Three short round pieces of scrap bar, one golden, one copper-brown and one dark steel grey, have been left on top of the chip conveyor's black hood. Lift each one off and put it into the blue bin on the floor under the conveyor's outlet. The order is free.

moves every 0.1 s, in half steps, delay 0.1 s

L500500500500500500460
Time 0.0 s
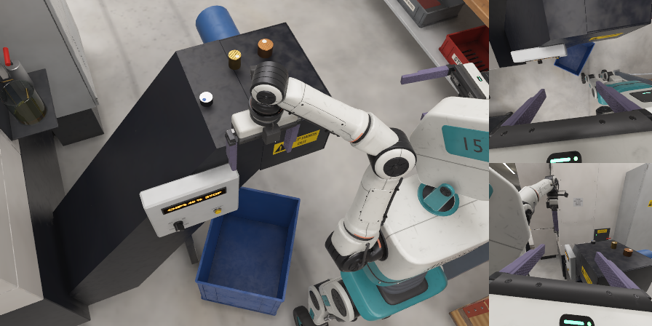C561 R609706408402514486489517598128e697762445 L513713369500600500593500536128e578681354

L493504520504502501460
L479508551509506502460
L469514579513510503500e473504516
L463518595517512504473e468504515
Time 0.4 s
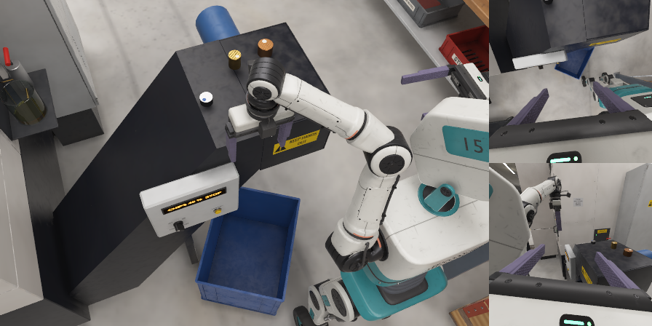C561 R609706408402514486489517598128e697762445 L510714376499600504594500533103e576682355

L466518600519514506500e470508519
L470516604520514507500e474510520
L478516608520514507500e482510521
L483518607520514507500e486510522
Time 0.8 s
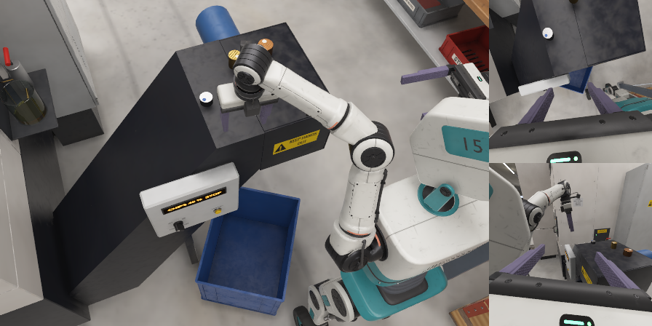C561 R609706408402514486489517598128e697762445 L503718399496598518597500523087e569684360

L491518608523512507500e492512522
L498518609523512507500e496514523
L503520609522514506500e499514523
L509522609522514506500e499514523
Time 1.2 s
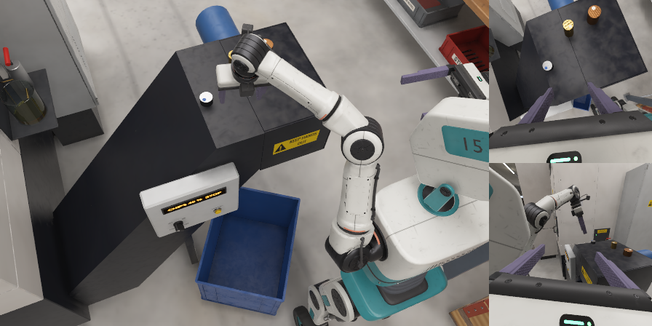C561 R609706408402514486489517598128e697762445 L501722422494594533599501513087e566687365

L515524608522514506500e502514523
L522524606521514503500
L526526605521516500500
L528528602521516500500
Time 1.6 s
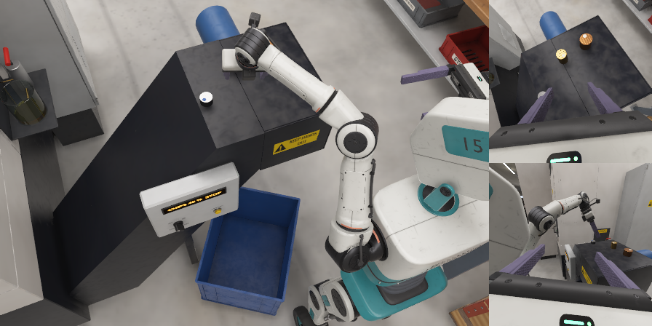C561 R609706408402514486489517598128e697762445 L505728446497588548600502503087e565690370

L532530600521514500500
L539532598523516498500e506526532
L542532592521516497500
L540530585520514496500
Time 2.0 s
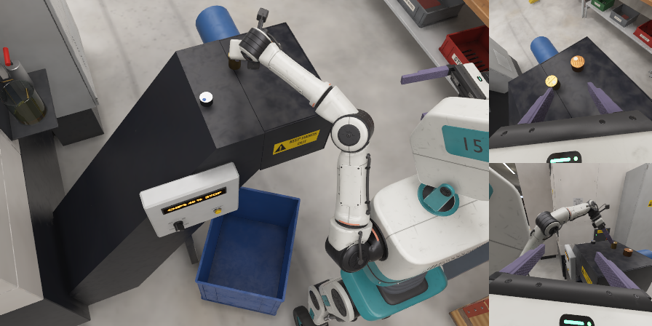C561 R609706408402514486489517598128e697762445 L513735468504579561600502491087e565696377

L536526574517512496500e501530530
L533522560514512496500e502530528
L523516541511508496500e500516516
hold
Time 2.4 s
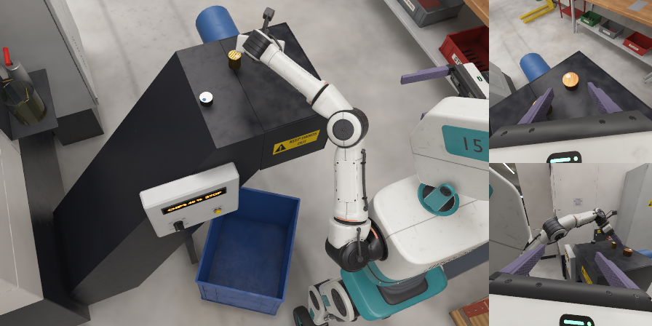C561 R609706408402514486489517598128e697762445 L520740483513572568598500482087e564702384

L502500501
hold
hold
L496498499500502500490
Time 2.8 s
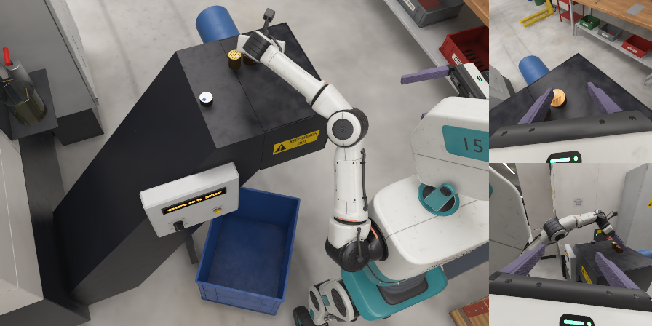C561 R609706408402514486489517598128e697762445 L521740484513571569598500481087e565703384

L475492486503506500500
L453486475504510498500e457506497
L437482466504514498500e439518503
L431482461504518498500e420518494
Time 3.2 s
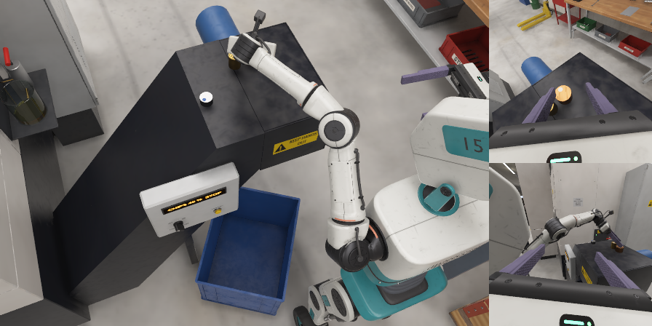C561 R609706408402514486489517598128e697762445 L514738480518569570597500476077e559703384

L426484457508520497500e405518481
L425490456511520496500e401530480
L440510472510520498500e406542487
L460528494510520498500e417554489
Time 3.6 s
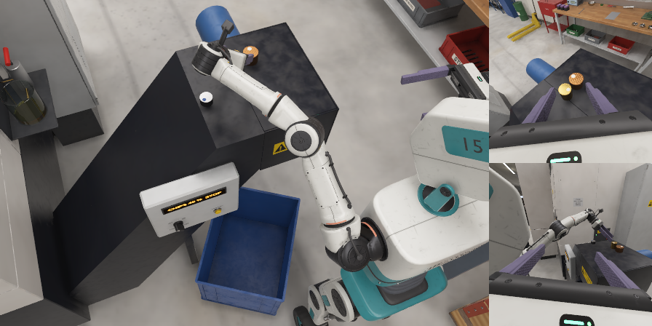C561 R609706408402514486489517598128e697762445 L498736471529565570592500461077e540708381

L486540517507514498500
L505542531504506498500
L517534536501502498500
L516528530
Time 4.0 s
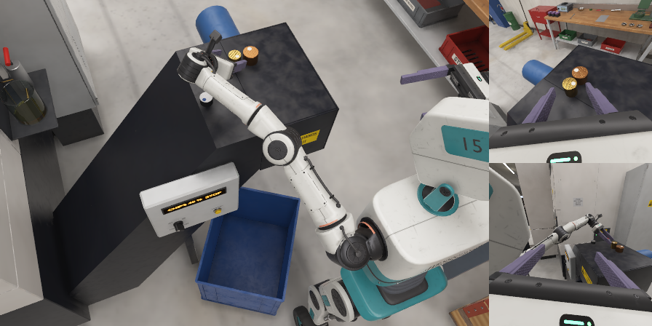C561 R609706408402514486489517598128e697762445 L496744475537562570588501453077e528719380

L510524522500500500500
L508516518
L506508511
hold
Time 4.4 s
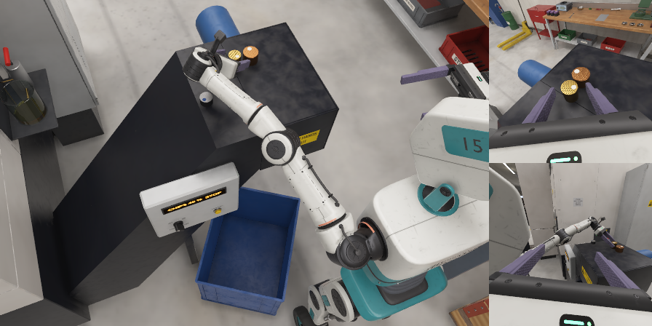C561 R609706408402514486489517598128e697762445 L498749479537562569588500453077e527723383

hold
hold
L500500500500502500460
L500500500500502500460
L498502499500500500460
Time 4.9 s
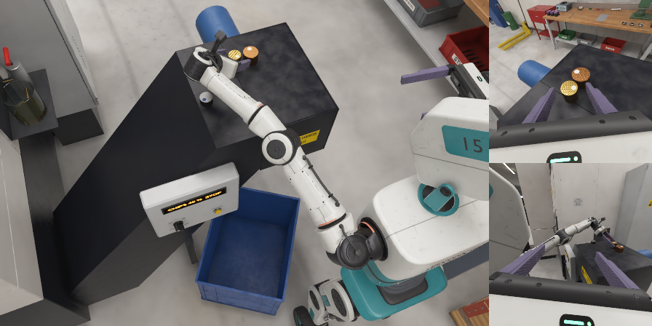C561 R609706408402514486489517598128e697762445 L499749480537562569588501452077e527724383

L500500500500498500460
L500498500500500500460
L502498501500500500490
L500498500500500500490
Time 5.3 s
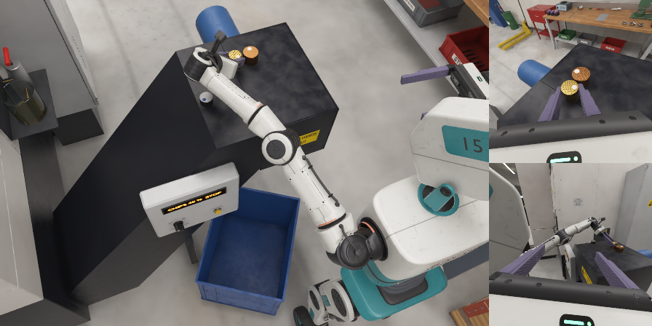C561 R609706408402514486489517598128e697762445 L498749479537562569588500452039e527724383

L500498500500500500490
L500494500
L497474495502496501500
L492446491505490504500
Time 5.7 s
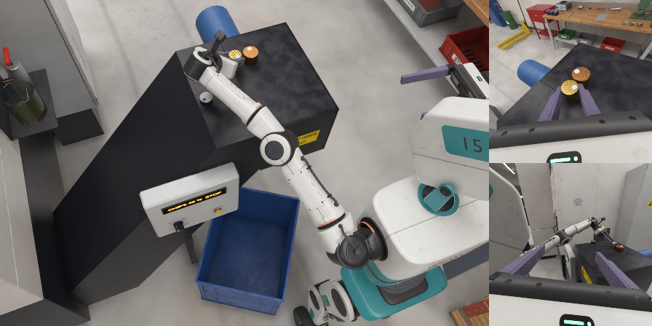C561 R609706408402514486489517598128e697762445 L498749479537562569588500452039e526724383

L487422481505484507500
L479412469503480508500e549440492
L466424457499472510500e559440493
L457444446496466510500e563442489
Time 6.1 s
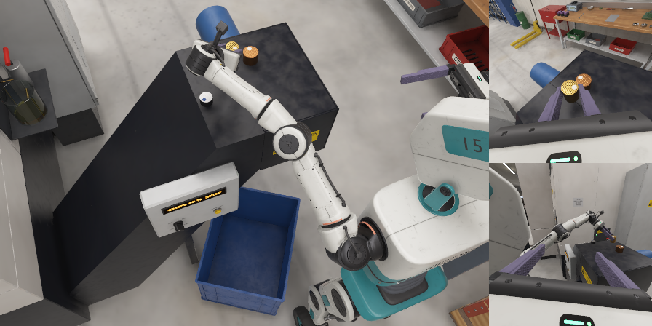C561 R609706408402514486489517598128e697762445 L495735475526562574593505463039e535713381

L453464432496464507500
L451478423495464506500
L449490413496464505500
L449500406495466503500
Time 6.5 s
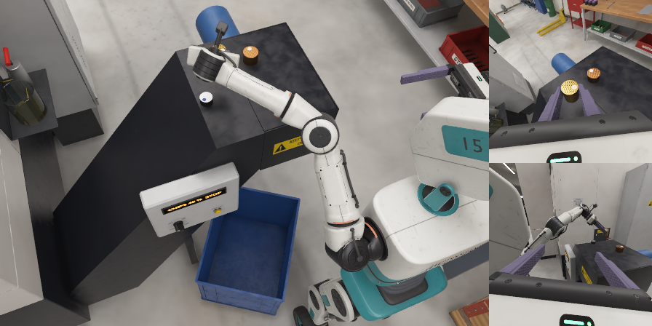C561 R609706408402514486489517598128e697762445 L484726461502565576599510489039e549701379

L451508401496466502500
L455512400496466502500
L457518397496468502500
L462520398499470502500
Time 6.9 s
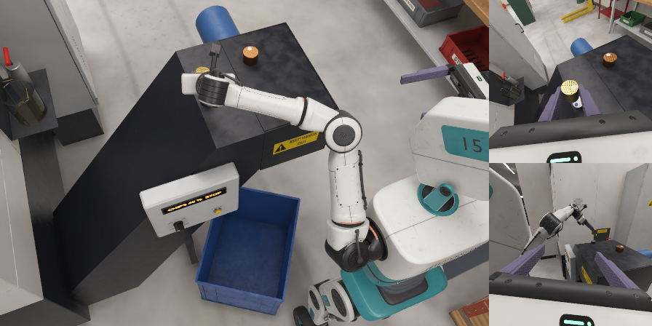C561 R609706408402514486489517598128e697762445 L473728440481567572598512515039e559697377

L465524398500470500500
L469526396498472499500e515488489
L471526396497472500500
L474530395499472502500
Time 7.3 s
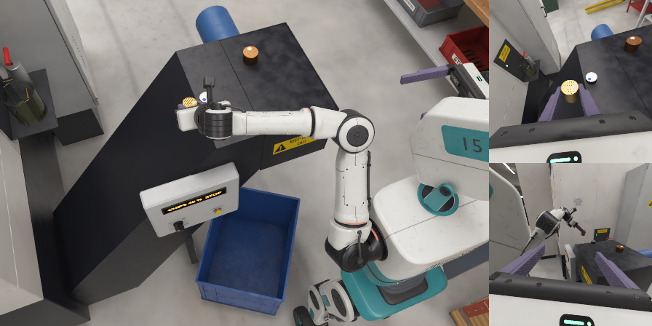C561 R609706408402514486489517598128e697762445 L466733417465567565592512537039e564695376

L479532397500472500500
L480536398498472499500
L483538398497472500500
L489542397499472502500e501496496
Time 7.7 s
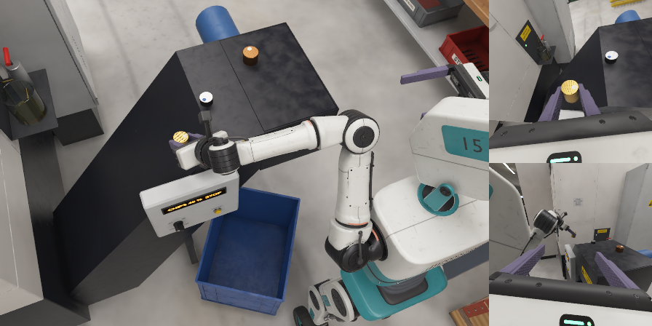C561 R609706408402514486489517598128e697762445 L460741393452568555582512556039e566694375

L494546400497472500500e500496497
L499552401496470499500e497502503
L502558406494470500500e496510510
L508566412493472499500e493514515
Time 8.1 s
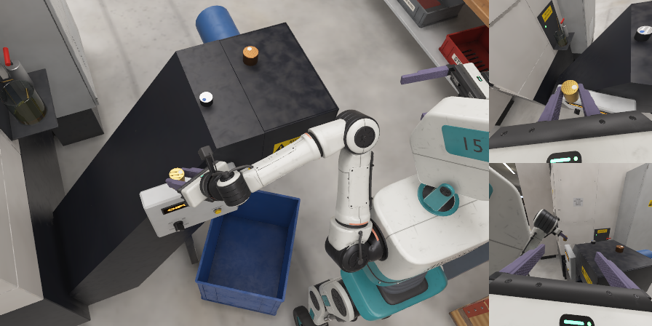C561 R609706408402514486489517598128e697762445 L458752371441569542567514573039e565694375

L511574420490472496500e489520519
L515584431488474495500e486524525
L519592445487476494500e481532531
L521598455485480493500e477540536
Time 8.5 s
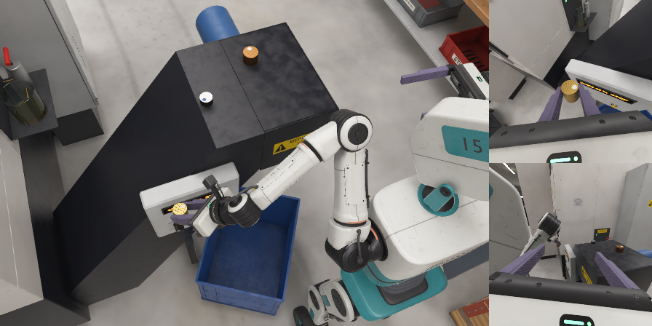C561 R609706408402514486489517598128e697762445 L461769353435572524551518584039e563698379

L523602464485484493500e476548537
L524602473485486490500e476556540
L526602480485488490500e477562538
L527602484485492490500e478568537
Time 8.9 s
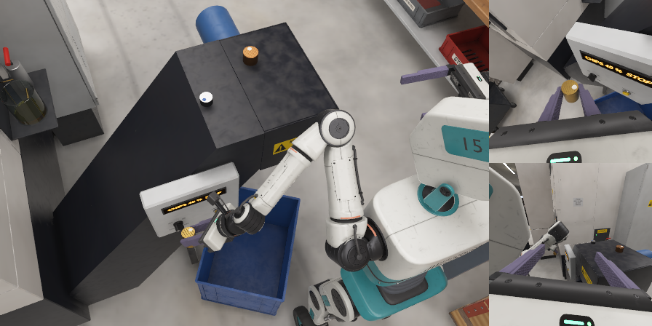C561 R609706408402514486489517598128e697762445 L465792345438578507541525588039e557709388

L529604488485494490500e483574535
L528604490485496490500e485578532
L528602492486498488500
L528602495488500490500
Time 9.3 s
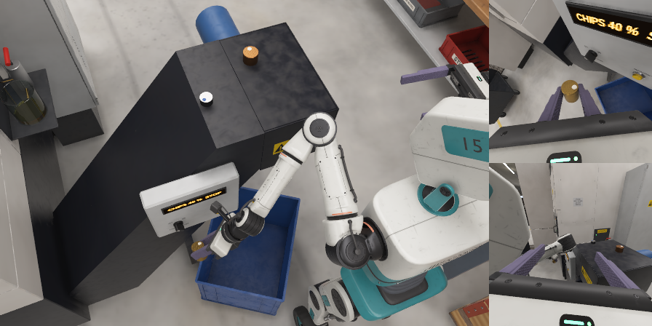C561 R609706408402514486489517598128e697762445 L471816342444582494538532587039e553726396

L527602497489502491500
L527602497489504491500
L526602501489504491500
Re500502500 L526602504491506492500e505578504
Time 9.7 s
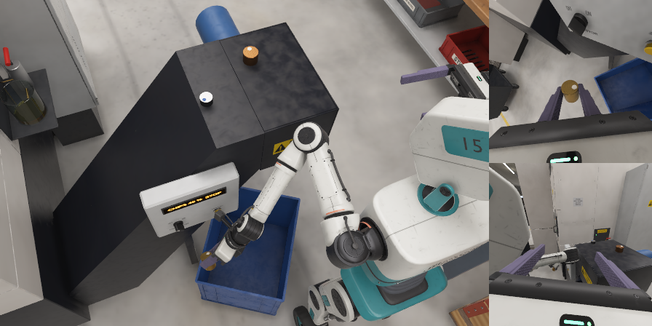C561 R609706408402514486489517598128e697762445 L476840341450586487542537583039e552746401

L523602507494506492500e504576498
L520602507494508492500e507576495
L521602513497508492500
L521600516498508493500
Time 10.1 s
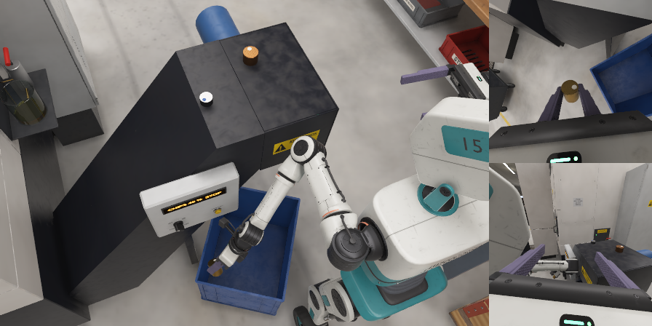C561 R609706408402514486489517598128e697762445 L481864342455588485548539579039e553764401

L520598520498508493500
L522598524498508493500e523574480
L522600527501508493500e524574476
L522598530502508494500e522572472
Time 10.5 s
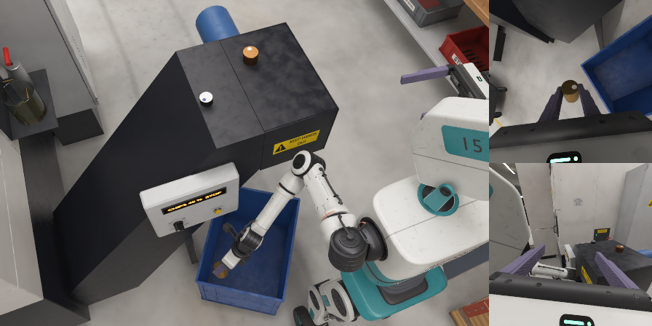C561 R609706408402514486489517598128e697762445 L485887346459590486555537575039e556780397

L525596532502508494500e522566469
L528596532502508494500e518560468
L529594533505508494500e519560463
L532592536505508494500e521562457
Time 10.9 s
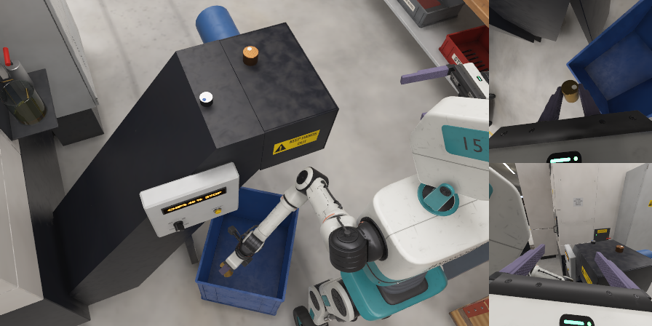C561 R609706408402514486489517598128e697762445 L490911353463592490561533572039e560795390

L538590538507508495500e520558456
L541588538507506495500e515556452
L542586537507506495500e509552450
L542580537510506495500e503550447
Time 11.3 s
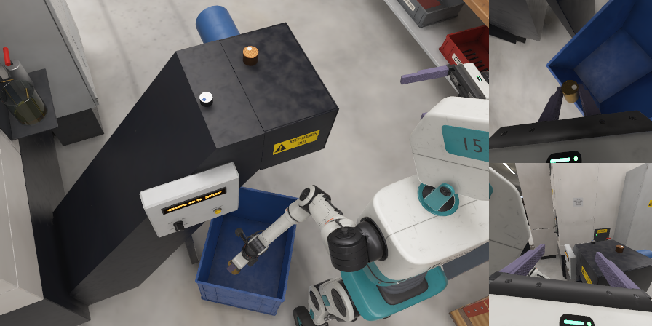C561 R609706408402514486489517598128e697762445 L498932361467594496566527570039e564809380

L539570531508506497500e502544446
L534556525505506497500e495536451
L521530516e494520473
L505506507503500500500e500508494
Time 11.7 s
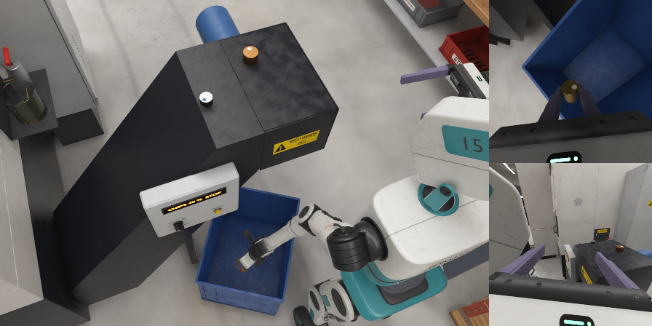C561 R609706408402514486489517598128e697762445 L507949368469595502570521568039e563818368

L499496502e502502501
hold
hold
R500504500 L500502500e500504503
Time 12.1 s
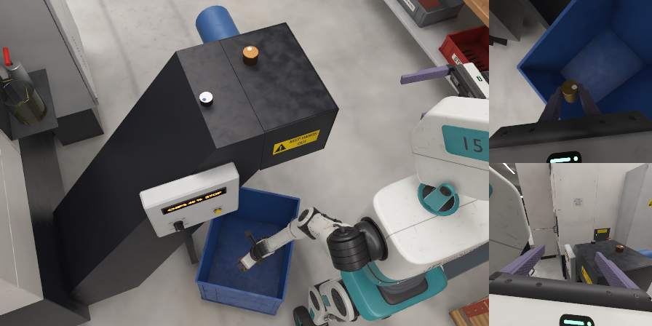C561 R609706408402514486489517598128e697762445 L508950369470595503570520568039e563819367

R500510500e500510500 L500508500e505510504
R500518500e500518500 L499514502e506518502
R503524500e500524500 L500520500e505524504
R503530500e500532500 L500528500e503530503
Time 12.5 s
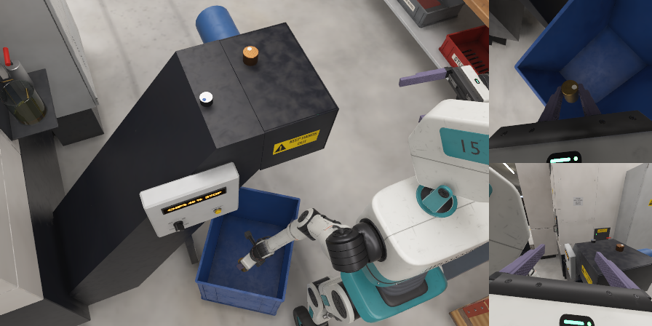C561 R609709408402514486489517598128e697765445 L508953369470595503570520568039e563821367

R500536500e500538500 L500534500e502536501
R500544500e501542498 L500540500e496540499
R500550500e503550497 L500548500e490542494
R502546501e501546498 L502544501e494542495
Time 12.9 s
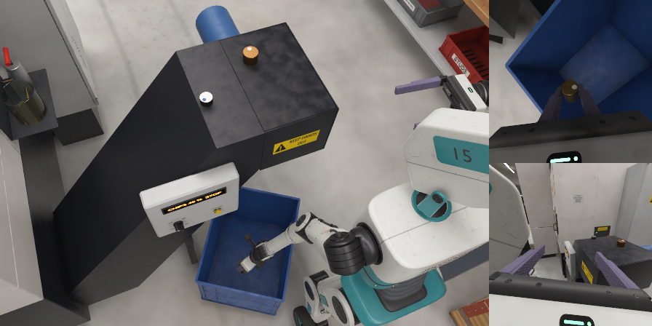C561 R609718408402514486489517598128e697773445 L508962368469595503570520568039e562829366

R501538498e500538500 L499536502e500538500
R501536498e500536500 L500534503e502536504
R500538500e500538500 L500536500e502538504
R500540500e500540500 L500538500e503540503
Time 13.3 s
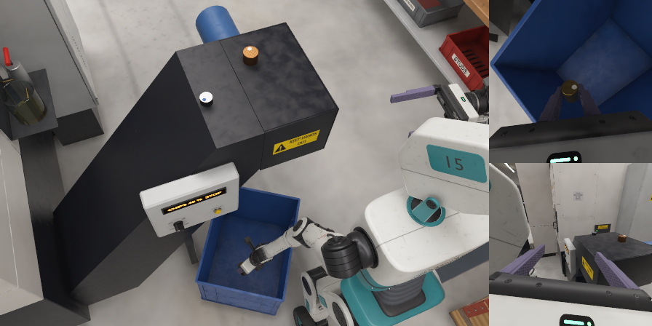C561 R609727408402514486489517598128e697783445 L508971369470595503570520569039e561838365

R501540498e500540500 L500538500e503540503
R501538498e500538500 L500536500e505538504
R502540501e500540500 L499536502e503538503
R502540501e500540500 L500536503e503538503
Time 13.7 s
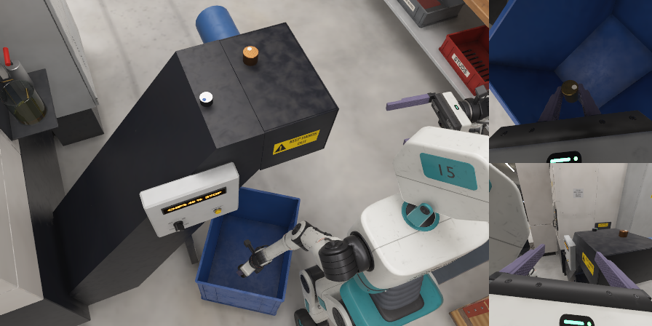C561 R609736408402514486489517598128e697792445 L508980368470595503570520569039e561847365

R500538500e499538502 L500536500e505538504
R501540498e500538500 L500538500e503540503
R500540500e500540500 L500538500e503540503
R500542500e500542500 L500540500e500540500
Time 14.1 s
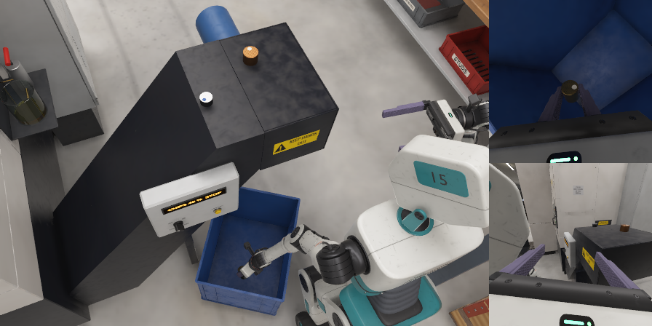C561 R609745408402514486489517598128e697801445 L508989369470595503570520568039e561856366

R500540500e500540500 L500538500e502540501
R501538498e500538500 L500536500e505538504
R501538498e499538502 L500534503e506538505
R500540500e500540500 L500538500e502540501
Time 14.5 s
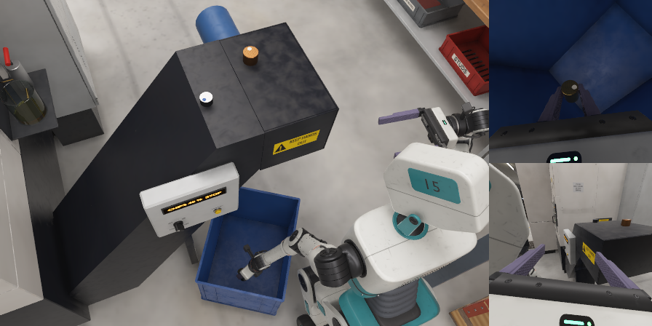C561 R609754408402514486489517598128e697810445 L508998369470595503570520569039e561865365

R502540501e500540500 L500538500e502540501
R502542501e500542500 L500538500e500540500
R501540498e500540500 L500536500e502538501
R501536498e500536500 L498534499e503536503
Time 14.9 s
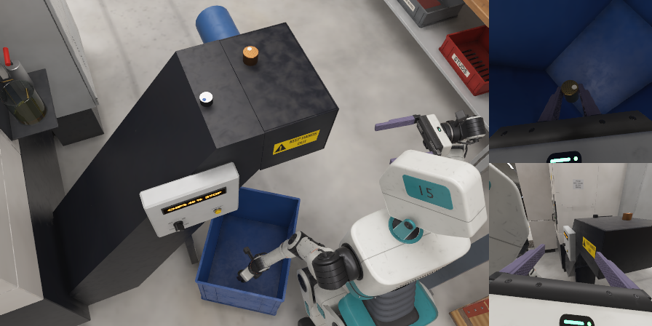C561 R609763408402514486489517598128e697819445 L508999369469595503570520568039e561874365

R500534500e499534502 L500532500e506536505
R500536500e500536500 L502534501e505536504
R500540500e500538500 L499536502e500538503
R500540500e500540500 L499536502e500538503
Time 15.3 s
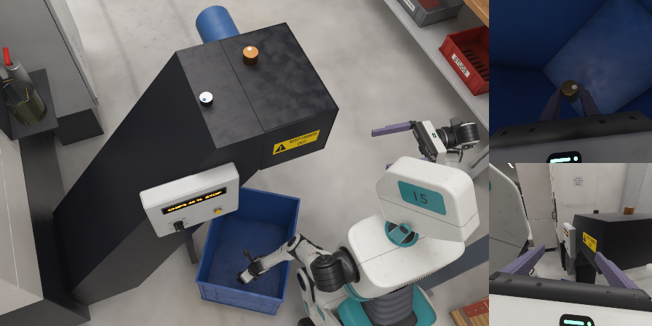C561 R609771408402514486489517598128e697827445 L508999369470595503570520568039e561882366

R500536500e500538500 L499536502e505538504
R501540498e500540500 L502538501e503540503
R503540500e500540500 L500538500e503540503
R502540501e500540500 L500538500e502540501
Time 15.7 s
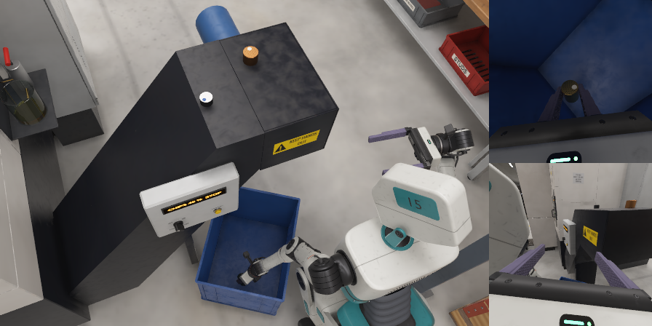C561 R609780408402514486489517598128e697836445 L508999369470595503570520569039e561891366

R500540500e500540500 L500538500e502540501
R500540500e500538500 L500536500e503538503
R500534500e499534502 L500532500e508536507
R500528500e496528502 L500526500e516534512
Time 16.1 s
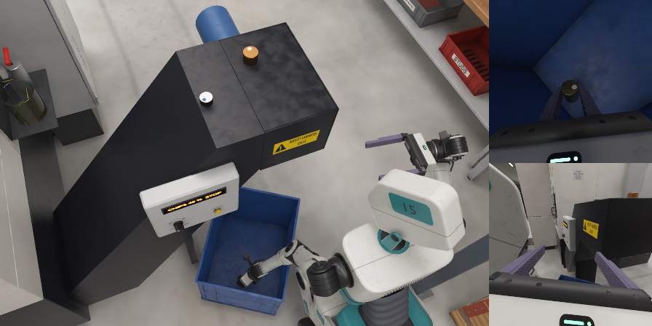C561 R609789408402514486489517598128e697845445 L508999368470595503570520569039e561900366

R501520498e496520502 L499518502e515526510
R501512498 L499510502e503516505
R500506500 Le497504503
hold
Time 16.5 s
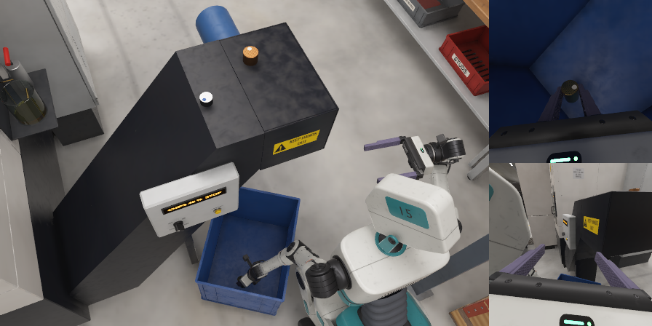C561 R609793408402514486489517598128e697849445 L508999369470595503570520568039e563906367

hold
hold
L522514506504500493500
L543530511510498485500
L551534515514498483500
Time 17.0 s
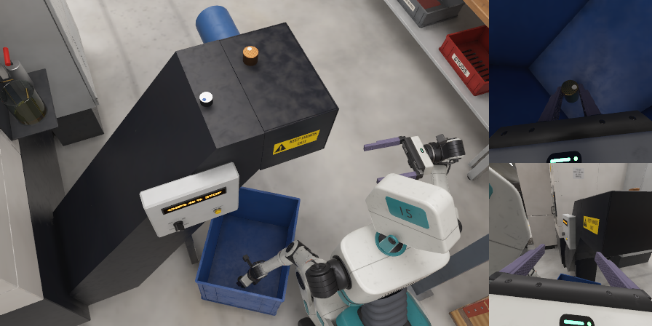C561 R609793408402514486489517598128e697850445 L509999369472596504570518569039e562906366

L548532515514498483500
L542526515512498484500
L532522512510498485500
L525516508510500488500
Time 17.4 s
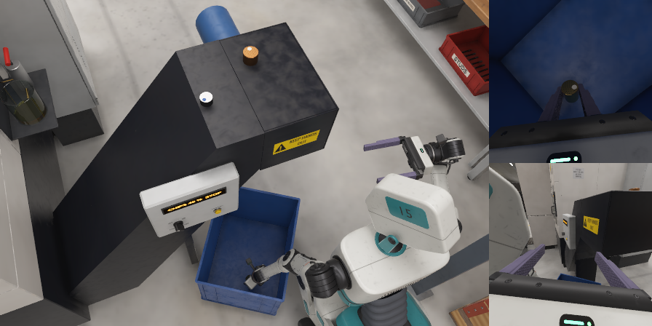C561 R609793408402514486489517598128e697850445 L520999372484598514570502571039e559910359

L518510507508500491500
L509504505
hold
L500500500
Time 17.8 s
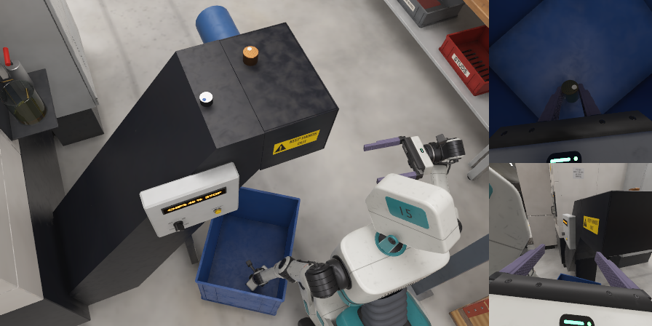C561 R609793408402514486489517598128e697850445 L524999374490598519570493571039e555912352

hold
hold
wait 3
L499500502
hold
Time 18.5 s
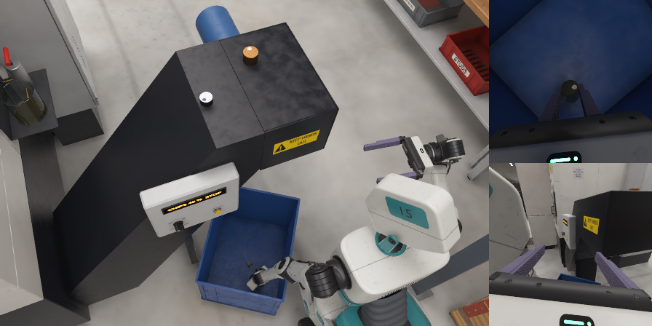C561 R609793408402514486489517598128e697850445 L524999374490598519570493571039e555912352

hold
hold
L499502502501500498524
hold
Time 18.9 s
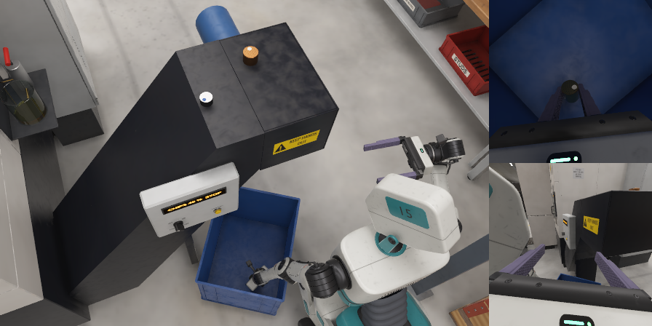C561 R609793408402514486489517598128e697850445 L524999374490598519570493571039e555912351

hold
hold
hold
hold
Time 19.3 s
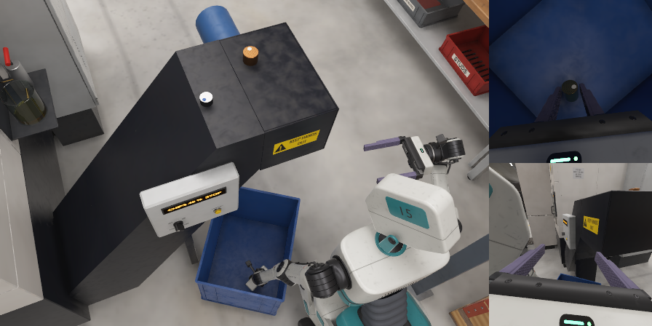C561 R609793408402514486489517598128e697850445 L524999374491598520570492571058e553913350

L487488502499498502500
L462466510499496504500
L440446520500496506500
L429434521500496506500
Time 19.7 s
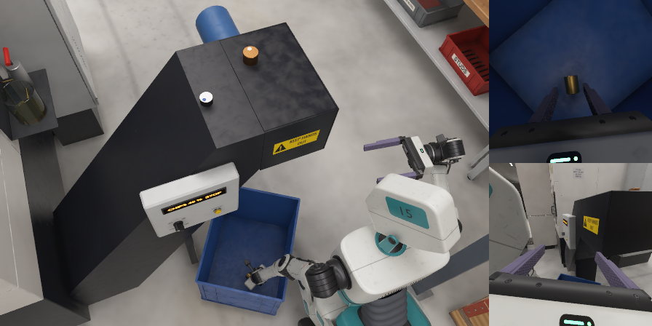C561 R609793408402514486489517598128e697850445 L520999375489598519569493572063e556910357

L428424519499494507500
L429420518499494507500e509460563
L433416513499494507500e507460556
L437410509499492507500e505456552
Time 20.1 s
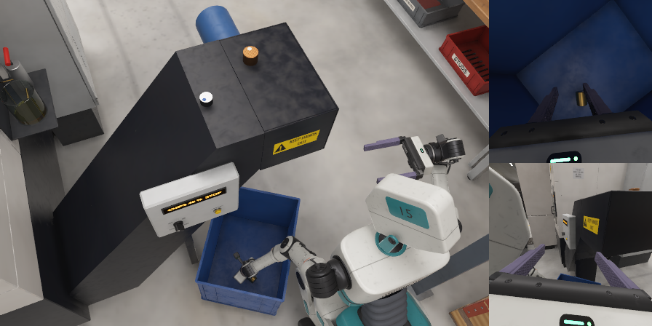C561 R609793408402514486489517598128e697850445 L504999380484597519566496575063e557902372

L442406505502492507500e505454549
L448406502502494507500
L452404498502494507500
L454402495502492507500
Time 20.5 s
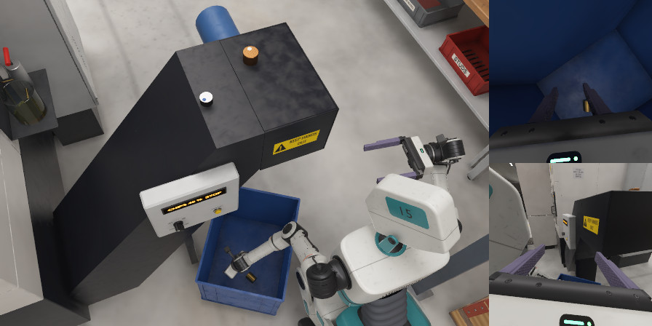C561 R609793408402514486489517598128e697850445 L491999381477596519562499578063e558892383

L460400491502492507500
L462400488502492507500
L466400484502490507500
L469398481502490507500
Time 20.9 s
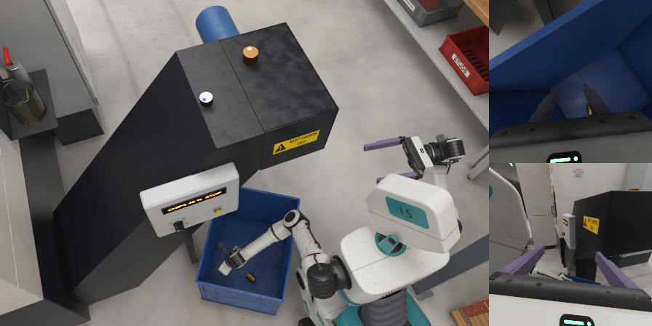C561 R609793408402514486489517598128e697850445 L482986379471594520558501582063e559881391

L473398479502492504500
L477398477502492504500
L481396476503492505500
L484396476503492505500
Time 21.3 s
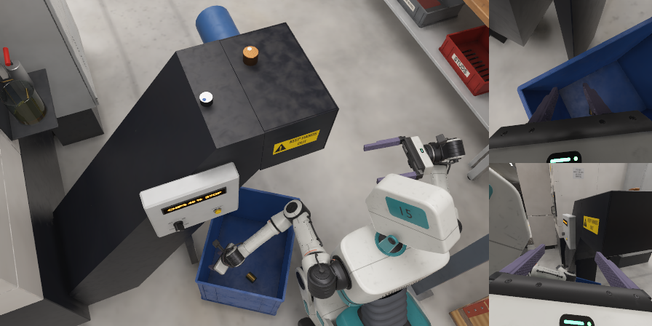C561 R609793408402514486489517598128e697850445 L476963375465592519552502586063e559870397

L488398474503492505500
L491396474503492505500
L492396472503492505500
L495396472503494505500
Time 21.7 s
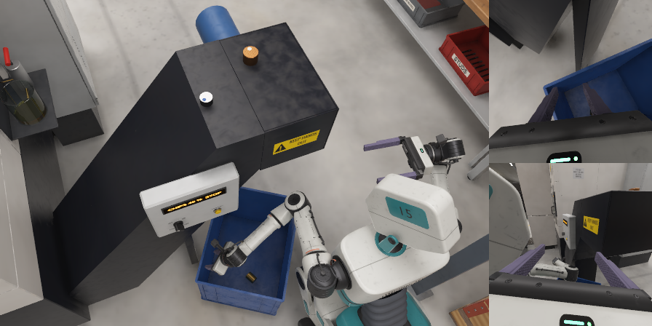C561 R609793408402514486489517598128e697850445 L474939369460589519546501589063e558858400

L498396472503494508500e496452505
L498396472503494508500e495450503
L498396475505496507500e492446503
L498396475505496507500
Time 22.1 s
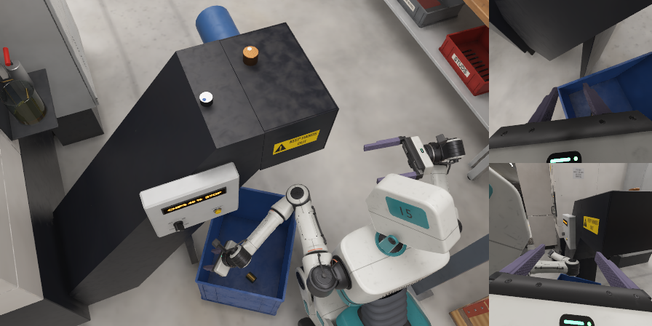C561 R609793408402514486489517598128e697850445 L473915363454586520542501591063e557846402

R501500498 L498394475506496508500
L497396473506498508500
L494396473506500508500
L494396473505500510500
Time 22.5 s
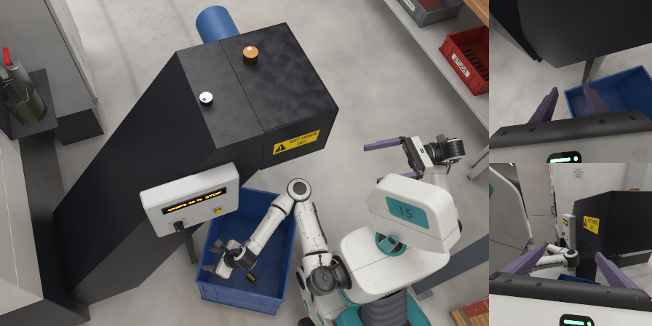C561 R609793408402514486489517598128e697850445 L473892357448582523540500592063e554833401

L491394474503500508500
L487394475501502508500
L483396477499502510500
L481396479499502510500
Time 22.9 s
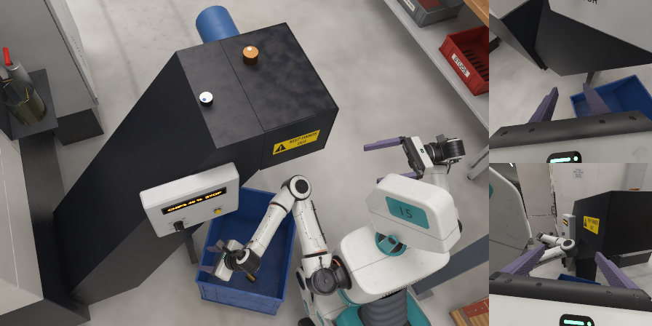C561 R609793408402514486489517598128e697850445 L471868351443578525540500592063e551818397

L482394481498504509500
L480394483495504509500
L479396487492504509500
L479398490492504509500
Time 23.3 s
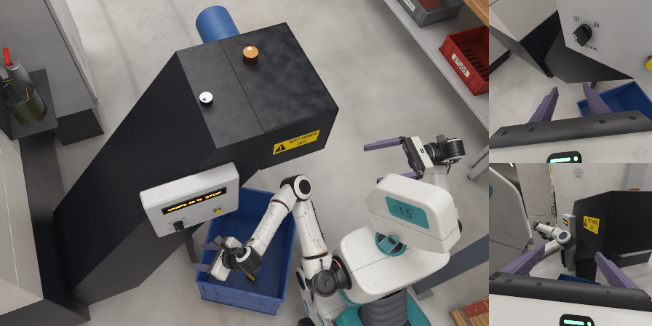C561 R609793408402514486489517598128e697850445 L467844347439575525542505590063e549807392

L482406493492502509500
L485418495493502508500
L489442498496502505500
L496476499
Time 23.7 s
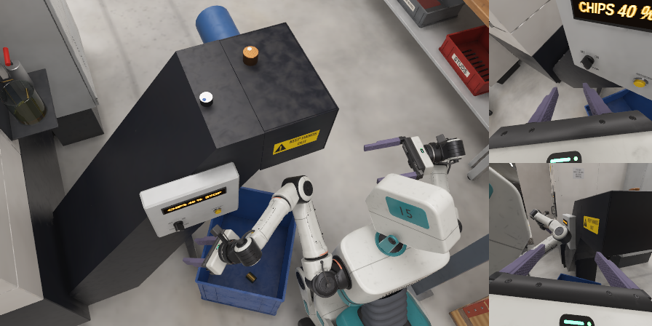C561 R609793408402514486489517598128e697850445 L464824345435573522544513589063e549800388

L499496502500500503500
hold
L500500500
hold
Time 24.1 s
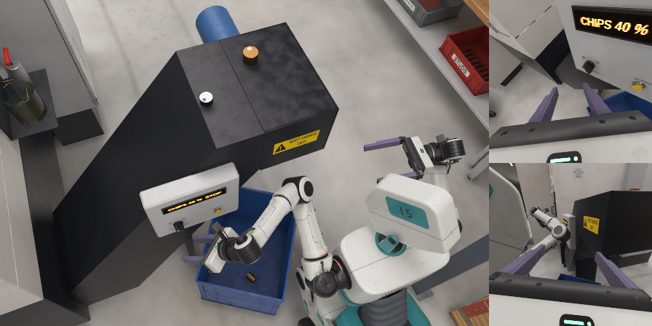C561 R609793408402514486489517598128e697850445 L463820345434572521544514589063e549799387

hold
hold
L500498500
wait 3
R500498500 L500498500
R500492500e500492500 L500492500e500492500
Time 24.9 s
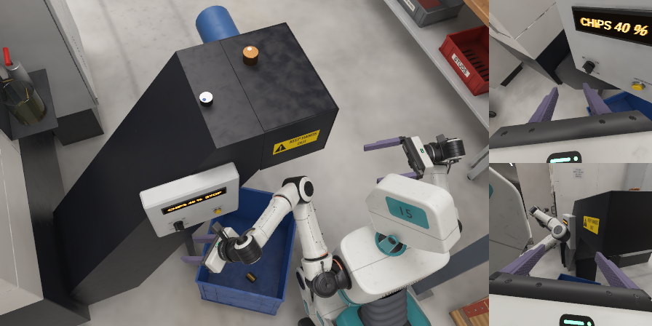C561 R609793408402514486489517598128e697850445 L463820345434572521544514589063e549799387

R500484500e500484500 L500484500e500484500
R500474500e500476500 L500476500e500474500
R500468500e500466500 L500468500e500466500
R500460500e500460500 L500460500e500462500
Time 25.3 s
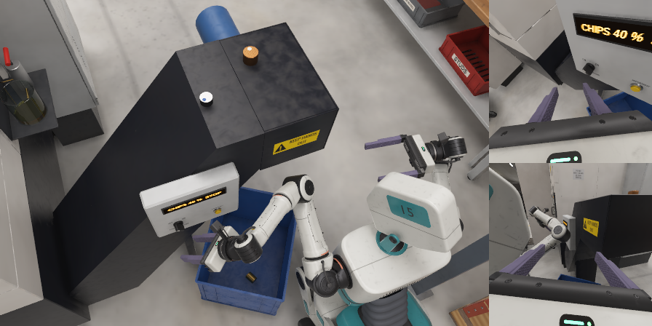C561 R609789408402514486489517598128e697846445 L463816345434572521544514589063e549795387

R500454500e499452502 L500454500e500458497
R500452500e499452502 L500452500e500458497
R500458500e500458500 L500458500e498460499
R500462500e500462500 L500462500e500462500
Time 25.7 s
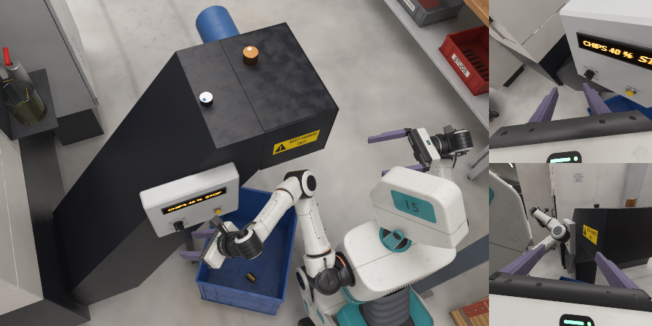C561 R609779408402514486489517598128e696836445 L463806345434572521544514589063e549786387

R500462500e500462500 L500462500e500462500
R500462500e500464500 L500462500e500462500
R500462500e500462500 L500462500e500462500
R500462500e500462500 L500464500e500462500
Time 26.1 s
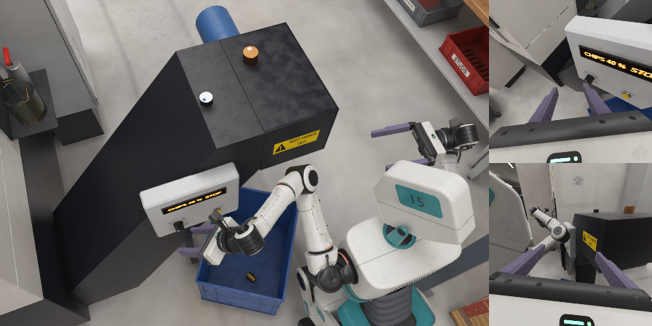C561 R609771408402514486489517598128e696827445 L463798345434572521544514589063e549777387

R500464500e500464500 L500464500e500462500
R500464500e500464500 L500464500e500462500
R500460500e500460500 L500460500e500462500
R500460500e500460500 L500460500e500462500
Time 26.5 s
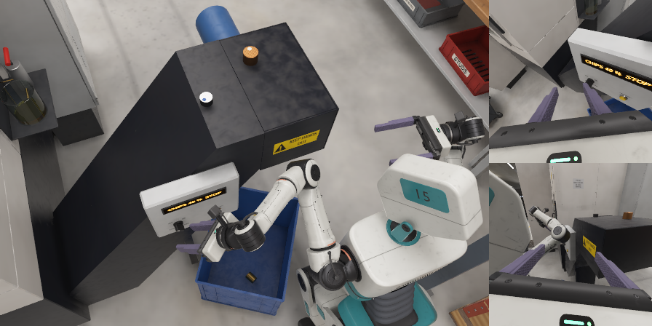C561 R609762408402514486489517598128e696819445 L463789345434572521544514589063e549769387

R500462500e500462500 L500462500e500462500
R500464500e500464500 L500464500e500462500
R500464500e500464500 L500464500e500462500
R500464500e500464500 L500464500e499462502
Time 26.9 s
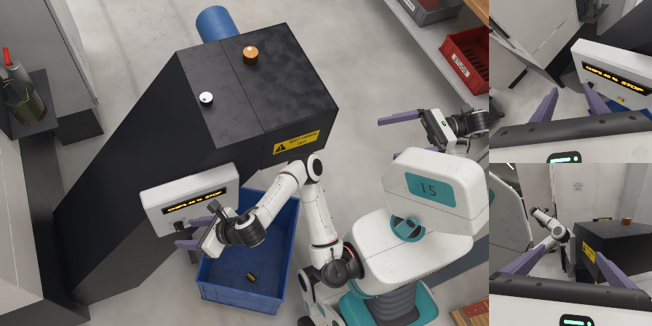C561 R609754408402514486489517598128e696810445 L463781345434572521544514589063e549760387

R500458500e500458500 L500458500e500458500
R500456500e500456500 L500456500e500458500
R500458500e500458500 L500458500e500460500
R500462500e500462500 L500462500e500460500
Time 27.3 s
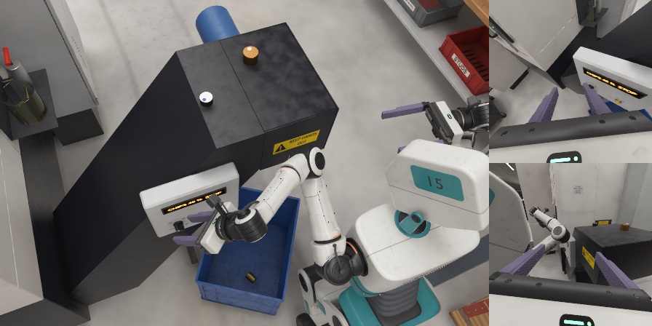C561 R609744408402514486489517598128e696801445 L463772345434572521544514589063e549751387

R500460500e500460500 L500460500e500460500
R500460500e500460500 L500460500e500460500
R500462500e501462498 L500462500e500460500
R500462500e501462498 L500460500e500460500
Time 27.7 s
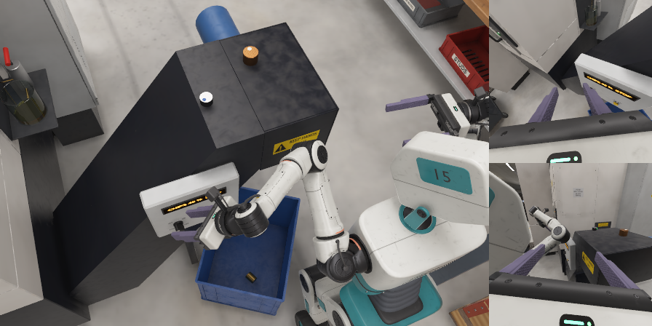C561 R609736408402514486489517598128e696792445 L463763345434572521544514589063e549742387

R500460500e500460500 L500460500e500460500
R500462500e500462500 L500464500e500462500
R500470500e501470498 L500470500e500466503
R500480500e503480497 L500480500e499474504
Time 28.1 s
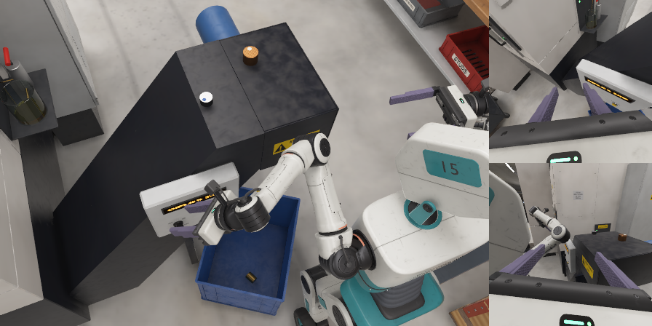C561 R609727408402514486489517598128e696784445 L463754345434572521544514589063e549734387

R500488500 L500488500e500484503
R500496500
hold
hold
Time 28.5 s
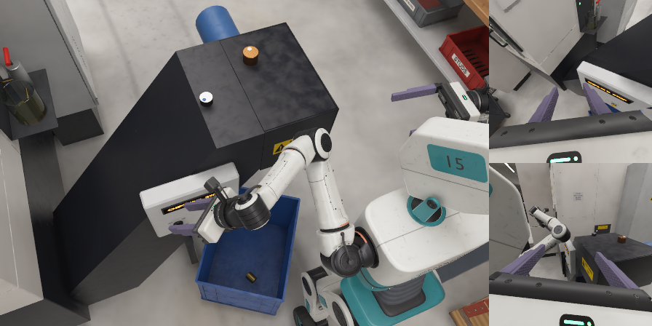C561 R609724408402514486489517598128e697781445 L463751345434572521544514589063e549730387

hold
hold
L497494534500506500524
L495488570500512500500
L497484592500514500500
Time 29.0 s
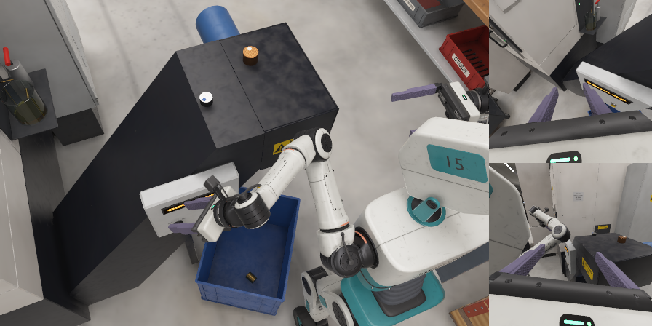C561 R609724408402514486489517598128e697781445 L463751347434572523546514588063e549730388

L497482601501516498500
L497482604501520498500
L499482605502520501500
L502482608502520501500
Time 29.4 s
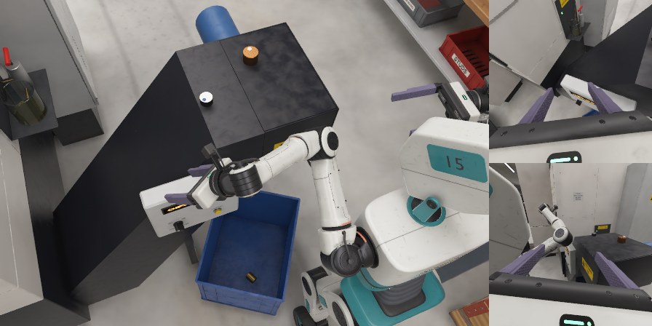C561 R609724408402514486489517598128e697781445 L462747369438572531556513582087e555733391

L505482607501520498500
L507486604501522498500
L512486606503522500500
L516486607504522498500
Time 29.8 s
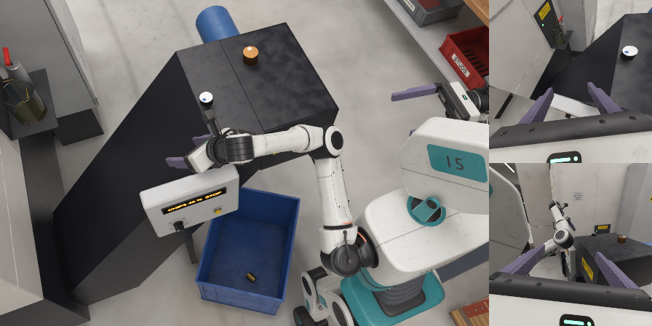C561 R609724408402514486489517598128e697781445 L463744393444573540568513572087e558734393

L520486605503524497500
L524488603501526498500
L530490603503526497500
L537490601503526497500
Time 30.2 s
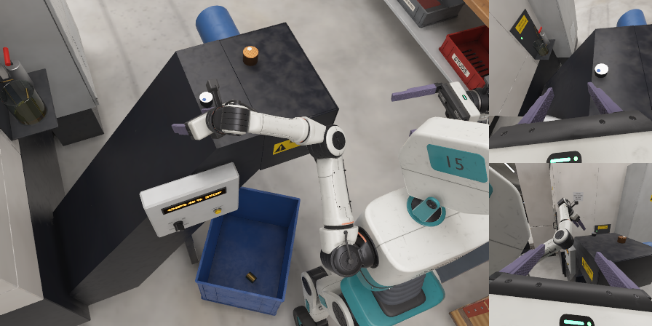C561 R609724408402514486489517598128e697781445 L467741416454573550580511559087e559734393

L542492598503528497500
L549494596503528497500
L556496594504528495500
L562498591504530495500
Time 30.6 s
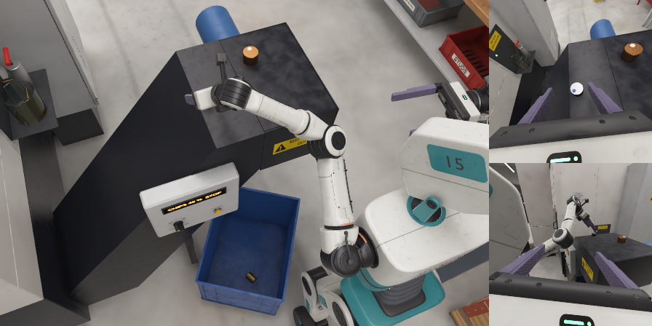C561 R609724408402514486489517598128e697781445 L476739439467574559591508541087e559733392

L566498586504530495500
L572500581504528495500
L575500578504528495500
L574502570504528495500
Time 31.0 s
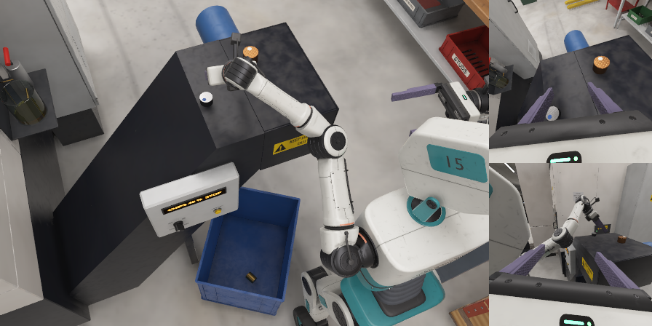C561 R609724408402514486489517598128e697781445 L491739458484574566598504520087e560732392

L568502562504526495500
L560502552503522497500
L550502540503518497500
L528502522504510498500
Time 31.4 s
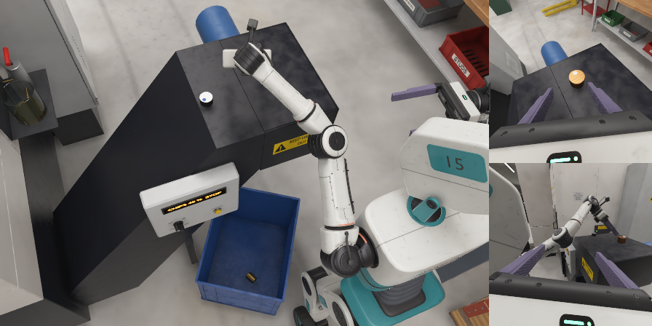C561 R609724408402514486489517598128e697781445 L506740473499573569600500501087e559732392

L508500507503504500500
hold
hold
L500518516
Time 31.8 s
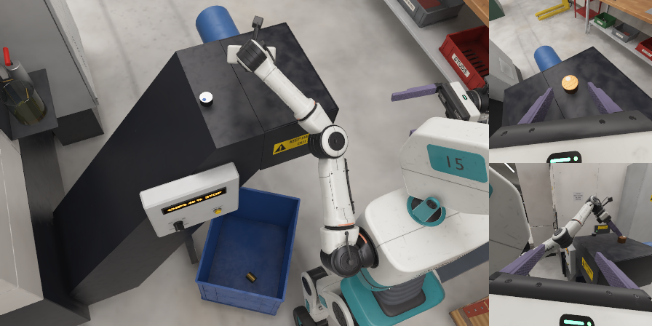C561 R609724408402514486489517598128e697781445 L510740475503572570600500496087e560732392

L501534533
L503540537
L501538533
L502530528
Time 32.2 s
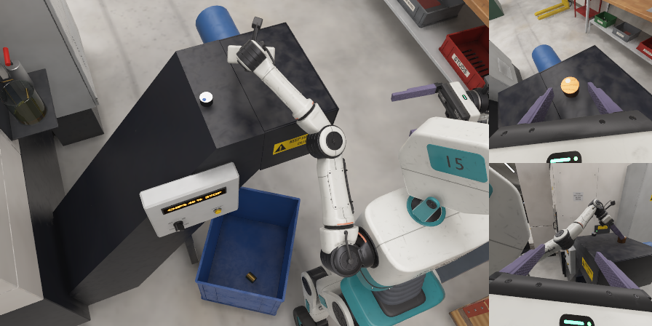C561 R609724408402514486489517598128e697781445 L510746481503572570600500496087e559735393

L500526524
L500520518
L499514513
L500508506
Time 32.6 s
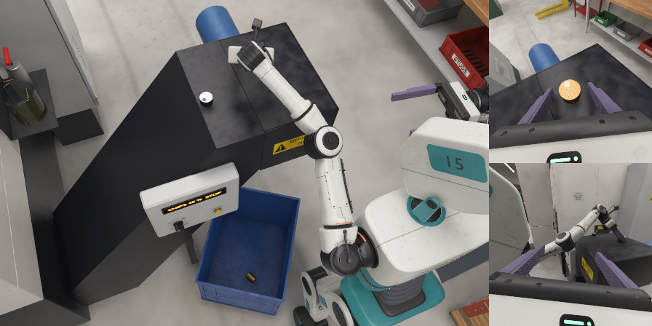C561 R609724408402514486489517598128e697781445 L510752486503572570600500496087e558738395

hold
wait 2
L500500500500500500460
L500500500500500500460
L500500500500500500460
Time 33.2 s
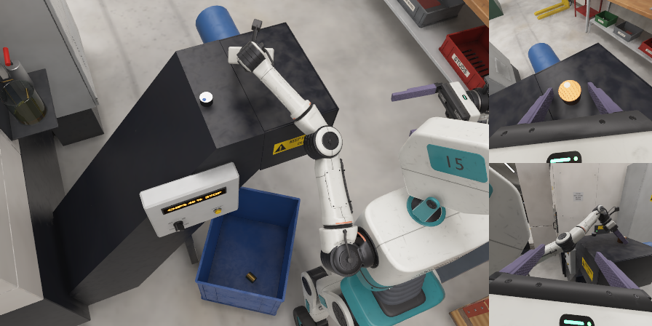C561 R609724408402514486489517598128e697781445 L510753487503572570600500496087e558739395

hold
L500500500500500500460
L500500500500500500460
L500500500500500500490
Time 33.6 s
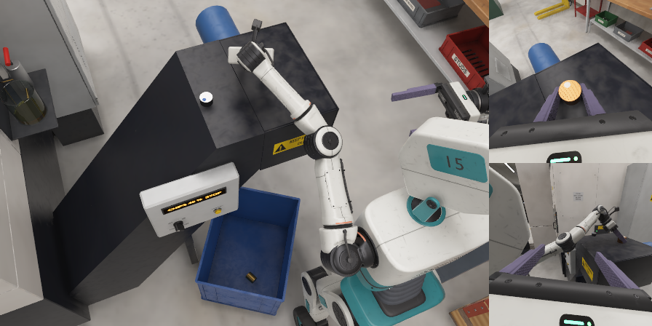C561 R609724408402514486489517598128e697781445 L510753487503572570600500496050e558739395

L500500500500500500490
L500486497502498501490
L498464493504496501500
L494434482506494502500
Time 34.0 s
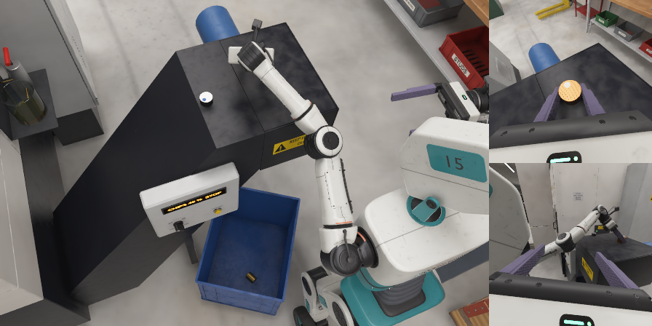C561 R609724408402514486489517598128e697781445 L510752487502571570600500497050e558739395

L489414464506492505500
L479416448505490504500
L467434431500486503500
L459452416496484502500
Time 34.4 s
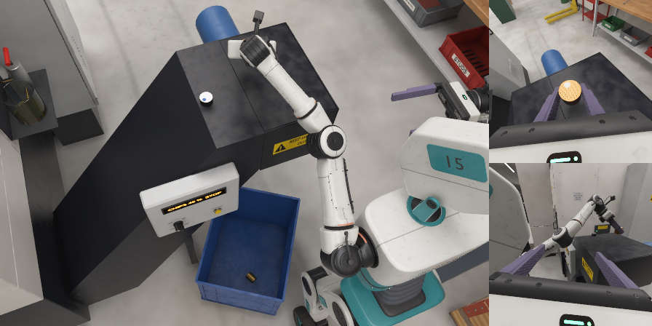C561 R609724408402514486489517598128e697781445 L507736478495569572600503504050e559732391

L458464408494482500500
L458474405494482500500
L458484402494482500500e505494497
L458492402493482499500
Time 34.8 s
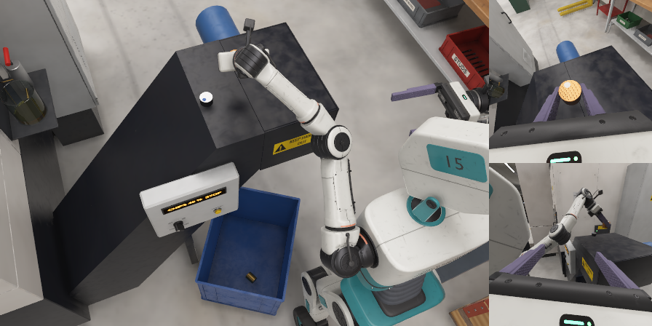C561 R609724408402514486489517598128e697781445 L497729458485572568598504517050e561727389

L459498401493482499500
L463500399494482498500
L466504399494482498500
L467508397493482499500
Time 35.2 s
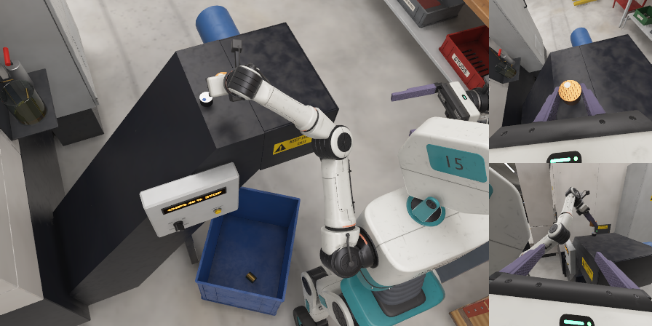C561 R609724408402514486489517598128e697781445 L488730436478575562595503531050e561726388

L470510397494482500500
L473510397496480499500e504490493
L476514397496480499500e505484488
L479516397494482500500e501488490
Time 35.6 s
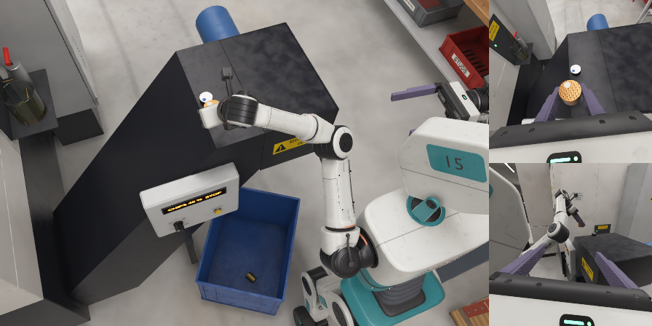C561 R609724408402514486489517598128e697781445 L481732413470578555590503544050e561725387

L479518397494482500500e497492492
L481520396494482500500e502482486
L486522395494482500500e503480484
L490522396494482500500
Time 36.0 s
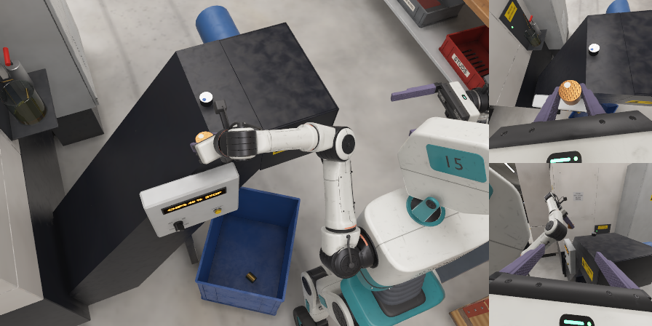C561 R609724408402514486489517598128e697781445 L477737390463579548583505556050e562722384

L491524397494482500500
L492526400496482502500
L495524403496482502500
L497522410496484502500
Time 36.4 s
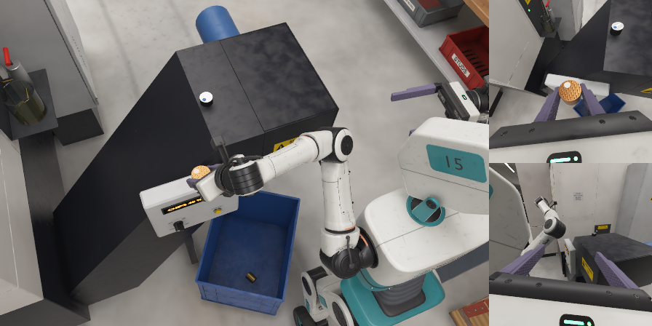C561 R609724408402514486489517598128e697781445 L474744368456580540574507567050e560720383

L499518422496488502500
L499512446497492500500
L500502476
L501498496
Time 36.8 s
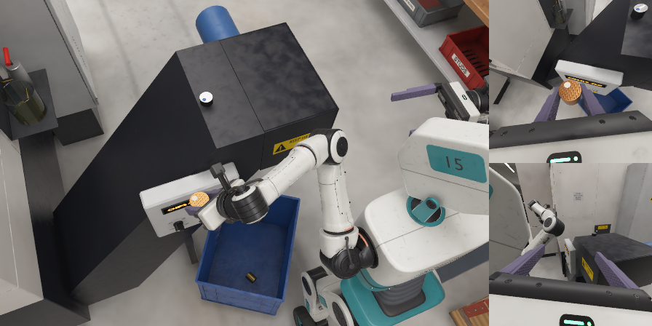C561 R609724408402514486489517598128e697781445 L474748353453581535568509573050e556719380

hold
hold
L503496500500498500500
hold
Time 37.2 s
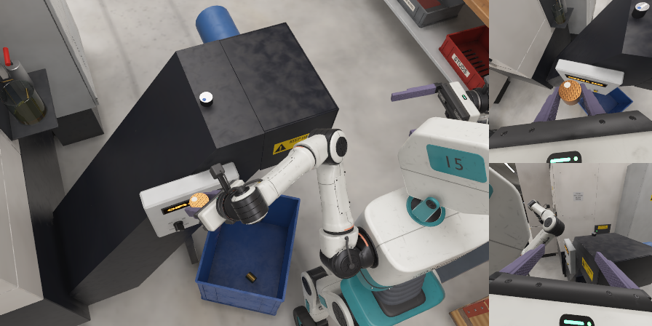C561 R609724408402514486489517598128e697781445 L474748353453581535568509573050e555719380

R502504501 L502500501
R502510501e500510500 L500506500e504506495
R501518498e500518500 L501514498e504516495
R501526498e499526502 L501520498e503524497
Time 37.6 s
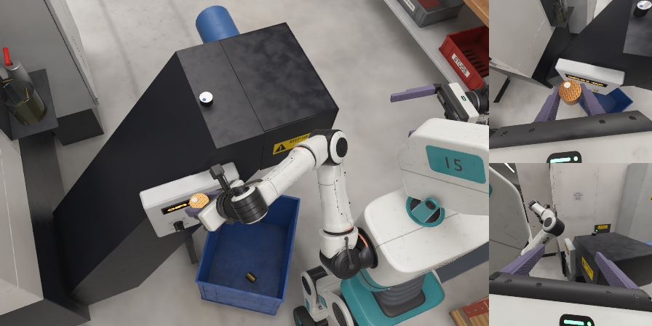C561 R609726408402514486489517598128e697782445 L474750353453581534568509573050e556720381

R502532501e500532500 L501528498e501532498
R502540501e500540500 L503536500e500538500
R500546500e501546498 L503542500e502542501
R501552498e501552498 L503546500e500544503
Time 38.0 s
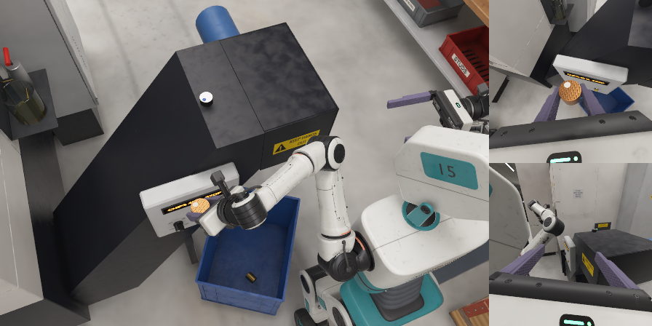C561 R609734408402514486489517598128e697789445 L474758353453581534568509573050e556727380

R503548500e501548498 L501544498e502542501
R502540501e500540500 L501536498e501538498
R500538500e500538500 L503534500e501538498
R501540498e500538500 L503534500e500538500
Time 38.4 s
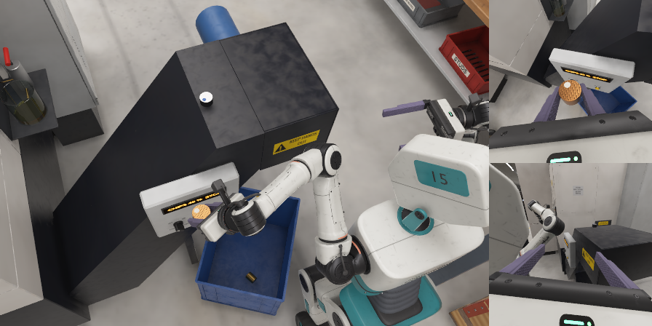C561 R609744408402514486489517598128e697800445 L474768353453581534568509573050e556737381

R501538498e500536500 L500534500e501538498
R501538498e500538500 L501534498e500538497
R500540500e500540500 L501538498e500540500
R502540501e500540500 L503536500e500538500
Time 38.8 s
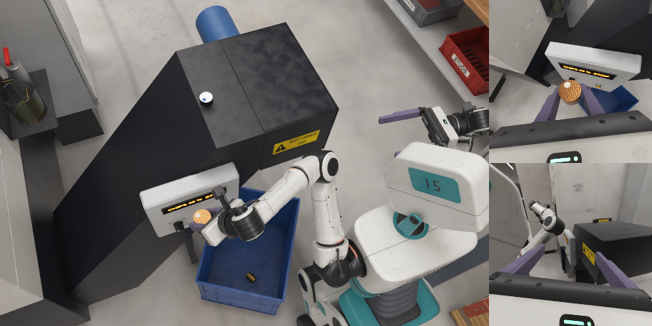C561 R609753408402514486489517598128e697809445 L474777353453581534568509573050e556745381

R502538501e500538500 L503534500e501536498
R501536498e500536500 L501532498e501536498
R501538498e500536500 L501532498e501536498
R502538501e500538500 L500532500e501538498
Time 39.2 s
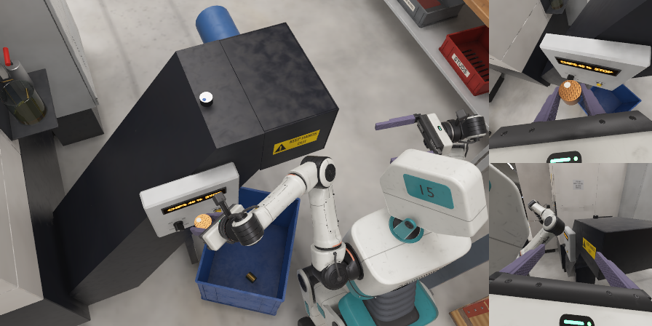C561 R609762408402514486489517598128e697817445 L474786353452581534568509573050e556754381

R502540501e500542500 L503536500e501540498
R501540498e499540502 L503536500e501540498
R501542498e500542500 L501538498e500540500
R500540500e500540500 L501536498e500538500
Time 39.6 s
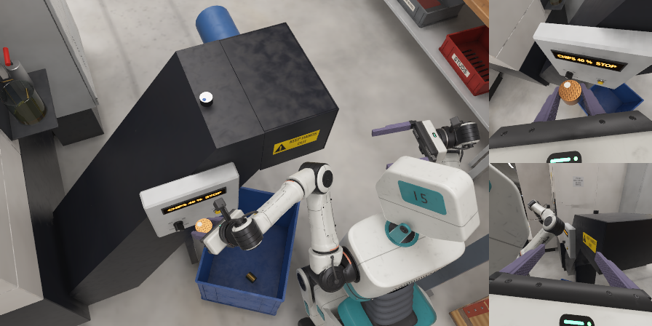C561 R609771408402514486489517598128e697826445 L474794353453581534568509573050e556763381

R502536501e500538500 L503534500e501538498
R503538500e500538500 L502534501e501540498
R501542498e500542500 L500536500e501540498
R500542500e500542500 L501538498e501540498
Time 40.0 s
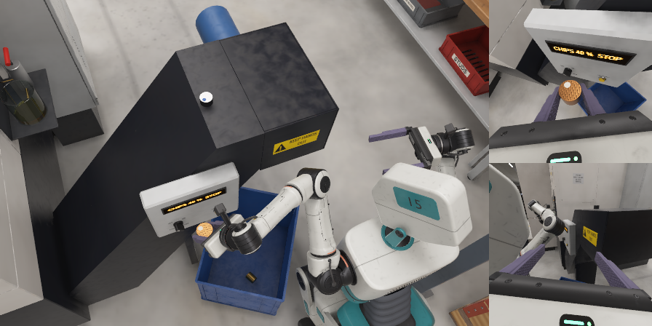C561 R609780408402514486489517598128e697835445 L474803353453581534568509573050e556772381

R500542500e500542500 L501538498e500540500
R502540501e500540500 L503536500e500540500
R501540498e500540500 L503536500e500540500
R501540498e500540500 L501536498e501538498
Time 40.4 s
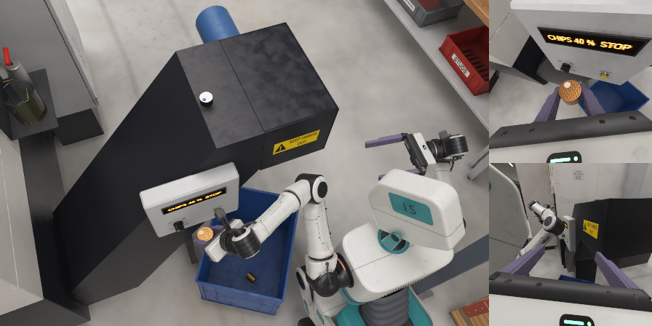C561 R609789408402514486489517598128e697845445 L474813353453581534568509573050e556781381

R500538500e500538500 L501534498e501538498
R502540501e500540500 L503534500e501538498
R502540501e500540500 L502534501e501538498
R501536498e499536502 L500534500e501538498
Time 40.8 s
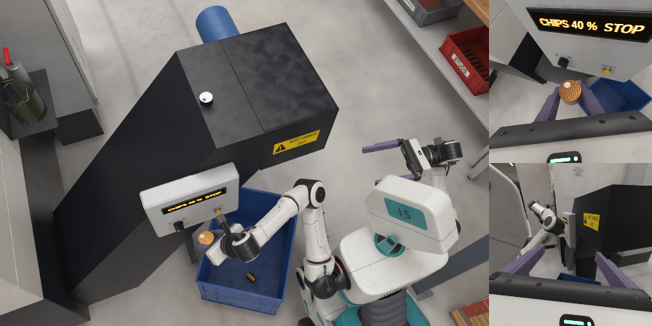C561 R609798408402514486489517598128e697853445 L474822353453581534568509573050e556790381

R501532498e496530502 L501528498e501536496
R500524500e496526502 L501520498e501530496
R502516501e499518502 L501512498e500520497
R502510501 L501506498
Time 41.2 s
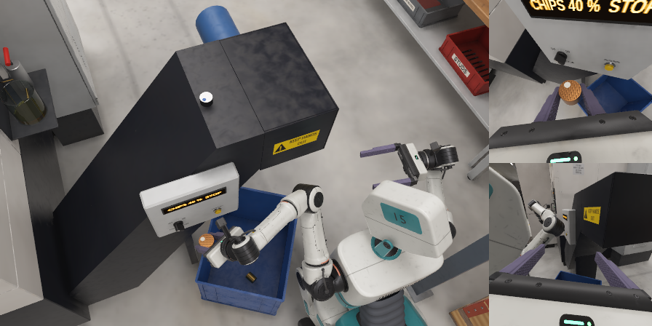C561 R609804408402514486489517598128e697861445 L474828353453581534568509573050e556798380

hold
R501502498
hold
hold
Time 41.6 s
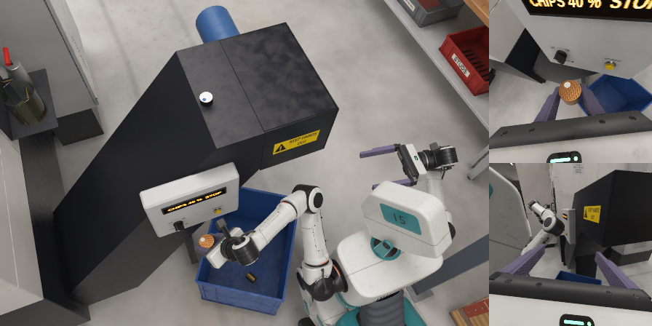C561 R609805408402514486489517598128e697862445 L474829353453581534568509573050e556799380

L496530499
L489566498502496501500
L484588497502494501500
L484594500500494500500
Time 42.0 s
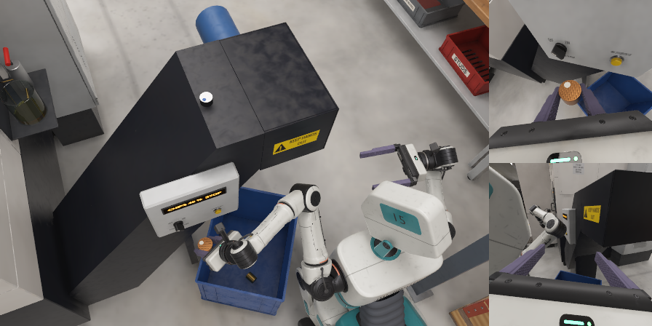C561 R609805408402514486489517598128e697862445 L472839353451580534566509574050e555802383

L485600505498494499500
L488602511498494499500
L490600515498494499500
L491598519498496499500
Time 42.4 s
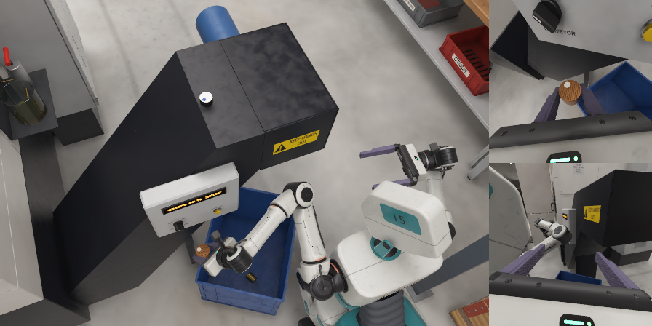C561 R609805408402514486489517598128e697862445 L468862355450581531563509577050e551812389

L494598522498496499500e499548523
L496598523498496499500e500550521
L497598524498498496500e499556523
L499598526498498496500e501556520
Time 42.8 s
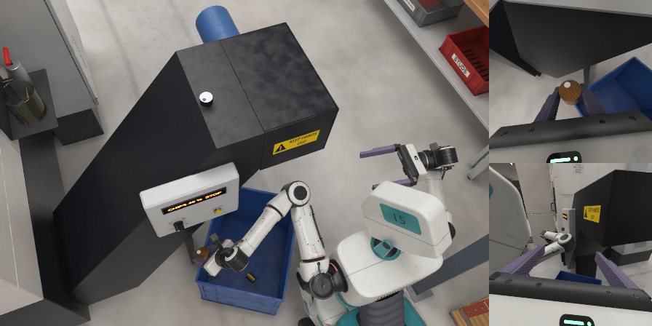C561 R609805408402514486489517598128e697862445 L467885359450582529561509579050e551824395

L503598527497500497500e506556518
L505596528495500496500
L506598527497500495500
L509598526497500495500
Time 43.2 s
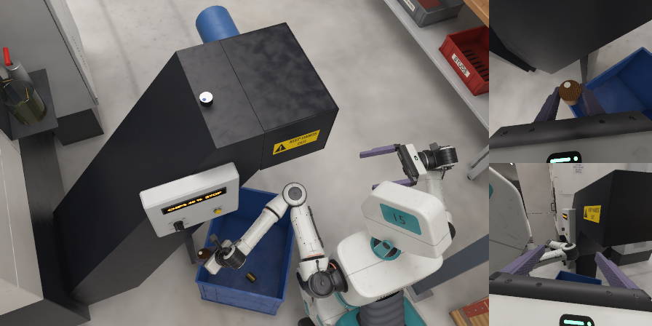C561 R609805408402514486489517598128e697862445 L467908365453584526560509579050e551837399

L512598526497502495500
L515598526497502495500
L516598524497502495500
L517598523497502495500
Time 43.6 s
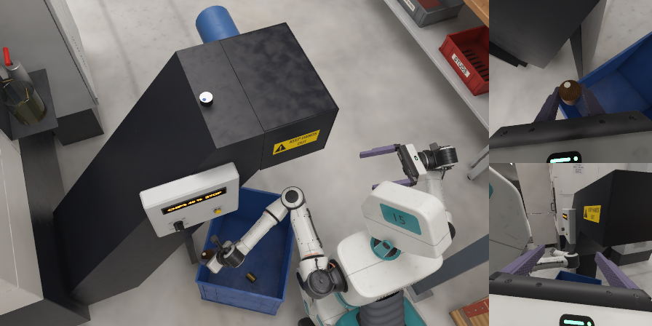C561 R609805408402514486489517598128e697862445 L469932370457587524561509579050e553851401

L519598521497502495500
L520598520495502496500
L521598518494502495500
L521598518495502493500
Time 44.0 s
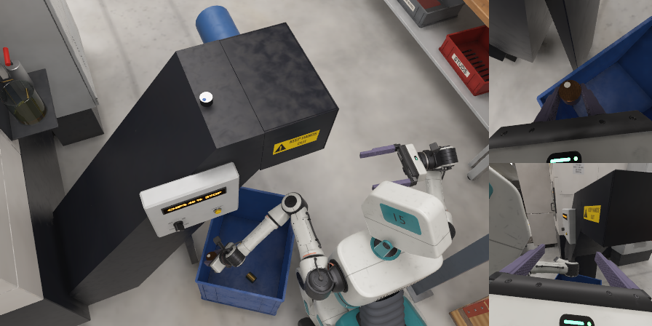C561 R609805408402514486489517598128e697862445 L473955375460589522563509577050e556864401

L522596517497502495500
L522596514495502496500
L522598514495502496500
L524598513497502495500
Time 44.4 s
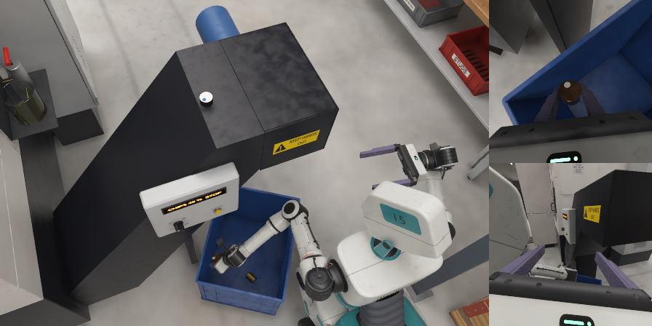C561 R609805408402514486489517598128e697862445 L478978379464591519564509576050e558876399

L523598510498502496500
L523598507497502497500
L527596502495502496500
L530596502497502495500
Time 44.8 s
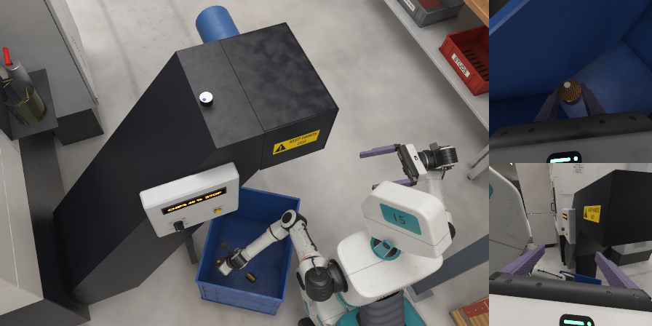C561 R609805408402514486489517598128e697862445 L483999380468593517565509575050e558889393

L531596501498502496500
R500500500 L535594496498502496500
L538592493498504496500
L540590490498504496500e499558449
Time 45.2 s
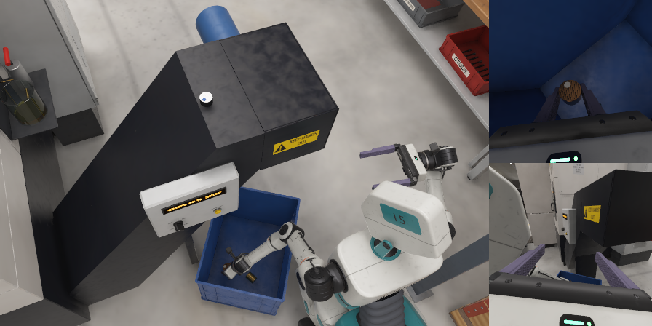C561 R609805408402514486489517598128e697862445 L490999380471595515567508574050e557901385

L546586487498502496500e505560443
L547580485500502497500e502554440
L544568486501504496500e499546443
L536556486e500540445
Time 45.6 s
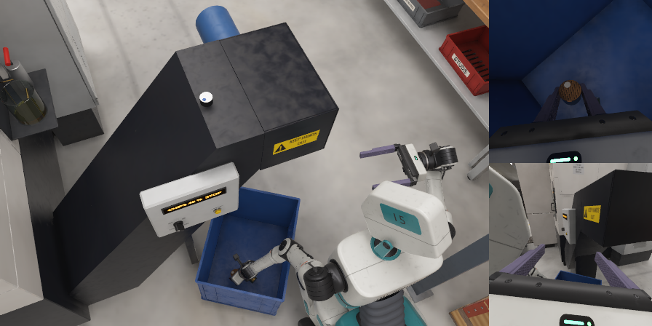C561 R609805408402514486489517598128e697862445 L501999377474595515568507573050e556913372

L530542489500502497500e498530453
L525530493e493520465
L511514496e494510482
Le500504497
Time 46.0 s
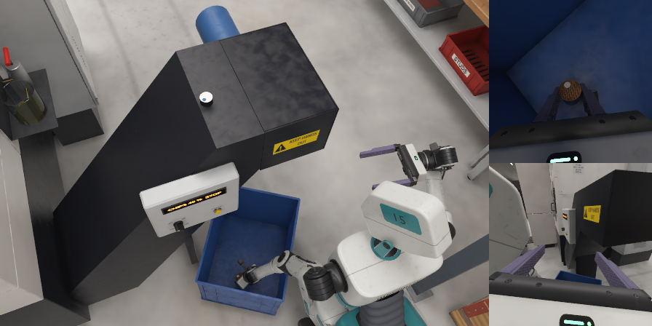C561 R609805408402514486489517598128e697862445 L506999375476596516569505572050e555920361

hold
hold
L503502500500502500515
hold
hold
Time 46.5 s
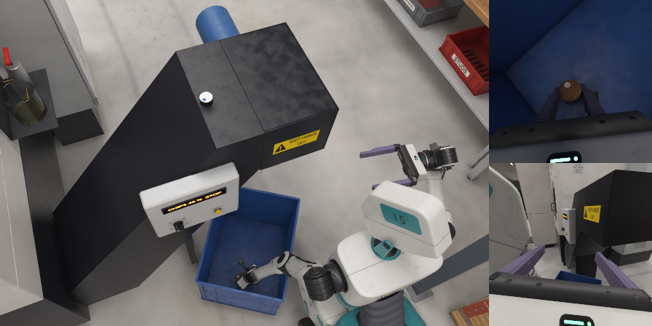C561 R609805408402514486489517598128e697862445 L506999375476596516569505572050e555921360

L503500497
hold
hold
L499496502
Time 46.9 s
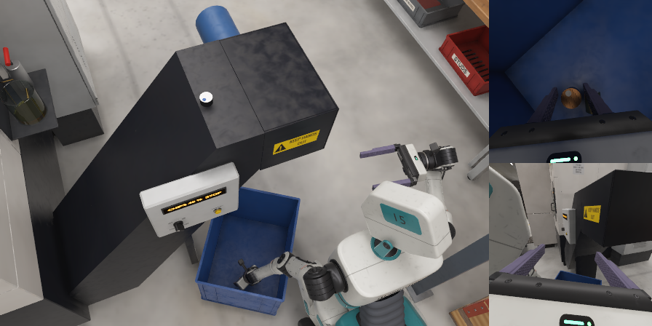C561 R609805408402514486489517598128e697862445 L506999375476596516569505572065e555921360

L483474507
L463446515499498502500
L452424519500496503500
L450414520500494503500
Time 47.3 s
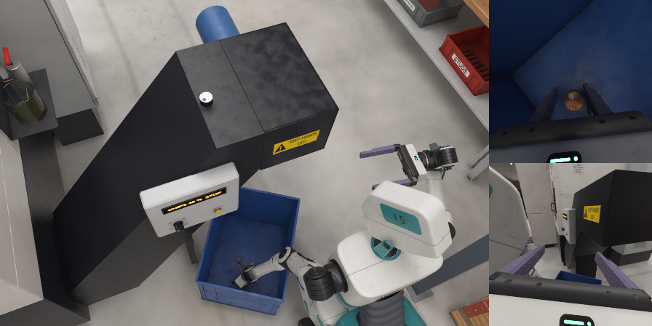C561 R609805408402514486489517598128e697862445 L502999377476596516569506572065e557917366

L450408518
L454404513502496501500
L458402509502496501500
L462400507502496501500
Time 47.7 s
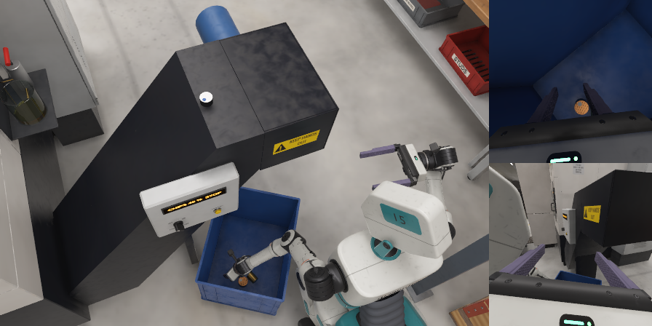C561 R609805408402514486489517598128e697862445 L492999380474595516567506574065e559907380

L466400505503496503500
L469400499503496503500
L473398495503494503500
L473396492503494503500
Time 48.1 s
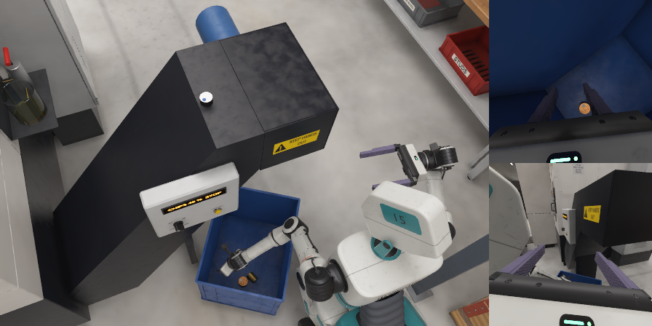C561 R609805408402514486489517598128e697862445 L485999381472594517564505576065e560895390

L476398487503496503500
L479398484503496503500
L480396483503494503500
L485396481505494504500
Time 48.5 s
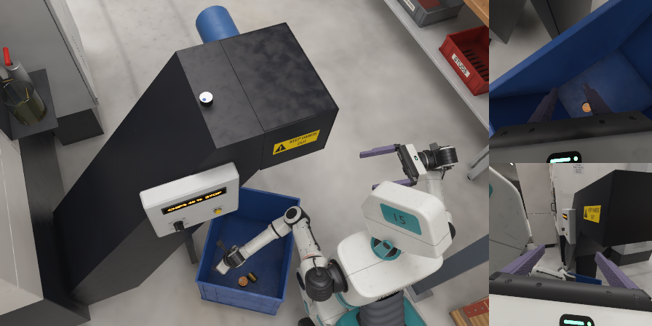C561 R609805408402514486489517598128e697862445 L479981378468593519561505579065e560884396

L486398480505496504500
L487398478505496504500
L488396477503494505500
L490396478503494505500
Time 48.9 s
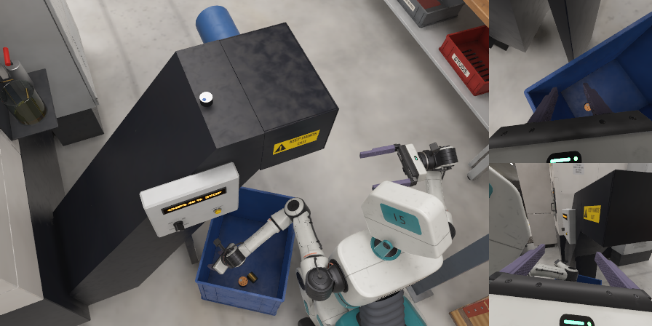C561 R609805408402514486489517598128e697862445 L476958374465591521558504582065e559872400

L490398478505496507500
L491398477503496508500
L494396476503496508500
L495396475505496507500
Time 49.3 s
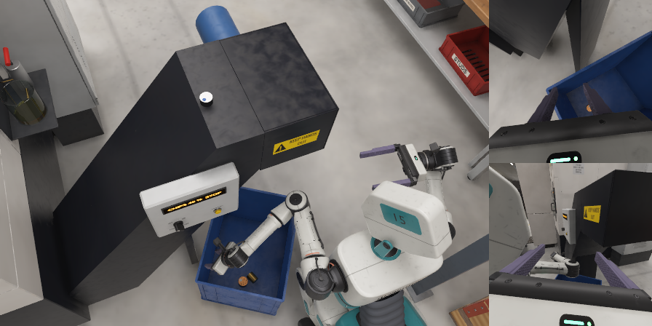C561 R609805408402514486489517598128e697862445 L474934369459588522554505584065e559860402

L495398475505496507500
L496398478503496508500
L496396478505496510500
L494396476506498508500
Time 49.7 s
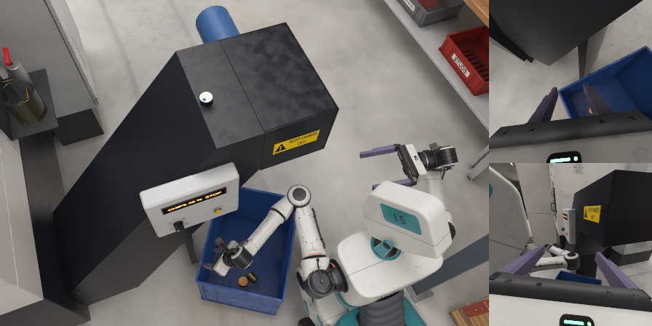C561 R609805408402514486489517598128e697862445 L474911363453585523551505586065e558847402

L493396475505498507500
L493396478502500507500
L493396478502500507500
L493396475505500507500
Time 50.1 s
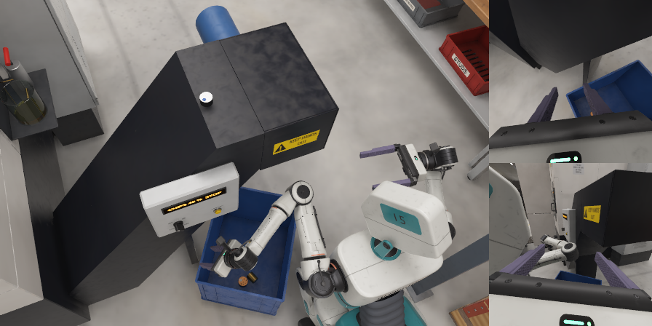C561 R609805408402514486489517598128e697862445 L473887358447581526550505586065e556833399

L493396478503500505500
L494396479500500506500
L493396481500502506500
L494396482502502507500
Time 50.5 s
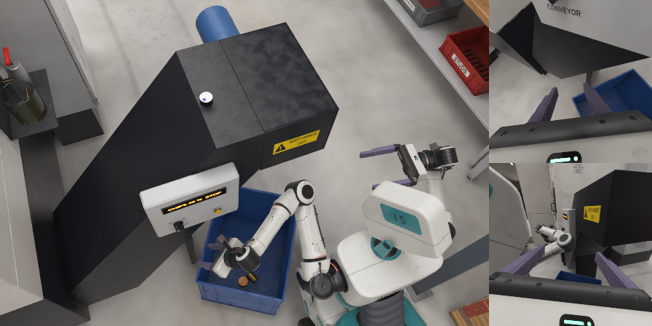C561 R609805408402514486489517598128e697862445 L471864353444578527550506587065e554821395

L498398487
L497402492500502506500
L497414495500502506500
L498430496
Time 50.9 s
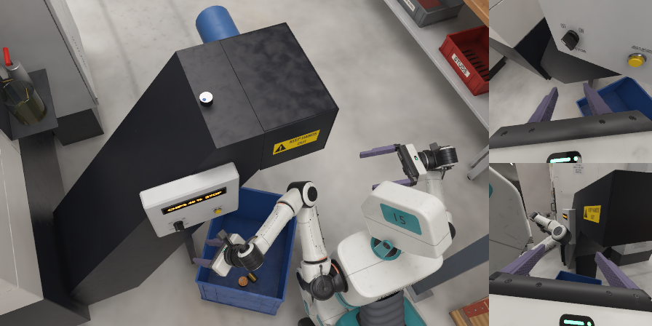C561 R609805408402514486489517598128e697862445 L470841350441576528551508586065e554810389

L498458499500500503500
hold
hold
hold
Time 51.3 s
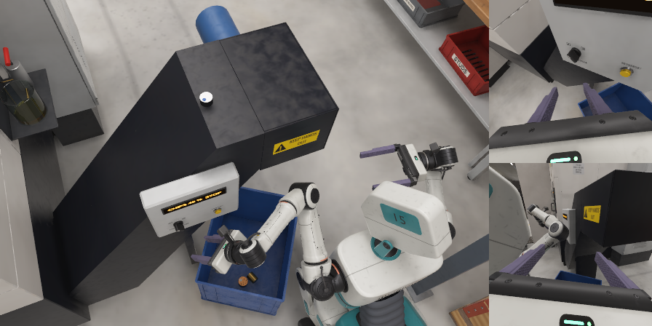C561 R609805408402514486489517598128e697862445 L470831349440575528551508586065e555806386

hold
hold
R500498500 L500498500
R500490500e500490500 L500490500e504488498
R500480500e500480500 L500480500e504476498
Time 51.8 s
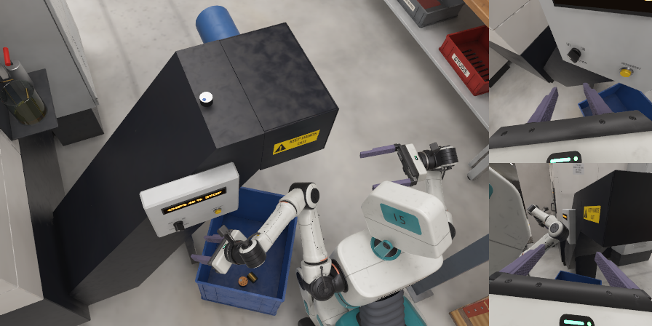C561 R609805408402514486489517598128e697862445 L470831349440574528551508586065e555806386

R501470498e500472500 L500470500e500468500
R500464500e500462500 L500464500e500462500
R500454500e499454502 L500454500e500458497
R500448500e499448502 L500448500e500456497
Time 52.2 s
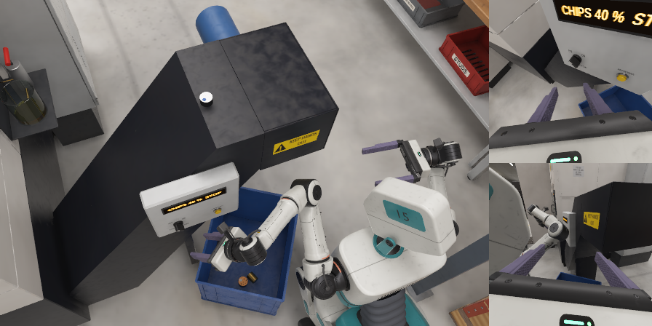C561 R609797408402514486489517598128e697855445 L470824349440574528551508586065e555800386

R500452500e499452502 L500452500e500456497
R500458500e500458500 L500458500e500458500
R500460500e500462500 L500460500e500460500
R500464500e500464500 L500462500e500462500
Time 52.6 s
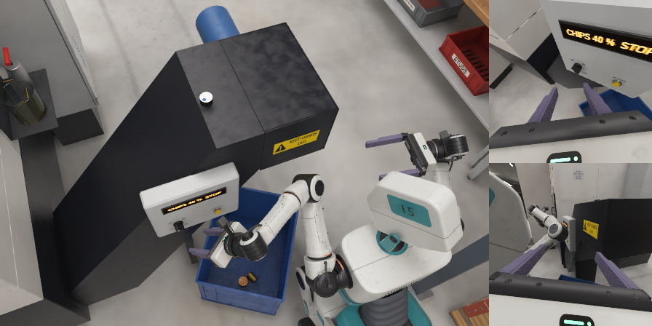C561 R609787408402514486489517598128e696844445 L470813349440574528551508586065e555790385

R500462500e500462500 L500462500e500462500
R500462500e500462500 L500462500e500460500
R500460500e500460500 L500460500e500460500
R500462500e500462500 L500462500e500462500
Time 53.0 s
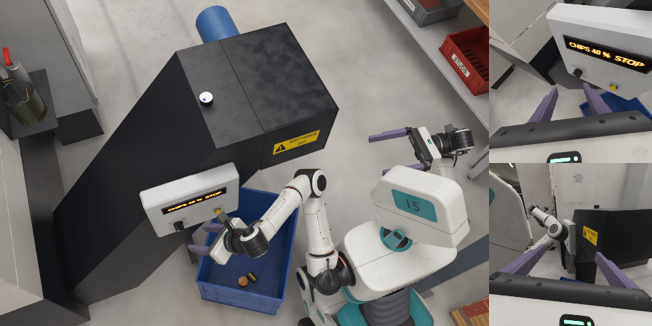C561 R609778408402514486489517598128e696836445 L470804349440574528551508586065e555781385

R500464500e500464500 L500464500e500462500
R500462500e500462500 L500462500e500460500
R500460500e500460500 L500460500e500460500
R500460500e500460500 L500460500e500460500
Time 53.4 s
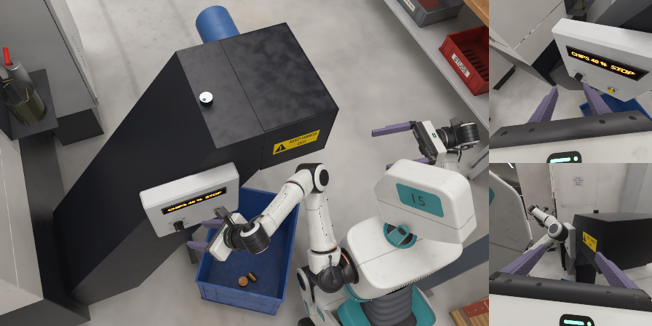C561 R609769408402514486489517598128e696827445 L470796349440574528551508586065e555772385

R500460500e500460500 L500460500e500460500
R500460500e500460500 L500460500e500460500
R500462500e500462500 L500462500e500460500
R500460500e500460500 L500460500e500460500
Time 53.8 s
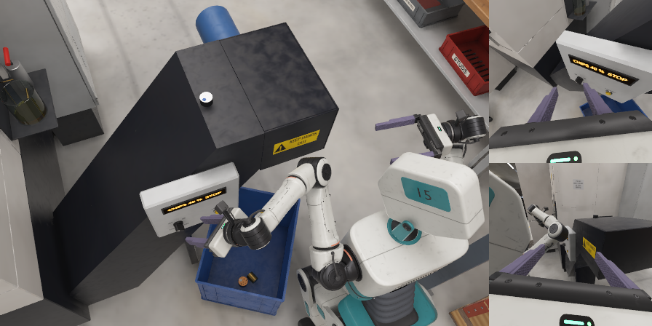C561 R609760408402514486489517598128e696818445 L470787349440574528551508586065e555763385

R500460500e500460500 L500460500e500460500
R500464500e501462498 L500464500e499462502
R500472500e504470498 L500472500e499464504
R500480500e504480498 L500482500e500474503
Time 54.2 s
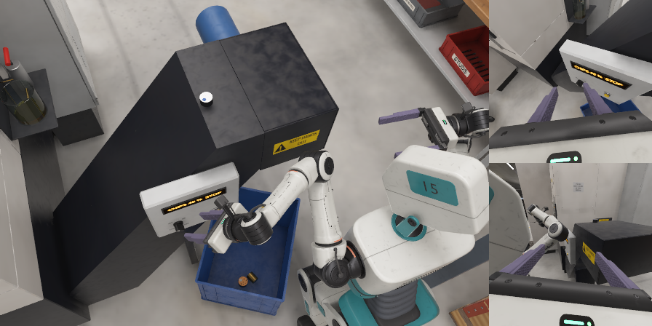C561 R609752408402514486489517598128e696809445 L470778349440574528551508586065e555755385

L500490500
hold
hold
hold
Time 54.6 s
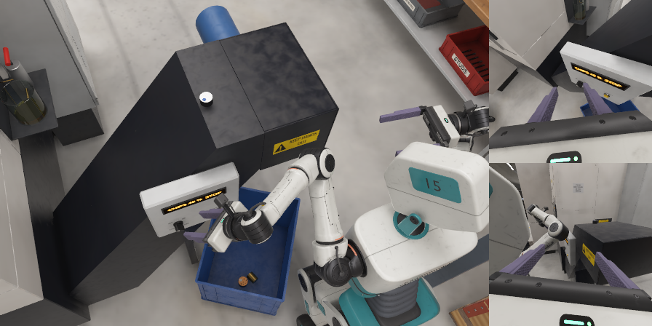C561 R609750408402514486489517598128e697807445 L470777349440574528551508586065e555751386

R500498500 L500500500
L500498503500500500513
L497480519502504501500
L496456541502506501500
L493440560503508500500
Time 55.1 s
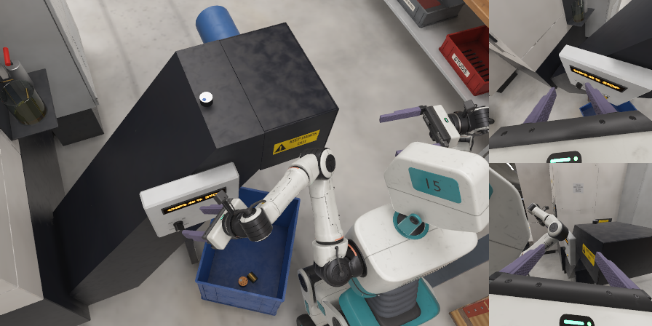C561 R609750408402514486489517598128e697807445 L470774352440574530552508585078e556751386

L492432573504510501500
L493434578504510501500
L495440585503512500500
L498446591503512500500
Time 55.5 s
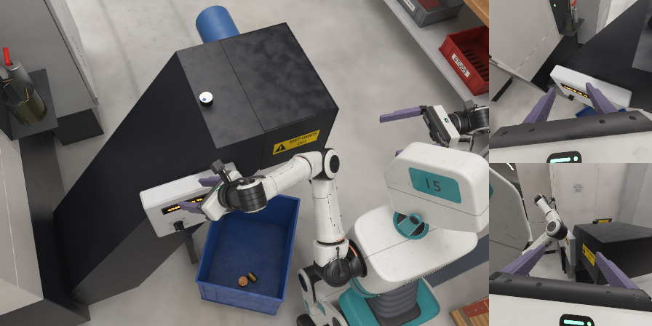C561 R609750408402514486489517598128e697807445 L468759369442573536558506581078e558749384

L501450594503512500500
L505456597503514500500
L513464598504514498500
L517470599504514498500
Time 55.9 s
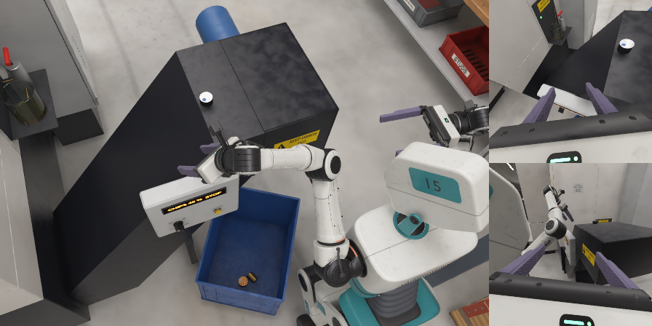C561 R609750408402514486489517598128e697807445 L469749390447574542566505575078e558748383

L521474601503514500500
L526478602503514500500
L530480600504514498500
L531482593506512500500
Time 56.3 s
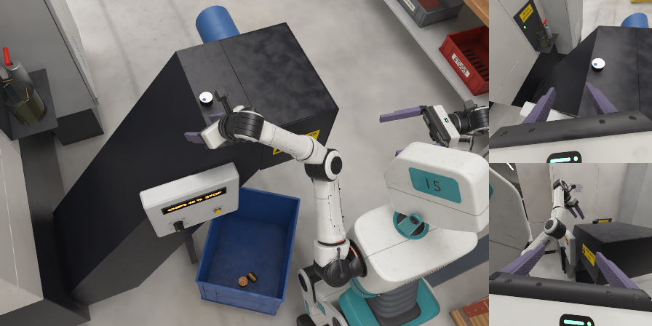C561 R609750408402514486489517598128e697807445 L474744412453574548573503568078e559747383

L530484587504512501500
L528488577503510500500
L523490562504508498500
L514494536503506500500
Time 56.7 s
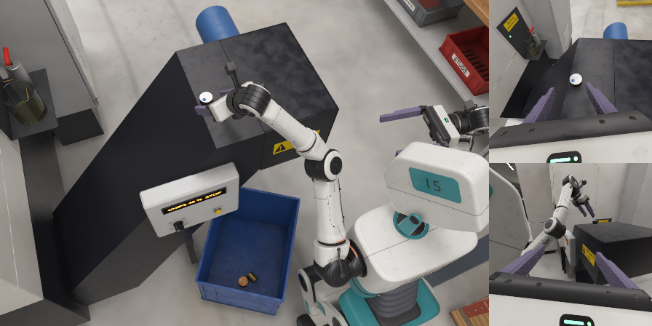C561 R609750408402514486489517598128e697807445 L481741431457573553578501563078e559747383

L505496512
hold
hold
hold
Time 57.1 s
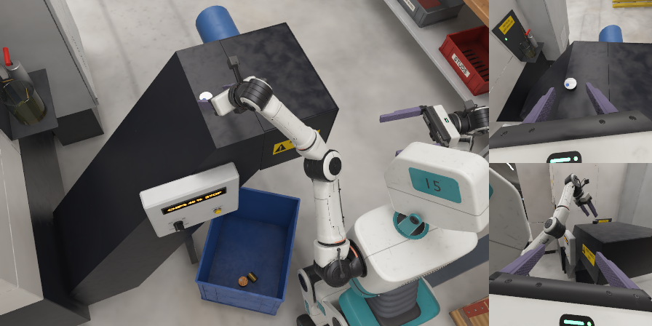C561 R609750408402514486489517598128e697807445 L482740434458573554579500561078e558747382

L500500500
L496506505
L487524518
L479538527
L478540528
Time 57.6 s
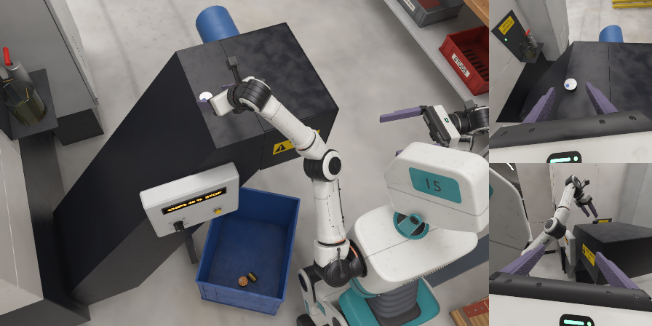C561 R609750408402514486489517598128e697807445 L480742436458573554579500561078e558748383

L482534524
L484530521
L489524519
L491518513
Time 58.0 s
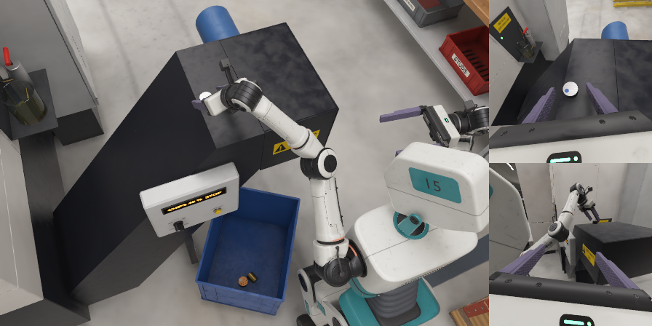C561 R609750408402514486489517598128e697807445 L476750441458573554579500561078e557752387

L492512509
L496506505
L499502502501502498500
hold
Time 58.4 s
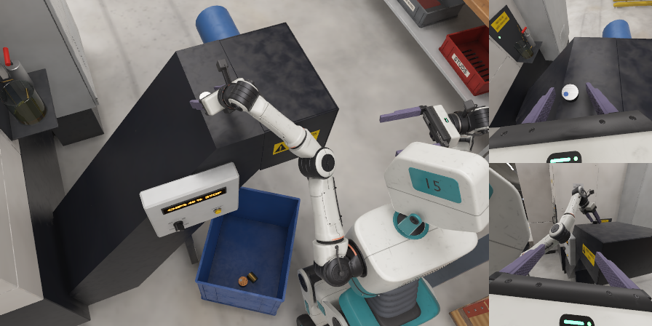C561 R609750408402514486489517598128e697807445 L475753443458573554579500561078e556754388

L501500498500500500500
hold
L500500500
L498500499500500500460
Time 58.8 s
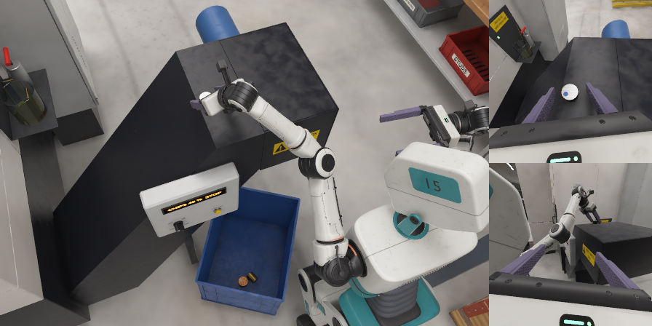C561 R609750408402514486489517598128e697807445 L475753443459573555580500560078e556754388

L500500500500500500460
L500498500500500500460
hold
L500500500500500500460
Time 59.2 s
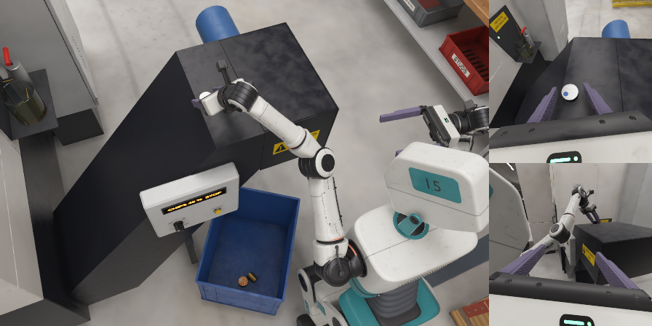C561 R609750408402514486489517598128e697807445 L475753443459573555580500560055e556753388

L502502501500500500490
L502502501500500500490
L500502500500500500490
L501492498
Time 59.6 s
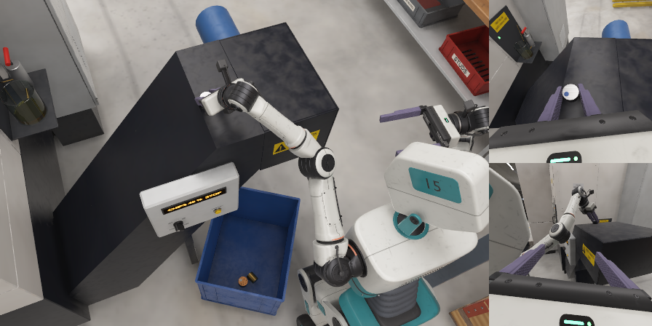C561 R609750408402514486489517598128e697807445 L475753443458573555579500561040e556754388

L504470495503500503500
L503444487506500505500
L505424476506498508500
L501426456505496507500
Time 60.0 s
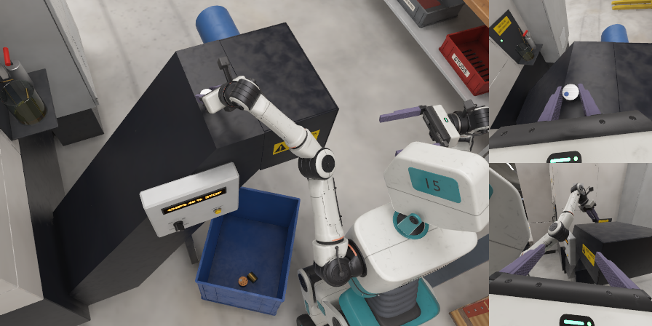C561 R609750408402514486489517598128e697807445 L475747442457571556580500561040e555751385

L497448431502494504500
L491476410500492500500
L487500402498490499500
L489520400494488498500
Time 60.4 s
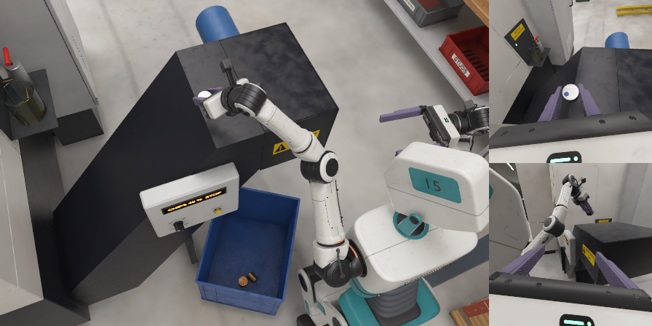C561 R609750408402514486489517598128e697807445 L474736428452569555577502564040e556745381

L487532402493488496500
L488538404493488496500
L489544406493490496500
L492546408493490496500
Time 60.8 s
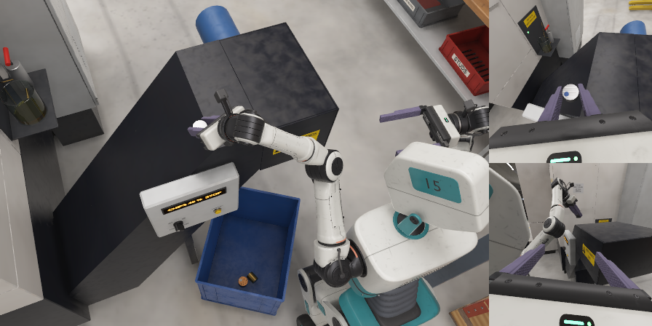C561 R609750408402514486489517598128e697807445 L472742406449571548571502571040e559746382

L492550408494490498500
L494554410495490496500
L497554412495490496500
L500556412494490498500
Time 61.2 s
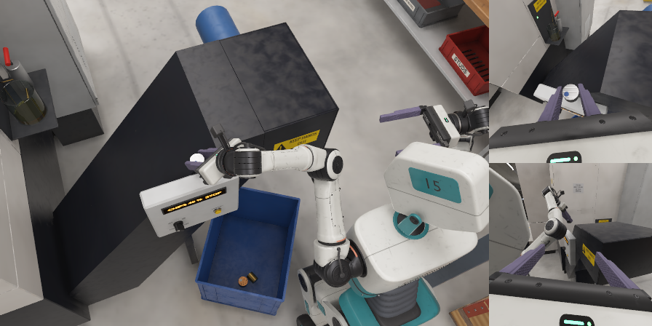C561 R609750408402514486489517598128e697807445 L470753386448574542566503575040e560748384

L501558413494490498500
L500558418494490498500
L502558422494490498500
L505556427497490497500
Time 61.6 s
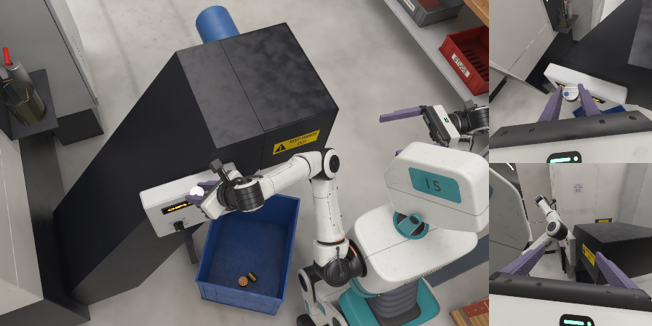C561 R609750408402514486489517598128e697807445 L470766366446576536560505580040e557750385

L505548436497492497500
L504536453496494499500
L501518477
hold
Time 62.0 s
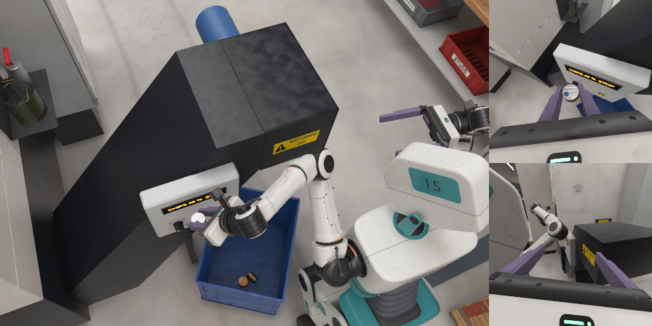C561 R609750408402514486489517598128e697807445 L471777353445578531555506583040e554751385

hold
hold
R500504500 L500502500
R500512500e500512500 L500510500e498510499
R500522500e497524500 L500520500e498522499
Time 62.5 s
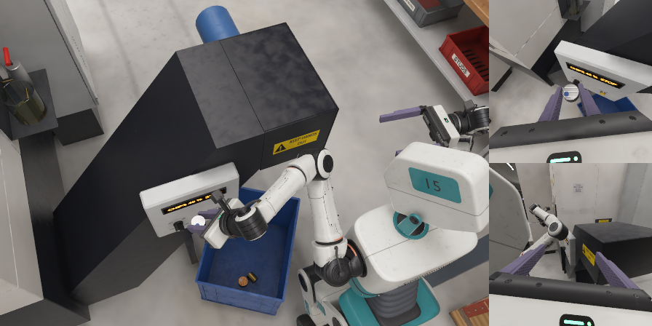C561 R609751408402514486489517598128e697807445 L471778352445578530555506583040e554751385

R500532500e497532500 L502530501e501532498
R500540500e500540500 L503538500e500538500
R502548501e504548498 L501546498e499542502
R502548501e504548498 L500546500e499542502
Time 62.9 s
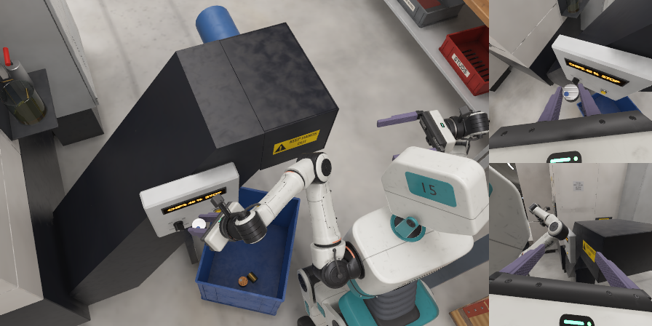C561 R609758408402514486489517598128e697814445 L471785352445578530555506583040e554758385

R500542500e500542500 L500540500e500540500
R500538500e499538502 L500536500e501538498
R500538500e500538500 L500538500e501538498
R501540498e500540500 L502540501e500540500
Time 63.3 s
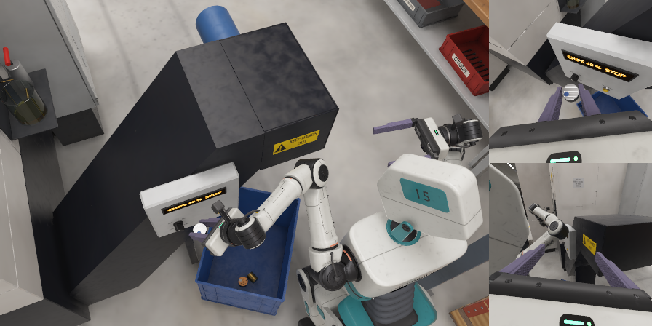C561 R609768408402514486489517598128e697824445 L471794352445578530555506583040e554767386

R501542498e500540500 L502540501e500540500
R500540500e500538500 L501538498e498540499
R500540500e500540500 L501538498e498540499
R500538500e500538500 L500536500e498538499
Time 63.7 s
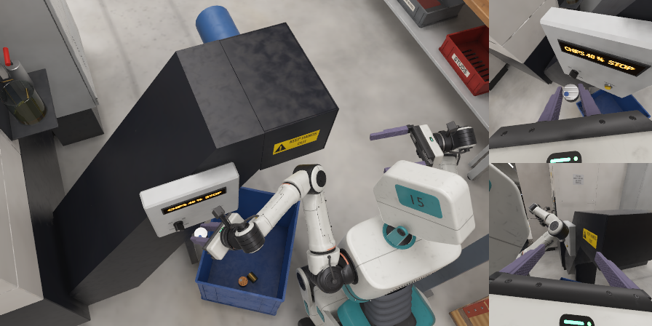C561 R609777408402514486489517598128e697833445 L471804352445578530555506583040e554776386

R500540500e500538500 L500538500e500538500
R500538500e500538500 L500538500e501538498
R500538500e499538502 L500538500e501538498
R500538500e499538502 L502536501e500538500
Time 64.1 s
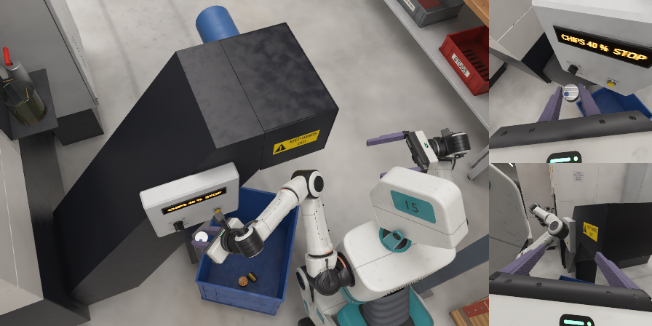C561 R609786408402514486489517598128e697842445 L471813352445578530555506583040e554785386

R500538500e500538500 L502536501e500538500
R500538500e500538500 L501538498e500538500
R500538500e500538500 L501538498e498538499
R500538500e500538500 L500536500e498538499
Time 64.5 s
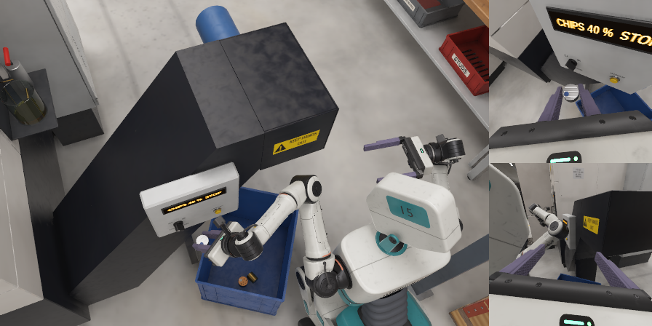C561 R609794408402514486489517598128e697851445 L471821352445578530555506583040e554794386

R501538498e500538500 L500536500e498538499
R503536500e500536500 L500534500e500536497
R500528500e497530503 L500528500e501534496
R500518500e496518502 L500516500e501524496
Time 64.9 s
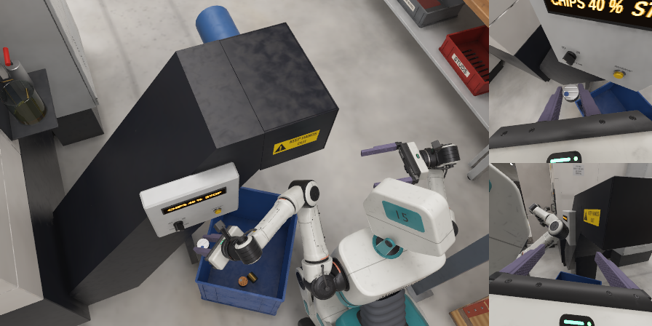C561 R609803408402514486489517598128e697859445 L471830352445578530555506583040e554802386

R500508500 L501506498e500512497
hold
hold
L496534502501500498500
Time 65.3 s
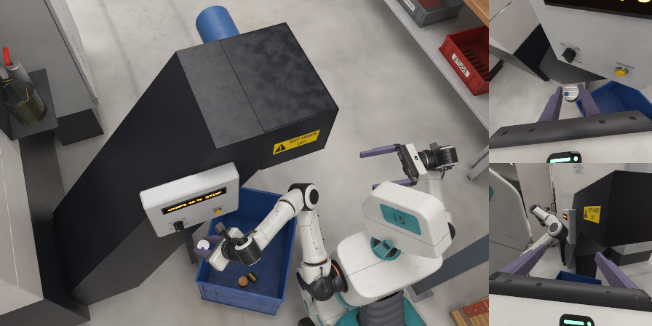C561 R609805408402514486489517598128e697862445 L471832352445578530555506583040e554806385

L492570503
L488594505500498497500
L489600506
R500502500 L491604508498500496500
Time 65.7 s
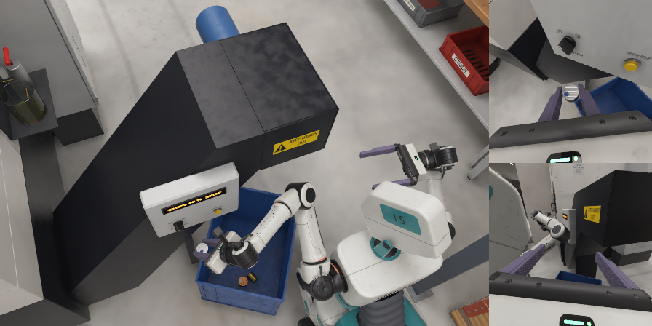C561 R609805408402514486489517598128e697862445 L469845353446578531555505584040e552811388

L492606509498500496500
L495606512498498496500
L497604513498498496500
L498604514498500496500
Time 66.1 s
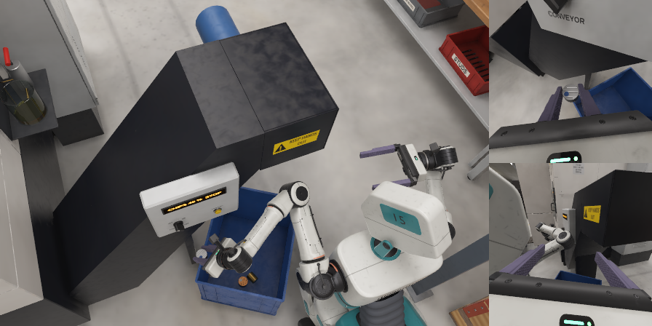C561 R609805408402514486489517598128e697862445 L467869355448580529554505584040e549822394

L500604516498500496500
L501604520495500496500
L504602522495500496500
L504602522497500495500
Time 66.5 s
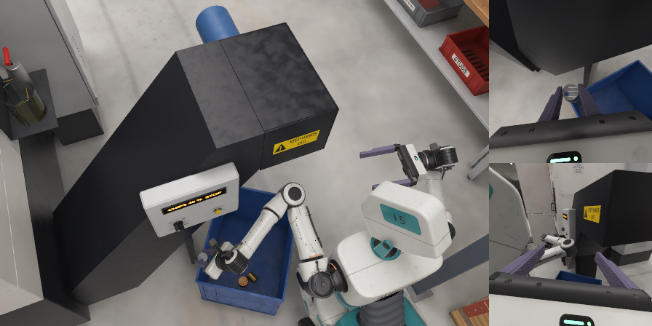C561 R609805408402514486489517598128e697862445 L467893359450582528554505584040e548835398

L506602524497502495500
L509604526495502493500
L510602525494502495500
L510602525495502496500
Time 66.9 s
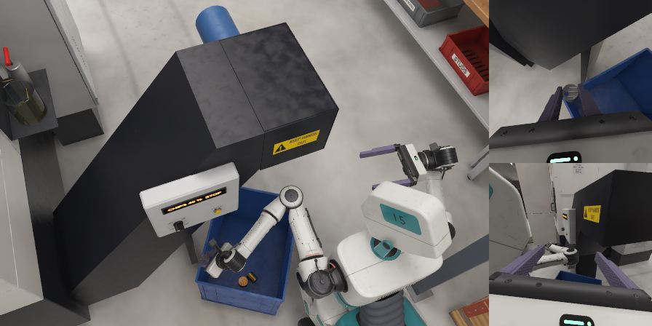C561 R609805408402514486489517598128e697862445 L468916364454585526555505583040e550848401

L513602525497502495500
L516602524497502495500
L516600524495502496500
L517600526495504496500
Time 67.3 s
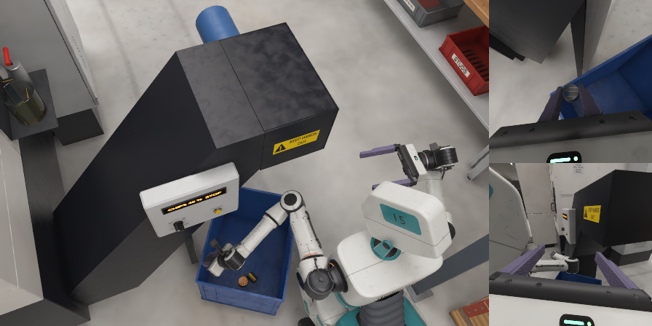C561 R609805408402514486489517598128e697862445 L470940370458587524557505582040e554861401

L517600526494504495500
L517602523494502495500
L517602523495502496500
L516600522497504497500
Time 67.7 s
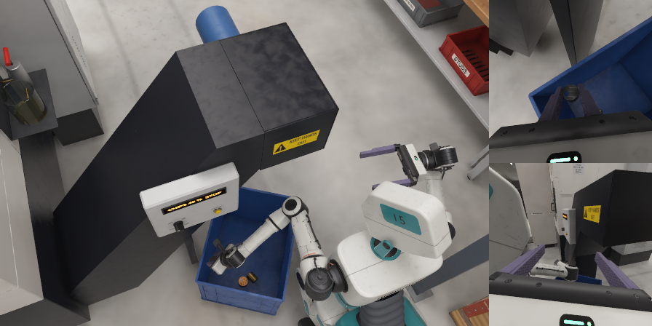C561 R609805408402514486489517598128e697862445 L474963375461590521559507581040e558873400

L513600522494504498500
L513602519494504498500
L514602517496504499500
L514602515496504499500
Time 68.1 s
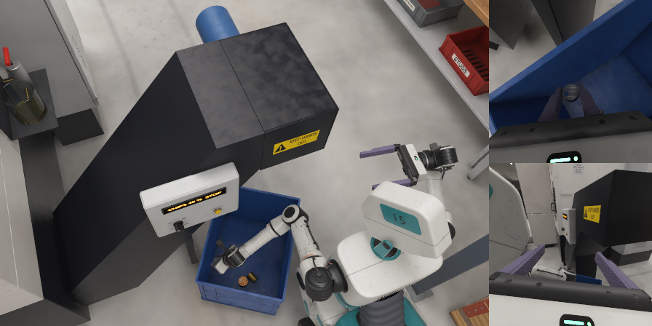C561 R609805408402514486489517598128e697862445 L477986380464591518561508579040e559884396

L512602513496504499500
L512602508496504499500
L515602505
L516600500497504500500
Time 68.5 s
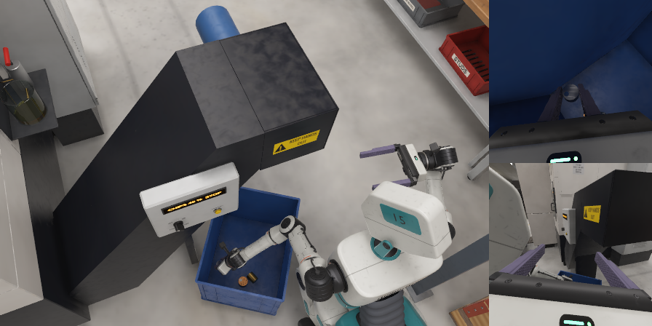C561 R609805408402514486489517598128e697862445 L480999383466592516563510577040e557897388

L518600497497504500500
L522598496499504502500
L526590491500506503500e489562424
L529578488502506501500e490554420
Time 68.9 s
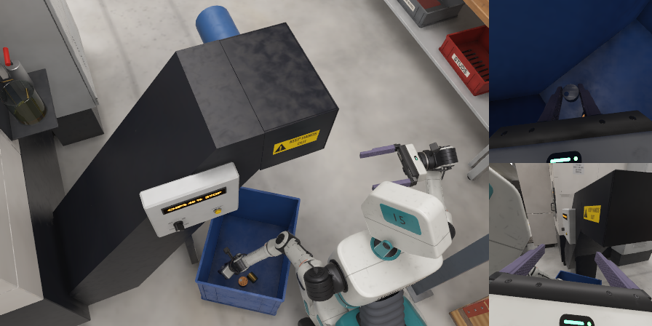C561 R609805408402514486489517598128e697862445 L484999383466593515565512575040e552910375

L529566488502506501500e482544423
L523550488e478532431
L519536490500504500500e474524438
L510518495e480512462
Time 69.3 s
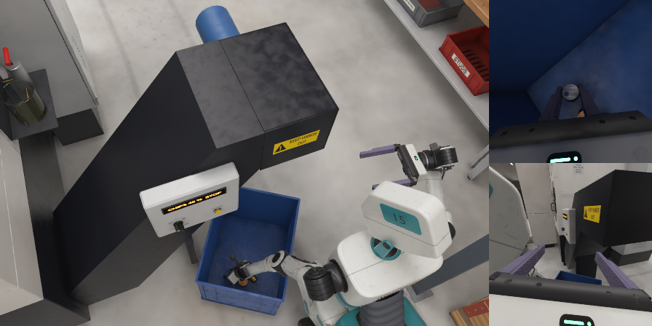C561 R609805408402514486489517598128e697862445 L491999380465592517567513573040e549920359

Le492504488
hold
hold
L499500502500500500524
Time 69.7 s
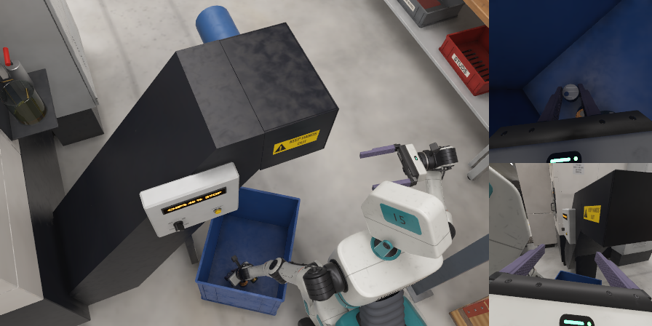C561 R609805408402514486489517598128e697862445 L492999379465592517568512572040e547921354

hold
L500500500
hold
hold
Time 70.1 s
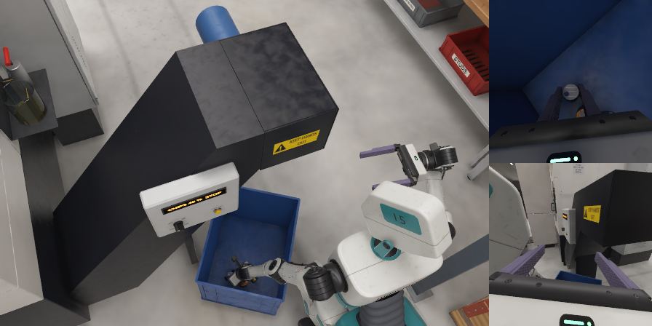C561 R609805408402514486489517598128e697862445 L492999379465592517568512572052e546921353

hold
L498498499
L487480502498500499500
L475456510497500497500
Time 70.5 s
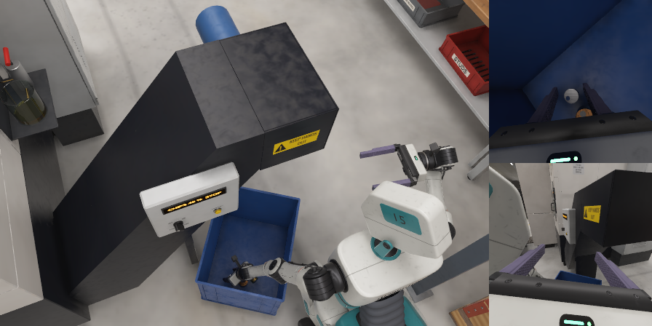C561 R609805408402514486489517598128e697862445 L492999379465592517568512572064e546921354

L467432514497498497500
L467416508497498497500
L469402505498500496500
L475396502498500496500
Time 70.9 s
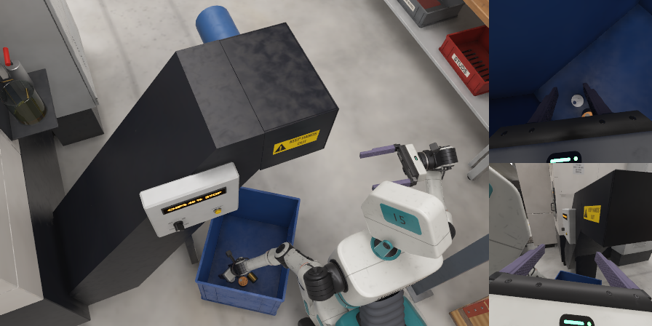C561 R609805408402514486489517598128e697862445 L485999382467593515568512572064e554914370

L482396500500500497500e519444564
L487398497501500496500
L491396495501500496500
L493394496501500496500
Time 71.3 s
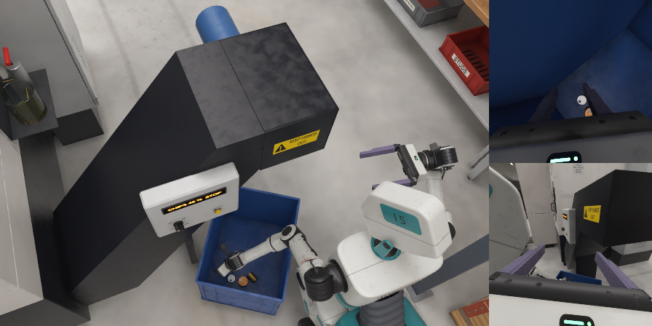C561 R609805408402514486489517598128e697862445 L481999382470594516569510572064e558902384

L494396495503500497500
L494398492504500495500
L494396492505500497500
L495396493505500497500
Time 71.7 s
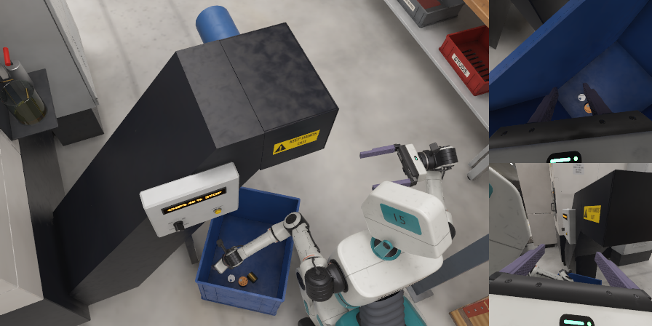C561 R609805408402514486489517598128e697862445 L479989381472594519569506572064e561891393

L495396493504500498500
L494396492506500500500
L492396493507500501500
L492400493507500501500
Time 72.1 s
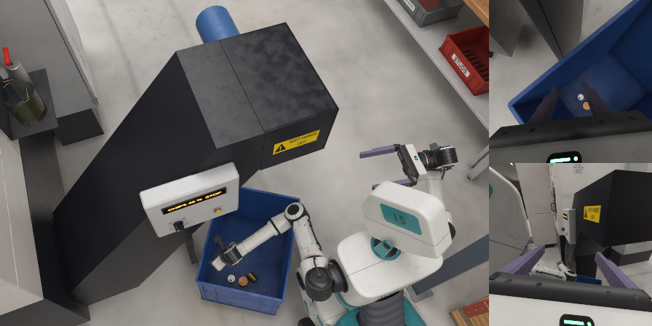C561 R609805408402514486489517598128e697862445 L478965380472593524569502573064e560879398

L494408495506500502500
L493420496506498502500e493466508
L496444499
L498476499
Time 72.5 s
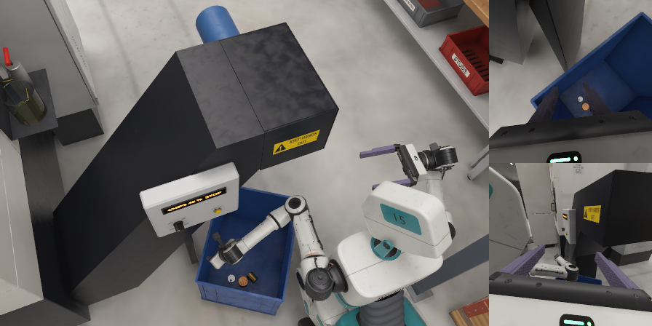C561 R609805408402514486489517598128e697862445 L477944379470591528568500573064e559869401

hold
hold
hold
hold
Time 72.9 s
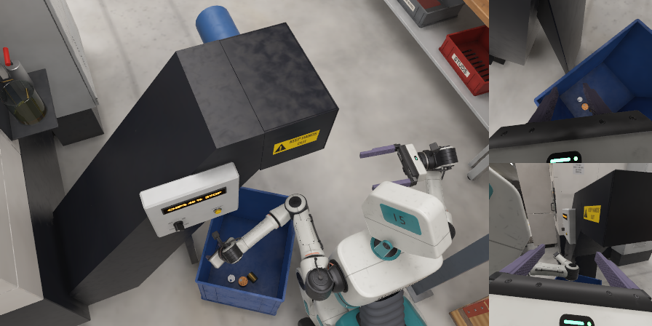C561 R609805408402514486489517598128e697862445 L476941379470591529568500573064e558868401

hold
hold
hold
hold
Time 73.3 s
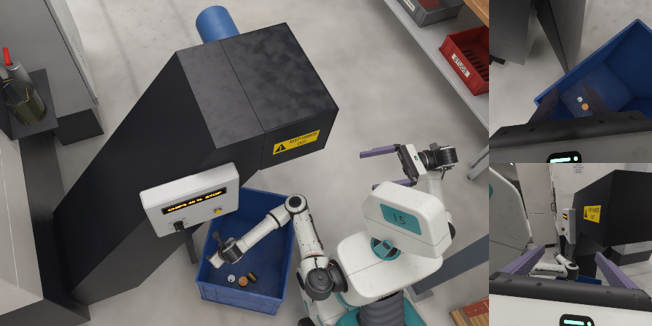C561 R609805408402514486489517598128e697862445 L476941379470591529568500573064e558868401

hold
hold
hold
hold
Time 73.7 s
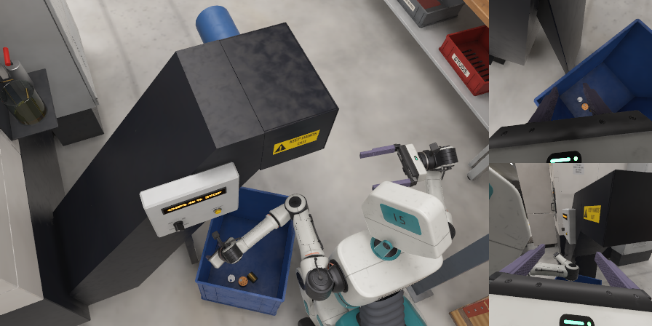C561 R609805408402514486489517598128e697862445 L476941379470591529568500573064e558868401

done
